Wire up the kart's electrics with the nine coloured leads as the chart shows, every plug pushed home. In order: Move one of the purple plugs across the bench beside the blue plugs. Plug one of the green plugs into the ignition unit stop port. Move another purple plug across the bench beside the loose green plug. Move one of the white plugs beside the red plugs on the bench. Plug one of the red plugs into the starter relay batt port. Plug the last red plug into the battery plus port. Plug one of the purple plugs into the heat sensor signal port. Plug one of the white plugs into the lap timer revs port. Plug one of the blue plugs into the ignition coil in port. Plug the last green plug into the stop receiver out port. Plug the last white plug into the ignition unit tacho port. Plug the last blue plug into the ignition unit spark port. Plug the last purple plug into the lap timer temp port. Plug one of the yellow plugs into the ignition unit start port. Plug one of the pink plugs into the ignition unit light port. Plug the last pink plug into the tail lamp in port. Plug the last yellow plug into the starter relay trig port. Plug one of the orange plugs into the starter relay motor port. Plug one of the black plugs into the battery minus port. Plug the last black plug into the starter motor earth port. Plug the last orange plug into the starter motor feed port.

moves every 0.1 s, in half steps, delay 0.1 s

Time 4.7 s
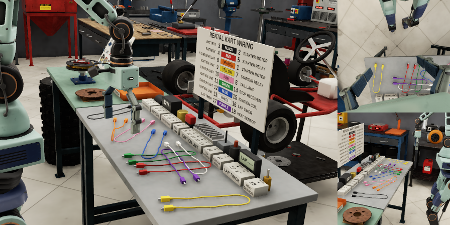C519 R468606531500600500439500579138e398483524

hold
B502502499
B506506495
B511512491
B516518486
B522523482
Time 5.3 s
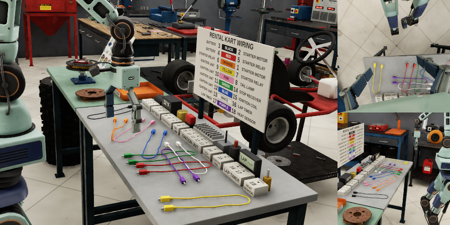C519 R469606534500600500441500581138e398483527

B526527479
B529530477
B532533475
B533534474
B533534474
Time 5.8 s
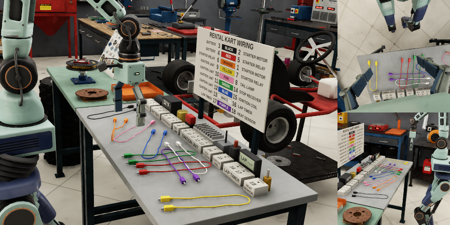C519 R472606547500600500447500585138e402483546

B532533474
B531532474
B527529477
B524525481
B520520484
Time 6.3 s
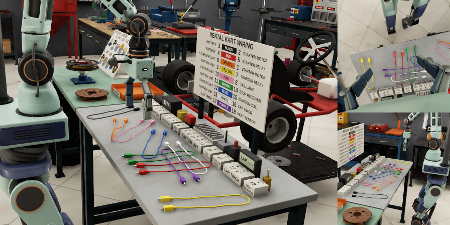C519 R478606563500600500456500590138e408483568

B515515488
B509510492
B504505497
hold
hold
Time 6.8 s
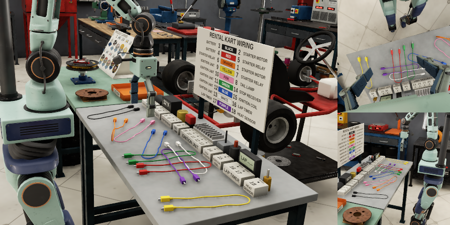C519 R481606569500600500459500591138e411483578

hold
hold
R512502495498494504460
R523504491495486507460
R535508489492476512460
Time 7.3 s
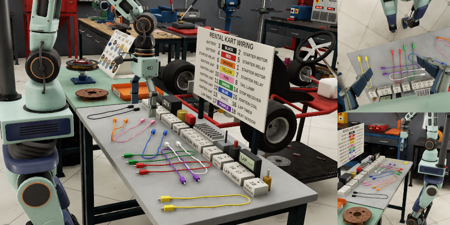C519 R483606568498600499456500590136e413483578

R539512488490464516460
R542518488487460519460
R542522488484458519460
R542524488483458517460
R541528489482460513469
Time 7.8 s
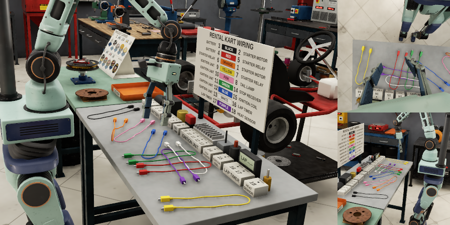C519 R494610565485598485428499569070e432488582

R542532488481458511500
R539534488481460511500
R538536489479460510500
R536540490478458508500
R536542493478458505500
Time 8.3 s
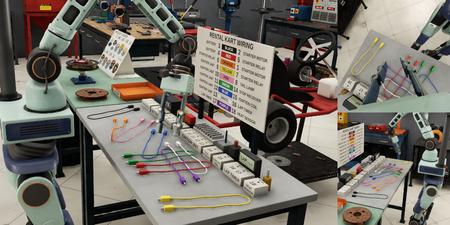C519 R504620561484591461407499537047e448497589

R532544491477458504500
R528542492477458501500
R525544495476458499500
R522546495475458498500
R519546494477460498500
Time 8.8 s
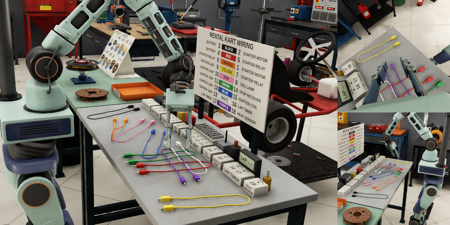C519 R512631560498581441400499502046e456506601

R516552494482466497500
R512552495486474496500
R507542496493486495500
R503528497
R500516497
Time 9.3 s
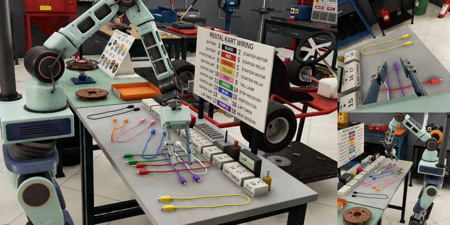C519 R516644558517571431403499475047e461518616

R500504500500500500500
hold
R500500500
hold
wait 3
R500510500500500500477
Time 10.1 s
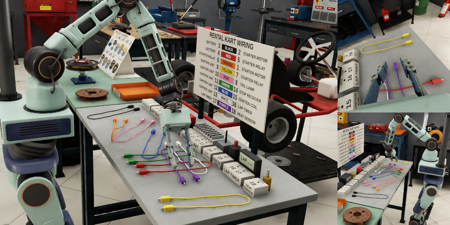C519 R516646558518571432403500475047e461519617

R500522497
R502532496500498500500
R502536499
R500536500
R500530500
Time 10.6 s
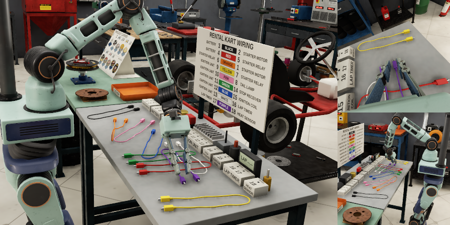C519 R516653557518571432403500474024e464525619

R500522500
R500514500
hold
hold
R500500500500500500477
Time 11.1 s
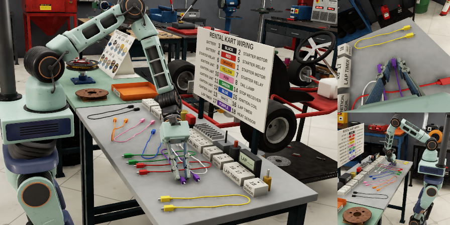C519 R516657557518571432403500474023e466529621

hold
hold
hold
hold
hold
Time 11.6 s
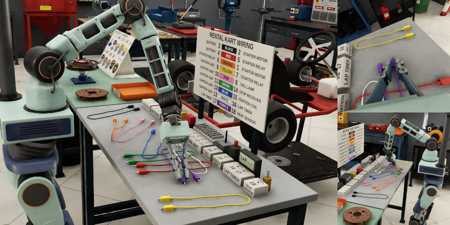C519 R516657557518571432403500474013e466529621

hold
hold
R497482500
R496460501
R488434508
R478418514500506500500
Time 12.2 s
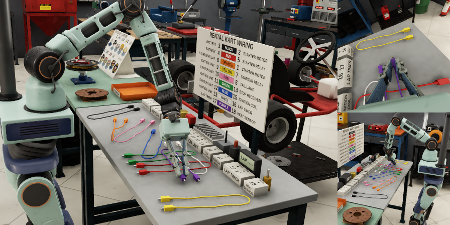C519 R516653558518571432403500474013e464525620

R468412522500516500500
R462418527498528501500
R462432530498540501500
R465444530498548501500
R465456530500550503500
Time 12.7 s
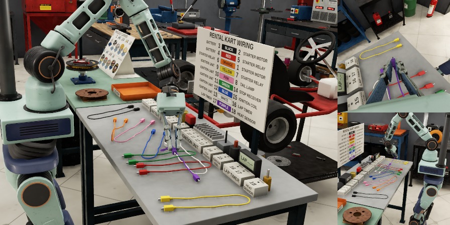C519 R508633563509571430401501488013e454509613

R465464533501550502500
R465468533500552500500
R463470534498552501500
R464476535500550503500
R463478537501552502500
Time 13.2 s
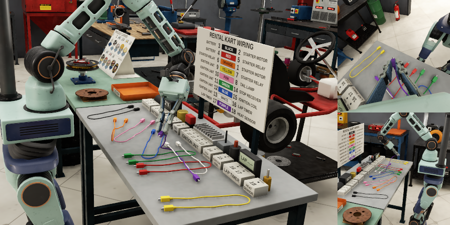C519 R498621572474571434407501538013e455508610

R464484535500552500500
R466488537500552500500
R466492540500552500500
R467496538501552502500
R468500540501552502500
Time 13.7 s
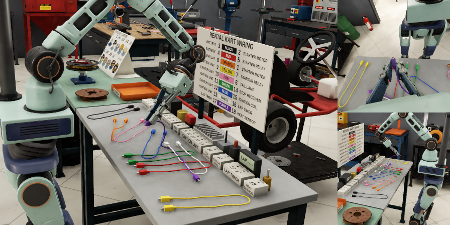C519 R489617582449571452432501573013e458510608

R468504540501552502500
R471508540500552500500
R473510539500552500500e506502492
R476512539500550500500
R475514542502552499500
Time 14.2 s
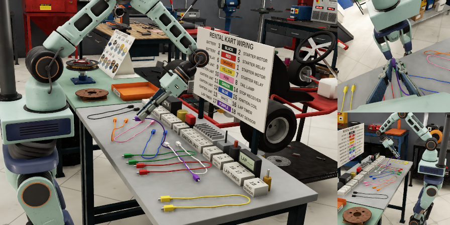C519 R480618594431571485479501598013e460511606

R478516539502552499500
R481516540503552500500
R484518540501550502500
R487520537500550500500
R490522537502552499500
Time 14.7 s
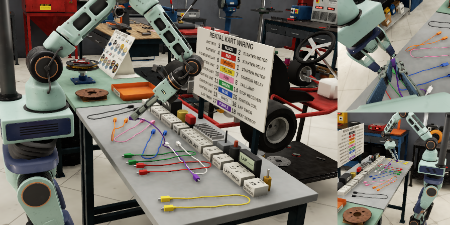C519 R474622605432570519527500596013e461510601

R493522538502552499500
R497522537500550500500
R500522537500550500500
R503522534502552499500
R504520533502552499500e489490493
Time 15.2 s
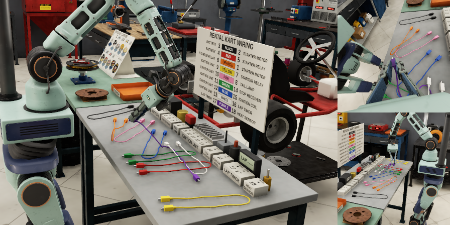C519 R473628615448570549569501572013e460507597

R507520533499550498500
R510522533499550498500
R514520532502552499500
R517520530502552499500
R519520531500550500500
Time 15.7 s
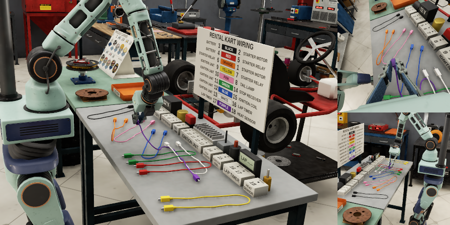C519 R475634624478571567595500531013e457505595

R522520532500550500500
R531520534500550500500
R544524539500546500500
R562526545500530500500
R576528546499514498500
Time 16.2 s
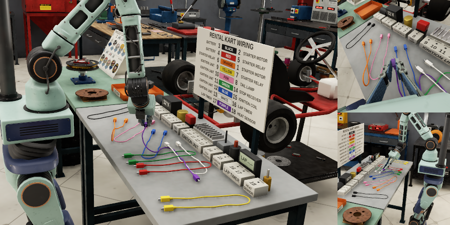C519 R483640633510571570599501485013e457505597

R583528539
R580532532
R561542522e538550520
R539550512e538552520
R517544504
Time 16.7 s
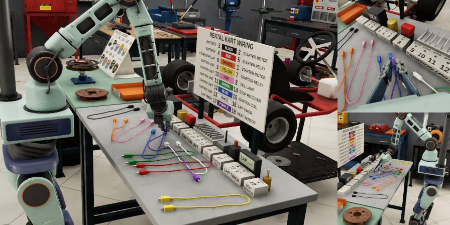C519 R502650643514571569598501479013e466516603

R506532500
R502514499
R500504500
hold
hold
R500500500500500500511
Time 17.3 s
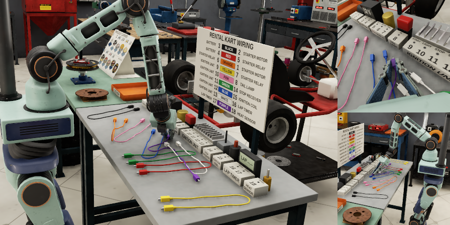C519 R505657643515571569598500479013e470523605

hold
hold
hold
R500488500
R500466500
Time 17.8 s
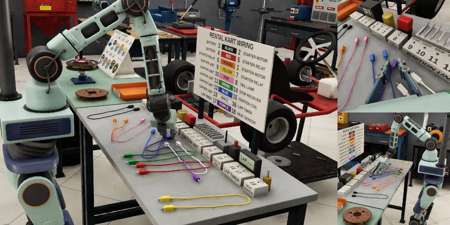C519 R505657643515571569598500479024e470523605

R499442498
R500420500
R498422501
R498444501
R500470500
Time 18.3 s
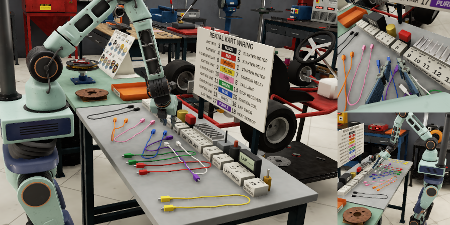C519 R505643643516571569598500478024e460510602

hold
hold
hold
hold
hold
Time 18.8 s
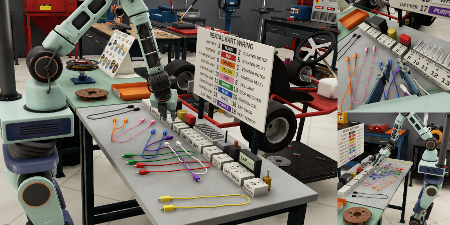C519 R505637644515571569598500479024e458507601

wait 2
R491496484500494500522
R483492465500486500500
R481488453500472500500
R480490452500456500500
R479494447500450500500
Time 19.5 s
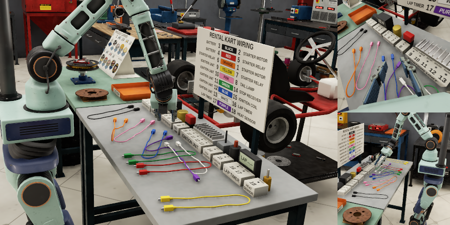C519 R501635636505571570600499494046e459506598

R477494446501448502500
R476494444498448501500e525526495
R475496445498448501500e524526501
R473498447498448501500
R476498447500448500500
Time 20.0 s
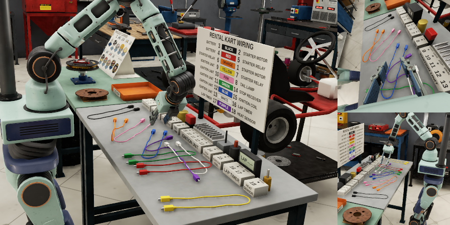C519 R496634623474571566593500537046e465512594

R476500447500448500500
R476502450498448501500
R474504451498450501500
R475504453500450500500
R477506454500448500500
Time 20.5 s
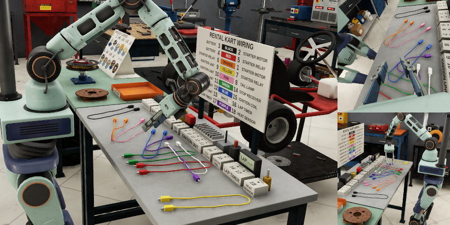C519 R489634608447571546565500576046e470518594

R477506457498448501500
R476508460498450501500
R478512461498448501500
R479514466500448500500
R480514470500448500500e493508538
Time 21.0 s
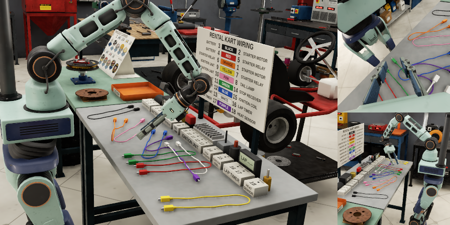C519 R482636595430571512517500599046e472521598

R480516473498448501500
R482520476497450500500
R483528477499458498500
R485534479500470500500
R490530485500484500500
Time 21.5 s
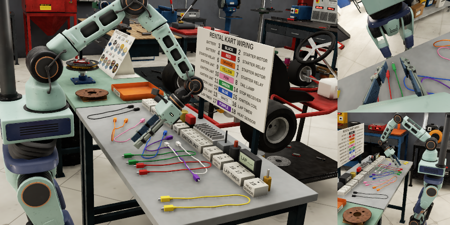C519 R477641589431571483476500597046e469523607

R498522494
R499512498
hold
hold
hold
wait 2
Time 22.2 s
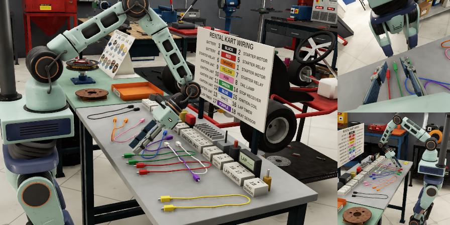C519 R476646587433571478469500595046e470525609

hold
R500510500500500500475
R499522498
R499532498
R500536497
R502534499
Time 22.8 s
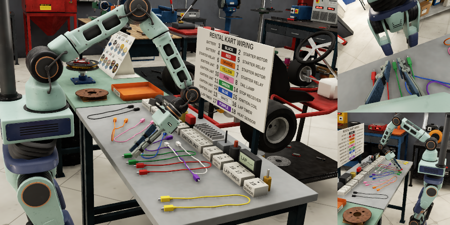C519 R475651587433571478469500595021e472528609

R500530500
R500522500
R500514500
hold
hold
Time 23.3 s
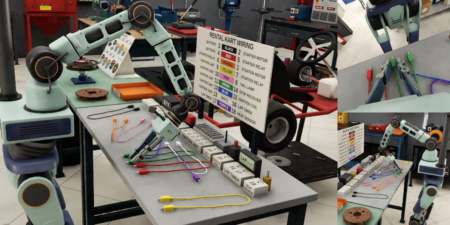C519 R475657586433571478469500595021e475534609

R500500500500500500479
hold
hold
hold
hold
hold
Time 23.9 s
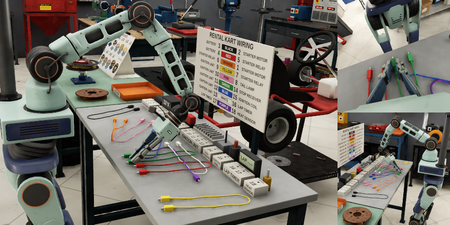C519 R475657586433571478469500595013e475534609

hold
hold
R498478501
R497454503
R491424508
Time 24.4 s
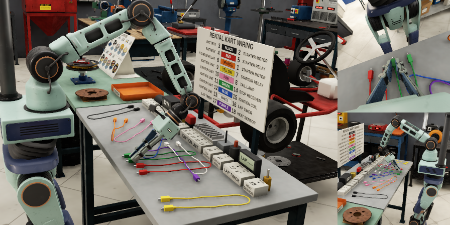C519 R475654587433571478469500595013e474532609

R483404514500500497500
R475396526502498493500
R470396539504496489500
R469404550505496485500
R474410559507498481500
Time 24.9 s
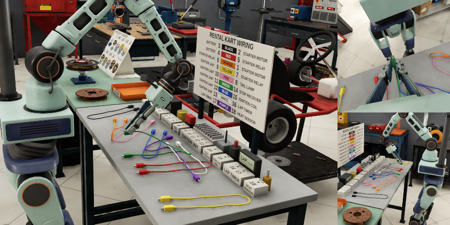C519 R470628594440577479467500595013e457510608

R483420567509498477500
R496426572511496473500
R511434575512496471500
R525444573513498468500
R538454573516498466500
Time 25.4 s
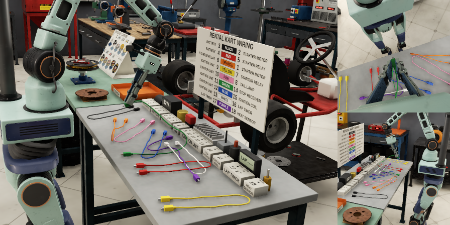C519 R468609611460590484464501593013e431490601

R545460572516498463500
R552470564516498463500
R556480557517498462500
R563490549518498459500
R566500544516496457500
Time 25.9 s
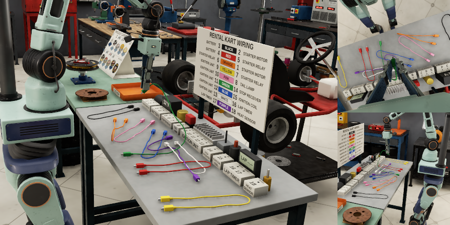C519 R482599630497600499463500593013e418485594

R564512535518496459500
R566522528519498458500
R565532518519498458500
R566540512519498458500
R565548505519498455500
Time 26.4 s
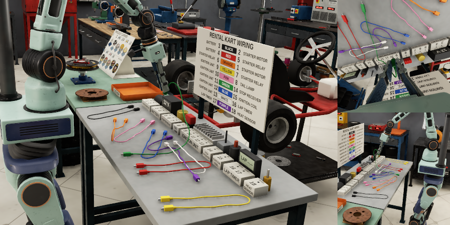C519 R500605638534593515460500592013e416484593

R565554500518498456500
R567564496517498462500e567532554
R572574492514498467500e595548556
R575584486509498479500e609560554
R571586484e606568544
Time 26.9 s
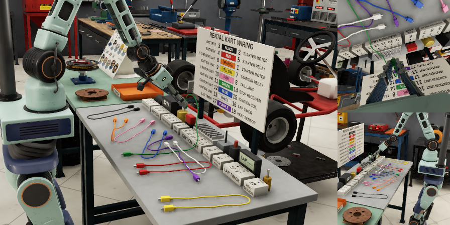C519 R519621638563572528459500591013e430492604

R556586486500500497500e591568533
R541578486e575564526
R523558491e548546520
R509536495e526528512
R502514496e510510505
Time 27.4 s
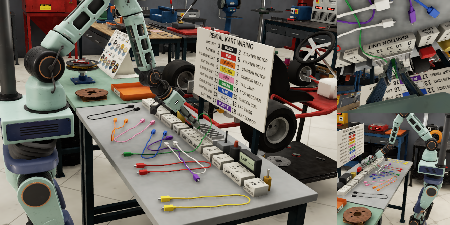C519 R531640636565571529459500591013e452508613

Re504502502
hold
R499502498
hold
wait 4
R503504500
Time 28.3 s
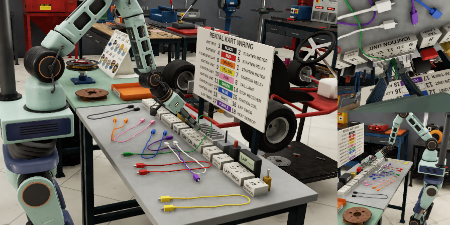C519 R530641635565571529459500591013e453509614

R504508499
R503516500
R500522500
R500520500
R500516500
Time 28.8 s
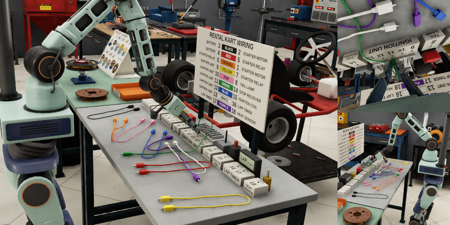C519 R531645635564571529459500591013e456512615

R500516500
R500522500
R500528500
R500532500
R501528502
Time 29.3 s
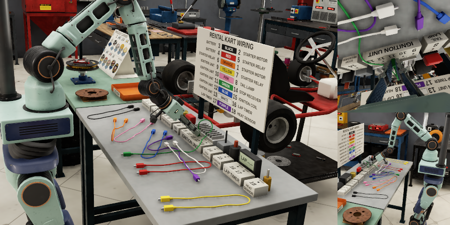C519 R531648635566569530459500591013e458515617

hold
R501516502
R500506500
R500500500
R500496500
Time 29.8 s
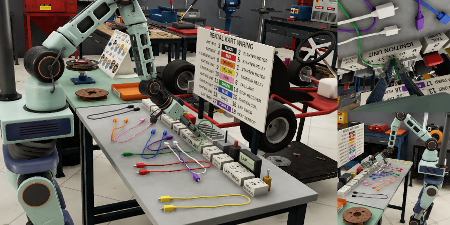C519 R531648635565570529459500591013e458515617

hold
hold
R500496500500500500510
R500496500500500500509
hold
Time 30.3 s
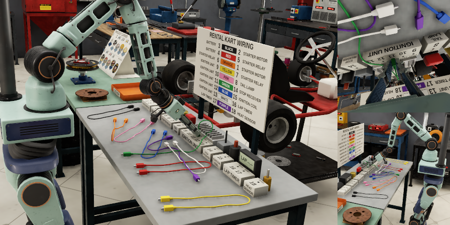C519 R531647635565571529459500591019e458514616

hold
R492494496
R478478490
R470464483498506504500
R465456477495520515500
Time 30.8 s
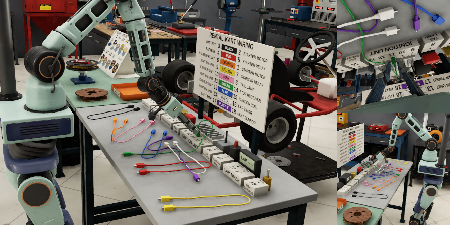C519 R528644634564571528459500591022e456512615

R470456471491526526524
R477462464489520536500
R487468454488512542500
R496474446487500540500
R502478443487488537500e526492404
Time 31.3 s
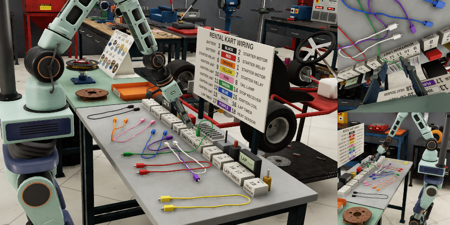C519 R522634624545589512474500597046e444498605

R507482437487480537500e534504413
R508484433487474537500e539514425
R511488430486470536500
R511490430483466533500
R511492433483462530500
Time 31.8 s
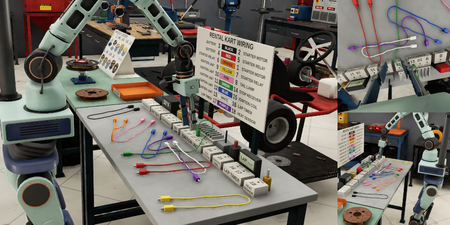C519 R523630609514599506456501590046e453499584

R511496436482462526500
R511498438480462522500
R510500441477460522500
R508502448477460519500
R508504451477460517500
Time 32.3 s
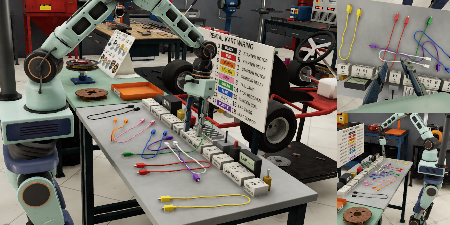C519 R526628590489598487424500564046e463508580

R508504454476460515500
R508506457473458512500
R506510461474456509500
R501510465475458508500
R501512467475458505500
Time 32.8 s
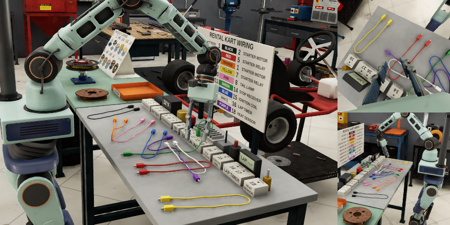C519 R528630578487591460404500530046e468514585

R503512469474456504500
R501514473474456501500
R499514474475456498500
R498518473476456497500
R499526472478458495500
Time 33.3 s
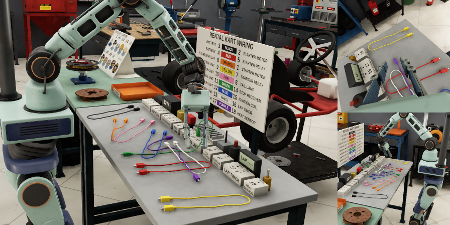C519 R528634570505580440400500492046e467514593

R498540470483466496500
R499548474489478496500e514524517
R500542482e518526509
R501528492
R500514497500498500500
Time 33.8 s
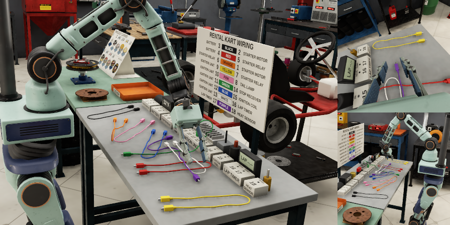C519 R528645563524571433406500467046e468518600

hold
R500500500
hold
hold
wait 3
R499512498500500500477
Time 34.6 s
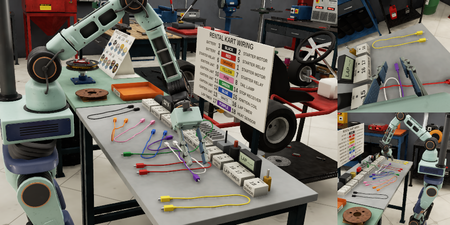C519 R528646563524571433406500466046e469519600

R497524500501500502500
R497532500503498500500
R499534498503498500500
R499534498
R500530500
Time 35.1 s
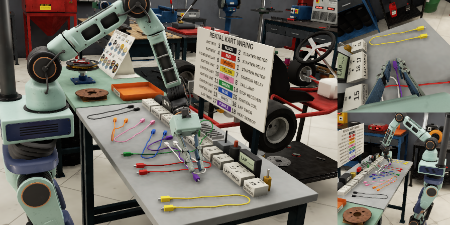C519 R527653562524572435406500465023e471523601

R500522500
R500514500
hold
hold
R500500500500500500477
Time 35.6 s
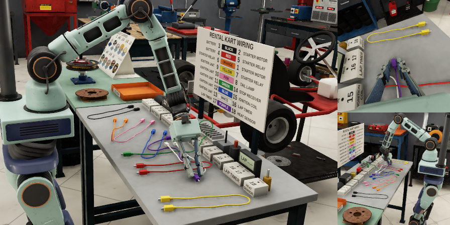C519 R527657562524572435406500465023e474527602

hold
hold
hold
hold
hold
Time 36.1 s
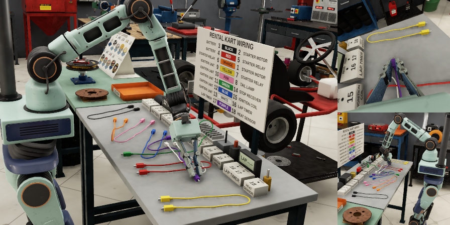C519 R527657562524572435406500465013e474527602

hold
hold
R496484501
R491468502
R474450506500508500500
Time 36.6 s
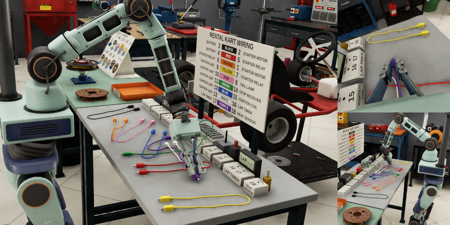C519 R527655563524572435406500465013e473526602

R458440509500520500500
R448442513500532500500
R442450515501542502500
R439458518500546503500
R434464522500548503500
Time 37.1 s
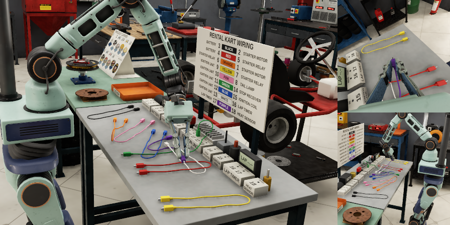C519 R514640566508572431401501490013e466515600

R431468524498548501500
R431472524500548500500
R433478526500548500500
R434484527501548502500
R441492529500548503500
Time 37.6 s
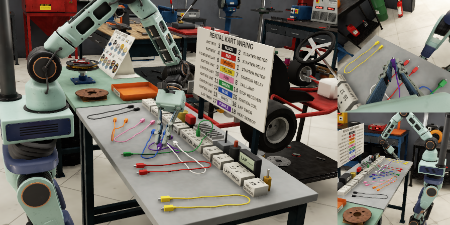C519 R496632572478572434405501533013e462511599

R445498531500550503500
R452508533501550502500e518514487
R458516533500550500500e521518485
R464526535500550500500
R473536539501548502500
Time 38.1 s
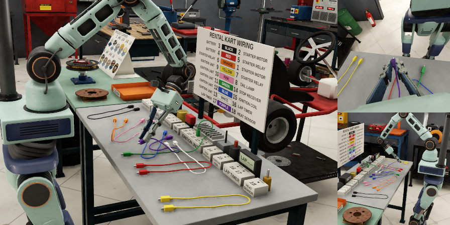C519 R483634581451572451430501571013e465513597

R478552542501532502500
R481568545502518499500
R487576540
R494572526502502499500
R499556514
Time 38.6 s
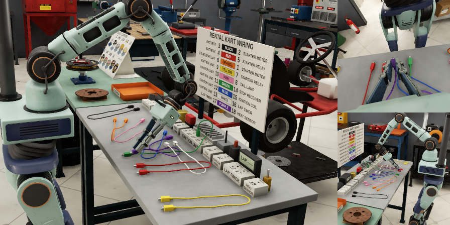C519 R477650592441572462446500584013e473525599

R501532504
R500514500
R500504500
hold
hold
R500500500500500500511
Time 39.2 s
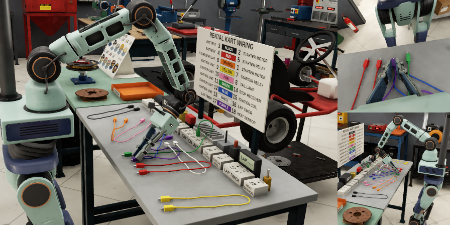C519 R478657593441572463447500585013e476531601

hold
hold
hold
R500496500
R500478500
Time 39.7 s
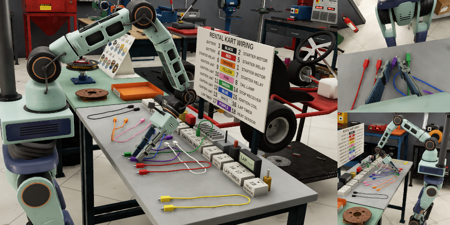C519 R478657593441572463447500585024e476531601

R500456500
R497430500
R497416500
R500430500
R500458500
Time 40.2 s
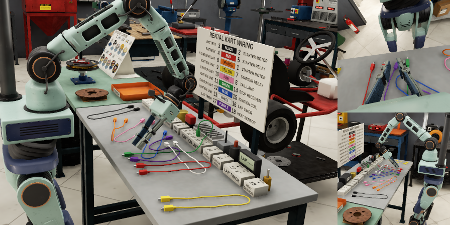C519 R477643593442573463447500585024e470520599

R500480500
hold
R500500500
hold
hold
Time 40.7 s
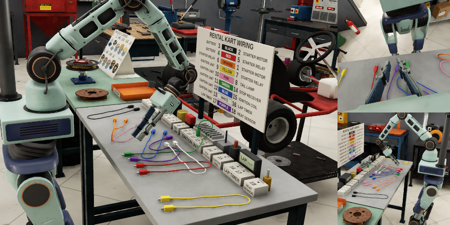C519 R477637593441572463447500585024e468517598

hold
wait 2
R512496511500506500504
R525490523500514500500
R533488530500530500500
R536490530498544501500
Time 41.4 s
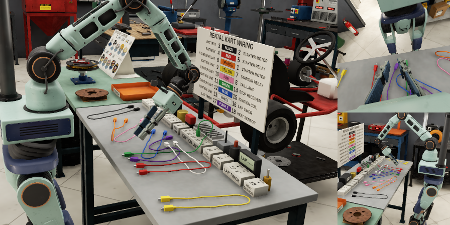C519 R479636595440572465449500586028e469518598

R536492530500548500500
R537494531500548500500
R537494534500550500500
R537496534501550502500
R537498534503550500500
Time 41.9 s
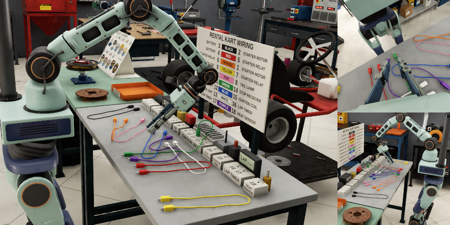C519 R489634604431572491487501599028e475524593

R536500533502550499500
R536502533500550500500
R536502533500550500500
R533504532502548499500
R530506532502548499500
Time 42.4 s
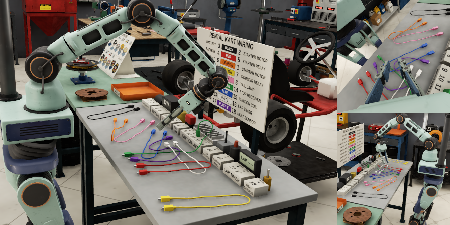C519 R500633614435571527539501592028e478528587

R529510531502550499500
R529512528502550499500
R525512526502550499500
R521514524500550500500
R517516523500550500500
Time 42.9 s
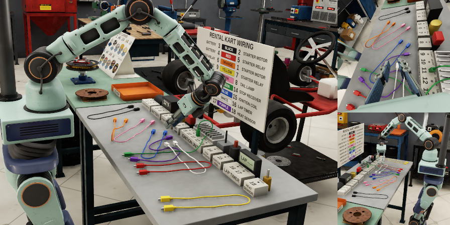C519 R508636622455571553576500565028e476525581

R517520523502548499500
R516528518502540499500
R514534517502530499500
R509532511500516500500
R504524505500506500500
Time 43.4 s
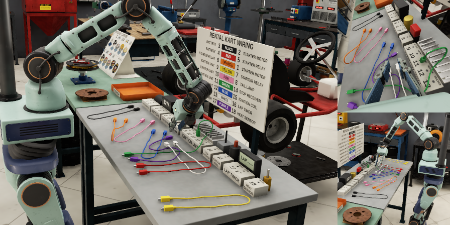C519 R512642627477571567595500532028e475522578

R501512502
hold
hold
hold
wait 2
R501510502499496498495
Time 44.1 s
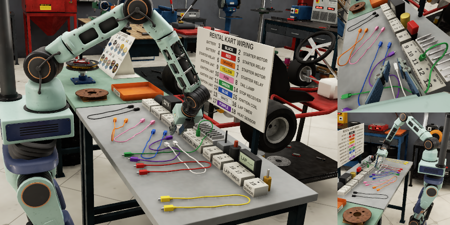C519 R513646628480571568596500528028e476524578

R501522502499494498500
R501530502497494500500
R501534502497494500500
R501532502
R500530500500498500500
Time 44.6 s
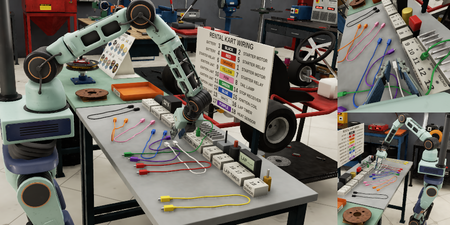C519 R514652629478572566595500532023e479529579

R500520500
R500512500
R500506500
hold
hold
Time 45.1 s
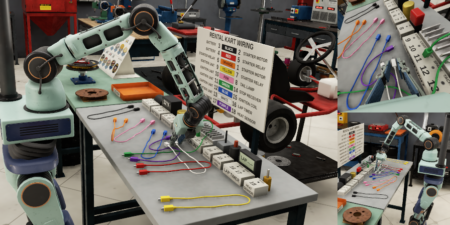C519 R514657629477572566594500533023e481533579

R500500500500500500477
hold
hold
hold
hold
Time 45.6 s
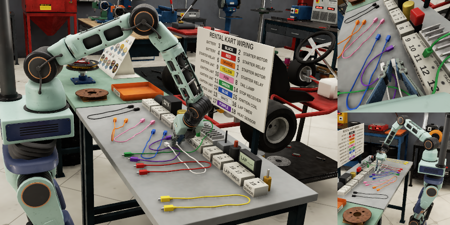C519 R514657629477572566594500533013e481533579

hold
hold
hold
R502482499
R502460499
R503434497499498498500
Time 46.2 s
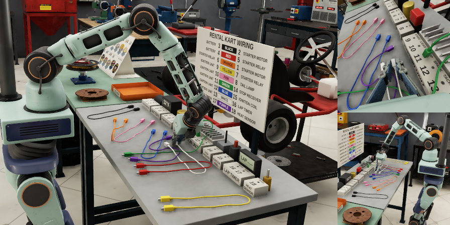C519 R514656629477572566594500533013e480532579

R506418495500494500500
R512416490500480500500
R515430484501464502500
R516448479500454503500
R515464471500452503500
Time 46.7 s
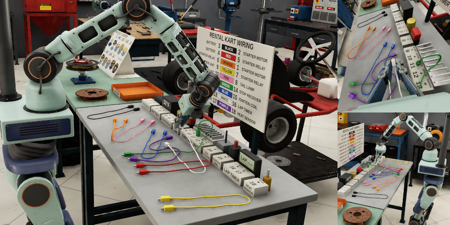C519 R516635626469572562589499546013e475523581

R513476466498452501500
R507488462500454500500
R499498456501452502500
R493506448500452503500
R486514444498454501500
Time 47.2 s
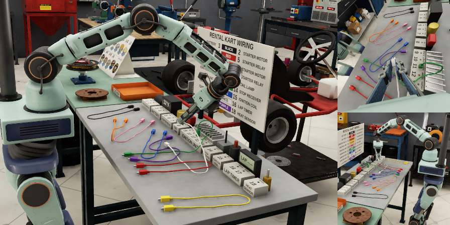C519 R519629617445572542560500580013e481534583

R478518440500456500500
R470520437500456500500
R467524433500456500500
R466528435498458501500
R461530436498460501500
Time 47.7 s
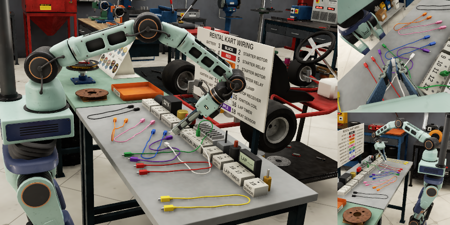C519 R512634600432572516522499598013e483539584

R461532439499460498500
R462536443499460498500
R462542446498460501500
R464548449498464501500
R469552458499476498500
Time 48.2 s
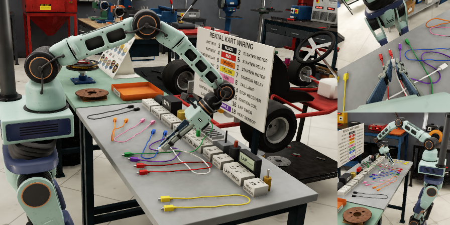C519 R501644583431572489484500599013e482537586

R478554468
R487542482500498500500
R495526491
hold
R500502500
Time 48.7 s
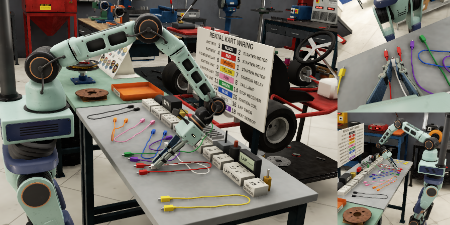C519 R496656576433572482474500596013e484541586

hold
hold
R500500500500500500510
R500500500500500500509
hold
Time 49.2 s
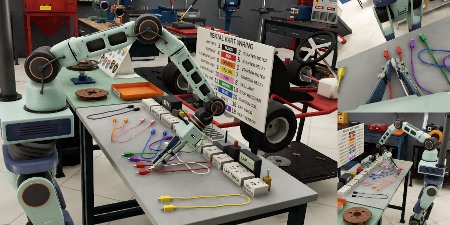C519 R496656576433572482474500596021e484541586

hold
R500488500
R500468500
R500442500
R500418500
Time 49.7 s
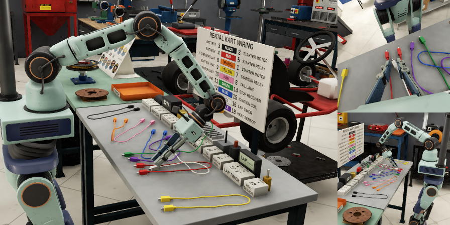C519 R496652576433572482474500596022e483538586

R500420500
R498444501
R498470501
R500488500
hold
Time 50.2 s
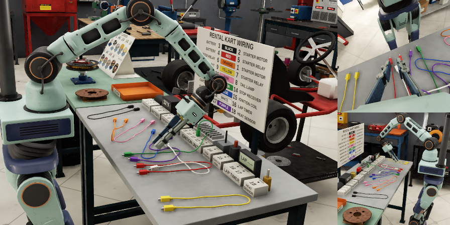C519 R496636576433572482474500596022e477527586

hold
hold
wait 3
R493502495500500500524
R484506485
R473516471
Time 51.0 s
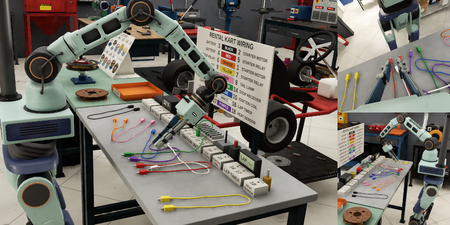C519 R496637576433572482474500596024e477527586

R463528463498502501500
R466534466500502503500
R475534477
R487524488
R496512495
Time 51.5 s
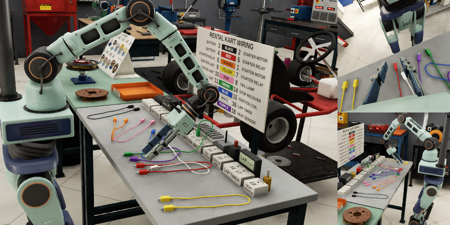C519 R488644568432571482474500597046e478527582

hold
R500502500
hold
hold
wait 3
R500512500500502500477
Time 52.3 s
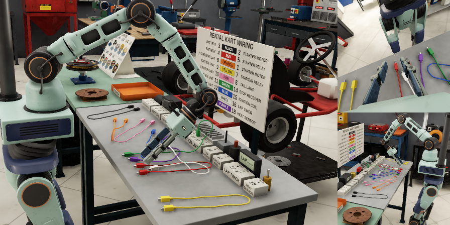C519 R487645567432571482474500597046e478528582

R497524500
R497534500
R498536501
R498536501
R500532500
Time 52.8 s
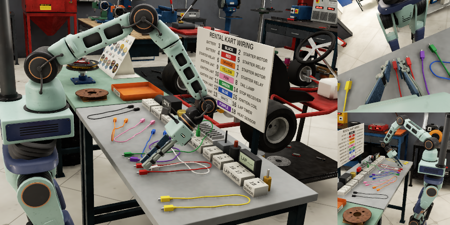C519 R486652567431571483475500597023e480532582

R500524500
R500514500
hold
hold
R500500500500500500477
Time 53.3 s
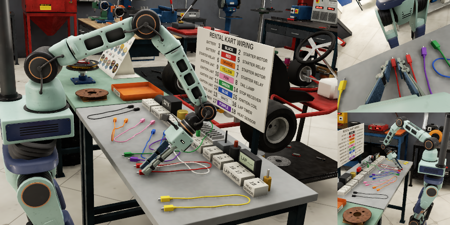C519 R486657567432571483475500597023e482536582

hold
hold
hold
hold
hold
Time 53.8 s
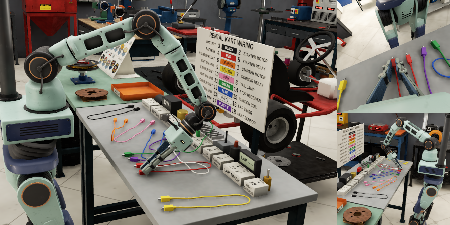C519 R486657567431571483475500597013e482536582

hold
hold
R501478502
R503452503
R508424509500496494500
R513406515504492486500
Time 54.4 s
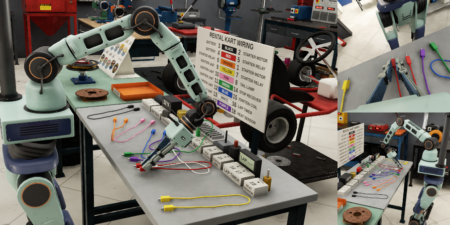C519 R487652568432571483475500597013e481533582

R517414523508486475500
R520434527513480466500
R524448532514478461500
R527454535519478460500
R531456539520478462500
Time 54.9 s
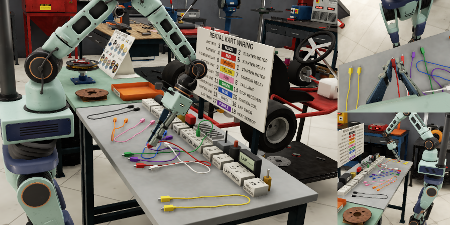C519 R492632574456588481461500592013e462507584

R535456544520480462500
R540450550523482462500
R541446554523484465500
R545442562524486466500
R543442566524488469500
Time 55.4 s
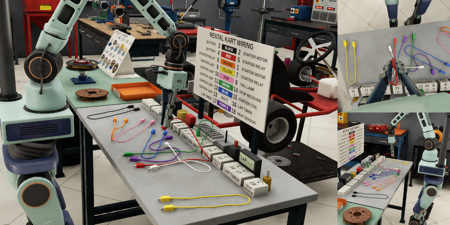C519 R501620585490599493446500584013e440492581

R545440575524490469500
R542444577522492471500
R540450584522492473500
R535458588522494473500
R532470596522498473500
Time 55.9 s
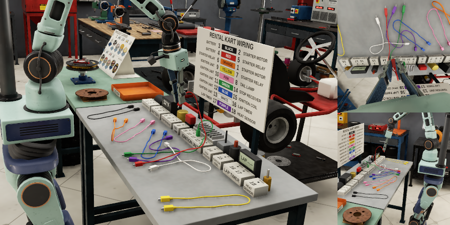C519 R514603607520597516437500578013e428487580

R524484603522500476500
R514502606520502478500
R508518611519504479500
R496532613517508480500
R491540613514510483500
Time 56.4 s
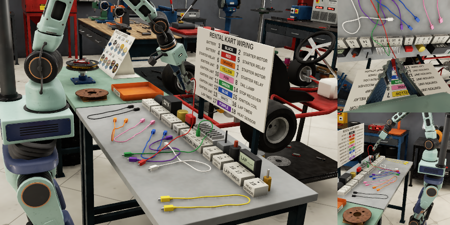C519 R520600632539586531438500578013e428487583

R486544601511510485500
R481546589508510488500
R480546585508512491500e508524587
R475552594508516491500e503532602
R469560602507520489500e493544619
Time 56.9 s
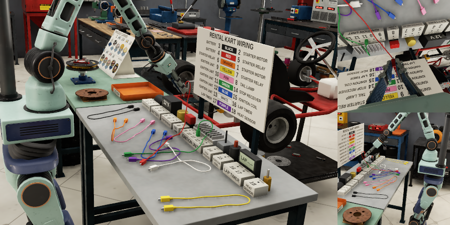C519 R516612661555576535446500584013e432491602

R466560602504518492500e480552619
R462564600502514496500e477558612
R461568596500508497500
R465570582
R471572564502500499500
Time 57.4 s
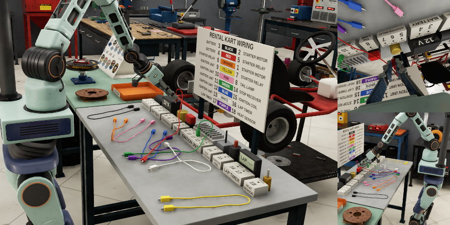C519 R508627686564571529458500591013e428506632

R480564541
R490544519
R497524505
R498510501
hold
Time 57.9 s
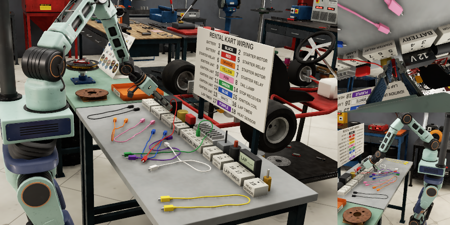C519 R503643698565571529459500591013e429517643

R500500500
hold
hold
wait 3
R502504499
R503508497
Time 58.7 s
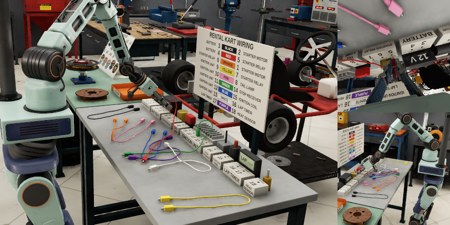C519 R503643698564571529459500591013e429517643

R503508497
R502508499
R500510500
R498512501
R500516500
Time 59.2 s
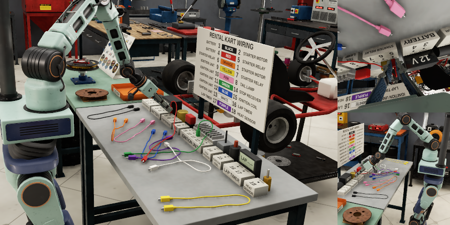C519 R503646697564571529459500591013e431519644

R500522500
R500528500
R501532502
R501532502
hold
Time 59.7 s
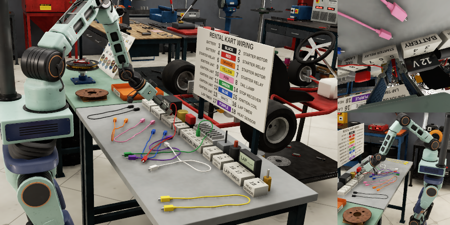C519 R503648697566569530459500591013e432521645

R503516500
R503506500
R503502500
R500498500
R500496500
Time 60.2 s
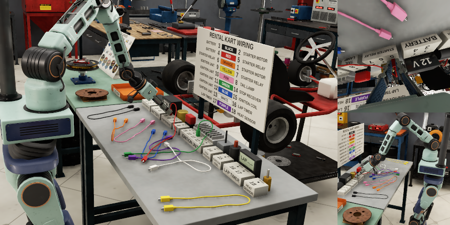C519 R503648697565570529459500591013e432521645

hold
hold
R500496500500500500510
R500496500500500500509
hold
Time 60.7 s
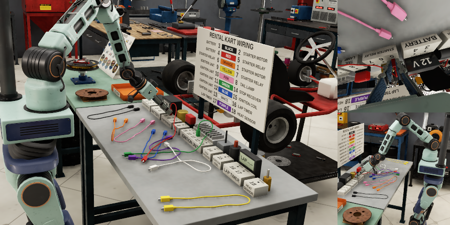C519 R503648697564571529459500591013e432520645

hold
R492494496
R480480488
R468464478500494503500
R460452463496480508500
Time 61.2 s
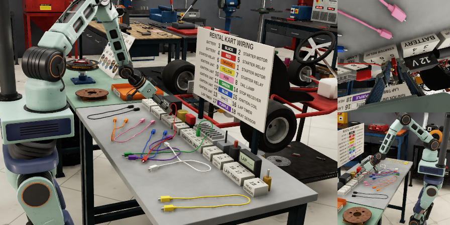C519 R501646696564571529459500591022e430518643

R463452447490470516524
R474462435484468521500
R482470429479468525500
R485474418476470528500
R487478411475472529500
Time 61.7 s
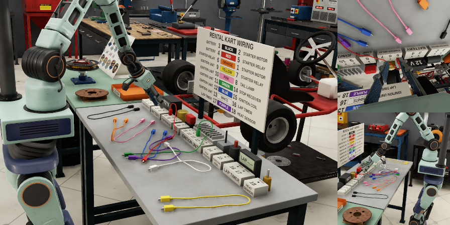C519 R492634682544583535437501578042e431501623

R489482407474474528500
R492486404471478525500
R492488401470480523500
R494490400470480523500
R495492399468482522500
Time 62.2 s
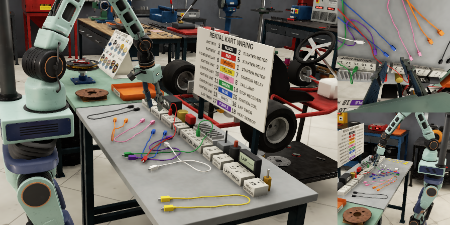C519 R489629657516597520421500561046e429494612

R495494402467484520500
R495498405466484521500
R496500406464484520500
R495504405462484520500e517522533
R494506413460484518500
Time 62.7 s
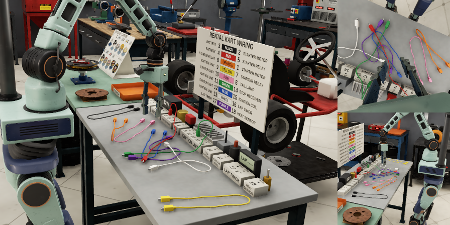C519 R487628631495600492412500547046e433496613

R495510417457484518500
R496516422457484518500
R496520427456482516500
R497524434456484513500
R494532437455484512500
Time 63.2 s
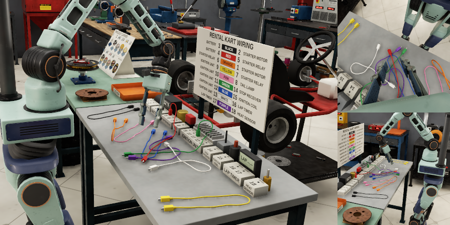C519 R486631609484587454406499533046e439505624

R496542443464488510500
R497552453478492505500
R498548467490496501500
R497536484
R499520496
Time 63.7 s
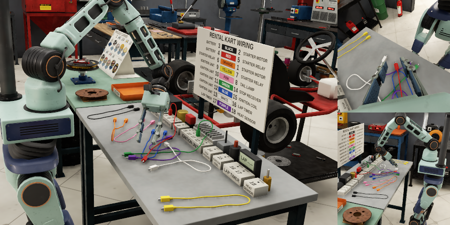C519 R484641596483571432403500524046e445521637

hold
hold
hold
hold
hold
hold
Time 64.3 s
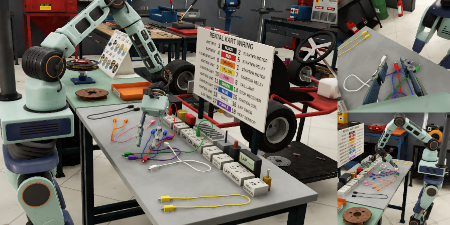C519 R484645594483571431403500524046e446523638

R498512501500498500482
R497524500
R497532500500498500500
R499534498500498500500e504526515
R500534500
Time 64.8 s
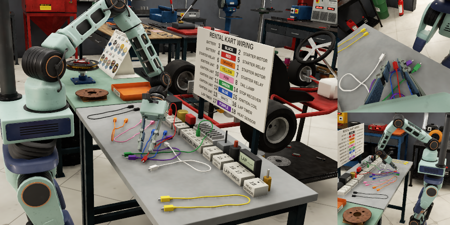C519 R484651594484571431403500523028e447526639

R498530501
R500522500
R500512500
R500506500
R500502500
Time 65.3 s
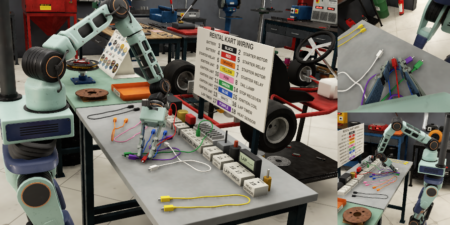C519 R484656594484570431403500522028e449531642

hold
R500500500500500500472
hold
hold
hold
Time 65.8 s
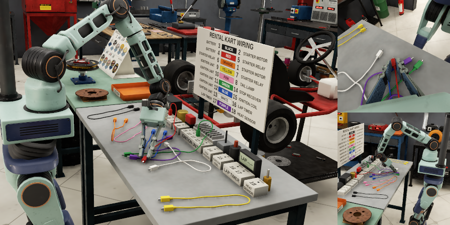C519 R484657594484570431403500522014e449532642

hold
hold
hold
hold
R498480501
R500456506
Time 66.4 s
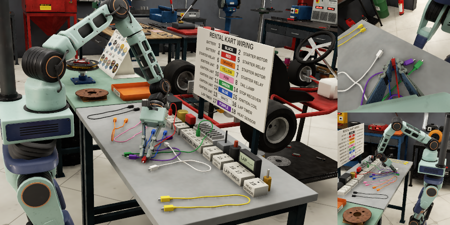C519 R484657594484570431403500522013e449532642

R497430521503500500500
R494414539504504499500
R491416560512508498500
R485428575520512496500
R482444586523516493500
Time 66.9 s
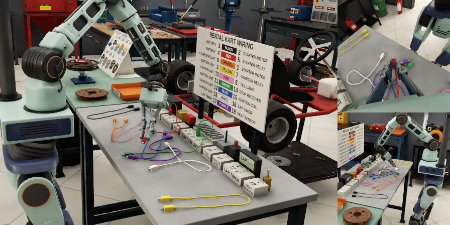C519 R482638603484575435403500524013e441516635

R479454596528518492500e467456473
R476466602528518492500
R472472603526518491500
R467476604526516491500
R465478604525516489500
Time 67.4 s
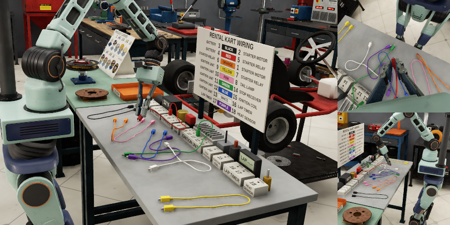C519 R476626629483589458408501540013e431504628

R460478605525516489500
R459480606525516486500
R459482606525516486500
R459484603525516486500
R462486606525518484500e458488497
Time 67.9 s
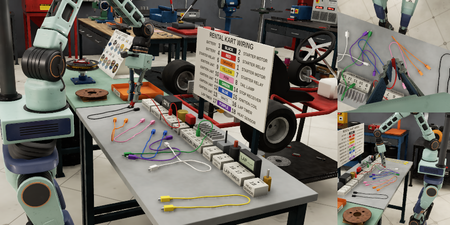C519 R466620658489598481415501553013e422498624

R466486605527518482500e456490501
R476488602526518481500
R489492596526520478500
R507496586527520477500
R525498576528520474500
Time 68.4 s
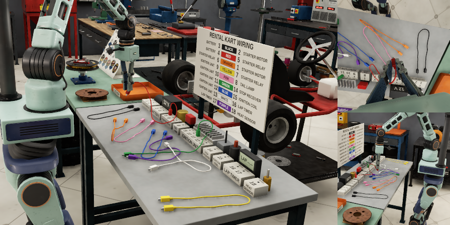C519 R458617686506600505426501567013e411496625

R544504565528522471500
R559510555528522468500
R572516544527524467500
R579522535524524466500
R578528531521524463500
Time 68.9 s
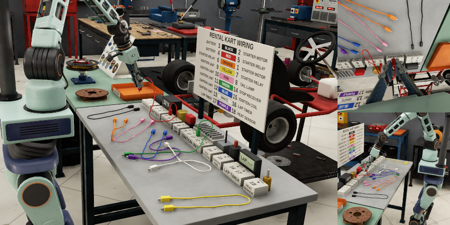C519 R471619703534591525442500581013e403500632

R574532529520522462500
R571544531517518467500
R568558534511514475500
R553570526505508488500
R534574518
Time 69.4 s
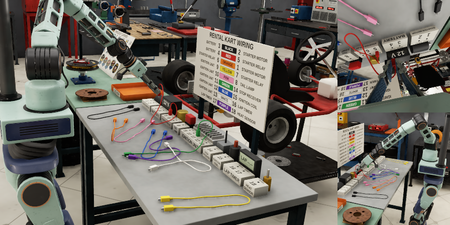C519 R490630712563572529458500591013e390523653

R518560509
R508540501
R502518496
R500506497
hold
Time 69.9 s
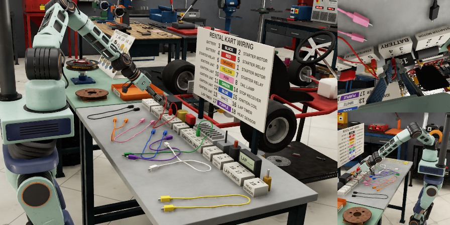C519 R495643715564571529459500591013e394534660

R500500500499500498500
hold
hold
hold
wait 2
R503498500498500507500
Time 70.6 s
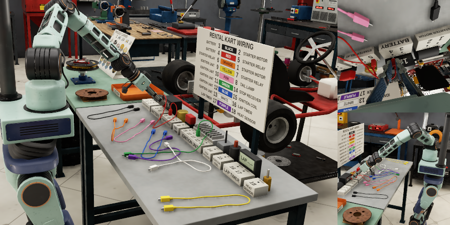C519 R495643715565571529459500591013e393535660

R504496502495500512500
R505496503495500512500
R503498503495500510500
hold
R502500499500500503500
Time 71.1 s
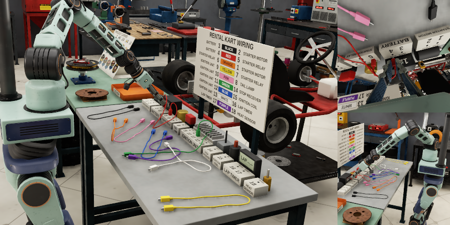C519 R495642715559577526459500591013e401530658

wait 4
R500500500
hold
hold
R498504501
R497506500
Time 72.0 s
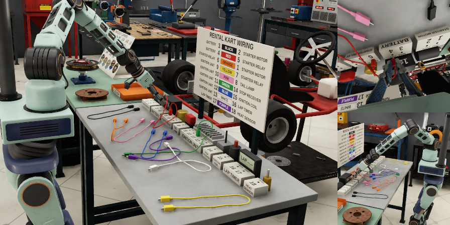C519 R495642715558577526459500591013e402530658

R497508500
R499508498
R500510500
R500514500
R500518500
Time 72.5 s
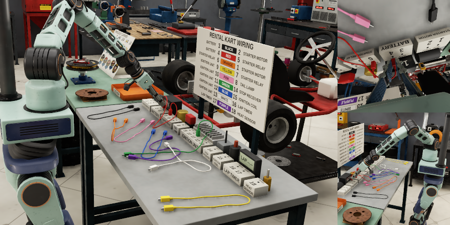C519 R495645715558577526459500591013e402531658

R501522502
R501526502
R501532502
R501532502
hold
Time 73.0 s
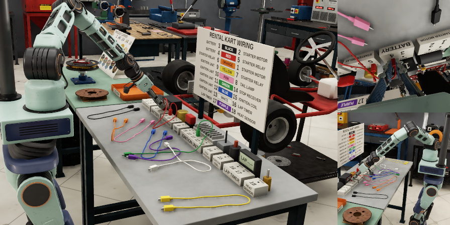C519 R495647715559576527459499591013e401534660

R501516502
R501506502
R500500500
R500496500
hold
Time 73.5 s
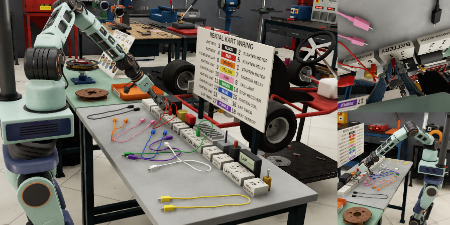C519 R495647715558577526459500591013e402533659

hold
R500496500500500500510
R500496500500500500509
hold
hold
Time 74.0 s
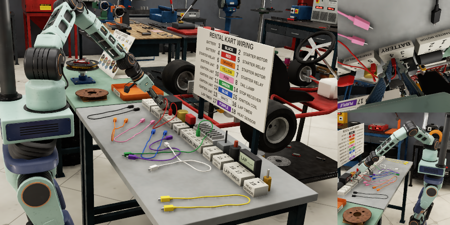C519 R495647715558577526459500591020e402532659

R493492498
R481476490
R472460482496504508500
R468452472490510522500
R475456464486516533524
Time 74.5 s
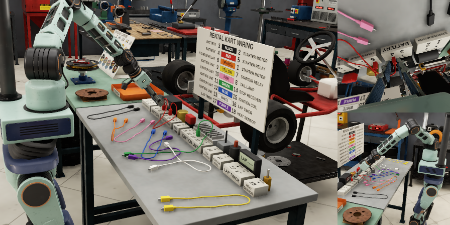C519 R491642713556579525460500592022e400527656

R481464459484518540500
R484470450485520544500
R487474438486520546500
R486476425489520546500
R487480411491518545500e559474461
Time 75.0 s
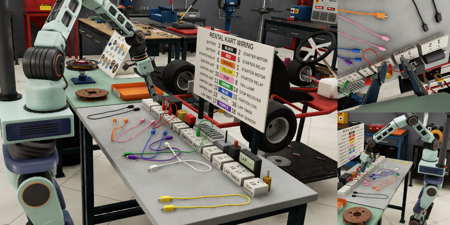C519 R486632701527596507476500597046e414514646

R487484401494518542500
R486488394494516539500
R488490387494514536500
R488492384497514534500
R488496384499514533500
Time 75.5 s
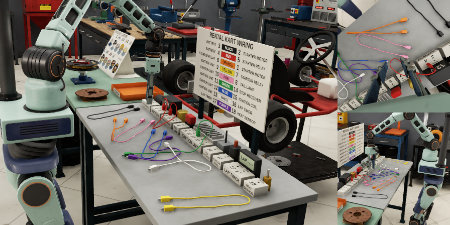C519 R483628677494600500490500600046e428507634

R490498380497514531500
R490502383497512531500
R490504383499512530500
R490508380500514531500
R491510382500512531500e556520471
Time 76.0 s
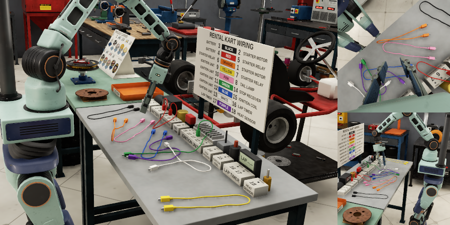C519 R480627645467594501503499600046e441504621

R490516383500512531500e563530473
R491522384503514531500e574540466
R492530389504514533500
R493540396505512530500
R493550411502510524500
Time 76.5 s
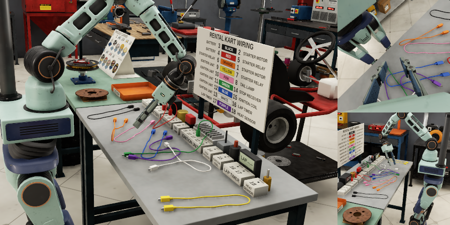C519 R477632611439578511517499598046e459513611

R494556434500506513500
R496552461
R498536486
R500520497
R500508500500500500500
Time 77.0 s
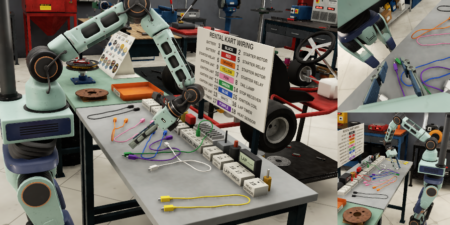C519 R475645595431571516522500597046e473526605

hold
hold
hold
hold
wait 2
R504510499500500500477
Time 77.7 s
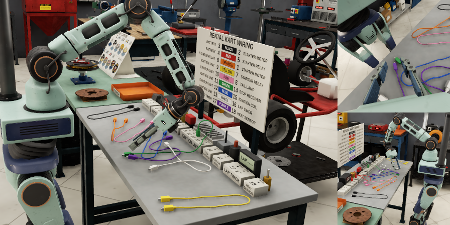C519 R475646595431571516522500597046e473527605

R509520498
R509526498500498500500
R506530498500496500500
R504532499
R500530500
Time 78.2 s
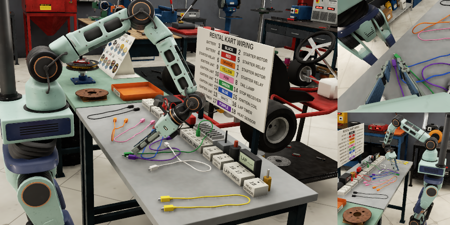C519 R477652595431570515520500598023e476532604

R491522502
R486514502499500498500
R488508502
R496504501
hold
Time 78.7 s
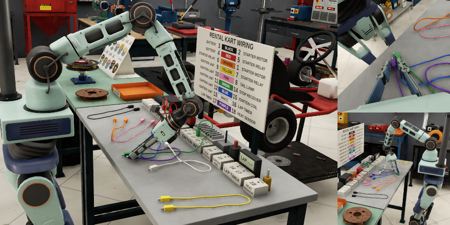C519 R475657595431571514520500598023e477535605

hold
R500500500
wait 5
R500500500500500500477
hold
hold
hold
hold
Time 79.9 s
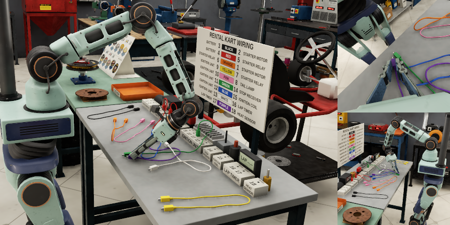C519 R475657595431571514520500598014e477535605

hold
hold
hold
R502480499
R503458495
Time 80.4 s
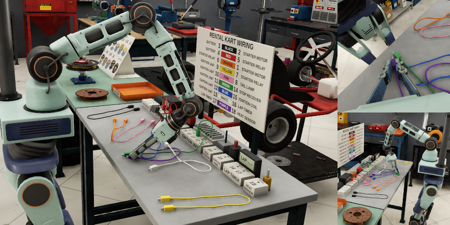C519 R475657595431571514521500598013e477535605

R509438479500498497500e479460497
R519428463499496496500
R530434443498494488500
R539452422497492481500
R544470410495490475500
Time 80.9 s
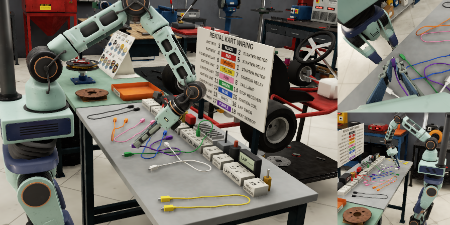C519 R479641587435575512518500598013e471523602

R548482402494488471500
R548492402495486470500
R547498397497486469500
R547500397497488469500e493482464
R547498397498490470500
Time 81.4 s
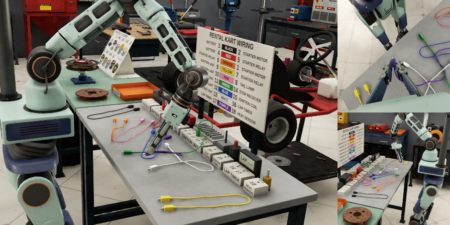C519 R492637561455589504507499600013e467514592

R548496399498488470500
R550494395498486467500
R548492399498488467500
R550490405500488466500
R554490415501486465500
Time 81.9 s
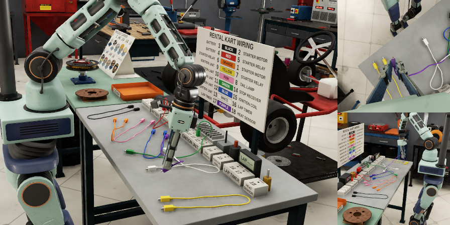C519 R505636533483598500496500600013e466510578

R557488422505484462500
R563486441505484459500
R567486464506484458500
R572484492508484457500
R574484513509484458500e472494448
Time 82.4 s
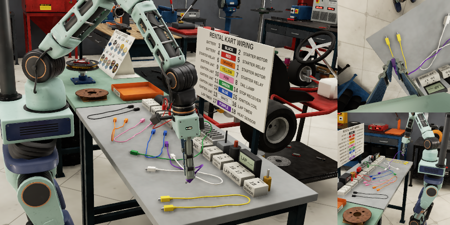C519 R521633515517598503481500598013e460507559

R577488532510484460500e476500450
R580492548513484460500e479506444
R582496554513484460500
R586500558514484461500
R592504559514486464500
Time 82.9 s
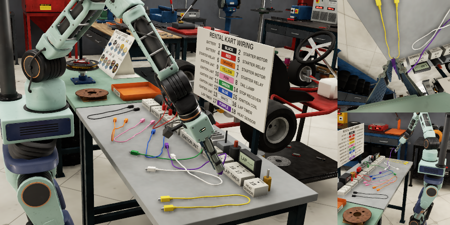C519 R540630521547587515468500595013e454508545

R595510559512488471500
R596520558509492482500
R595532556505496490500
R574542544
R550546531
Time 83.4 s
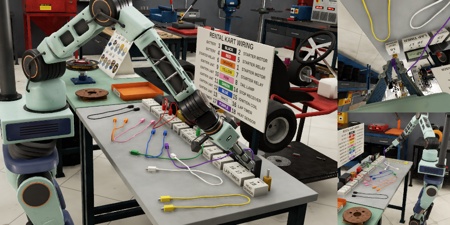C519 R567634536563572529458500591013e462523535

R527540519
R512528511
R502514506
hold
hold
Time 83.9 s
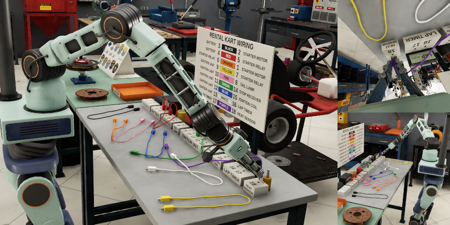C519 R574643541564571529458500591013e468531535

hold
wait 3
R498504501
R498508501
R498508501
R500508500
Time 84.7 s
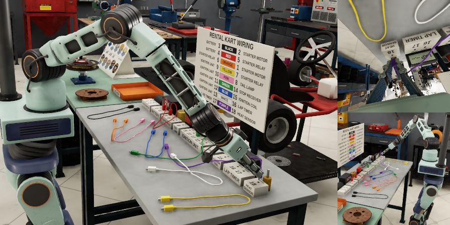C519 R574644541564571529458500591013e468532535

R500512500
R500514500
R498516501
R500522500
R501528502
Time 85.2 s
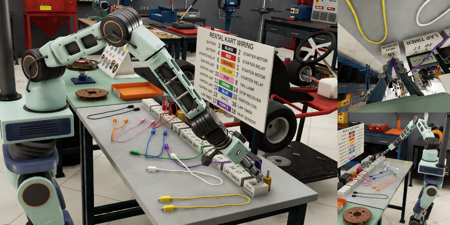C519 R573646541565570529458500591013e468534533

R501532502e508518501
R501532502e511516504
Re508508506
R501516502
R501506502
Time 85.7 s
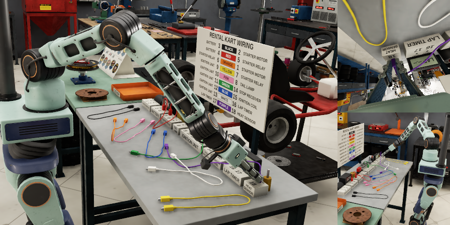C519 R573648541566569530458500591013e468536532

R500500503
R500496503
hold
hold
R500496500502500499510
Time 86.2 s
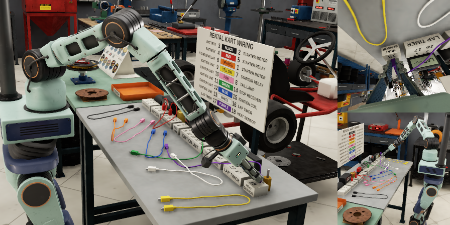C519 R574648541564571529459500591013e469534534

R500496500502500499509
hold
hold
R492494496
R479480491
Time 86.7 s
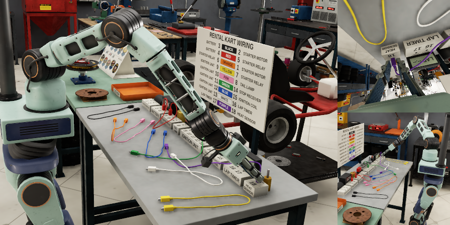C519 R574647541565570529459500591022e468534533

R468466490498506507500
R462460495493518519500
R464464504491526529524
R472470510490530535500
R476476515491534536500
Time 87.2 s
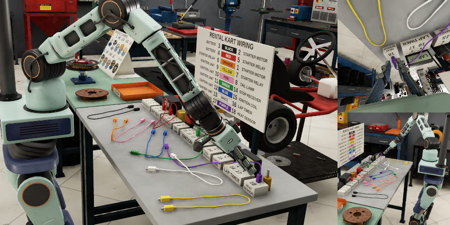C519 R565639540558579520469499595024e466521544

R479478518491534536500
R476478521494536536500
R472480526495536538500
R469482532500534540500
R464484535501534538500
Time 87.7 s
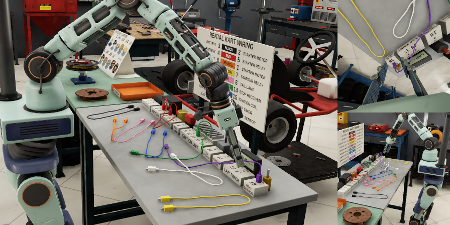C519 R558633545532595501500499600046e472517579

R461486541503534537500
R456488548505534537500
R453492553507532536500e515532530
R450492558510532533500
R448494562512530532500
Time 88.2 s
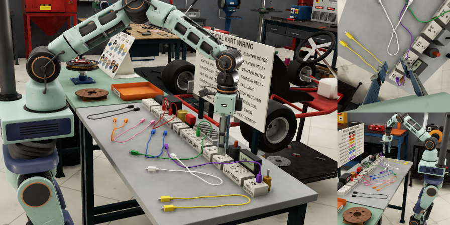C519 R549630555502600500529499596046e475525592

R445496562514530532500
R445500565516530531500
R447502564519530529500
R445506562520530527500
R444510561522530526500
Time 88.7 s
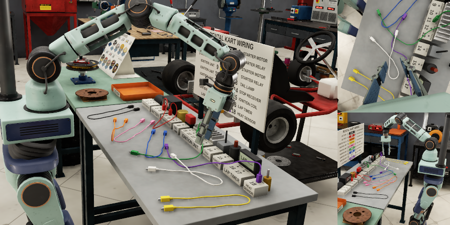C519 R533629574474595518557500582046e477527593

R447514561525530526500e508510494
R449518557525530526500
R452526551525530523500
R453534550527530519500
R460542542523524515500
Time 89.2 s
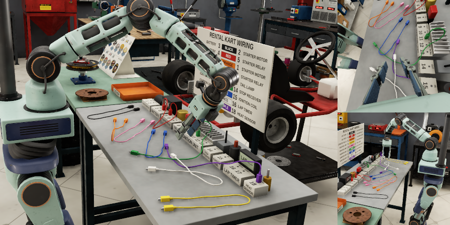C519 R519633590463580547578500562046e478530591

R469552534513514510500
R481548524507506505500
R491534511
R496520501
R500508500
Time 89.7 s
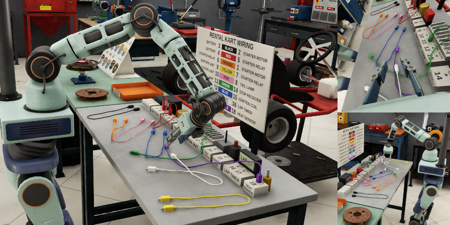C519 R511645598463570561585500552046e481535589

hold
hold
hold
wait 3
R502510499499504498477
R503522497497508500500
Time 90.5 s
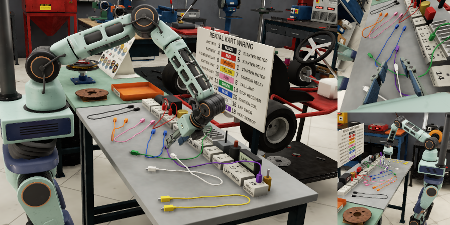C519 R511646598463571561585500552046e482536589

R500528497497510500500
R502532499499508498500e505516503
R500532500499504498500
R501528502
R500520500
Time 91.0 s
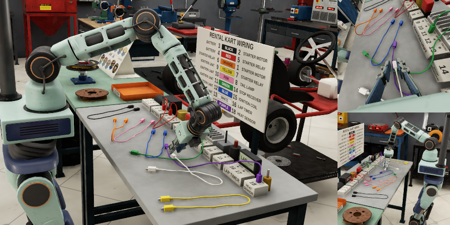C519 R511653598468572561589500546023e483539589

R502514499
hold
R500502500
R500500500500500500477
hold
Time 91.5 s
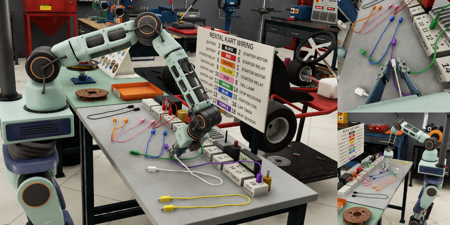C519 R512656597468572561589500546023e484541588

hold
hold
hold
hold
hold
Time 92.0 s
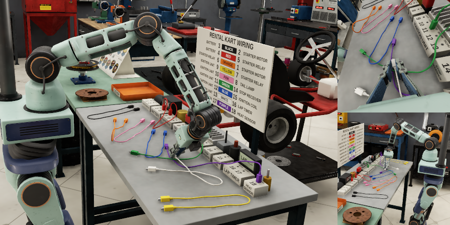C519 R512656597468572561589500546013e484542588

hold
R499480498
R500454497499500498500
R502426490495500497500
R506412482488500495500
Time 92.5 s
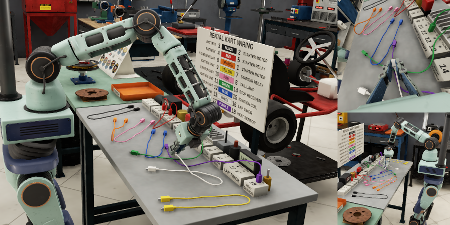C519 R512653597468572561589500546013e482537589

R512418477477498488500e453424534
R512438474467494483500e446432551
R514458473460492481500
R518470469458492478500
R523478465458490475500
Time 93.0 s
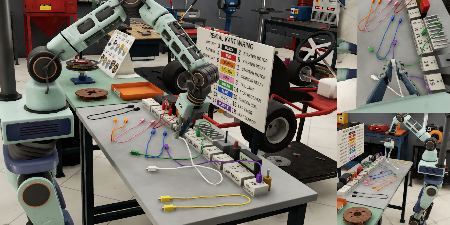C519 R515633591478588541587500549013e469518598

R526484462458486475500
R532486460460484474500
R534486460462482474500
R537486460465480474500
R540486461467476473500
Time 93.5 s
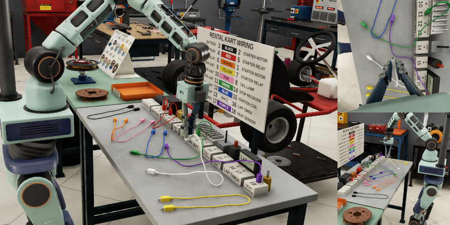C519 R521628582495600507581499558013e457510610

R541490462468474472500e473494530
R543492464473470471500e477492522
R541492465475468471500e481486503
R539494469480466473500
R537498476482462473500
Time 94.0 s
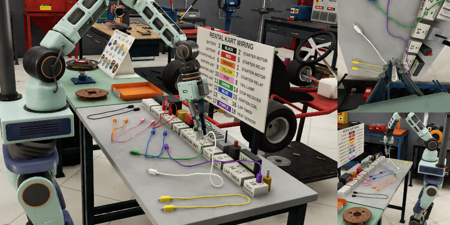C519 R532625571523596482564500577013e450507615

R534500482485460473500
R528500487489464478500
R521500490494470484500
R518500493497472487500
R517500496497472487500
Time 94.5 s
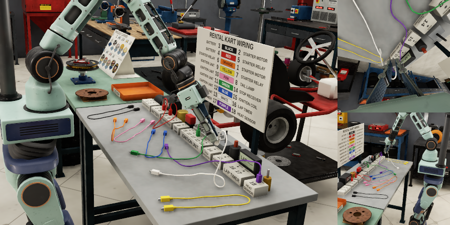C519 R541625565551584482533500594013e450499596

R519500497497470487500
R519502497498470488500e503504392
R520504499501466489500e503512392
R521510500502458490500e504524378
R524514501502454490500e502540357
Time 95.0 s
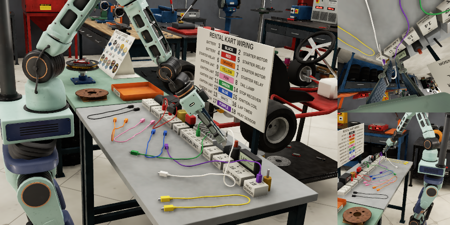C519 R546625565563577496506501600013e451499567

R527518501502450490500e496560341
R531522503504452492500e496580346
R542532506505458493500
R543548508505472496500
R535566510
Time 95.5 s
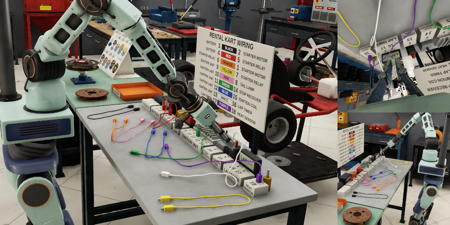C519 R555630566565572525464501593013e452516531

R520566512
R508550506500500500500
R500530500
hold
R498502501498500501500
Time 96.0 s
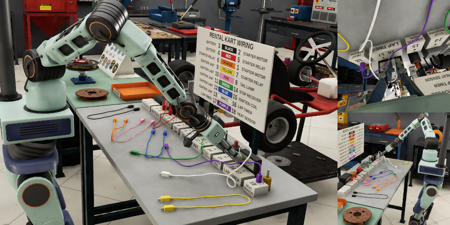C519 R561643568565570530459500591013e459530525

hold
R499502498
hold
hold
R499502498
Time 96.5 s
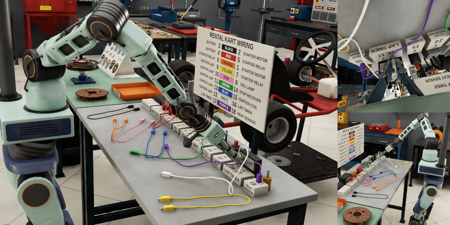C519 R561644568564571529459500591013e460529526

hold
hold
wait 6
R501498502
hold
hold
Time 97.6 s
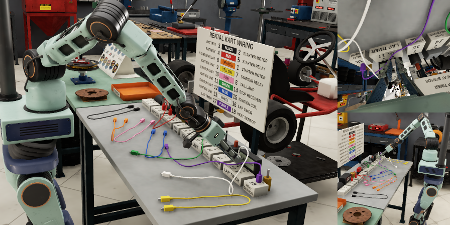C519 R560644568564571529459500591013e460529526

hold
R501500502500500503500
R504500505497500505500
R504502505
R503504503
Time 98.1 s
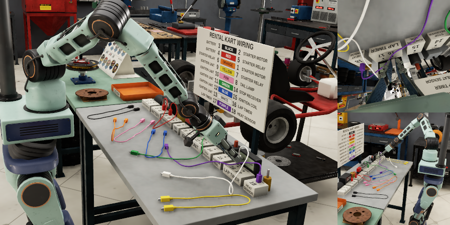C519 R561644569562573528458500591013e460529527

R502508499
R499512498
R500516500
R500520500
R500526500
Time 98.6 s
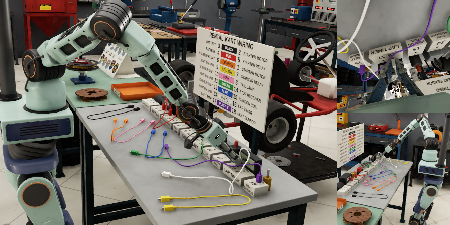C519 R561646568563573528459500591013e462530528

R501530502
R501530502
hold
R500512503
R500504503
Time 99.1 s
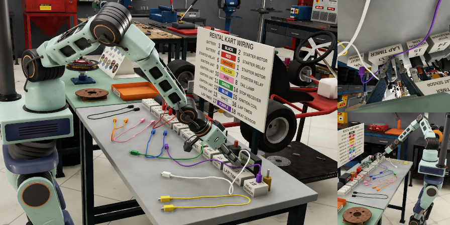C519 R561648568564571529459501591013e462532527

R500498503
R498494501
R498494501
hold
R498494501
hold
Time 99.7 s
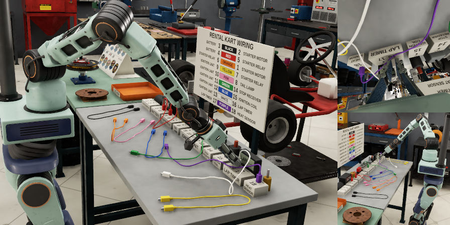C519 R561647568562573528459500591013e462530528

R498494501500500500510
R498494501500500500509
hold
hold
R499498498
R488484495
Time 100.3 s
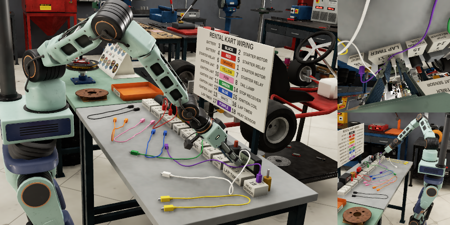C519 R561647568562573528459500591022e462530529

R474470491500502503500
R466462494496514511500
R466462503493528519506
R472466513491538526500
R480474514493542529500
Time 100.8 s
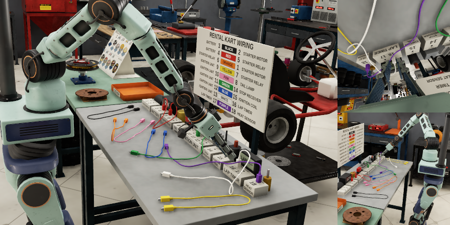C519 R554639567559578520468500595022e459516540

R484474519495544531500
R484478524496544532500
R482478531499542533500
R480480532500542531500
R477484538505542530500
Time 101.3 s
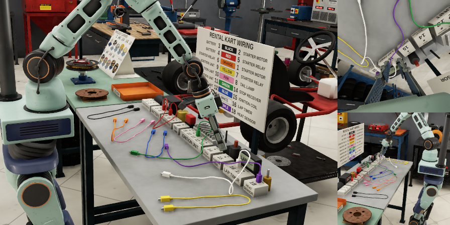C519 R549633573537593498507499600028e460505576

R475486548507542530500
R472488550507542530500
R470490554509540529500
R467492563512540527500
R465492567516540525500
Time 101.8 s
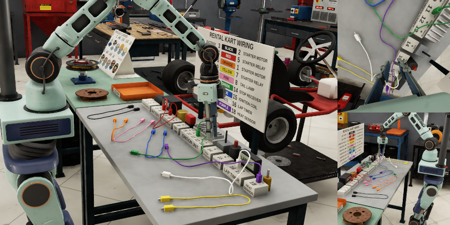C519 R541629585508600496545500589028e463509588

R462494569517538523500
R460494573518536521500
R458496577520536520500
R457498579521536519500
R455500577524534516500
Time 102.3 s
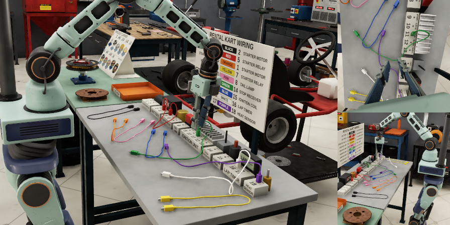C519 R532627603490599510571500570028e464511592

R455502580524536513500
R457504579524536513500
R454508579524536513500
R456510574526536509500
R456512574528536508500
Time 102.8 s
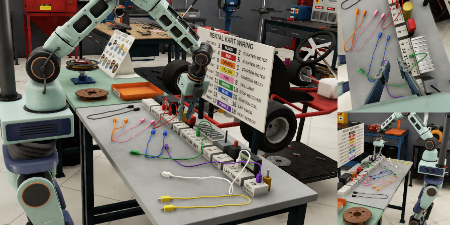C519 R518628627484591538592500538028e462508591

R457518573529536507500
R459524569529538504500
R458530567530538501500
R461538562527534501500
R467550551518522500500e542540459
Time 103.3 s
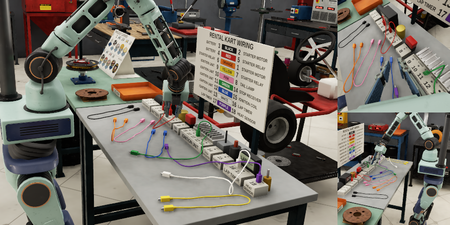C519 R508633645496578562600500507028e462507584

R477556538510512499500e545546472
R488544520e534538487
R494530508e520524493
hold
R500504500
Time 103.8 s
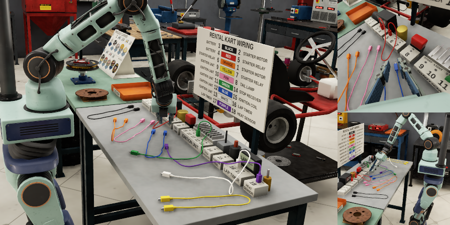C519 R501645656505571571600500492028e471517578

hold
hold
hold
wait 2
R500510500500502500495
R500522500
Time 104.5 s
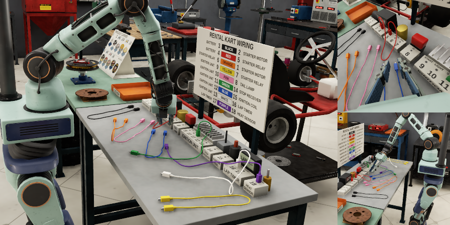C519 R501646656505571571600500492028e471517578

R500532500500504500500
R501536502
R500534503500502500500
R500530500
R500522500
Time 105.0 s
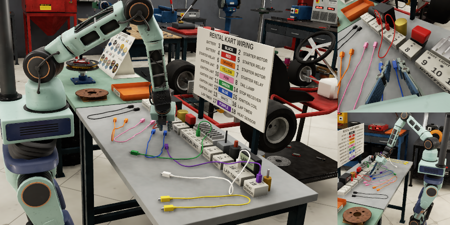C519 R501653656507571570600500490023e476524577

R500512500
R500506500
hold
hold
R500500500500500500477
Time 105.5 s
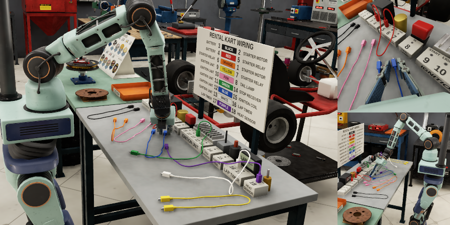C519 R501658656507571570599500490023e478527577

hold
hold
hold
hold
hold
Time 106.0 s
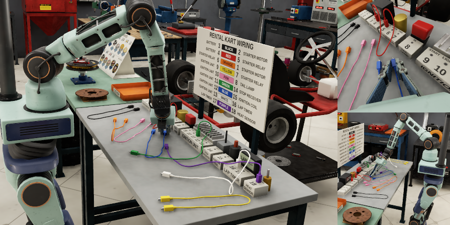C519 R501658656507571570599500490013e478527577

hold
hold
R500480497
R499456493
R497432481497498500500
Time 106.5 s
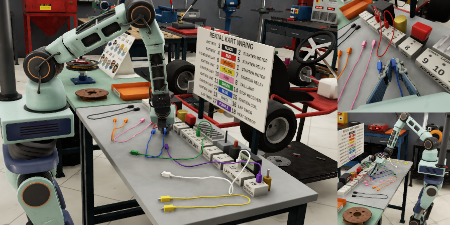C519 R501655656507571570599500490013e477525577

R496420467496494501500
R496424446490484501500
R494440431483474501500
R495454423476468502500
R494468419472466501500
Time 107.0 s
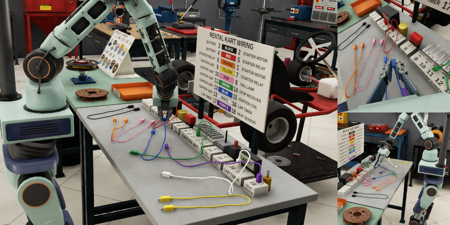C519 R500636643499577564600499503013e462507578

R494478413471464496500
R493486411472464495500
R490490408474464494500
R489492407474464494500
R489496407474466491500
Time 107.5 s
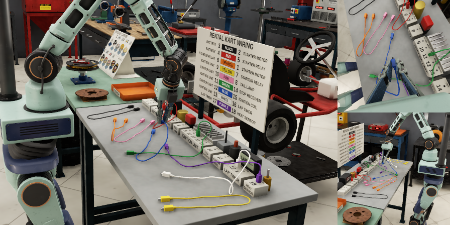C519 R498631619486590540594499535013e453499583

R491498406475464489500
R489500407477464488500
R490502408477464485500
R493502411476464484500
R498500418477464483500
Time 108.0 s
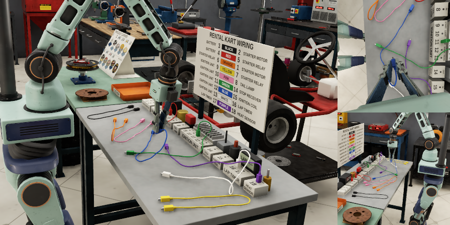C519 R495630597487598518579499562013e446495583

R504500421478462480500
R508498425479462478500
R515496440482462476500
R524494451484462475500
R534490466486462475500
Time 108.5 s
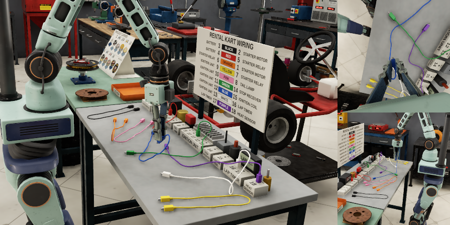C519 R497630575507600497550499587013e438491582

R543486477488462473500
R551486489491462474500
R558484500492462472500
R565484508494462471500
R567486514497462471500
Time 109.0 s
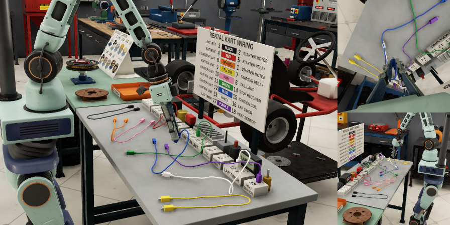C519 R511626572534594495515500599013e435489579

R568490518499464472500
R571494521501462470500
R569498525502462472500
R570502527505462472500
R571512529509462474500
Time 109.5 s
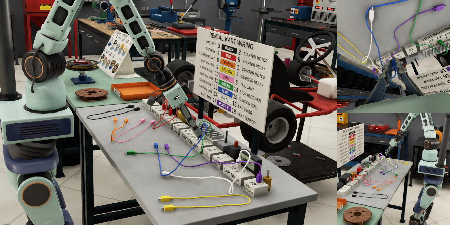C519 R530624577556582510480501598013e440492565

R576522530511466475500
R577536532509476482500
R575552533507486489500
R557564527e572562507
R537568519e563552525
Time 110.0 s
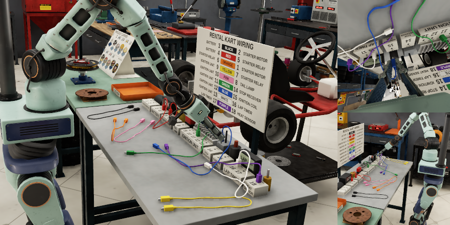C519 R550633586564571530458500591013e456510545

R519552510e544536521
R507536502e525524511
R500518500e510510505
R498506501e503502503
Re501498502
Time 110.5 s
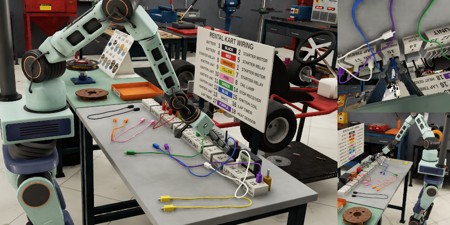C519 R553643587564571529459500591013e466519548

hold
hold
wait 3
R500504500
R500506500
R500508500
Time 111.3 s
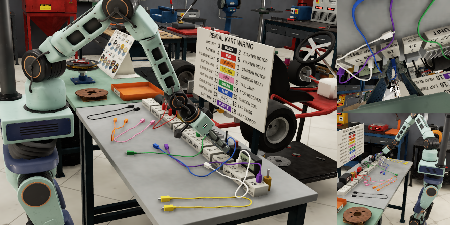C519 R553644587564571529459500591013e466519548

R500508500
R500510500
R500514500
R500518500
R500522500
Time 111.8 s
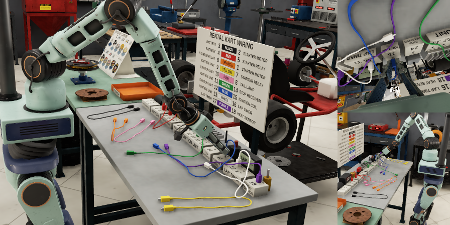C519 R553646587564571529459500591013e467520548

R501526502
R501532502
R501530502
hold
R501516502
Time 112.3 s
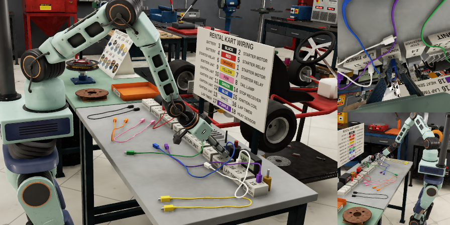C519 R553648587566569530459500591013e469523548

R501506502
R501500502
R501496502498500501500
hold
hold
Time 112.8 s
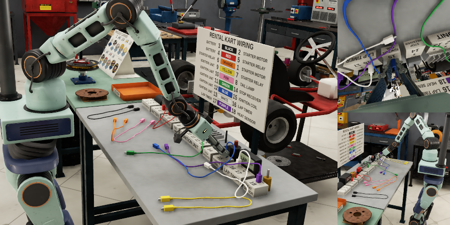C519 R553648587564571529459500591013e468522548

R500496500500500500510
R500496500500500500509
hold
hold
R493494498
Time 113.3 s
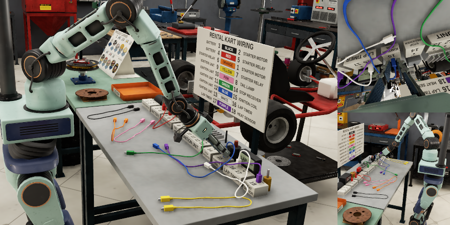C519 R553647587564571529459500591022e468521549

R479480491
R467464489498502507500
R458456488491506521500
R458458491486510533524
R459466498484514540500
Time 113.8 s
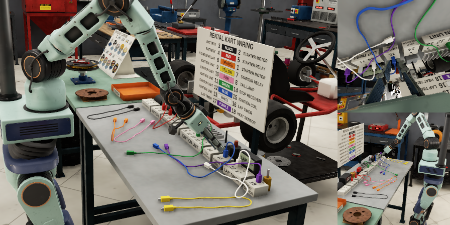C519 R547641585560576526461500592022e462512551

R461472504484514543500
R460474508485514544500
R451476510486516546500
R444480514486514546500
R436482517488514544500
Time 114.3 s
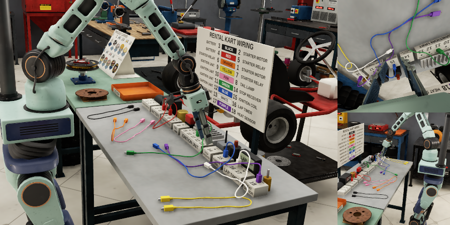C519 R535633586528596508473499596046e456502567

R430484520489514543500
R422488522491514542500
R417492526491512542500
R415496527492512541500
R412498530495512541500
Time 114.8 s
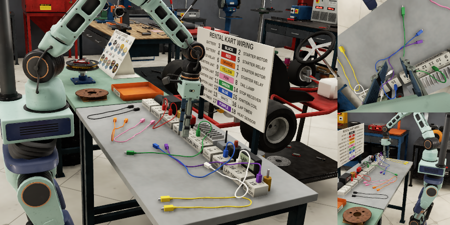C519 R516629592490599498485500599046e457502575

R413502527497512539500
R413508527498512541500
R415514527498512541500
R418520527498512541500
R424528525500512540500
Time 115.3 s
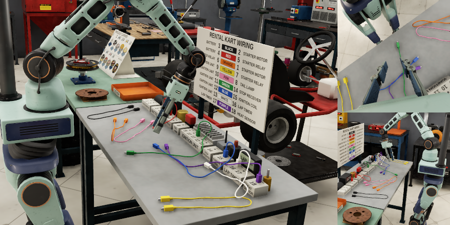C519 R492630599455589498496500600046e463508578

R430538523500512540500
R440548519502510533500
R456554513501506520500
R470550507
R485538504
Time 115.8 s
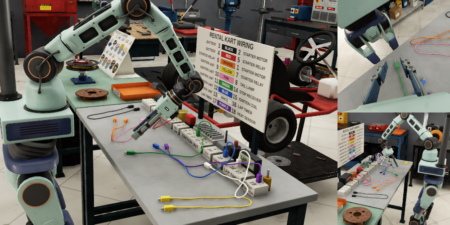C519 R475641605430571503505500600046e474521579

R496522501
hold
hold
hold
hold
hold
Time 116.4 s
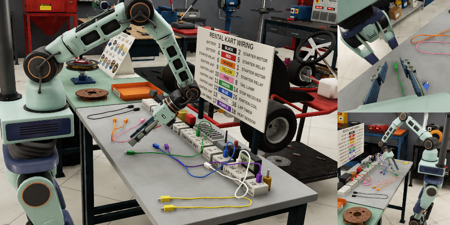C519 R473646606430571503505500600046e476524580

hold
R498510501500498500477
R497522500500496500500
R497532500501496502500
R498534501500496500500
R498532501
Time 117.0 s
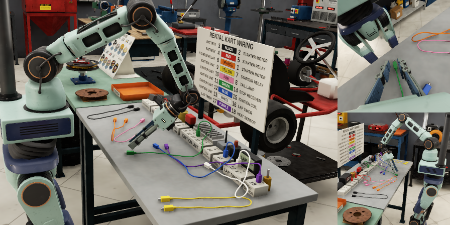C519 R472651605429570502503500600023e478528581

R498528501
R500522500
R502514499e506512492
R500506500
hold
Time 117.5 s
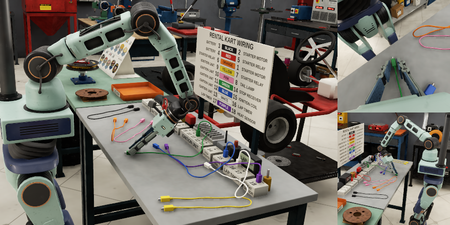C519 R472657606429571501502500600023e481533581

hold
R500500500500500500477
hold
hold
hold
hold
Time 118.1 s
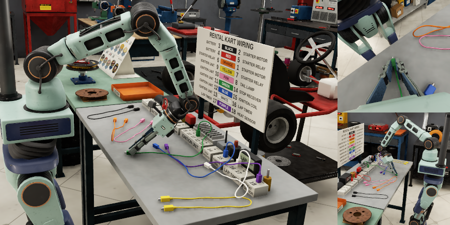C519 R472657606429571501502500600013e481533581

hold
hold
hold
R500478500
R500450497
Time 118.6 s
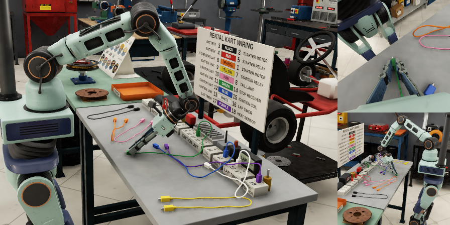C519 R472657606429571501502500600013e481533581

R504418492
R507394486500496497500
R513384481499492493500
R517386477500488487500
R529392475500486482500
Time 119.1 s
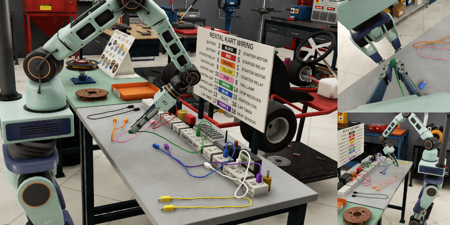C519 R474634603433574499499500600013e469515579

R540394476501484476500
R552404484502484472500
R562414492504486468500
R568426503506486464500
R574436510506486461500
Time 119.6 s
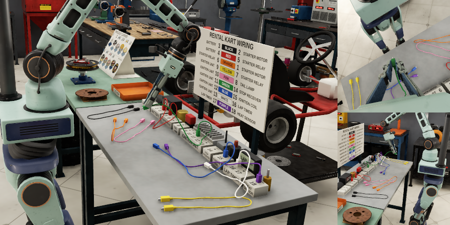C519 R488605598457590493485500599013e449496578

R575450515508488459500
R577462516509488458500
R575476517511488457500
R574490519514490454500
R571506516515490453500
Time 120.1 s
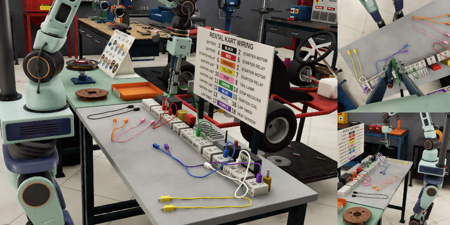C519 R509594602495600498473500596013e436489579

R568518513515490453500
R564532511515490453500
R559544508518490453500
R554554504520490452500
R550564500518492453500
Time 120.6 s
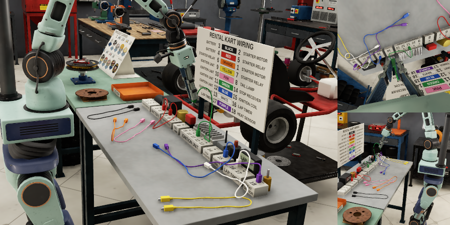C519 R526602605537592514464500593013e430487577

R547578497518492456500
R549588495516494460500e593558415
R551598496514496473500e608576432
R550606500508496485500e611588455
R541608499
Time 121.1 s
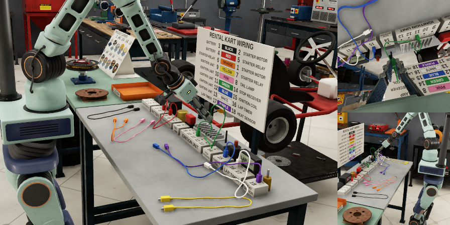C519 R540624605563572528459500591013e449498562

R529598497
R513570497
R504542499500502500500
R499520498
R499508498
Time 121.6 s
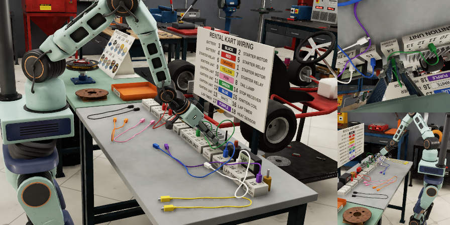C519 R546643604564571529459500591013e467515558

hold
hold
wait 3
R500504500
R501508502
R501508502
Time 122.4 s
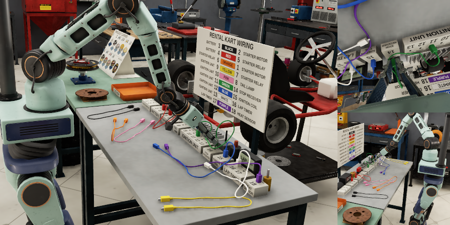C519 R545644604564571529459500591013e467516558

R500508500
R500510500
R500512500
R501516502
R501522502
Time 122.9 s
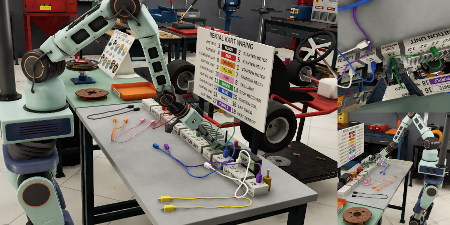C519 R545646604564571529459500591013e469518558

R501528502
R501532502
R501532502
R501530502
R500518500500500506500
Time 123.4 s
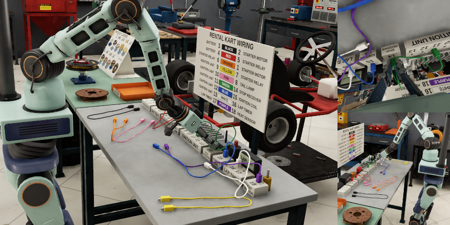C519 R545647604566569529459501591013e471520557

R500508500
R498502501
R498498501
hold
R497500500
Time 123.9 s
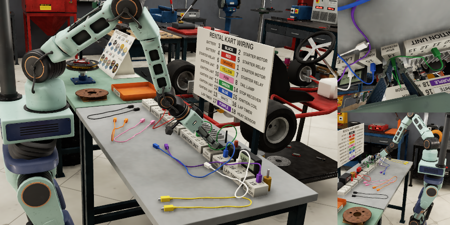C519 R546647604564571529459500591013e470519558

hold
hold
R497510500
R497520500
R497528500
R497536500
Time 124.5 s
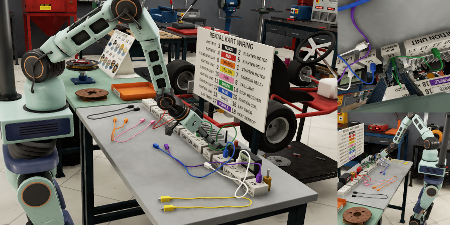C519 R546647604566569529459501591013e471520557

hold
hold
R500522500
R498512501
R498506501
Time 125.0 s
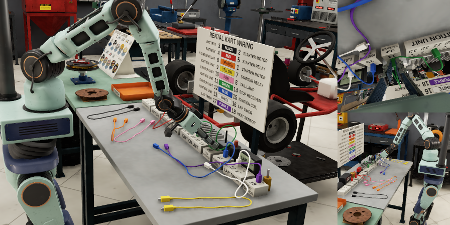C519 R546648604567568530459501591013e471521557

R497500500
R497500500
hold
hold
R497500500500500500510
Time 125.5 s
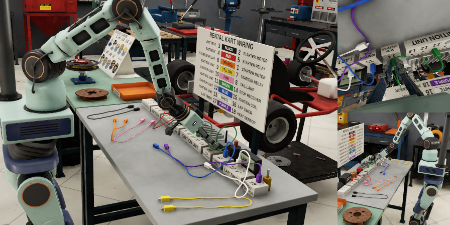C519 R546648604565570529459500591013e470520558

R497500500500500500509
hold
hold
R495492497
R481478490
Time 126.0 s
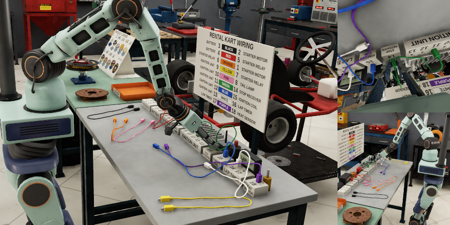C519 R545648604565570529459500591022e470519558

R469464485496504508500
R467456483491512523500
R474460488487518534523
R484468493487522537500
R489474496490526537500
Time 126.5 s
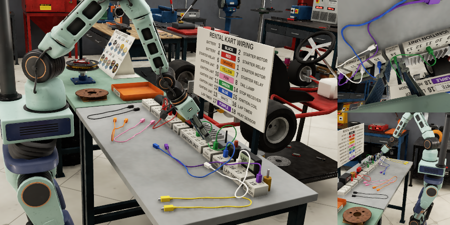C519 R538638600553583518468500595025e460506567

R495476497490530537500
R498478494493532538500e489504601
R499480493494534536500e504518567
R501484486494536536500
R502486487499538535500
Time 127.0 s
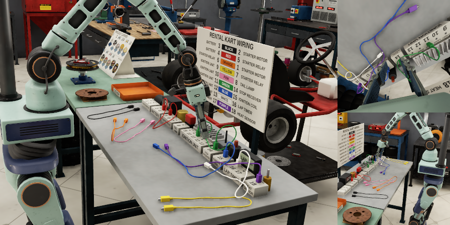C519 R537633598524597502496499600045e455503593

R504492486501538536500
R507494484504540533500
R507494484506540529500
R506496482508540528500
R506498479510540528500
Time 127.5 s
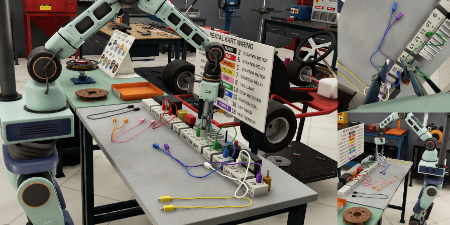C519 R538630594493600502532500595045e466514597

R507502481514542525500
R507502481515542524500
R504502480518542521500
R506506479518544519500
R506508479517544517500
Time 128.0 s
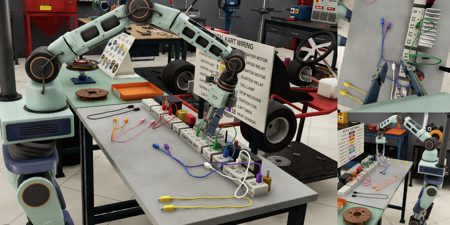C519 R540630589476595520564500577045e477527587

R504508480519544516500
R503510482522544513500
R502512480523544512500
R500516482522544510500
R500516484522544507500
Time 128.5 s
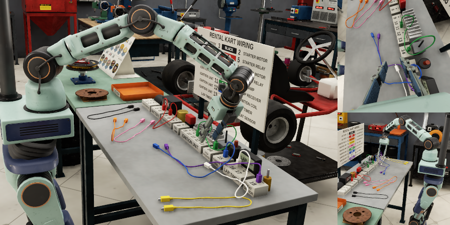C519 R541633584478584550592500540045e481533573

R500516487522544505500
R498524486521544503500
R498536486517538501500
R500544487513528500500
R500540494507514499500
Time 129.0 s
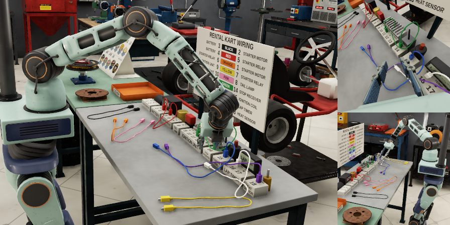C519 R540640580498572569600500502045e479534561

R500530497
R500516500
hold
hold
hold
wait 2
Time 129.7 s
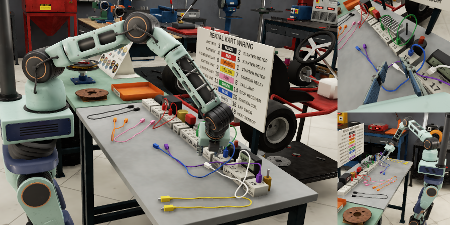C519 R540646579501571571600500499045e480537558

R500510500500504500497
R501522502500508500500
R500530503500510500500
R500534503500510500500
R500536500
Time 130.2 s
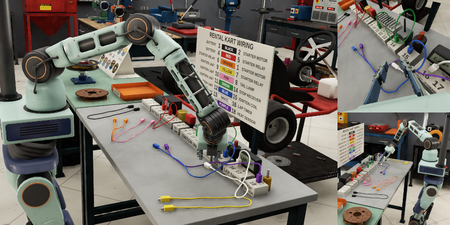C519 R540651580505571571600500493042e481538558

R502530499
R500520500
R500512500
R500506500
hold
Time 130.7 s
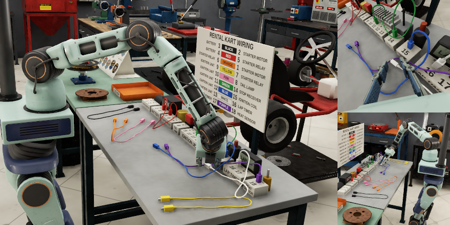C519 R540657579506571571600500491042e482542557

hold
R501500502500500500460
R501500502500500500460
R500500500500500500460
hold
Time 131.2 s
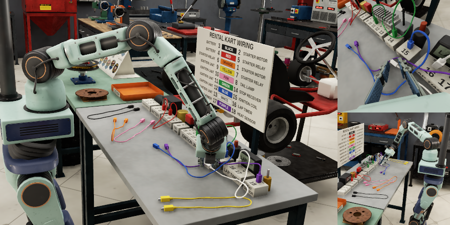C519 R541657580506571570600500491025e482542557

hold
hold
hold
hold
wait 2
R500500500500500500530
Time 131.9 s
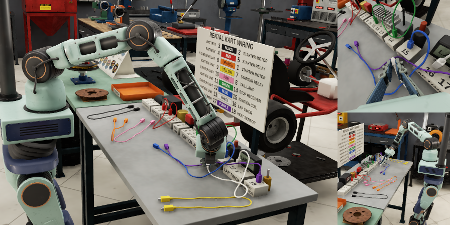C519 R541657579506571570600500491013e482542557

hold
hold
hold
hold
hold
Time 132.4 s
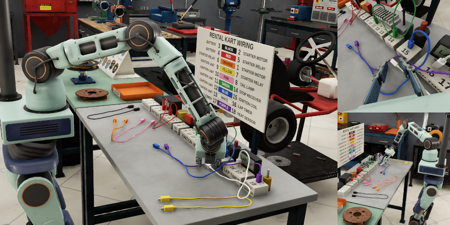C519 R540657580506571571600500492043e482542557

R501502504
R499504508
R499504511500500500460
R501502507500500500460
R501500504500500500460
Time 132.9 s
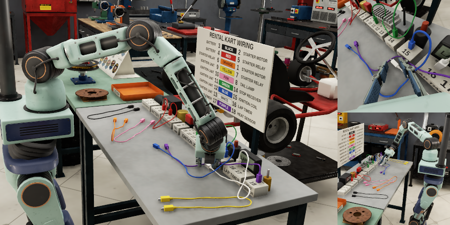C519 R540657581506571570600500491038e482542557

R500500500500500500467
hold
hold
hold
hold
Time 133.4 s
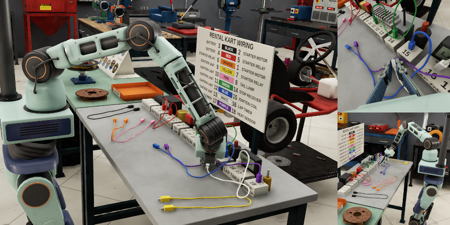C519 R540657581506571570600500491013e482542557

hold
hold
R500500500500500500530
hold
hold
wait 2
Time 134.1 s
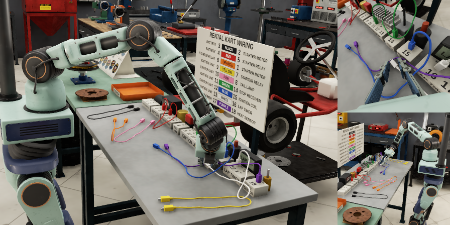C519 R540657581506571570600500491035e482542557

hold
R502498499
R500498494
R500498494500500500460
R500500497500500500460
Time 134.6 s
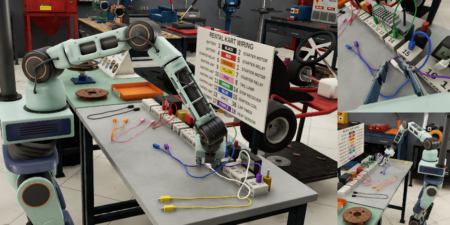C519 R540657581506571570600500491042e482542557

R500500500500500500460
hold
hold
hold
R500502500
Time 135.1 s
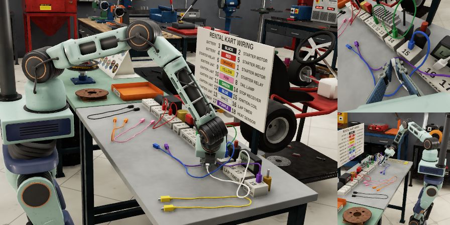C519 R540657580506571571600500491013e482542557

hold
hold
hold
R498480501
R498454501
R495422507497498500500e481440524
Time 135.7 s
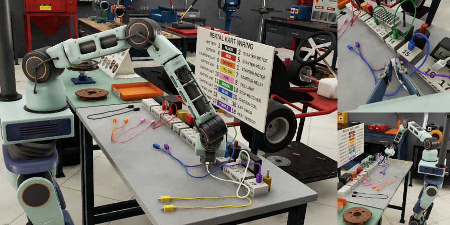C519 R540654580507571570600500491013e482541557

R489404515496494501500
R482406526486482502500
R479426534479470503500
R480448541473462499500
R480466541472460498500
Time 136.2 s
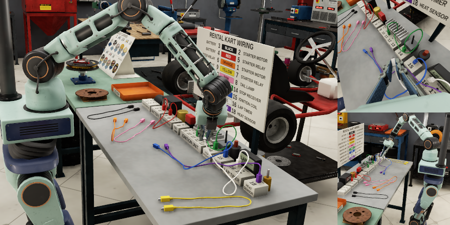C519 R536632586496579561600499507013e475523568

R479472544469460495500
R479476547469460492500
R479480549471458491500
R482484547473460489500
R484488545473460486500
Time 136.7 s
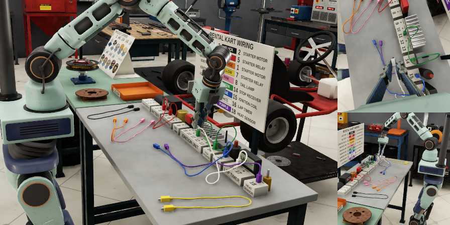C519 R531625599484593533590500544013e468514586

R482492544474460482500
R485498541476460481500
R489504536478460480500
R492512531479460478500
R494518526481460477500
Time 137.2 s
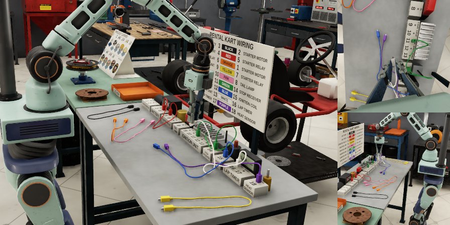C519 R527625610494600506566500575013e458507601

R495524522482460476500
R499528517485460473500
R499530511487460472500
R502530509488458471500
R502530506491460471500
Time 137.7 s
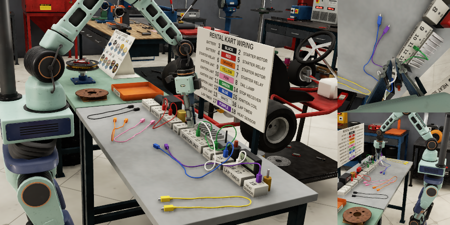C519 R526632614519598493533500594013e449503609

R504528505494460471500
R505524503497460469500
R507522502498458467500
R508518501501460470500
R510516499504460471500
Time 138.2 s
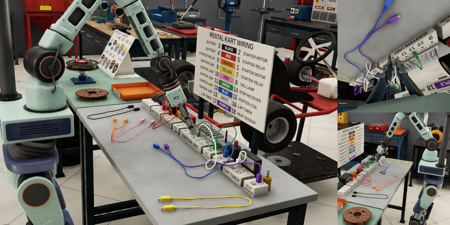C519 R527639615548588502495501600013e447502611

R512514498507460471500
R514514501508460472500
R529512509509468477500
R541510515507476484500
R541504518504488492500
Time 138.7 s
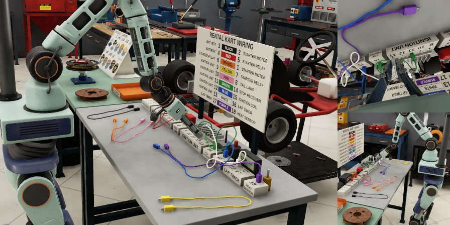C519 R533643616564573526462500593013e458507602

R532500513
R518500509
hold
R500500500
hold
hold
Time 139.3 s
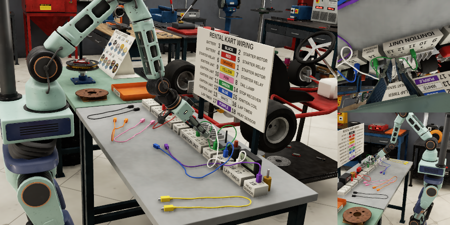C519 R538643619564571529459500591013e462511601

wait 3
R486500493
R473500486
R465500483
R467504486
R482508491
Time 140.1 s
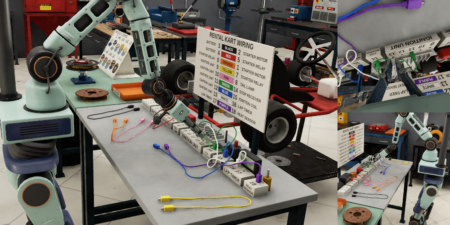C519 R533643617564571529459500591013e461509600

R499512498
R515510505
R529504512
R533500514
R531500515
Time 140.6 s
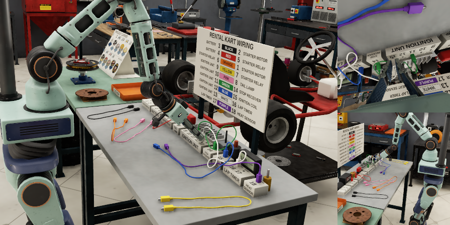C519 R534645617564571529459500591013e462511601

R529500515
R522498510
R504496502
R488496495
R486498493
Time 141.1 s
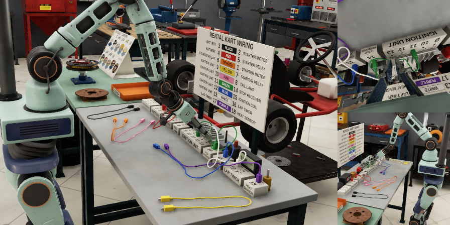C519 R540645620564571529459500591013e463512601

R495500497
hold
R501502502
R500506500
R500512500
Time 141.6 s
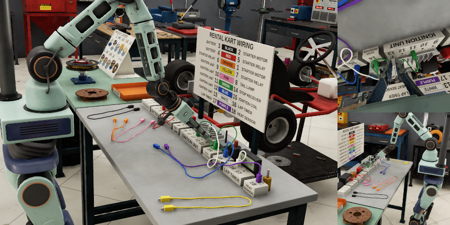C519 R538645619564571529459500591013e463512601

R500516500
R501522502
R501528502
R501534502
R500532500
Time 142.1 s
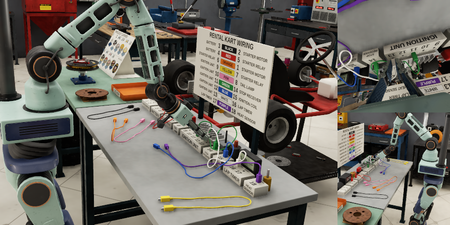C519 R538647619566569529459500591013e465514602

hold
R500516500
R500508500
R500502500
R500498500
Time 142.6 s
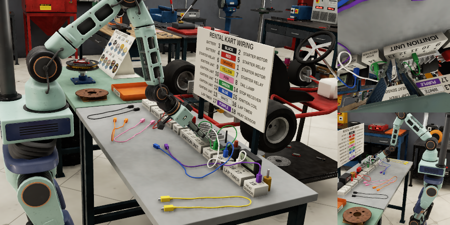C519 R538648619566570529459500591013e465515602

hold
hold
R500504500
R499508498
R499510498
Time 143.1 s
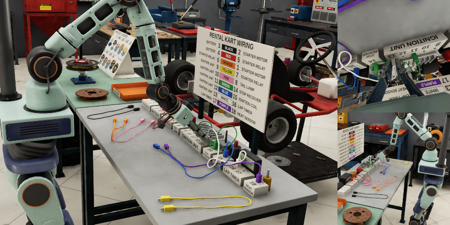C519 R538647619565571529459500591013e465514602

hold
hold
R500506500
R500504500498500501510
R500502500498500501509
hold
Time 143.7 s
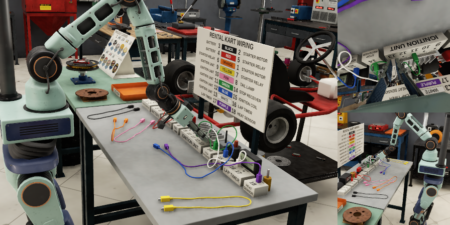C519 R538648619565570529459500591016e465515602

hold
R497498500
R485490495
R474478488500502503500
R466466487495510512500
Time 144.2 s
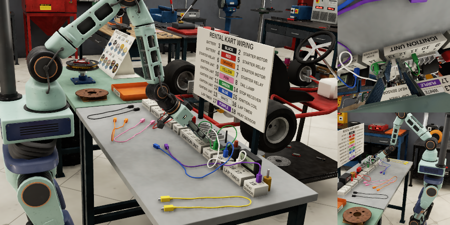C519 R537647618565571529459500591022e464513602

R465460490491520523524
R471466496490528532500
R479472500490532535500
R480478501491532536500
R480480501494532536500
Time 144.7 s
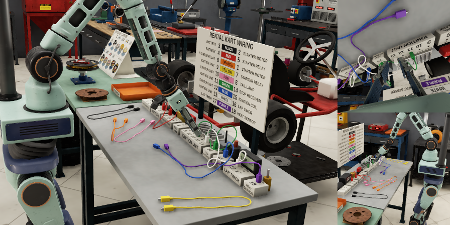C519 R529638616552585512477500597042e451501602

R480482501495532538500
R480484501498532538500
R477486504500532537500
R474486504503532537500
R473488505505532537500
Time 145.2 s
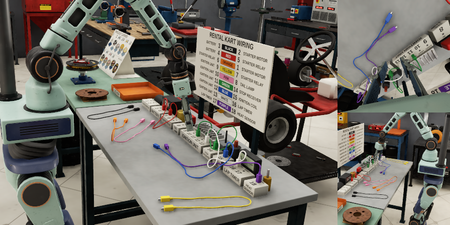C519 R523633617521598498507500600046e450501601

R471490503508532538500
R467492504511532535500
R465494506513532534500
R464498504514532535500
R464502504516530534500
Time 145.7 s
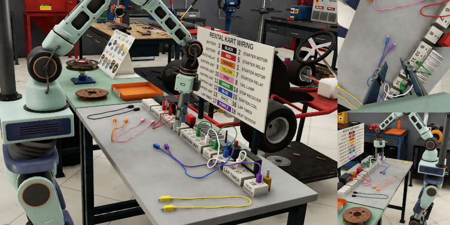C519 R515630618487599506538500593046e457505597

R461504504519530531500
R460508502520532530500
R464512501523532530500
R466518503525532529500
R469524500526530528500
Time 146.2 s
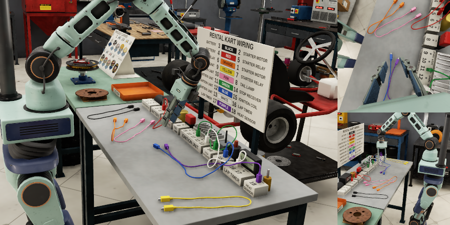C519 R505631619465590527561500580046e465511588

R469530500526528525500
R472544501521524519500
R476554502513516512500
R484548503507508505500
R496532501
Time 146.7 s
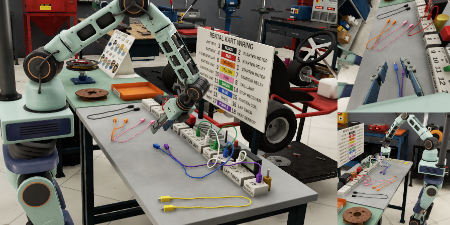C519 R496642620457571556580500560046e474521577

R499516498500500500500
hold
hold
R500498500
hold
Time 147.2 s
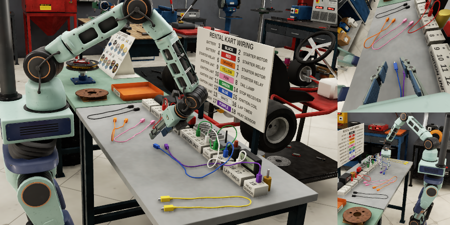C519 R496646620458571557580500560046e476524576

hold
hold
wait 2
R498512501500500500477
R498524501
R500532503500502500500
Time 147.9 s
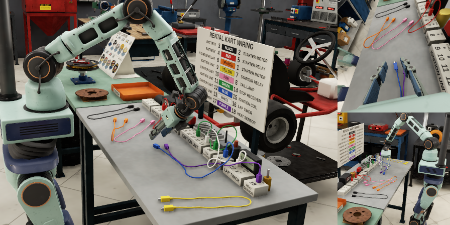C519 R495648620458571557580500560044e476524576

R500534503
R498534501
R500530500
R500522500
R500514500
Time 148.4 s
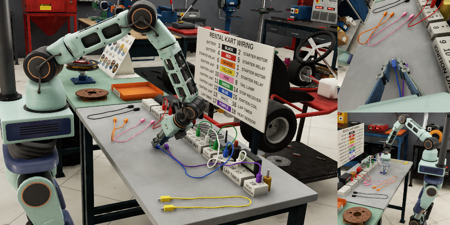C519 R495656620458571557581500559023e480530576

R500506500
hold
R500500500500500500477
hold
hold
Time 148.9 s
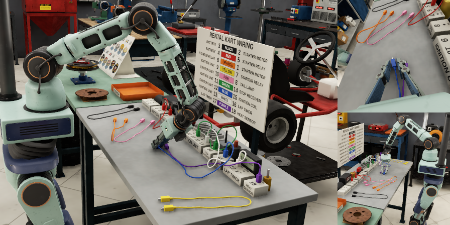C519 R495657620458571557581500559020e480532576

hold
hold
hold
hold
hold
R500480500
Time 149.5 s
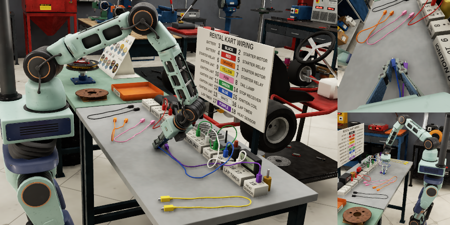C519 R495657620458571557581500559013e480532576

R500454500
R506424500499498498500
R514406501496496498500
R525406502489488493500
R535420504483480486500
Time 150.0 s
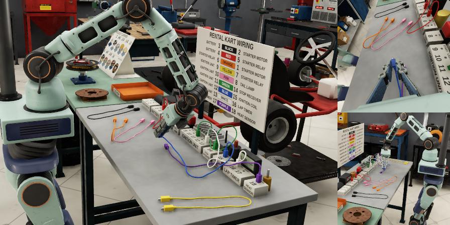C519 R497643620459572555580500560013e474521577

R541442505478474480500
R544458505475470477500
R544470502475468474500
R544474502477468473500
R543480501480468470500
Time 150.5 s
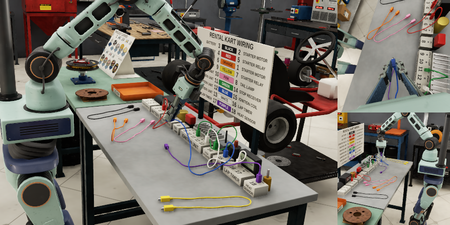C519 R508627621464588530563500578013e465511589

R540486500481468469500
R535494501483470467500
R531500503484470466500
R524510501486468465500
R521520503487468463500
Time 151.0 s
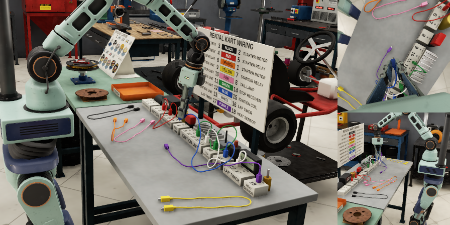C519 R518624621486599506537500593013e457505598

R514528504491470465500
R511534504493468464500
R510536502495468463500
R507536505497468463500
R507536505500468463500
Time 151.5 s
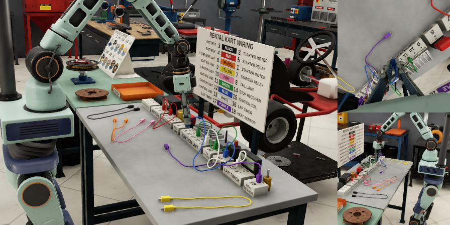C519 R522632622520598498508500600013e449501603

R508532504503470463500
R508528504506468464500
R508522504506468464500
R511520501509468464500
R517516504510470465500e530538527
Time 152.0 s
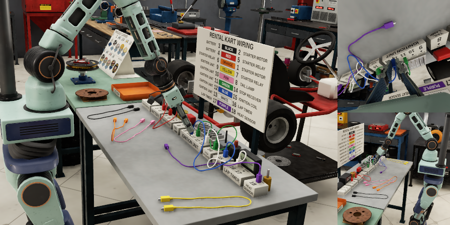C519 R524640623551585512477500597013e447503611

R531512508509476474500e538540517
R543510516507482481500e539538509
R543506516505492490500
R533502514
R518498509
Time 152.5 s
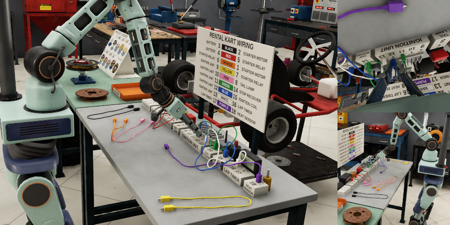C519 R533644626564571529459500591013e456512615

hold
hold
hold
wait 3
R486500493
R471500488
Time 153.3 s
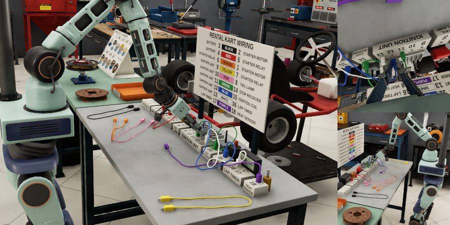C519 R535643627564571529459500591013e457512615

R466500484
R467504486
R481510490
R497512497
R516508507
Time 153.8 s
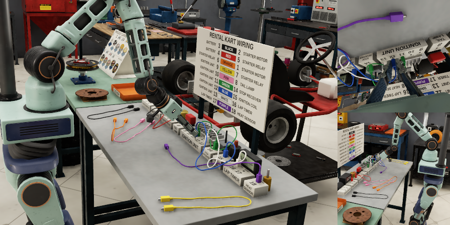C519 R527644624564571529459500591013e455511615

R529504512
R533502514
R530500514
R529498515
R523498512
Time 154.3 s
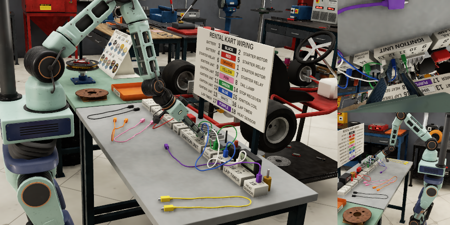C519 R534646626564571529459500591013e458514615

R504498502
R486496493
R486496493
hold
hold
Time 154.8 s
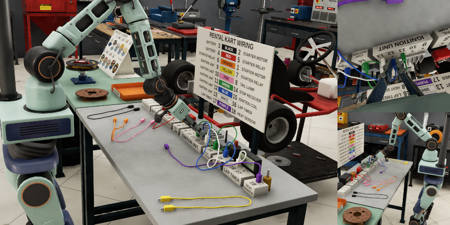C519 R535645627564571529459500591013e458513615

R500504500
R500508500
R500512500
R500516500
R501522502
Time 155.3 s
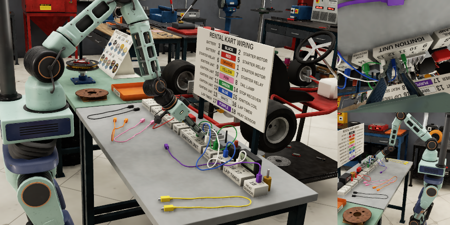C519 R535646627564571529459500591013e458514615

R501528502
R501532502
R501528502
R501524502
R501516502
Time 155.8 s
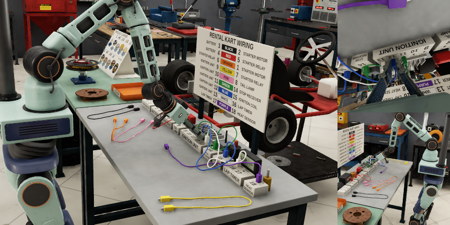C519 R535648627566569530459500591013e460517617

R501508502
R501502502
R501498502
R501496502
hold
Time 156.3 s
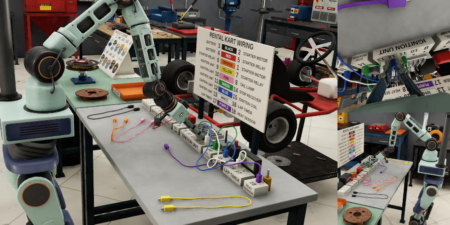C519 R535648627564571529459500591013e459516616

hold
R500496500502500499510
R500496500500500497509
hold
hold
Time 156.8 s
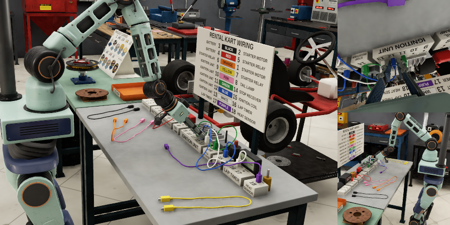C519 R535647627565570529459500591022e459516616

R492494496e493494501
R479480491e480478496
R470466489498506507500e464460491
R467460489494520518500
R471464491491530526524
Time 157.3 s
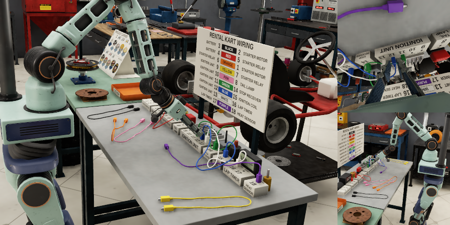C519 R531643626564572527461500592022e455511615

R476472497490536532500
R484478500492538533500
R487480500494538534500
R487482498497538534500
R487484498500538534500
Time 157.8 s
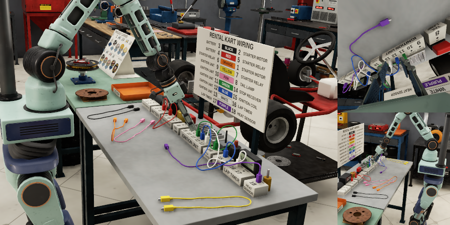C519 R525636625546589504492500600046e443501612

R489484499503538534500
R487486498504536533500
R486490496506536532500
R485492497509536532500
R485490497513538531500
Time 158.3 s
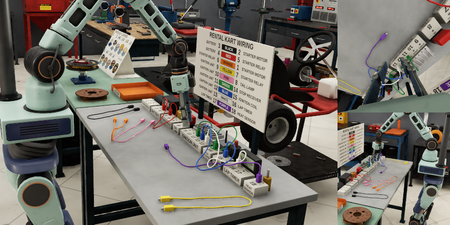C519 R522632624516599495527500596046e449502608

R483492496516538531500
R482494494517536530500
R482498494519536529500
R481500493520536527500
R479502494521536524500
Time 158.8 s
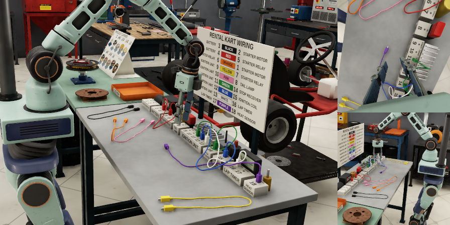C519 R517630623488599509559500581046e457507601

R478504493524536525500
R478508493527536522500
R481512493527536519500
R478516493528538518500
R478520493530536517500
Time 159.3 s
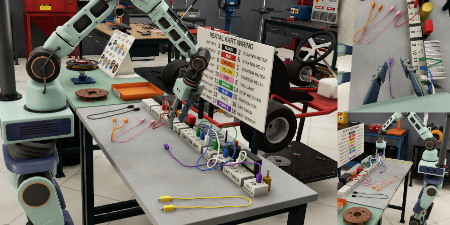C519 R512631621475591535581500558046e463509590

R479524491530536514500
R482534494527532511500
R482550494523526509500
R486550496515518505500
R493542498
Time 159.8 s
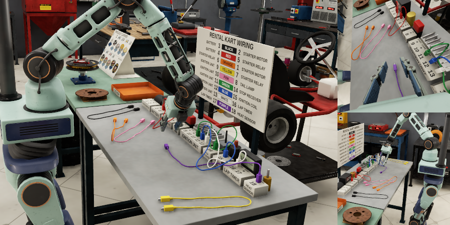C519 R506640619481573566596500527046e470515575

R497524500
R498510501
hold
hold
hold
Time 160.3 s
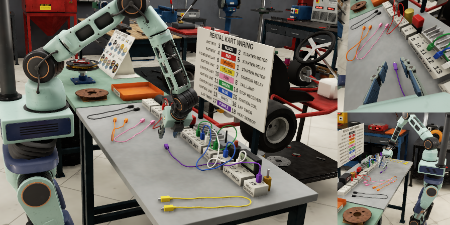C519 R505646619483571568597500524046e473519572

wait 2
R500512500502500499477
R498524501502502499500
R497532503
R497534503
R500532500
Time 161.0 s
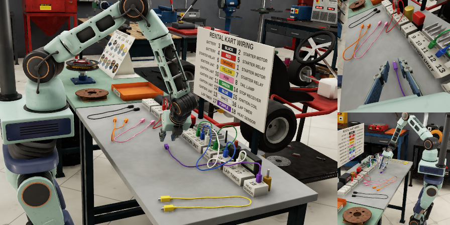C519 R504650620484571569597500523027e475522571

R500530500
R500522500
R500512500
R500506500
hold
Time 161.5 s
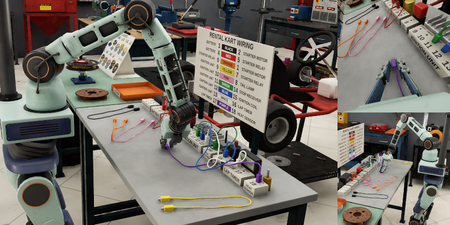C519 R504657620484571569597500523023e478528571

hold
R502500499500502500477
hold
R500500500
hold
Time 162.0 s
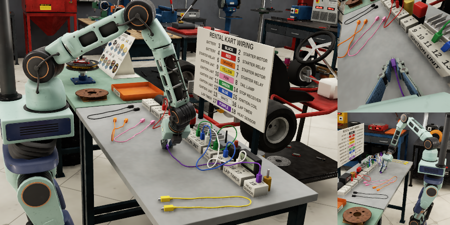C519 R504657620485571569598500522014e478528570

hold
hold
hold
hold
R499480498
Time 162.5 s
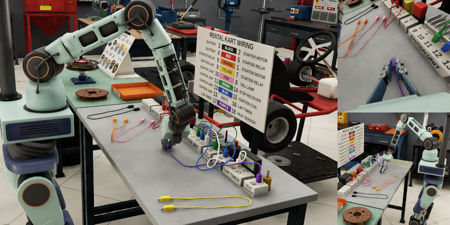C519 R504657620485571569598500522013e478528571

R499458496
R494436484498498501500
R487428469498496501500
R484442448494492500500
R482462429489486496500
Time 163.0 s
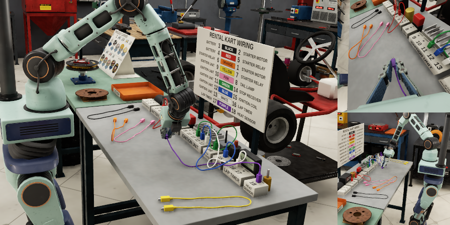C519 R503643615484572568597500523013e471518571

R487484417483478496500
R493500409476472494500
R503506408475470492500
R512504409475470489500
R523500410476470487500
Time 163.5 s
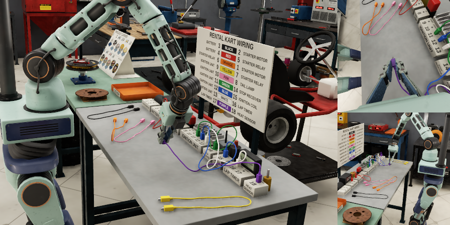C519 R501641591476584549590499544013e466511571

R533496412476470487500
R542494417477470485500
R549492419479468484500
R556488427477468483500
R562486434478470480500
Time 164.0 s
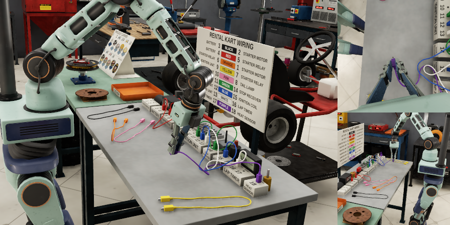C519 R511639568478595524573500568013e466511572

R568486445481470477500
R571488453482468476500
R573488462482466476500
R570488472484466475500
R570492480485466470500
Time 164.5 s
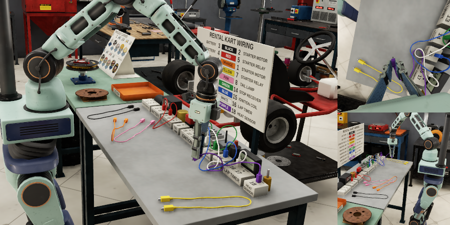C519 R530635555495600503549500587013e467512574

R566494488487466469500
R557500496490466469500
R551504501491464468500
R541508505493462467500
R533512508496462467500
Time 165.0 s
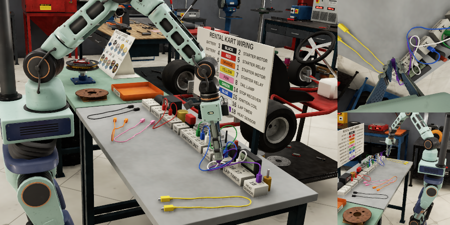C519 R546635553524597496518500598013e465510573

R525516511500464466500
R522518510503464466500
R518518509504462468500
R516518507507460468500
R516518507510462468500
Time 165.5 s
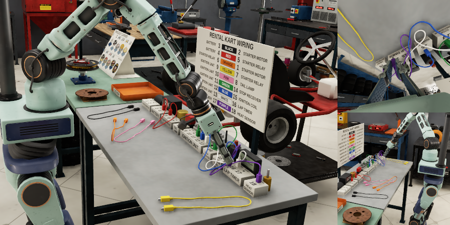C519 R553640556551585508483501598013e461511552

R521514506513464468500
R537510513512472474500
R551508517509482482500
R547508521504492492500
R533506517
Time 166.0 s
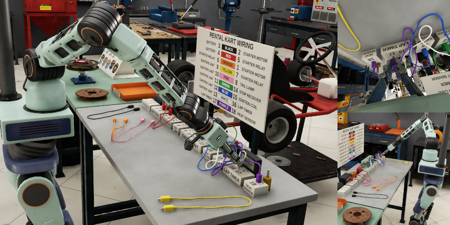C519 R562643559564571529459500591013e455532519

R515500508
hold
R500500500
hold
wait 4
R500504500
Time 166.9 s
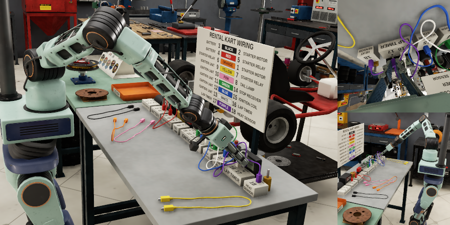C519 R566643560565571529459500591013e458534520

R503506500
R503508500
R500510500
R500510500
R500512500
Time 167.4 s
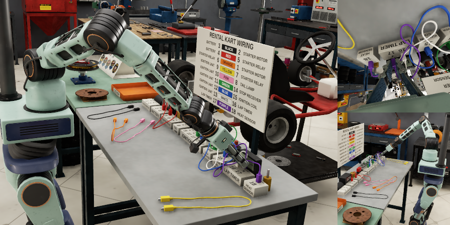C519 R566645560565571529459500591013e459536520

R500516500
R501524502
R501528502
R501532502
R501532502
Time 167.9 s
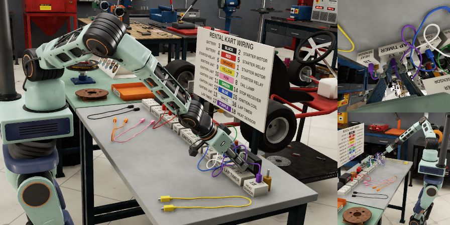C519 R566648560565570529459500591013e459538519

R501524502
R501516502
R501508502
R501502502
R501496502
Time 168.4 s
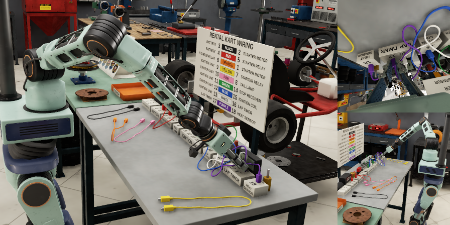C519 R566648560565570529459500591013e459539518

hold
hold
R501496502500498500510
R501496502500498500509
hold
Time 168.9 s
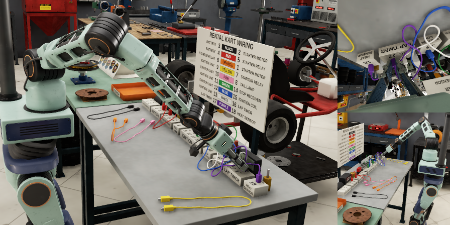C519 R566647560564571529458500591016e459538520

hold
R492494496
R479480491
R466466484496502508500
R459456482490504522500
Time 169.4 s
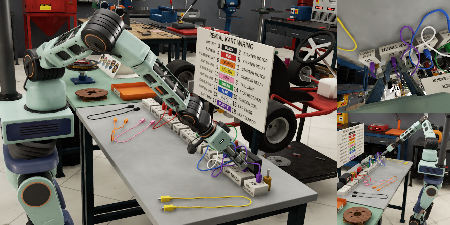C519 R564645559564571529458500591022e457535519

R460456481484506534524
R467462483484506543500
R470466481481506545500
R468470478479508547500
R461474476480508548500
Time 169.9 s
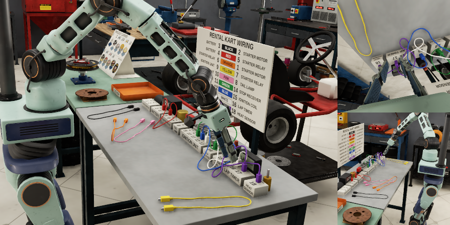C519 R554635555540590517462499592040e459514542

R454478471482508547500
R450482466482508544500
R442486463484506545500
R437490459484506545500
R434494456485506544500
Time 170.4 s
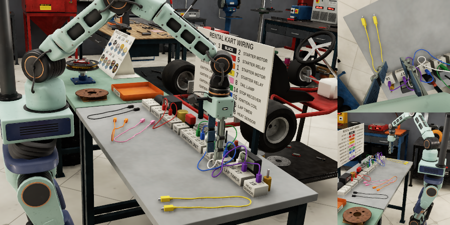C519 R539629545496600499468499595046e465514556

R433496455485506544500
R433502455485506544500
R434510456487506543500
R435518458487506543500
R441526461488506544500
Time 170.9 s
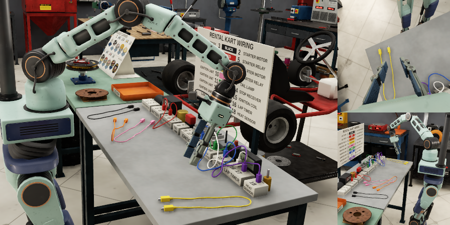C519 R520630533457590489474500597046e473524558

R446536464489506543500
R454548468491506536500
R462558474494502524500
R476552484496500511500
R489538493
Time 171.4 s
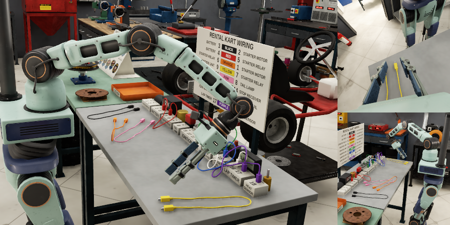C519 R508642525431571485478499598046e483545557

R499522498
hold
R500502500
hold
hold
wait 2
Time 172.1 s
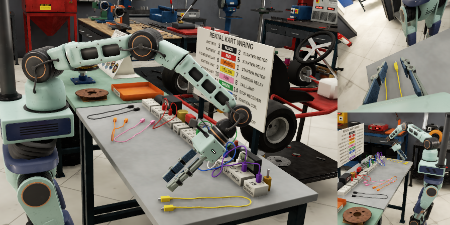C519 R507646524431571484478500598046e484549556

hold
R497512500500502500477
R497524500
R497532500500504500500
R498534501
R497536500
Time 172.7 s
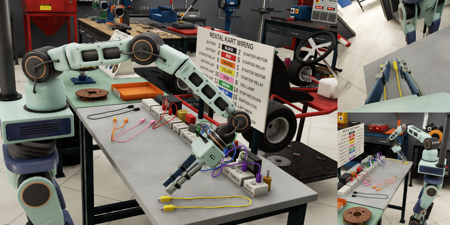C519 R506651525430571486480500598023e485552555

R500530500
R500522500
R500512500
R500506500
hold
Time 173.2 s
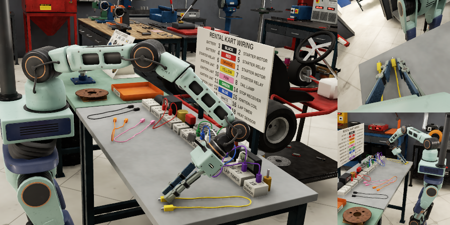C519 R506657525431571486480500598023e486557555

R500500500500500500477
hold
hold
hold
hold
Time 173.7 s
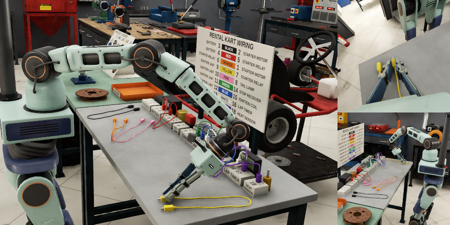C519 R506657525431571486480500598013e486557555

hold
hold
hold
R501480502
R501456507
R501432523500498497500e485434507
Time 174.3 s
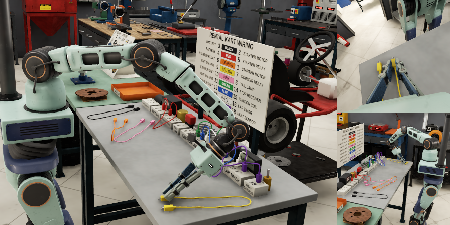C519 R506656525430570486480500598013e486556555

R499420543500496494500
R499428567504488489500
R500442587506480482500
R498458599509476477500
R494470605512476474500
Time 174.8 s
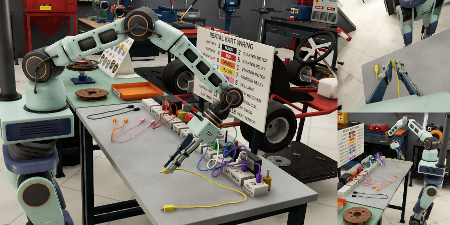C519 R506638539439577481471500596013e479531563

R494478607512478474500
R494482613512480474500
R491486616515482474500
R489488614516484476500
R488486613516484476500
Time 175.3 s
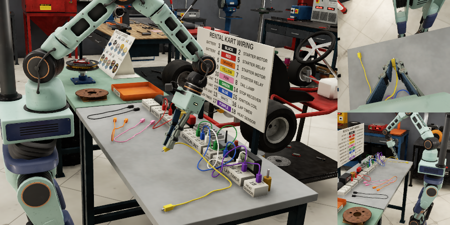C519 R505632566463590479453501588013e463508575

R488486613516486476500
R488486613519488476500
R487486611519490476500
R491486610521492475500
R494486610522492473500
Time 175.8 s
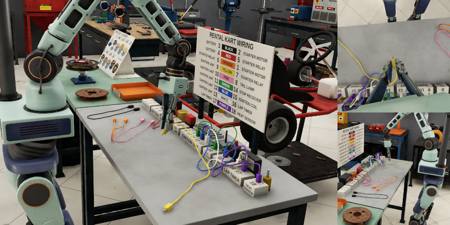C519 R501628600490599492441501581013e449497582

R500488605524494472500
R506488603525498471500
R516492594528502468500
R526496586528506465500
R535500572527510464500
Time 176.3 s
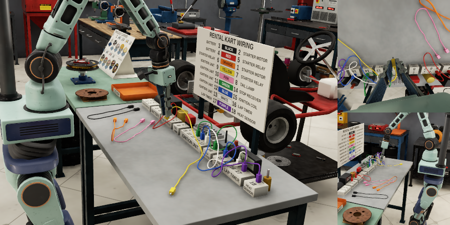C519 R502625628518598513439500579013e439492586

R539504561526512465500
R537508550524514466500
R535512538521518469500
R541518533518520469500e503528590
R553530534515520471500e522546591
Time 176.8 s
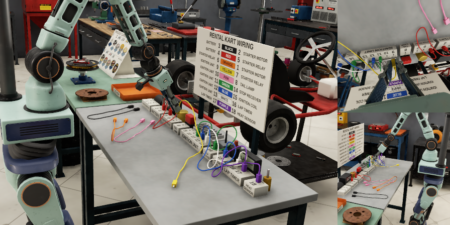C519 R511626644548582530449499586013e437493602

R556546529510516478500
R546562524502508487500
R532566513500504494500
R517550504
R506532498
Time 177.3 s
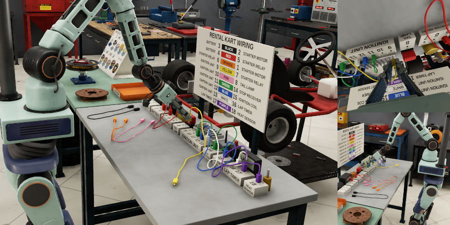C519 R523639652564571529459500591013e446508621

R502516499
hold
hold
hold
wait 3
R499504498
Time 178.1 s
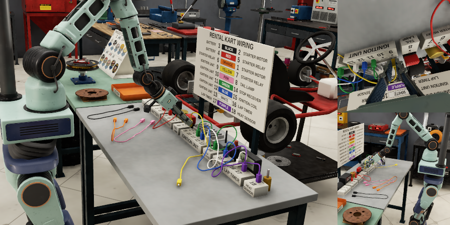C519 R523643651565571529459500591013e449511623

R500506497
R500508497
R500508500
R500510500
R501512502
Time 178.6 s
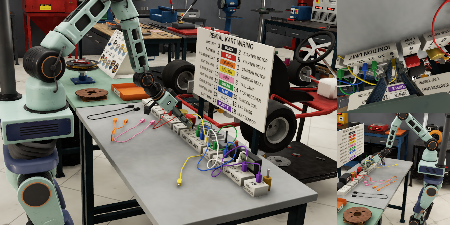C519 R523645651565571529459500591013e450512623

R500516500
R500522500
R501528502
R503532500
R503528500
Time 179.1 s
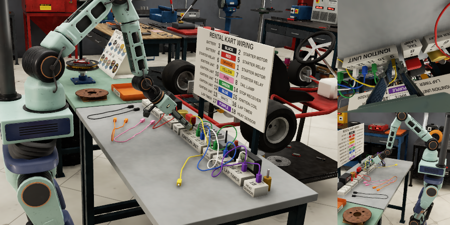C519 R523648651566569530459500591013e452515625

hold
R503516500
R502506499
R502502499
R500496500
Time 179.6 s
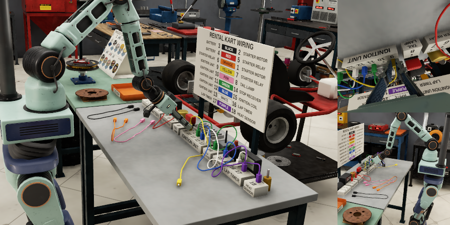C519 R523648651565570530459500591013e452515625

hold
hold
R500496500500500500510
R500496500500500500509
hold
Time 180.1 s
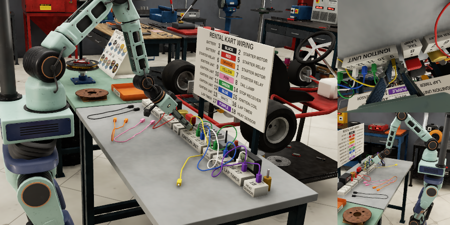C519 R524648651564571529459500591014e451514624

hold
R499500498
R486486493
R474472488498502501500
R468464490495514510500
R468464496493528519500
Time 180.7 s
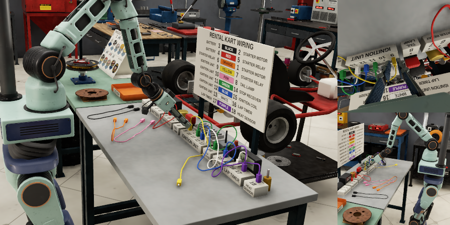C519 R521644650564571528460500591022e448511623

R476472502494538524500
R481480506494542526506
R485486510495542528500
R487484516499542527500
R489480518501542526500
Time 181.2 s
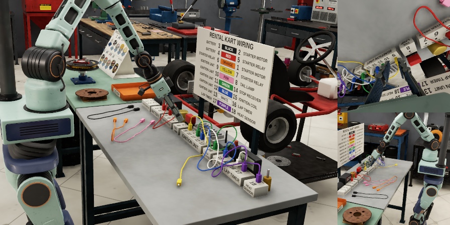C519 R514637649552585504492500600028e425508636

R489482515501542526500
R489486512502542527500
R489488512504540526500
R489488515508540525500
R487490516511540525500
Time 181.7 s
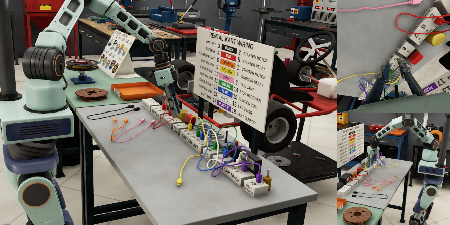C519 R511633654528596491531500595028e417519649

R487492519514542525500
R486492520515542524500
R484492524517540523500
R482492526518540521500
R481494527518540519500
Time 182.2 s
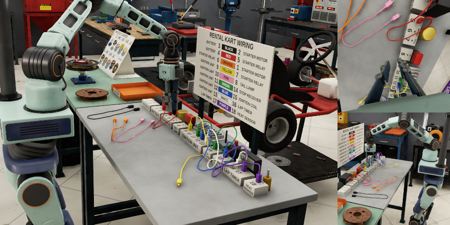C519 R508630659505600496562500578028e427521648

R478496529520540517500
R478496532523540515500
R478498532524540513500
R476500531526540512500e500484487
R476502534526542512500
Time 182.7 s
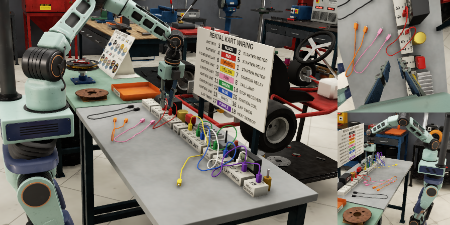C519 R501629668491598519589500546028e431519644

R474504535526540509500
R473506533526540506500
R473508533527540504500
R473510533527540501500
R476514531528540499500e484482490
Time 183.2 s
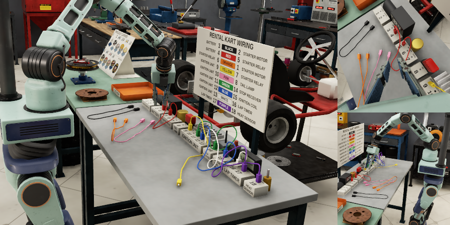C519 R494631677496589545600500508028e429512639

R475518529527540498500e483490499
R475522529527540495500e478500508
R475528529526540494500e474516525
R479542525519530494500e477536541
R484550524512520495500e482548550
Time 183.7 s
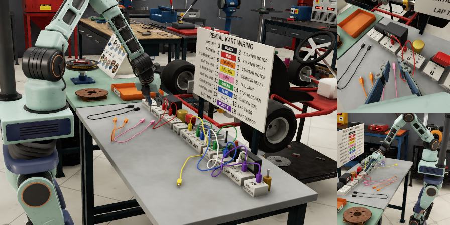C519 R487636685520575563595500470028e423511640

R492544515506510498500e491542539
R497530505
R501514502
hold
hold
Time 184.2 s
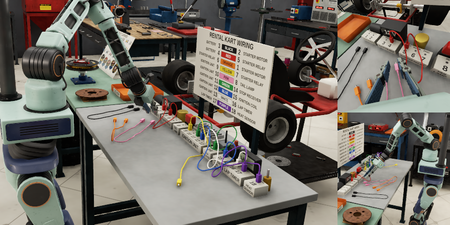C519 R485646688527571565592500462028e421520649

hold
hold
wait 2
R500512497500502500495
R502524496
R503532497
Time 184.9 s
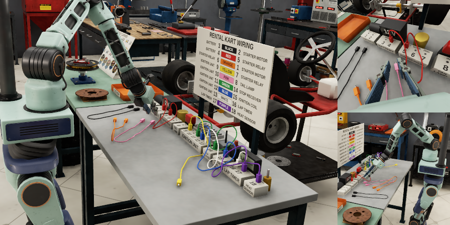C519 R485648688528571565592500461023e421521649

R502534499
R499534498
R499532498
R502524499
R502512499
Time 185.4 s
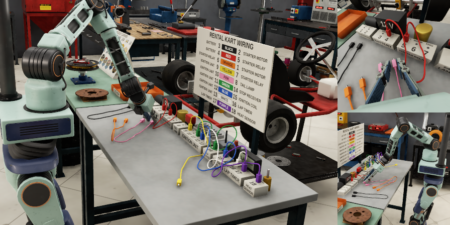C519 R485656687528571565592500461023e424529653

R500504500
hold
R500500500500500500477
R500500500
hold
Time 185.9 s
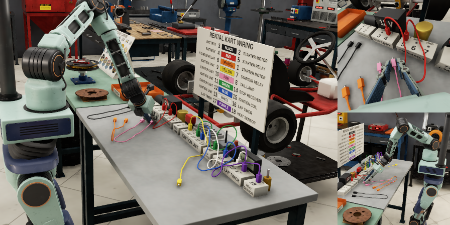C519 R486657687528571565592500461018e425531654

hold
hold
hold
hold
hold
R499480498
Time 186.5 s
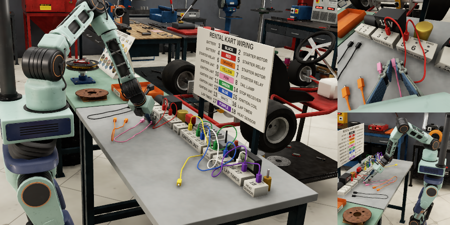C519 R486657687528571565592500461013e425531654

R499456496e484460482
R496428483e480434464
R493412467498498501500e483416443
R493418446494490502500e497414432
R493436430488480505500e510426428
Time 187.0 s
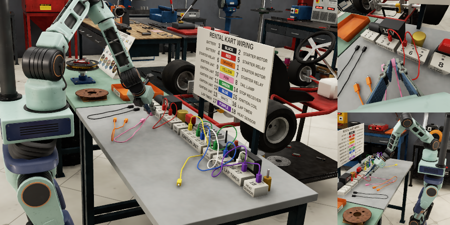C519 R485643683528571565592500461013e421517646

R499454422482470507500e522444434
R507470418477464507500e528464447
R518478416474460506500e529480463
R526480420474460504500e524494479
R535482423472460501500e523504493
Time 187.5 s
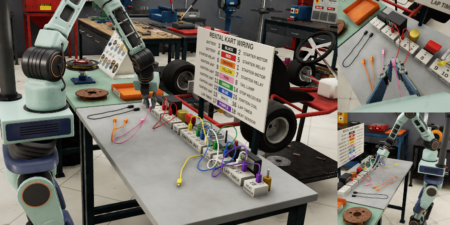C519 R485631663507582557599500488013e426504631

R540482427470460499500e522512505
R544484434472460498500e523518512
R547484441472460495500e523522515
R548486451472458492500e517524517
R546488461473458489500e511524519
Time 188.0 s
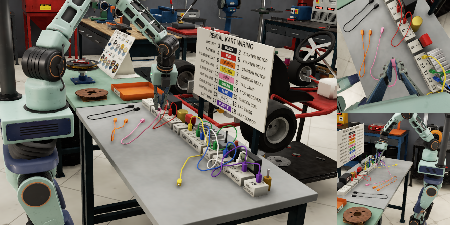C519 R496625645491594533597500526013e432507631

R544490471474458488500
R538494480474458485500
R532498488477458483500
R526502496479458481500
R523506502480456480500
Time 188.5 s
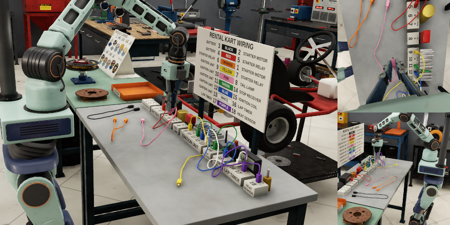C519 R507623637495600507579500562013e433512636

R518512506481456477500
R515520505482458476500e463508524
R512524505485458476500e463506521
R510528505486458475500
R508530504490458472500
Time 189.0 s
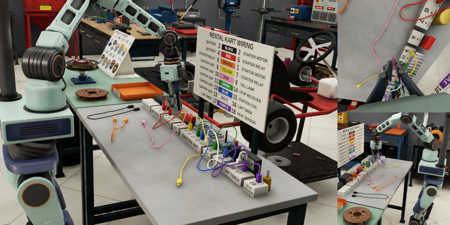C519 R512627638516598491547500588013e425514642

R507532505492456472500
R505532503495458473500
R507532502498458473500
R506530498498458473500
R509522495499462474500
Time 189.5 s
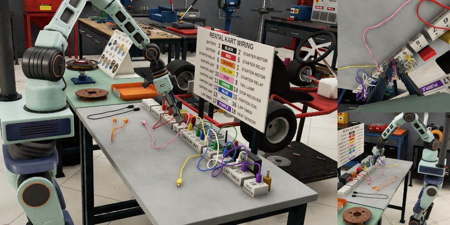C519 R514635639541591495512500599013e423509638

R510514499502466477500e589472404
R514510501505464478500e587490413
R515514503508458475500e589508422
R523516509510462478500
R538514517510472484500
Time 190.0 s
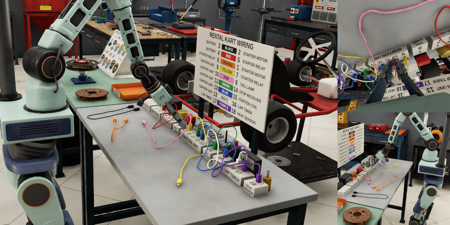C519 R517641639562577517472502596013e445504616

R548510520505482490500
R541506515
R527502511
R511500504
hold
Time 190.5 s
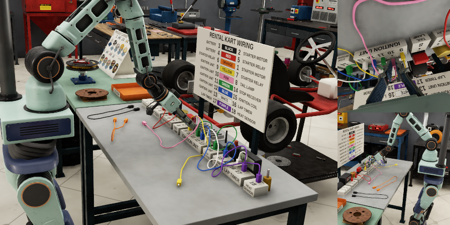C519 R527643643564571529458500591013e456510611

hold
hold
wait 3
R500504500
R500506500
R500508500502500499500
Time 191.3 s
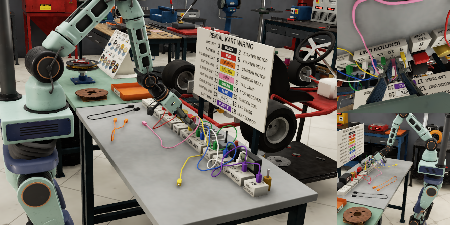C519 R527644643564571529459500591013e456510611

R501508502
R500508500
R500512500
R500516500
R501522502
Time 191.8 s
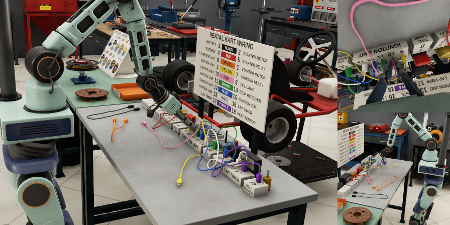C519 R527645643565570529459500591013e458512612

R501526502
R501532502
R501530502
hold
R501514502
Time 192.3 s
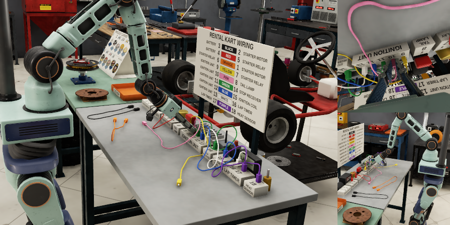C519 R527648643566569530459500591013e460515613

R501506502
R501500502
R501496502
hold
R500496500
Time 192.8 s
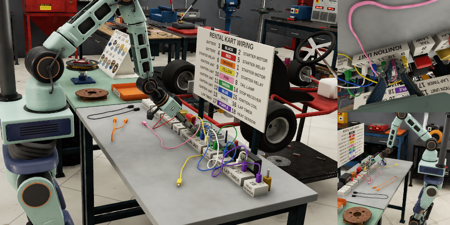C519 R527648643565570529459500591013e459514613

hold
hold
R500496500500500500510
R500496500500500500509
hold
hold
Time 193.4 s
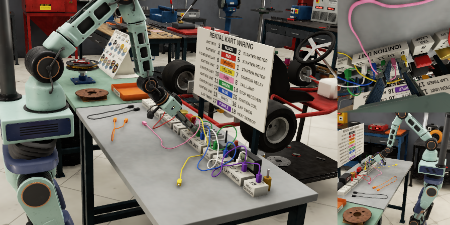C519 R527647643564571529459500591022e459513612

R492494496
R477478491
R467464489497508505500
R464458491491520518500
R469464500489528527524
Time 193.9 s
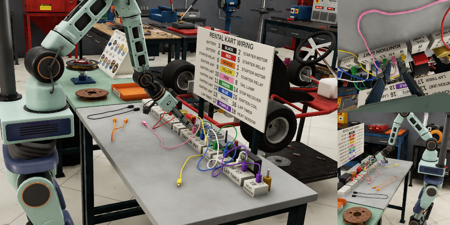C519 R522642641563573525463500593022e454508612

R475474505492530531500
R478482511493528532500
R480482517494532534500
R477480522496534535500
R477478525497536537500
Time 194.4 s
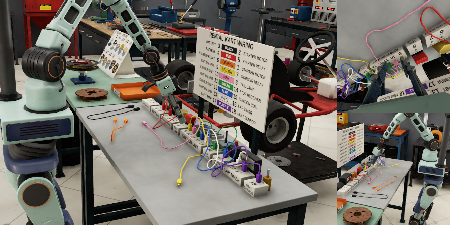C519 R516635643542590505490499600046e432503626

R477480522498538538500
R474484528501536538500
R469488532504536536500
R466488537507536536500
R464490541510534536500
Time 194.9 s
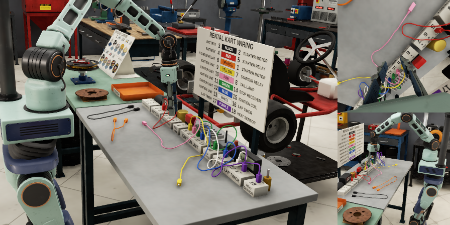C519 R508630651509600498525500597046e428512639

R462494545514534535500
R458496549516536534500
R455498552518536534500
R455500552522534532500
R456504550522534529500
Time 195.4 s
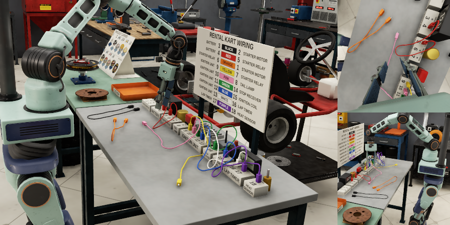C519 R497629664479597514555500583046e437516638

R453508553525534529500
R455512549528534526500
R458518546529536525500e519502489
R458526543529536522500
R461534541528532521500
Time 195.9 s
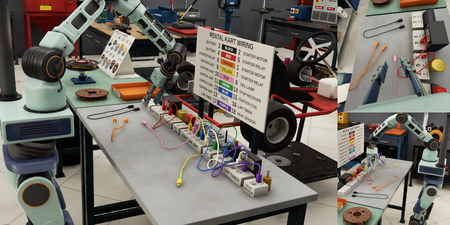C519 R486631677466584542577500563046e443516634

R469544532523526515500
R475554526515516508500
R483548517508508504500
R492534506
R498516501
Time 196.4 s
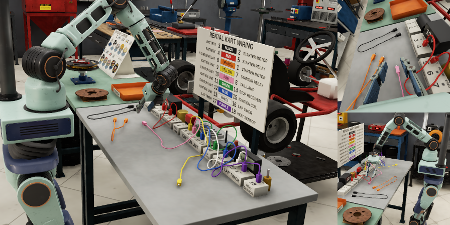C519 R478644685467570563589500546046e449522634

hold
hold
hold
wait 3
R505512496500500500477
R508524494500502500500
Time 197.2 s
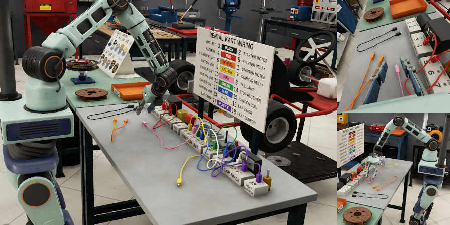C519 R477645685467571563589500546046e450523635

R509532492
R508536494500502500500e513528510
R506538495
R503534497
R502524499
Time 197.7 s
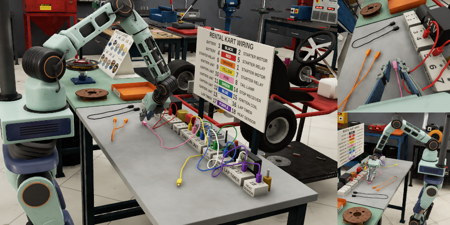C519 R479653683468571563589500545023e454530636

R500514500
hold
R500502500
R500500500500500500477
hold
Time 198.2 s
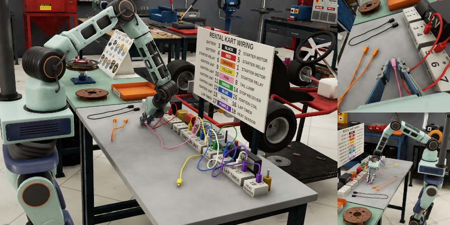C519 R480657683468571563589500545023e455533637

hold
hold
hold
hold
hold
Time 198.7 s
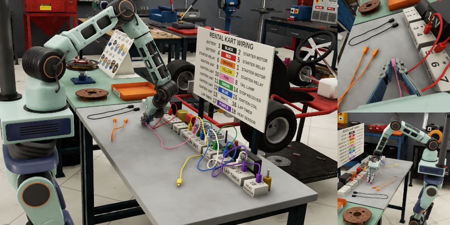C519 R479657683468570563589500545013e456533637

hold
R500480500
R500454497499500498500
R503426495492494496500
R506410492486484493500e448438494
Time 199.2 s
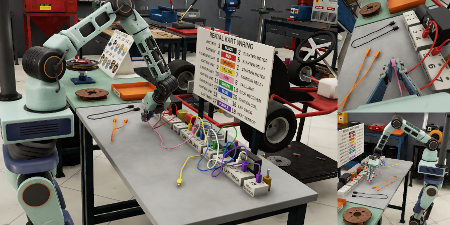C519 R480650683468572562589500545013e454529636

R511422491478474487500
R512440490472468482500
R515456487472464479500
R517464486472464476500
R518472484472466474500
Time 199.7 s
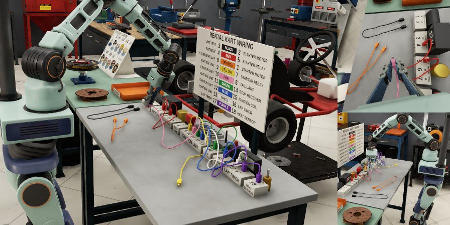C519 R483633680467587536574499568013e440517636

R518476484475464471500
R520482483478464471500
R523484481480464470500e453494519
R523486478481466469500
R522488479483466467500
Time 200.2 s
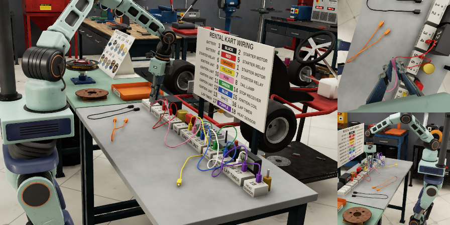C519 R489627675486599508547499588013e428514641

R524490479486464465500
R527492480487464463500
R527496480490466464500
R527498482493466464500
R527500482496466464500
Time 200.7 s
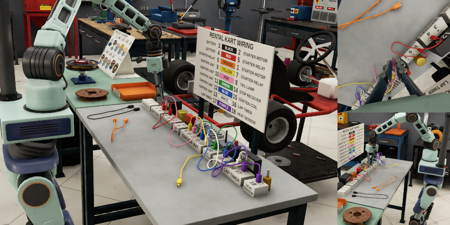C519 R495625670515599497518500598013e415510641

R528502484499466464500
R531508487501466465500
R533512490503466463500
R535516491506466464500
R533520493509466464500
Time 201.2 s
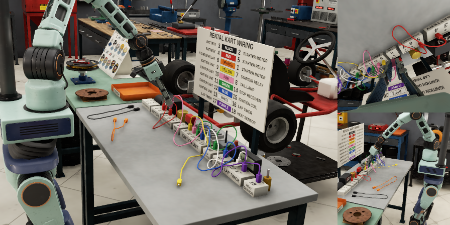C519 R504626666550586509482500598013e410505637

R540528495510466465500
R545536501509470471500
R542552509508480485500
R533562511
R519552507
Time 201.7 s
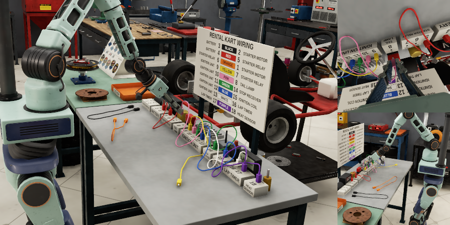C519 R515637666564571529459500591013e430507633

R507534502
R502516499
hold
hold
hold
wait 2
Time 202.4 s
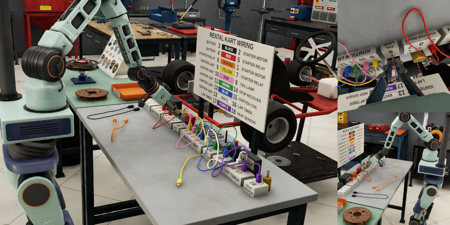C519 R517643666564571529459500591013e437513636

hold
R500504500
R500506500
R500508500
R500508500
R500508500
R502512499
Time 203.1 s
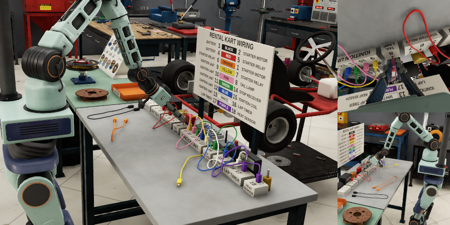C519 R517645666564571529459500591013e437514636

R502516499
R500522500
R500528500
R500532500498500501500
R501530502
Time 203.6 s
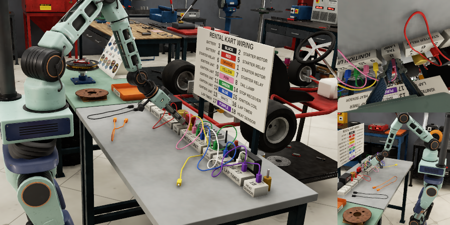C519 R517647666565570530459499591013e439517638

hold
R501514502
R501506502
R500500500
R500496500
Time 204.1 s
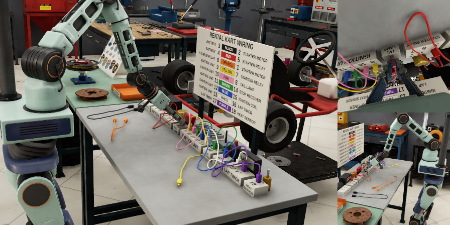C519 R517648666565570530459500591013e438517638

R500496500
hold
R500496500
hold
R500496500502500499510
R500496500502500499509
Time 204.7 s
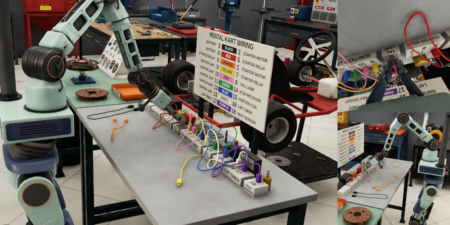C519 R517648666564571529459500591013e439516638

hold
hold
R497500500
R486486493
R474472485498498501500
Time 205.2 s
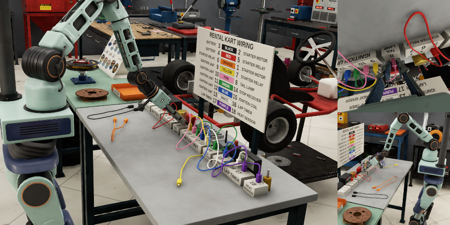C519 R516647666564571530459499591022e439516637

R469462476492492512500
R471458469487484524524
R480464464483478530500
R490472461480476532500
R498476457476476534500
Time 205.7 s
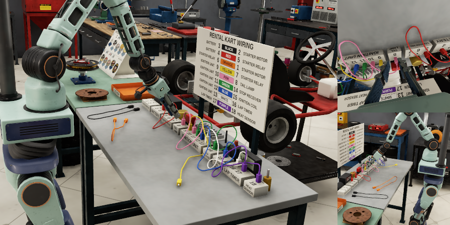C519 R509638660550581529449500586030e438503621

R501476452475476532500e551488396
R502478443475474532500e545498414
R502480435475474532500e539506435
R503482424473476530500
R504484415472476529500
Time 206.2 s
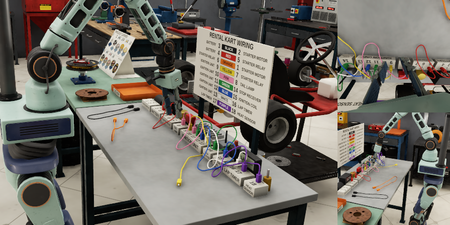C519 R509631644515598514429501570046e449499597

R505488410472478526500
R508490401471478522500
R510492400473480518500
R508494399473482518500
R508496399473482518500
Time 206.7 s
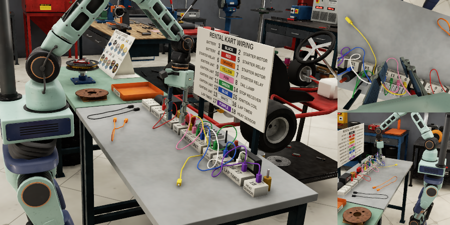C519 R511628618494599490416500554046e455502591

R508498399473482515500
R507500397472482513500
R507502397471482512500
R510508400471482512500
R510510400471480512500
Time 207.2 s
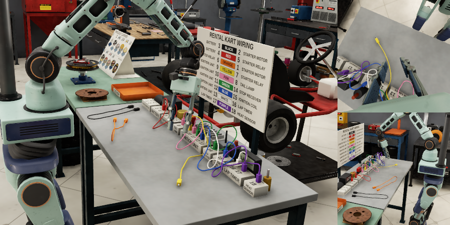C519 R513628590485592464408500539046e460506590

R508516404469480510500
R508520407468480509500
R506532411467480507500
R507540418470480505500
R504550431479486503500
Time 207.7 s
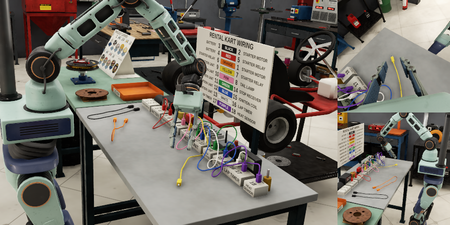C519 R515634564486576437402499521046e467514593

R504554449487492500500e530540501
R502546472
R501534489
R500516497
R500506500
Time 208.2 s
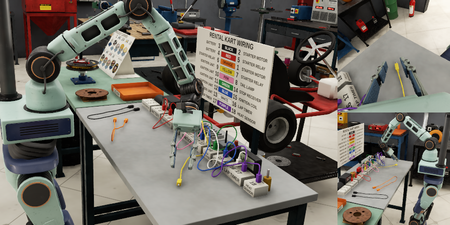C519 R515646554488570430401500516046e474523594

hold
hold
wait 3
R497512500500500500477
R497524500500502500500
R497532500
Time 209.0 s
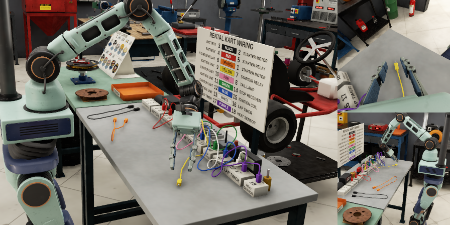C519 R515648554489571430401500516043e474524594

R497536500
R497534500
R500532500
R500522500
R500514500
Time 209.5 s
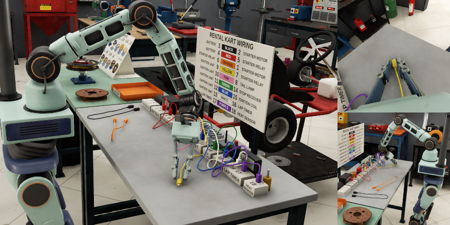C519 R514656554488570430401500517023e478531596

hold
hold
R500500500500500500477
hold
hold
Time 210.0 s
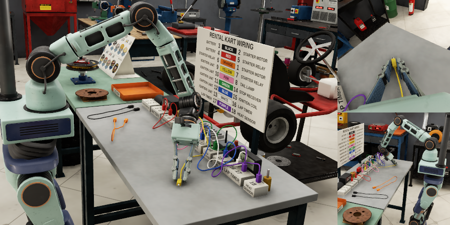C519 R515658554488571430401500517015e478532596

hold
hold
hold
hold
hold
R498480501
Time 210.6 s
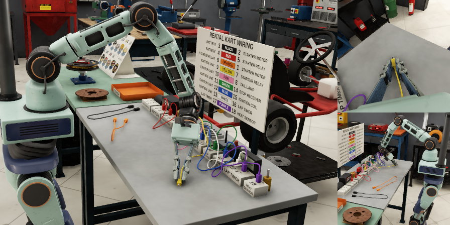C519 R515657554488571430401500517013e478532596

R497458505
R490434519504502499500
R483424533509504498500
R476428549519508497500
R471442561529512497500
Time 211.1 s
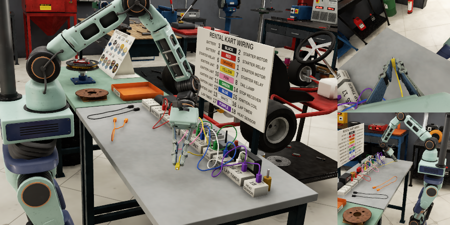C519 R512643560489574434402501518013e472520595

R469458568536514493500
R467470573540516492500
R467480578542516491500
R468486582539516490500
R467488588538516489500
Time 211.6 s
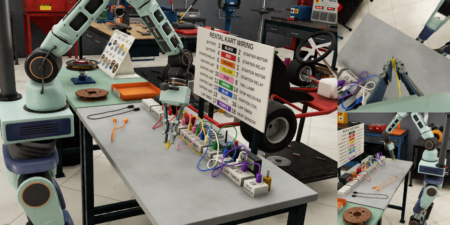C519 R503633579489593465405501531013e457503586

R466490592537516487500
R467490594534516487500
R468490595534516487500
R470490601532516486500
R472490603531516484500
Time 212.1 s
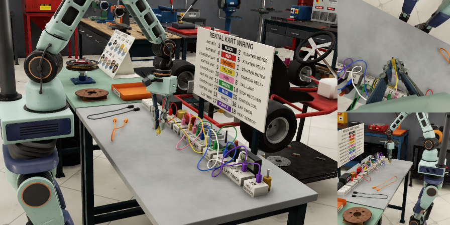C519 R495630605499600496411501545013e444494582

R475492603530516485500
R477492603530516485500
R480490606528518484500
R484490605527518482500
R489492604527518482500
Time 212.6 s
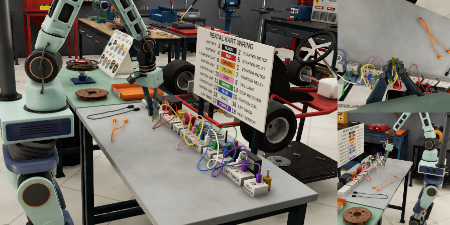C519 R488627633516597520419501559013e435489585

R495492602526520481500
R502492592523520481500
R506494584521518482500
R515496576519520482500e480512569
R528498576519524479500e482520581
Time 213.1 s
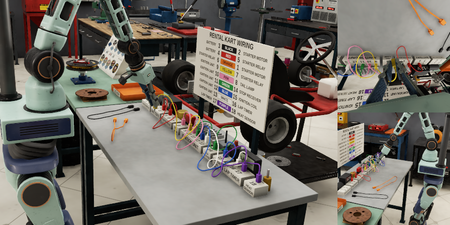C519 R488625656534588534430500571013e429489599

R539504574517528477500e482528594
R550510568516532479500
R562518563513532481500
R565534555508526485500
R560548543505518490500
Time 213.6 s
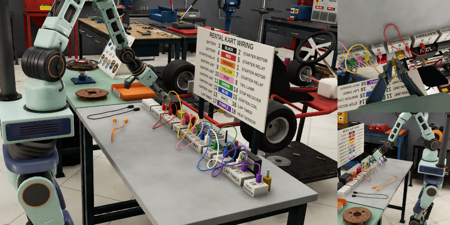C519 R501628676560573532453500588013e426498623

R545562528502508496500
R529562515
R514550507
R505530503
R500514500
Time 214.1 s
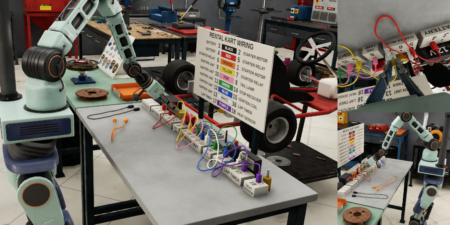C519 R510642681564571529459500591013e433513637

hold
hold
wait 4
R500502500
R500506500
R500508500
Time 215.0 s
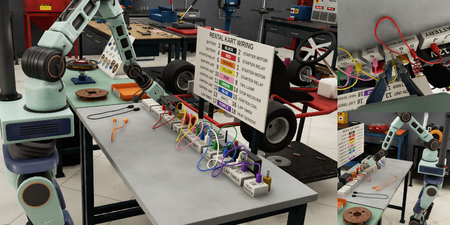C519 R510643681564571530458500591013e435514638

R500510500
R500510500
R500512500
R499516498
R500522500
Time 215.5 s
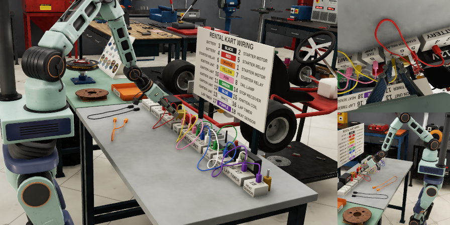C519 R510646681564571530459500591013e436516638

R500528500
R500532500
R501530502
hold
R501514502
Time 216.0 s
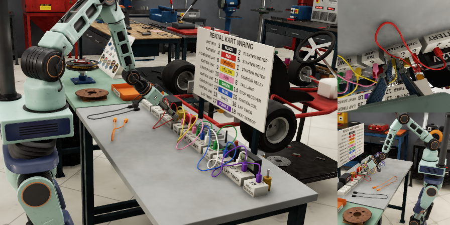C519 R510648681566569530459500591013e437518640

R500506500
R500500500
R500496500
hold
R500496500
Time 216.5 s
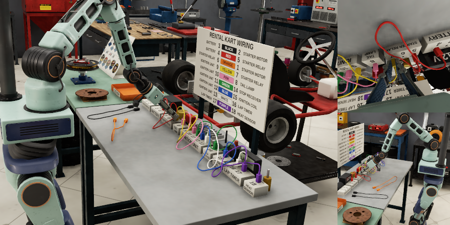C519 R510648681564570530459500591013e437517639

hold
hold
R500496500500500500510
R500496500500500500509
hold
hold
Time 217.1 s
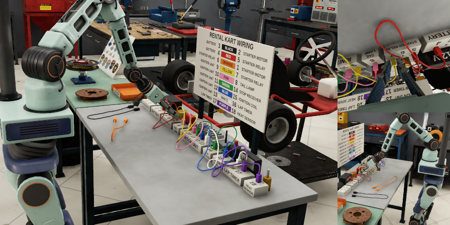C519 R510647681564571529458500591022e437517639

R492494496
R477478491
R470466486496504508500
R469464485487510524500
R474468491484512537500
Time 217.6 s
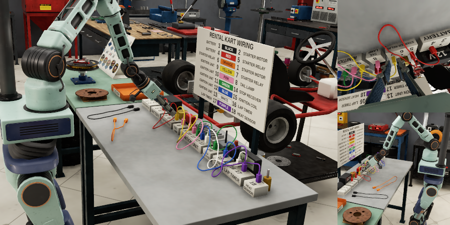C519 R506643679563573528459500591022e432512637

R478474505488512539500e395514550
R487480509489514536524e417538557
R490480506487516537500e455544549
R490482501487520540500e494542536
R487484500487524543500e526538525
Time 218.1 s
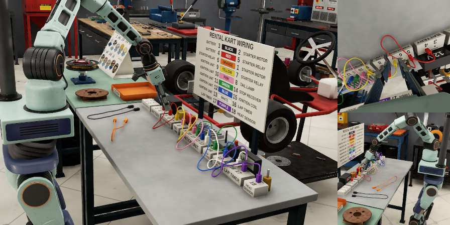C519 R501635679533594511473499596037e412515647

R484486500488528544500e547534515
R483486501492530543500e559530508
R481488503497530542500e564530501
R480490504501532541500
R475494505503534537500
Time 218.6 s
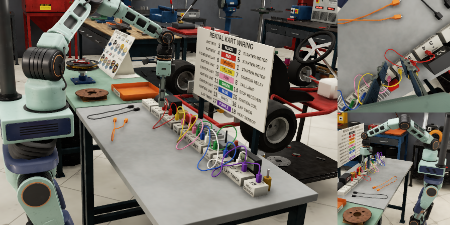C519 R496631680494600500500500600046e424524651

R471494506504538536500
R468494509507540533500
R467496507510540531500
R462496508512542529500
R461498510512544527500
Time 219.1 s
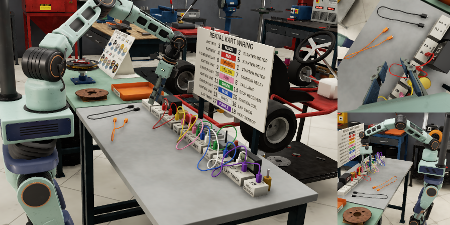C519 R487630682466593514536500593046e435527647

R458500509511544522500e497480487
R455502509513544518500e485474489
R457502511513546515500
R457504511514548514500
R458506509513548512500
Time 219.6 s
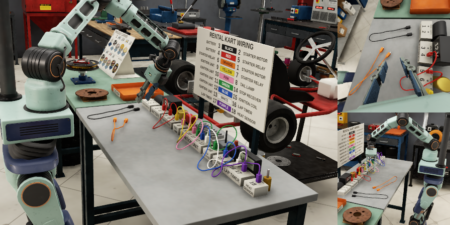C519 R477630685461584538569500572046e434520643

R458508509513548510500
R458510509512548508500e467468486
R460514508510548505500e464472491
R464516510508550504500e464476491
R467518510510550502500e462482495
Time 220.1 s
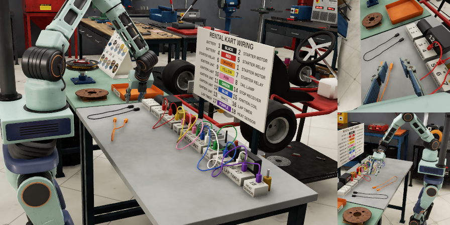C519 R464633688481574564596500529046e426510638

R467524510507550502500e458492507
R469536510504540502500e463510524
R471548509503530500500
R482546507502518499500
R491534502
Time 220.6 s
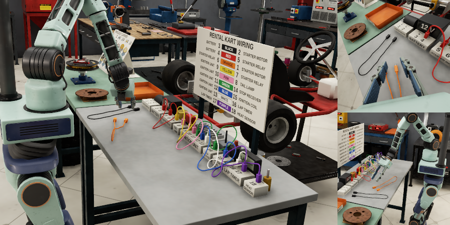C519 R456641690504571570600500494046e417511642

R498518501
hold
hold
R500500500
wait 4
R502510499500502500477
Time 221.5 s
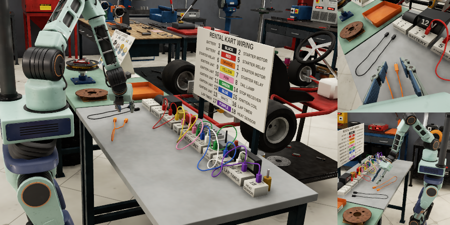C519 R455646690507571570600500491046e416515646

R500522497500504500500
R500532497500506500500
R502536499
R500536500500502500500
R500530500
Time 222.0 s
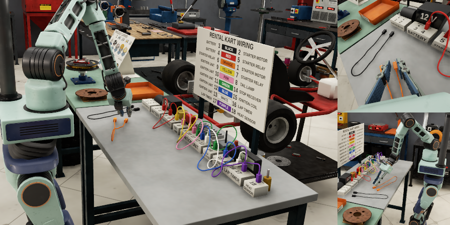C519 R456652689509571570599500487023e417521650

R499522498
R500514500
hold
hold
R500500497500502500477
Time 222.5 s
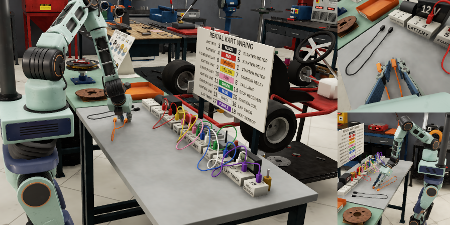C519 R456657690509571570599500487023e418526653

hold
R500500500
hold
hold
hold
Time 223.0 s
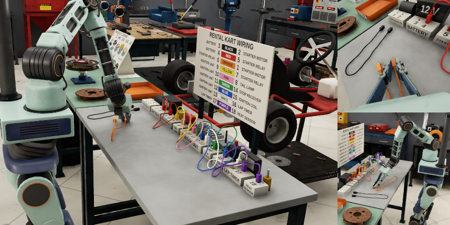C519 R456657689510571570599500486013e418526653

hold
hold
R500478500e491480489
R502452499500498500500e488456473
R509422498498496501500e489424447
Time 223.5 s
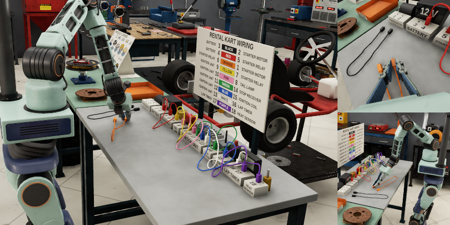C519 R456654689510571570599500487013e418524653

R520404496496494501500e495408426
R531408497488482502500e508414417
R543428495480472501500
R554448493473466499500
R557462493471462496500
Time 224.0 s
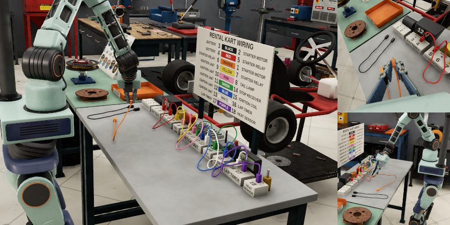C519 R464632689498578563600500502013e418504634

R556472492469460495500
R555476490468458493500
R553482489470458489500e507532536
R552484490471458488500e504536539
R548490491471460485500
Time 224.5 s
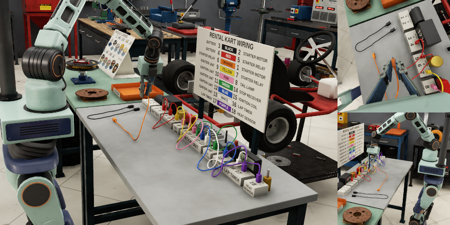C519 R479625686485593534591500540013e422507636

R545494491473460484500
R539500496476458481500
R534504497478458480500
R527512498478458477500
R523518499481460477500
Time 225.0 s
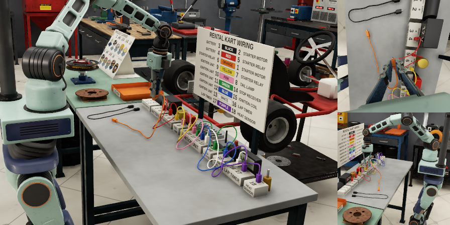C519 R489624685491599509571500570013e423516645

R517524501484460475500
R513528502485460473500
R508532504485458470500
R507532505487458469500e444514521
R505532503490458469500e443510517
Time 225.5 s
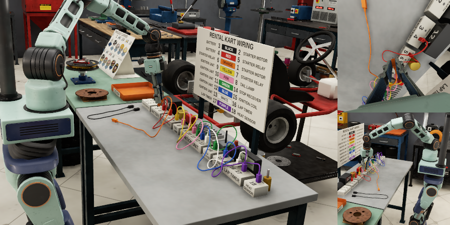C519 R494632685518598493536500593013e415521651

R504530502493460470500e447506508
R504528502497460469500e451502505
R504524502500458469500e459498501
R507520502501458470500
R508518501503458469500
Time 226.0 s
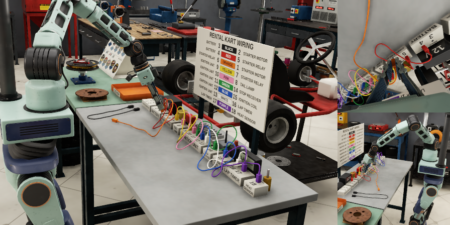C519 R495639686547588502496500600013e401522653

R510516499505460469500
R513514500508460469500
R528510508508466475500
R541508515507476484500
R541506518504486492500
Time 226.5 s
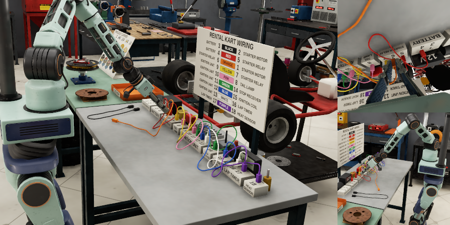C519 R499642686564573524464500593013e405520652

R533502514
R519498507
hold
hold
hold
hold
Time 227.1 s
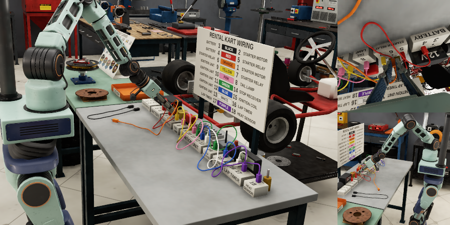C519 R506643689565571529459500591013e413522652

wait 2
R486500496
R473500489
R466500484
R469504485
R482508491
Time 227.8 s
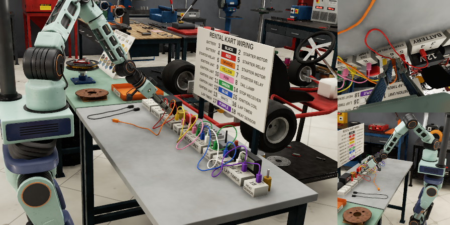C519 R502643688565571529459500591013e409520651

R497510500
R515508508
R527504514
R532502513
R533500514
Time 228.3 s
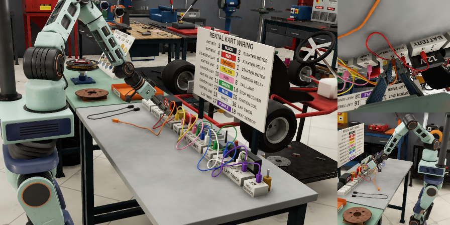C519 R502645688565571529459500591013e410522653

R530498514
R523498509
R503498500
R486498493
R485496495
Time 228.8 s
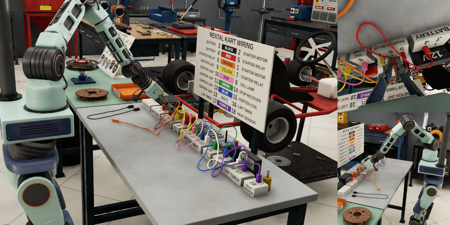C519 R509645690564571529459500591013e415523653

hold
R501500502
R501504502
R500508500
R500512500
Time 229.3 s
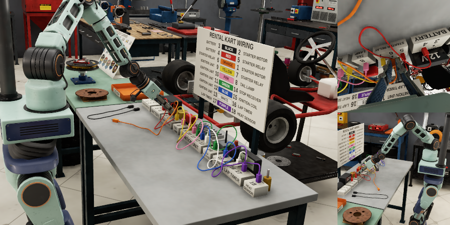C519 R506645690564571529459500591013e413523653

R500516500
R501522502
R501528502
R501532502
R501530502
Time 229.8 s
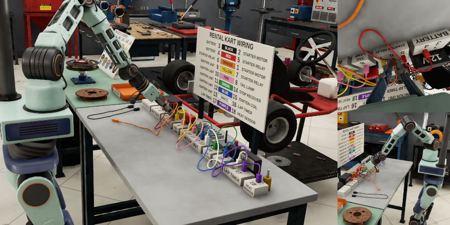C519 R506647689565570530459500591013e414526654

R501524502
R501516502
R501506502
R501500502
R501496502
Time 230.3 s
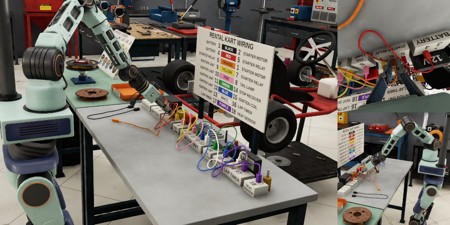C519 R506648689566570529459500591013e413526654

hold
R500496500
hold
hold
R500496500502500499510
R500496500502500499509
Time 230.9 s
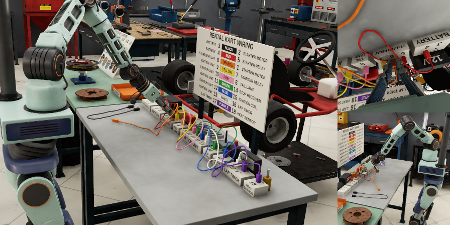C519 R506648690564571529459500591013e414525654

hold
hold
R492494496
R478480490
R470468486495492507500
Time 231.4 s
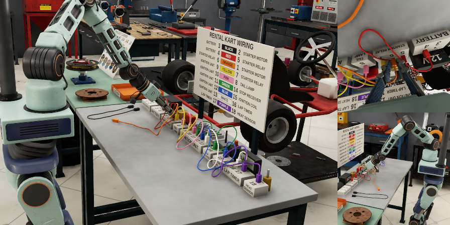C519 R506647689565570529459500591022e414524653

R473468486490478516500
R484472490485468523500
R492478494482464526500
R496482498482462526500
R500484500479458525500
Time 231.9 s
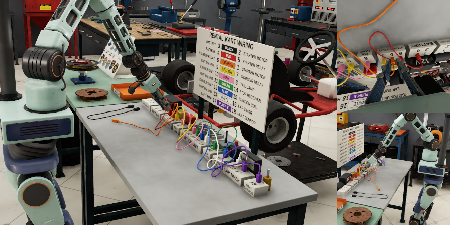C519 R500639687547582533441501581022e426508636

R501484502477458522506
R500484503477458519500
R497486505476458518500
R496488508476458518500e559532474
R493490511475458516500e549538493
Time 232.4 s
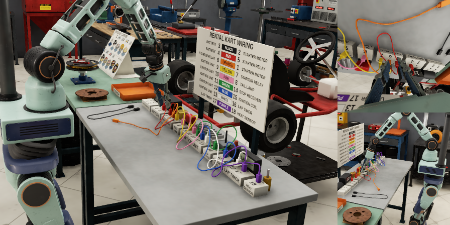C519 R499635687518595526415501553028e450508617

R493490511473458512500e534538513
R489490515474458509500
R486492517473456505500
R487494519473456502500
R486494520474458501500
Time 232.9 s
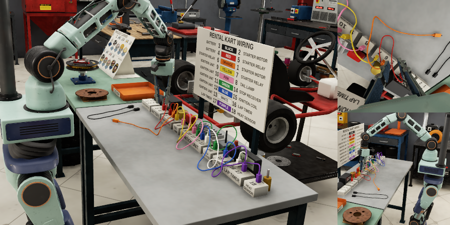C519 R496632691501600505401500514028e458518621

R484494521473456499500
R483494523476456497500
R479494525476456494500
R476494528477456491500
R476496531478456490500
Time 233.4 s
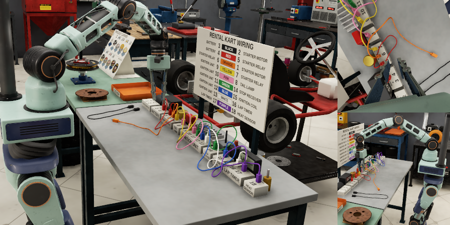C519 R492631697505598482404500472028e455528635

R476496531481456490500
R475496532482454489500
R472496535483454486500
R470498536486454486500
R470498536486452486500
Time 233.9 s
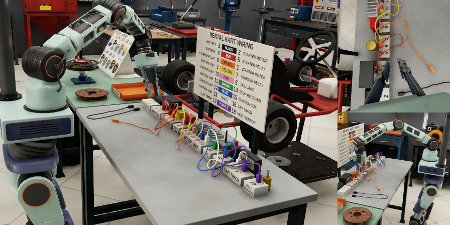C519 R485630706525592471424500435028e444534647

R472500535487452485500
R470500536491454484500
R470500536494452484500
R470502536496452485500
R470506533497452487500
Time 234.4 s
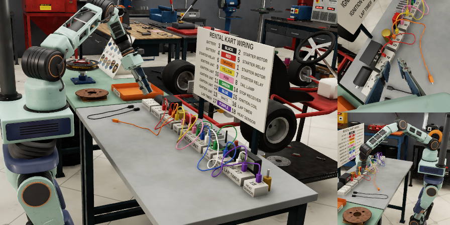C519 R477629715550584479461500408028e433531652

R470506533497452487500e479478494
R473506533498450488500
R476510534500450487500
R478512529501450489500
R478514527502450490500
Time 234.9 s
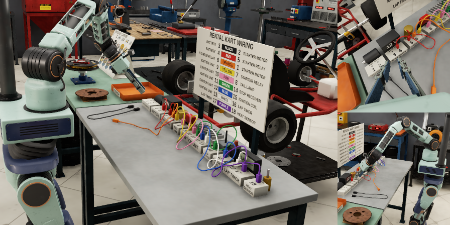C519 R469632724564576504506500400028e426525651

R482516526504450492500
R482520526503450495500
R482530526502454496500
R482542526502466496500
R484550521502478499500
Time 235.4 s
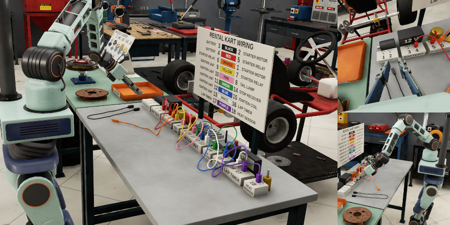C519 R464636731562572533547500412028e424521648

R492540512
R500524503
R501510502
hold
R500500500
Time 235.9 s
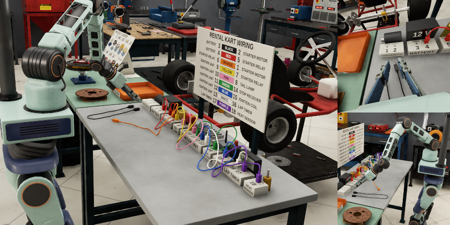C519 R462646734557571541558500419028e424526652

hold
hold
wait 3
R500512500500496500495
R499524498500494500500
R500534497500492500500
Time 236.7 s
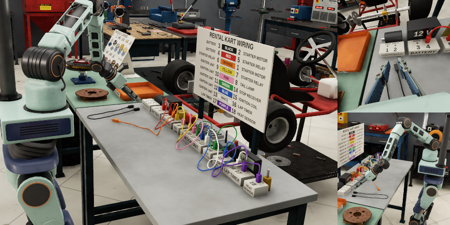C519 R462648734557571542560500420025e424526652

R499538498500490500500
R499538498
R500532500
R500522500
R500514500
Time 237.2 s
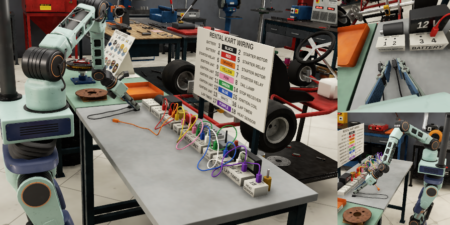C519 R462657734554571545563500423023e426532655

hold
hold
R500500500500500500477
hold
R500500500
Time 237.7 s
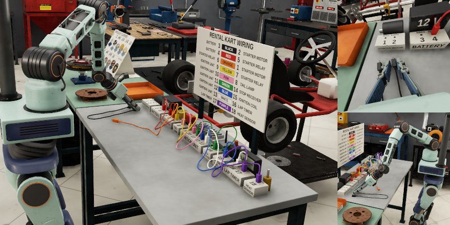C519 R462658734554571545564500423021e426534655

hold
hold
hold
hold
hold
R500478500
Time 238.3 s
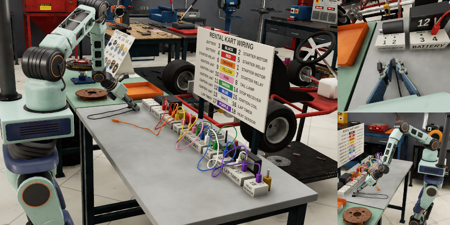C519 R462658734554571545564500423013e426534655

R500454497500502500500
R500430494495512504500e494452474
R501418492494524508500e494450471
R499430493490536513500e499468480
R500450494490542516500e509496495
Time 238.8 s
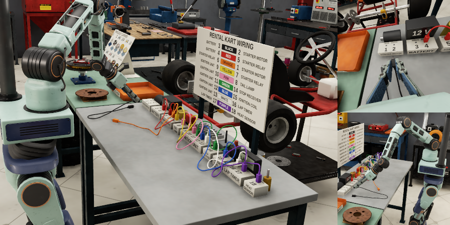C519 R462644733556573539557500418013e425524650

R499468496491546521500
R502474493493546522500
R502476493494544521500
R505478490497546521500
R505482490498546523500
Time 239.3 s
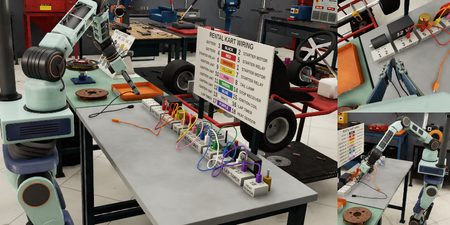C519 R462634731551585510518500402013e429526650

R507484489500546521500
R508486488501546520500
R508488488504546520500
R511490485506544519500
R514488486507544520500
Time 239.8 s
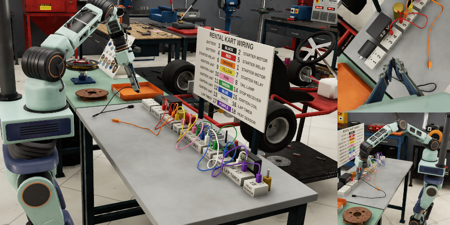C519 R464629728533594491474500403013e434533652

R514490486510546521500
R514492486511546519500
R513492484511544517500
R515492484513546515500
R515494484516544515500
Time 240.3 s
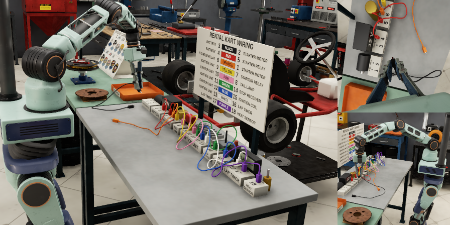C519 R467627725513599490439500420013e442533648

R515494484517546514500
R515494484519546513500
R515494484518546511500
R515496484519544510500
R515496487519544507500
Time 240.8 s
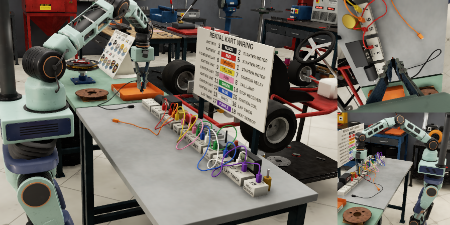C519 R472625720498600505409500458013e449526637

R515496487521544506500
R515498490522546505500
R515500490523546502500
R516502491521546500500
R515502493521544497500
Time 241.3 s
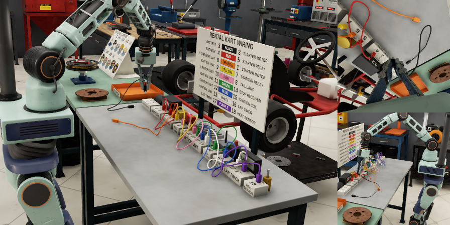C519 R476624717499597524400500495013e450515626

R513502494520544496500
R512504498519546494500
R513506500518544493500
R514508501518546490500
R513508502518546487500
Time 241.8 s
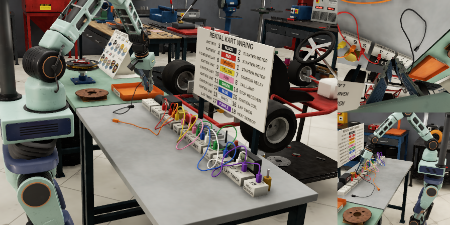C519 R480626716518590540409500542013e440507625

R511508507517544486500
R512508508515542487500
R513512510514544486500
R513512512511546482500
R517516520510546481500
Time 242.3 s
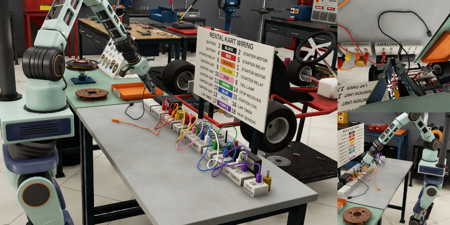C519 R484629717544580540434499575013e412510642

R524526525510544481500
R528544526505528485500
R528560524
R520556512500502497500
R508538504
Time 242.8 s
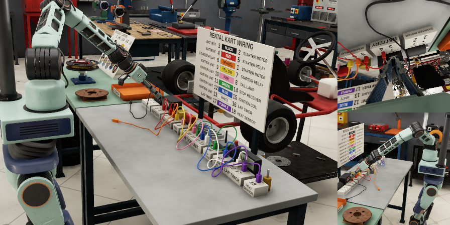C519 R490638723564571529459500591013e390534659

R498520501
hold
hold
hold
hold
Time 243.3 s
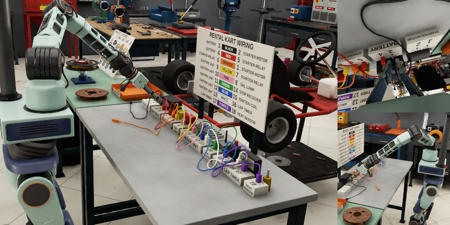C519 R491643723565571529459500591013e391539661

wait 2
R500504500
R501506502
R501508502
R500508500
R499510498
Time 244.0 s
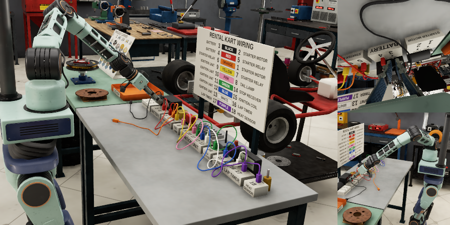C519 R491645723564571529459500591013e391539662

R500512500
R500518500
R501522502
R501528502
R501532502
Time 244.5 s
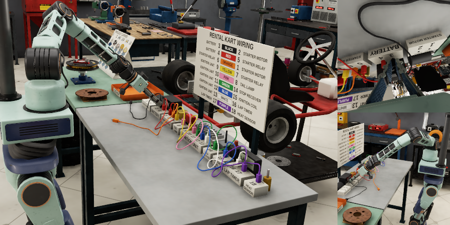C519 R491647723565570529459500591013e391542663

R501530502
hold
R501516502
R501506502
R501500502
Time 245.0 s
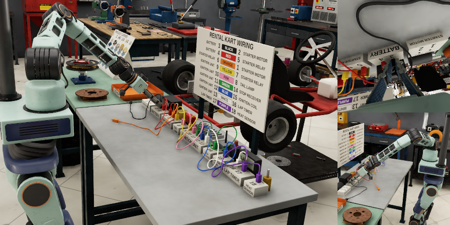C519 R491648723565570529459500591013e390544663

R501496502
hold
hold
R498496501502498499510
R498496501502498499509
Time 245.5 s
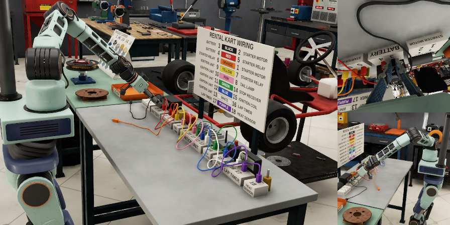C519 R491648723564571529459500591013e391542663

hold
hold
R493494495
R480478488
R467462489498508507500
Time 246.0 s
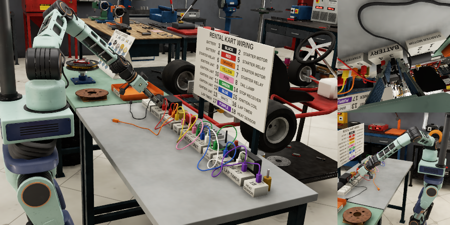C519 R490646723564571530458500591022e391541662

R461456491493522516500e503450479
R466460497491534523506e527456482
R476466502491540529500e545474491
R481470506493542532500
R482474507494540534500
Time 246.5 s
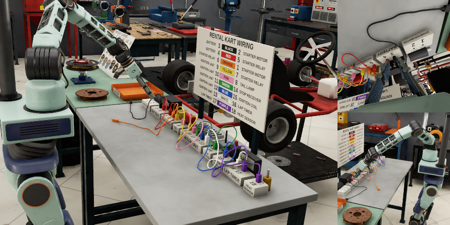C519 R481636722555583510483500598028e393531658

R482476510497540534500
R482478513502540533500
R480478514504542533500
R482478516507540533500
R483480520509540532500
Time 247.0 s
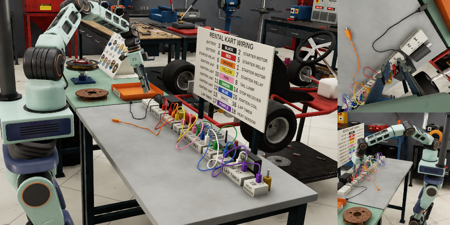C519 R476629725528596494521500598028e409534659

R481480524512540532500
R478482527513540531500
R478484529515540530500
R476486534519540529500
R476486536520540527500
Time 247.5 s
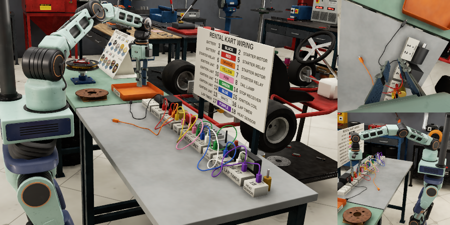C519 R470624733498600502556500583028e423539659

R474488538521538524500
R472492542524540525500
R474496540525540521500
R474500540527540519500
R472504542529538515500
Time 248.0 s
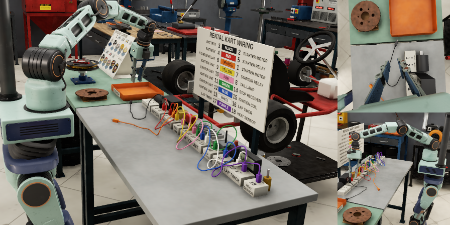C519 R464622742483596524581500559028e427534655

R475510542530538514500
R474516540532538513500
R477524538532540510500e488472486
R480534538531540508500e497482490
R483544538531538505500e523496491
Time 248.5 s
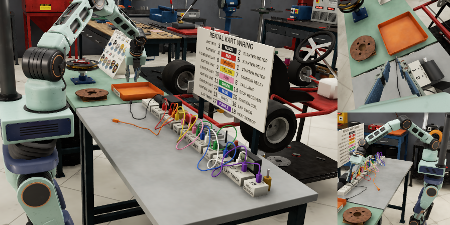C519 R456626754487580558598500522028e424525651

R492562531525530502500e541518496
R499578524513518500500e545546509
R503574519504508499500e535554517
R505550512e522540513
R504528505e512524508
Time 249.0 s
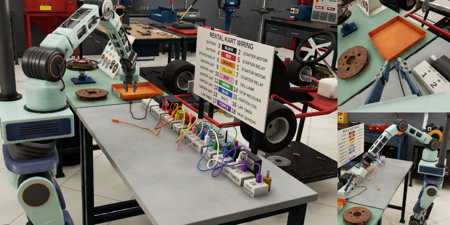C519 R455644761498571570600500502028e432532652

Re505510503
R498502501
hold
hold
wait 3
R501512502500500500495
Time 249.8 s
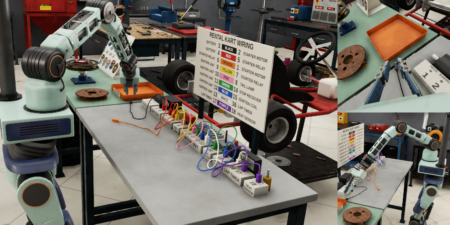C519 R455646762498571570600500502028e433535653

R503524503
R501534504
R500536503
R500536500
R501530502
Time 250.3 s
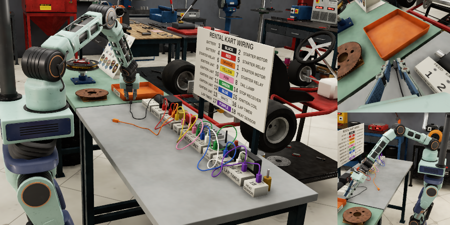C519 R455653762498571570600500502023e435540655

R501522502
R500514500
hold
hold
hold
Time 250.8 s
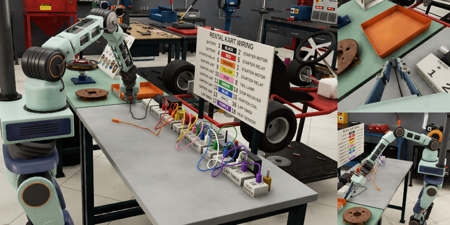C519 R455658762498571570600500502023e436544656

R500500500502500499477
Re493500504
hold
hold
hold
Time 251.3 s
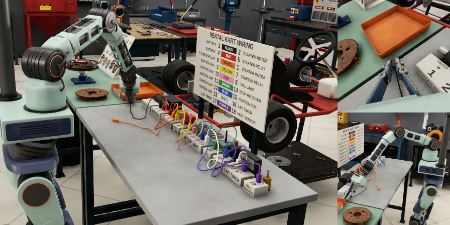C519 R455658762499571571600499502013e435544656

hold
R500500500
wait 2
R500480500
R499456496
R496432480498500501500
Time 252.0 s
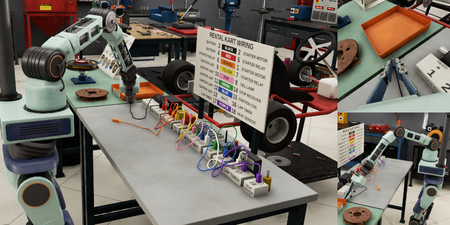C519 R455656762499570571600499502013e435543656

R494418468498498501500
R496432464492490499500e482438476
R497456463484480500500e468458490
R497474463479476500500e462476501
R499478464473470496500
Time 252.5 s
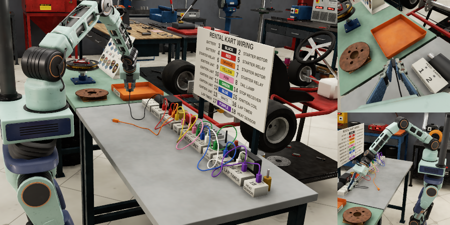C519 R454640756495573568600499507013e431527650

R499482464469464492500
R500488463468460490500
R501492465468460487500
R503492466470460486500
R503494469470462483500
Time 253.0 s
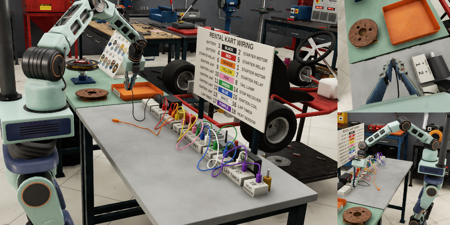C519 R454634746481589541591499542013e423528653

R504496473472460482500
R505496475475460479500
R505496478476460478500
R504494480478462477500
R507498484479462476500
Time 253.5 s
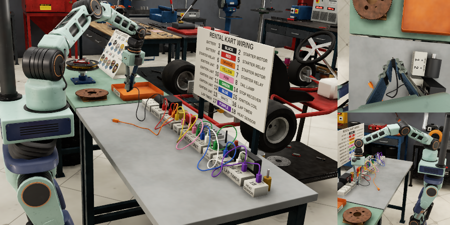C519 R455632738488599512569499572013e420536658

R508498485481460474500
R511496488484462472500
R511496491485462470500
R512498492488460471500
R513500494490460469500
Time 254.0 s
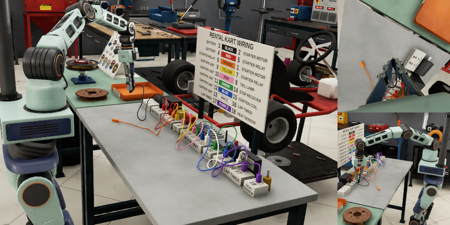C519 R458631735512599495538500592013e412539661

R515500496494462468500
R516500500496462467500
R518500500498462467500
R521502500500460469500
R522502505503462469500e438488489
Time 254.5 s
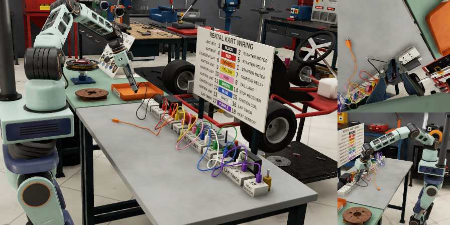C519 R461631734539592498505500600013e397535660

R525504508504462468500
R529508509507460468500
R536510514509464471500
R553516528509474479500
R565526542505484488500
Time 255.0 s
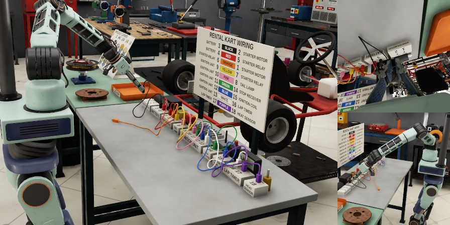C519 R469632735561577520468500595013e383534658

R558540537
R538544526
R517536514
R507526505
R500514500
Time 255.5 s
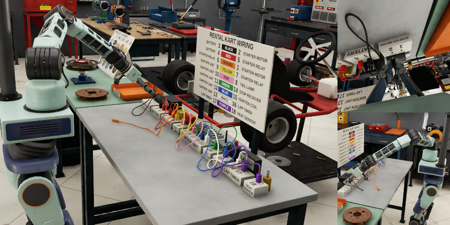C519 R482642744565571529459500591013e391546664

hold
hold
hold
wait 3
R501502502
R500506503
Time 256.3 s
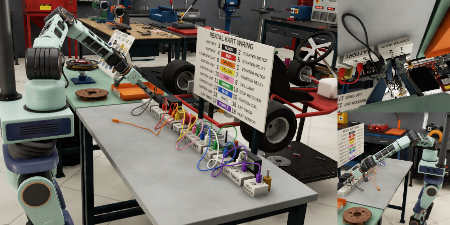C519 R482644744564571529459500591013e391547664

R500510500
R500510500
R500510500
R500512500
R500516500
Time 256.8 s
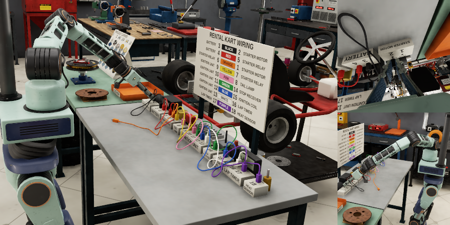C519 R482646744564571529459500591013e391549665

R501524502500498500500
R501528502
R501532502
R501532502
hold
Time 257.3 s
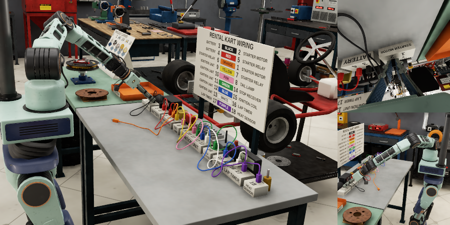C519 R482649744565570530459500591013e390552666

R501516502
R501506502
R501500502
R501496502
hold
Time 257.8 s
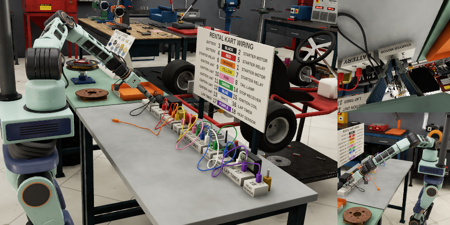C519 R482649744565570530458500591013e391551665

hold
R501496502500500500510
R501496502500500500509
hold
hold
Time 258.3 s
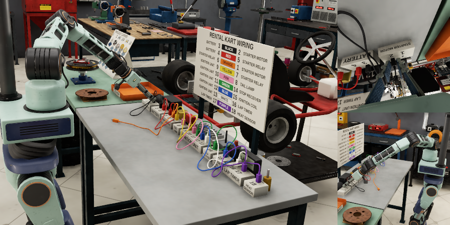C519 R482648744564571529458500591022e392550665

R492494496
R480478488
R469464485498506507500
R463460481493514519500
R470462481486520530524
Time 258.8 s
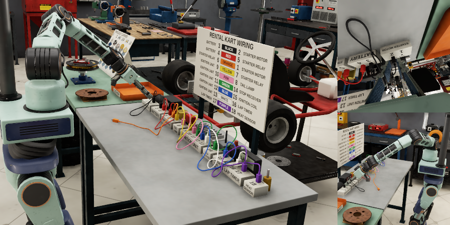C519 R478644742563572528460499592022e389545664

R477466483484522537500
R480472483488524542500
R480476480489526543500
R481480474491524542500
R480482470492524543500
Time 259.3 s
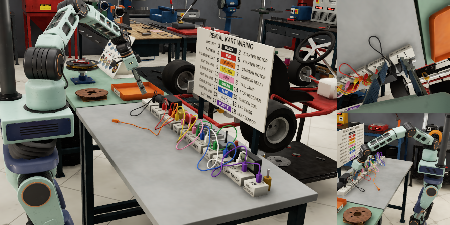C519 R470634737536593507482500598046e406535660

R478484461496524545500
R477486457498524544500
R473486450498526544500
R472490445501524544500
R471494441503524544500
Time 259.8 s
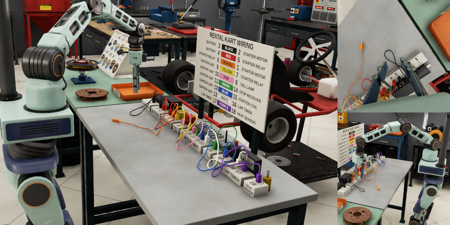C519 R464630726498600500506500600046e421530655

R468496435505524543500
R467500433507524542500
R469504432508524540500
R470510434509522542500
R471516435511522541500
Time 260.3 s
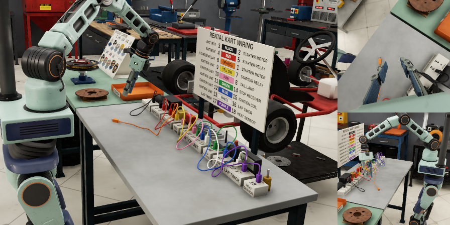C519 R455630708463592512528499596046e433519643

R474524438514524541500
R475532443515524540500
R478542453513518531500
R482554463510512521500
R488552476505506512500
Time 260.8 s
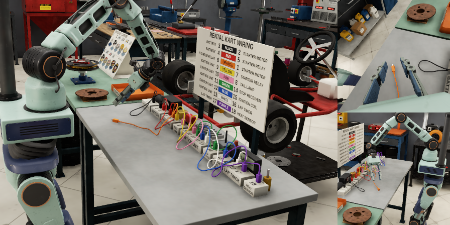C519 R449639693440573532546499589046e449519632

R495538488
R499524496
hold
hold
hold
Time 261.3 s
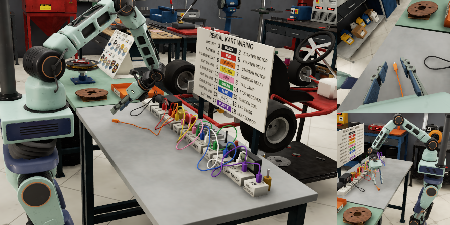C519 R447646691438570534548500588046e454524632

hold
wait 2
R499512498500502500477
R499522498
R499530498500502500500e506520510
R500534500e508524512
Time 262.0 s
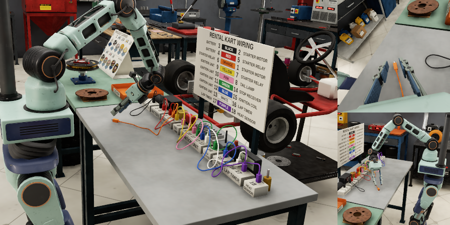C519 R447649691438571535549500587032e455525632

R500534500e508524509
R502530499
R502520499
R500512500
R501506502
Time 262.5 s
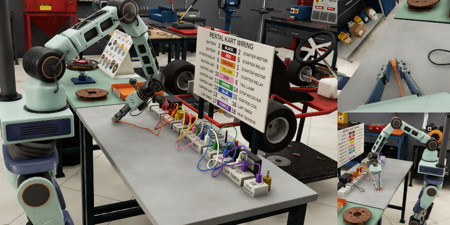C519 R447657691438571535549500587023e457531634

hold
R500500500
R499500498500500500477
hold
hold
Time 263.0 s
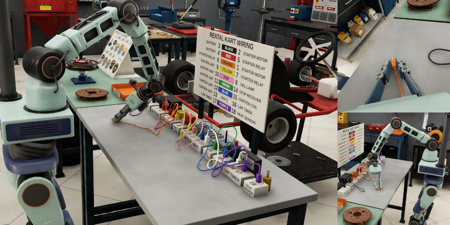C519 R447657691438571535549500587021e457532634

hold
hold
hold
hold
hold
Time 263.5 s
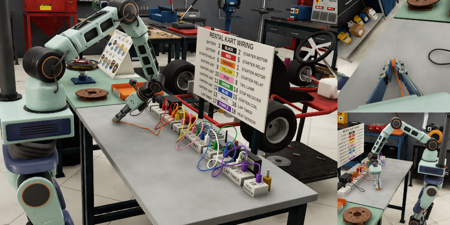C519 R447657691438571535549500587013e457532634

R501480502
R501456504
R502428512498496494500
R503412521492492488500
R503416531488484476500
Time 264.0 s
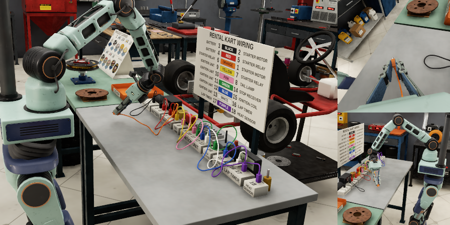C519 R448646692440573533548499588013e454525633

R505436540483478467500
R507452549483476462500
R508466553486476462500
R512472558488474461500
R512478561489476459500
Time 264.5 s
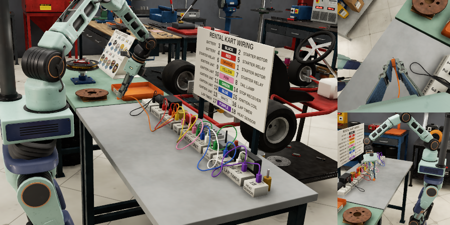C519 R450631705462592511529500596013e434515639

R513482562492476457500
R516484562495476457500
R519486565496476459500
R519490565496476459500
R520492564501474457500
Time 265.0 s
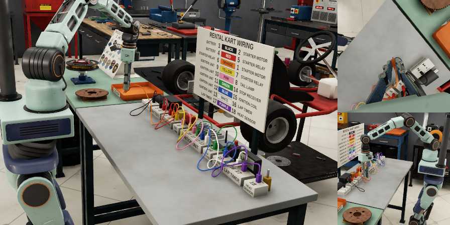C519 R453626720494600500508500600013e419520649

R522494560503474458500
R528498558503476458500
R529502556506476458500
R531506552508474457500
R533510545509474458500
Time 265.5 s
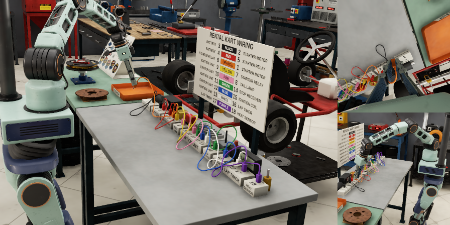C519 R461625738535593506482500598013e405528656

R535518541512476458500
R540524537513476460500
R544534536513478466500
R550544534511482473500
R547558528507488484500
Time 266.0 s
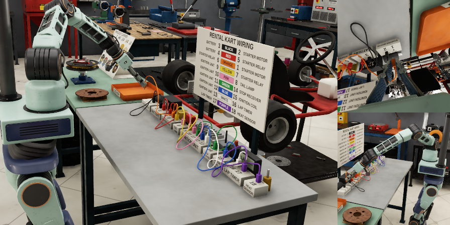C519 R471631749562574525462500592013e392537661

R535562520
R522550507
R510534502
R503516500
hold
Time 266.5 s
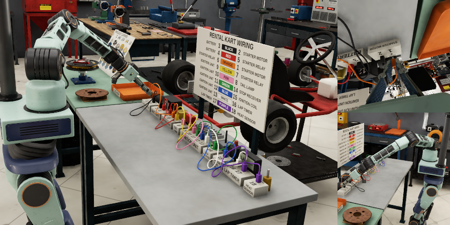C519 R478643753564571529458500591013e394550665

hold
R500500497
hold
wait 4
R500502500
R501506502
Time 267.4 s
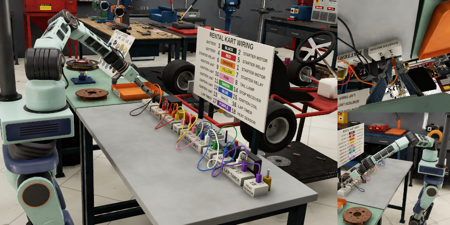C519 R478643752564571529459500591013e394550665

R501510502
R500512500
R498510501
R498512501
R500516500
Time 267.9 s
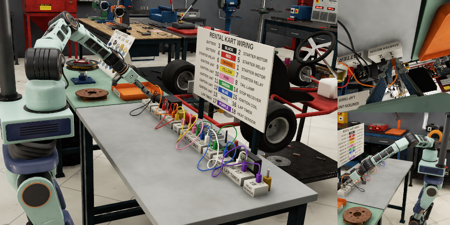C519 R478646752564571529459500591013e394552666

R501522502
R501528502
R501532502
R501532502
hold
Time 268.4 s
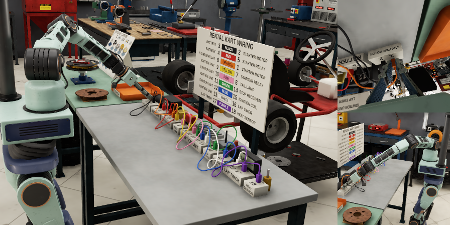C519 R478649752565570529459500591013e394555666

R501514502
R501506502
R501500502
R501496502
R501494502500500500500
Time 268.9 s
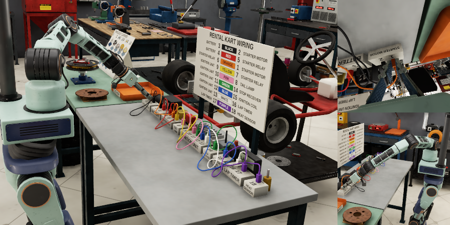C519 R478649752564571529459500591013e394554666

hold
hold
R498494501502500499510
R498494501502500499509
R498496501
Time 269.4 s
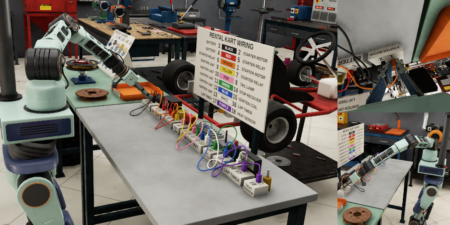C519 R478648753564571529459500591017e394554666

hold
R495496497
R481480490
R468462480497500505540
R457448468491500518540
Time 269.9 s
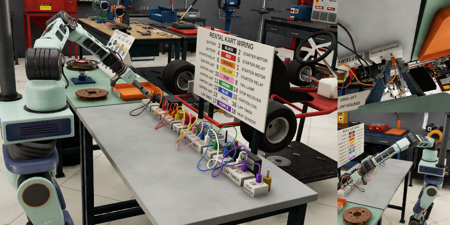C519 R475645751564571529459500591022e392551666

R458440457488500526540
R460438447483500533540
R460438440483500535540
R464438433484500534540
R467438423483500533533
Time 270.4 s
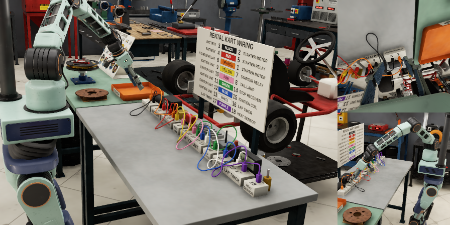C519 R465630740546586522458500591067e399526655

R467442418485502531500
R469446414486502527500
R470446410488500523500e512436437
R473450410490500516500
R473456415495500510500
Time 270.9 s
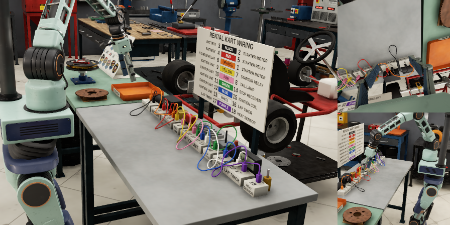C519 R456612715522597511458499591100e407506638

R479466432
R487476454497500503500
R495490475
R499498490
hold
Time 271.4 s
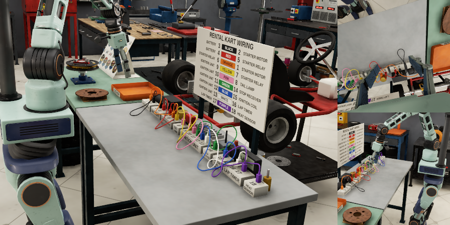C519 R452606702519598510458499591100e406495625

hold
hold
hold
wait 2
R509500479
R521502456500502500497
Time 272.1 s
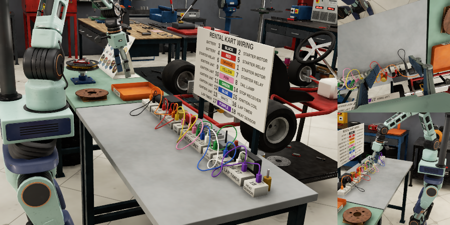C519 R452606702519598509458500591100e406495625

R534502426
R543502406500504500500
R550502392500506497500
R550502392500508497497
R550502392500510497500
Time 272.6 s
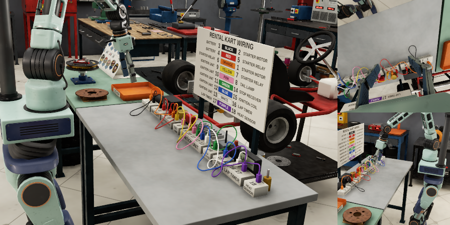C519 R461606682520598509461499592097e408489613

R551504394500512497500
R553504395499516496500
R554506397500518494495
R554506397500520494500
R554506397499522493500
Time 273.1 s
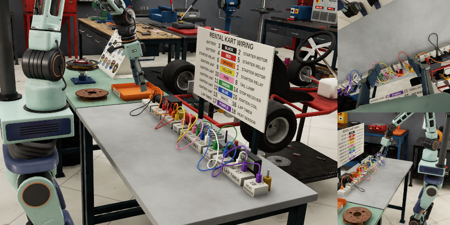C519 R475607652525597508473499596089e409484598

R556508400499522490497
R558510404499520490494
R559512403499520490500
R562514403500520487495
R564516409500520484500
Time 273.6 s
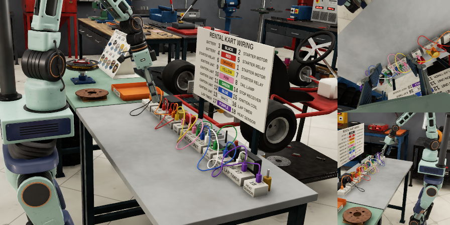C519 R491609625533594503492499600083e411483591

R568518416499518483492
R574524424499512480500
R578532434498504476488
R576538451498490473500
R571538469498474470492
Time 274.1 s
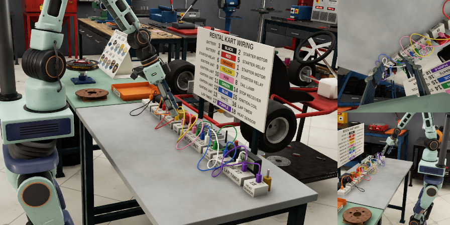C519 R508614604546589499505499600068e420486597

R556534479499464472500
R542532488502456475500
R537530495504452480500e585534467
R537534500505454485500
R547544510505470490500
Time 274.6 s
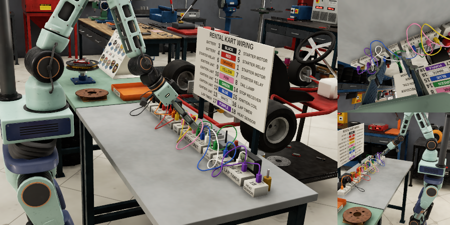C519 R523624597564575516476501597056e441494596

R554556520
R547548521
R529530512
R512512508
hold
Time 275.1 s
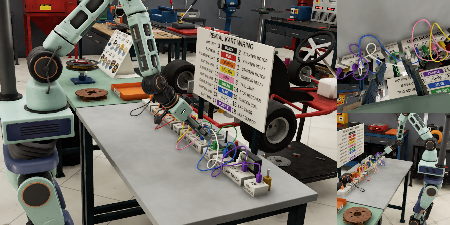C519 R535636599564571529459500591056e458506597

hold
hold
hold
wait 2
R504506505500500500486
R508514512500500500484
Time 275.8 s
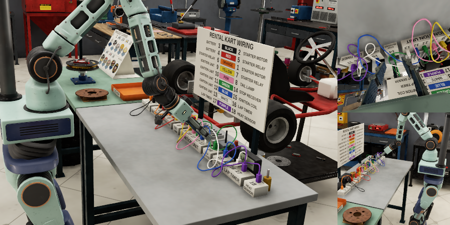C519 R536637600565571529459500591056e459507597

R511520517
R514520517
R517522514
R522522513
R525522511497500505500
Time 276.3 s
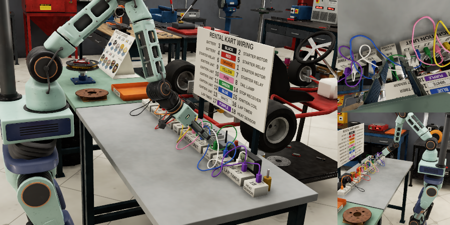C519 R540642604564571529459500591040e463511600

R523520509495500510488
R517516504495500512500
R514510498495500512485
R512504495
R509502495
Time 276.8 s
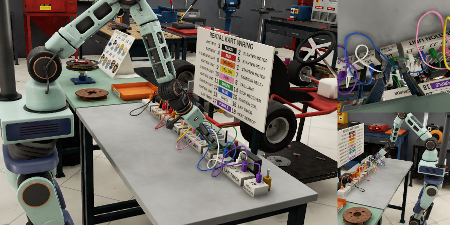C519 R545647605558577527459500591022e466514599

R505502496
hold
hold
R500500500498500501490
R500500500498500501490
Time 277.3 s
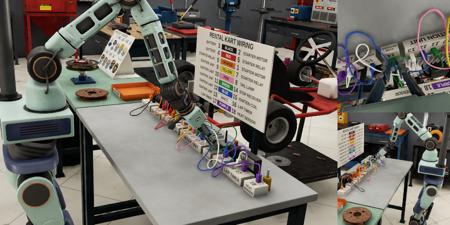C519 R546647605557578526459500591022e466515598

R500500500500500500491
R500500500500500500493
R500500500500500500493
R500500500500500500493
hold
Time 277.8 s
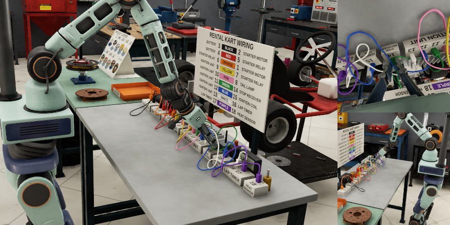C519 R546647605557578526459500591013e466514598

hold
R497498500503500495500
R496494498507500489500
R496490498507500489500
R496484498505500490500
R496478498504500492500
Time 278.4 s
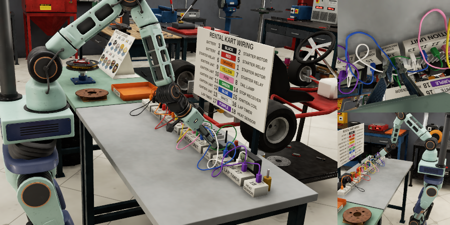C519 R546647604562573528459500591013e467516600

R499480498
hold
hold
R499500498
hold
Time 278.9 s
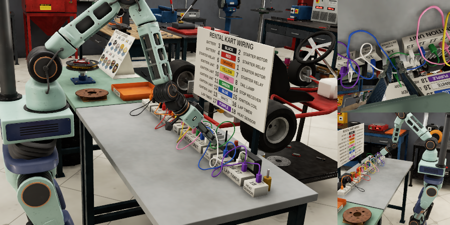C519 R545643604565570529459500591013e465514599

hold
R500500500
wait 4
R501504502
R500510500
R496508495e504508507
R491504487
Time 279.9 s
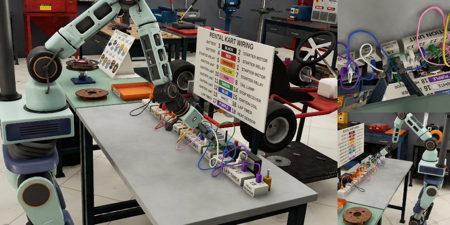C519 R545644604565571529459500591013e466515600

R486502478
R484502472
R484500475
R489500481
R500500497
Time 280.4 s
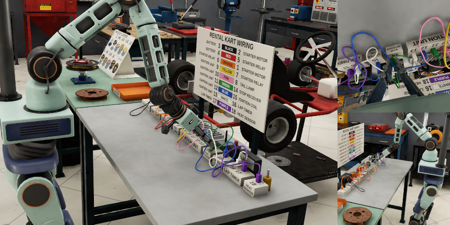C519 R542645600565570530458500591013e466515598

R512500514
R518500524
R518500527
R514500522
R506500513
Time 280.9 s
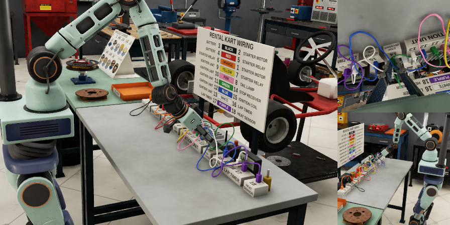C519 R545645602565571529459500591013e466515600

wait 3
R500500500
hold
hold
R501502502
R501506502
R500508500
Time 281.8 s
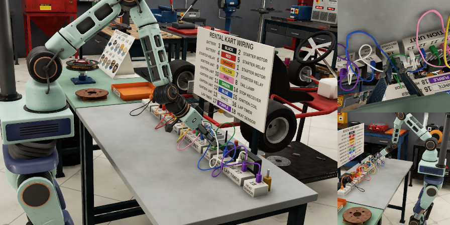C519 R545645604565570529459500591013e466516600

R500510500
R501514502
R501518502
R501526502
R501530502
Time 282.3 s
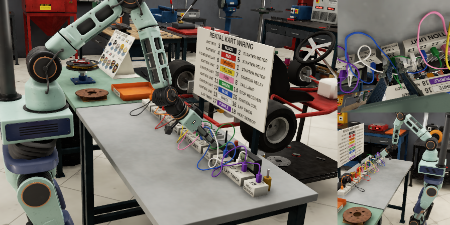C519 R545647604565570530459500591013e468517601

R501530502
hold
R501514502
R501506502
R501500502
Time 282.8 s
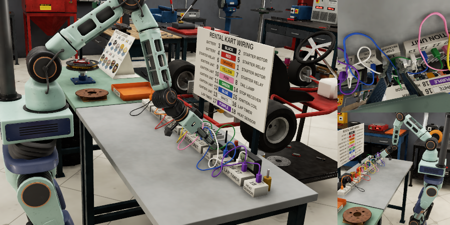C519 R545648604565570530459500591013e469519601

R501496502
R500494503
hold
hold
hold
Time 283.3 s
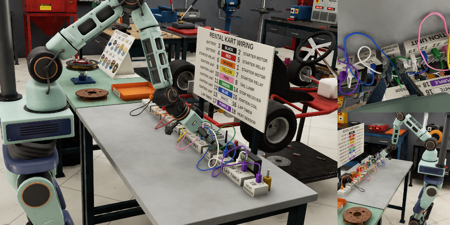C519 R545648604564571529459500591013e468518601

hold
hold
R500496500502500499513
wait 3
R494496500500500500512
R484488500
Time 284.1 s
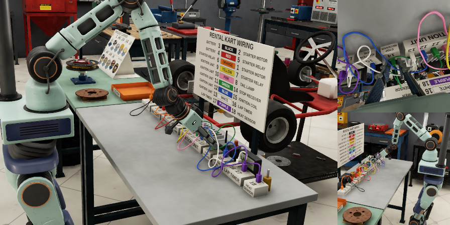C519 R545647604565570529459500591026e468517601

R469470495
R451452486e457450492
R442438478500500500540e445438484
R438434474500500500540e437434472
R440432472501500502540e429434463
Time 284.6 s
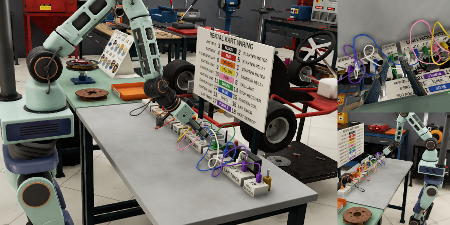C519 R536637602565570529459500591044e459507599

R443430470501498502535
R447432469
R453438469498500501500
R462450477
R476466484
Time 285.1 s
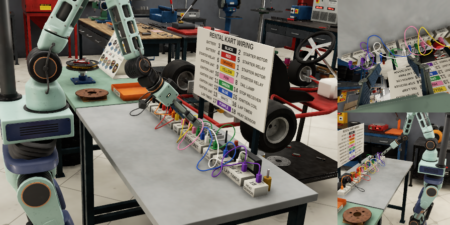C519 R521619594565570529459500591090e438491588

R488484489
R496496495
hold
hold
hold
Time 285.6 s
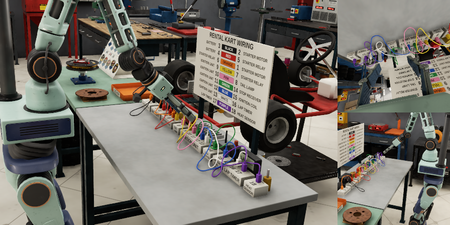C519 R517614591564571529459500591090e431488584

hold
hold
hold
hold
hold
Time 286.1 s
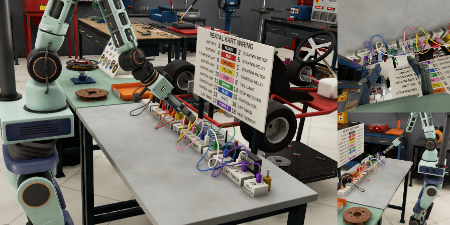C519 R517614591564571529459500591090e431488584

done
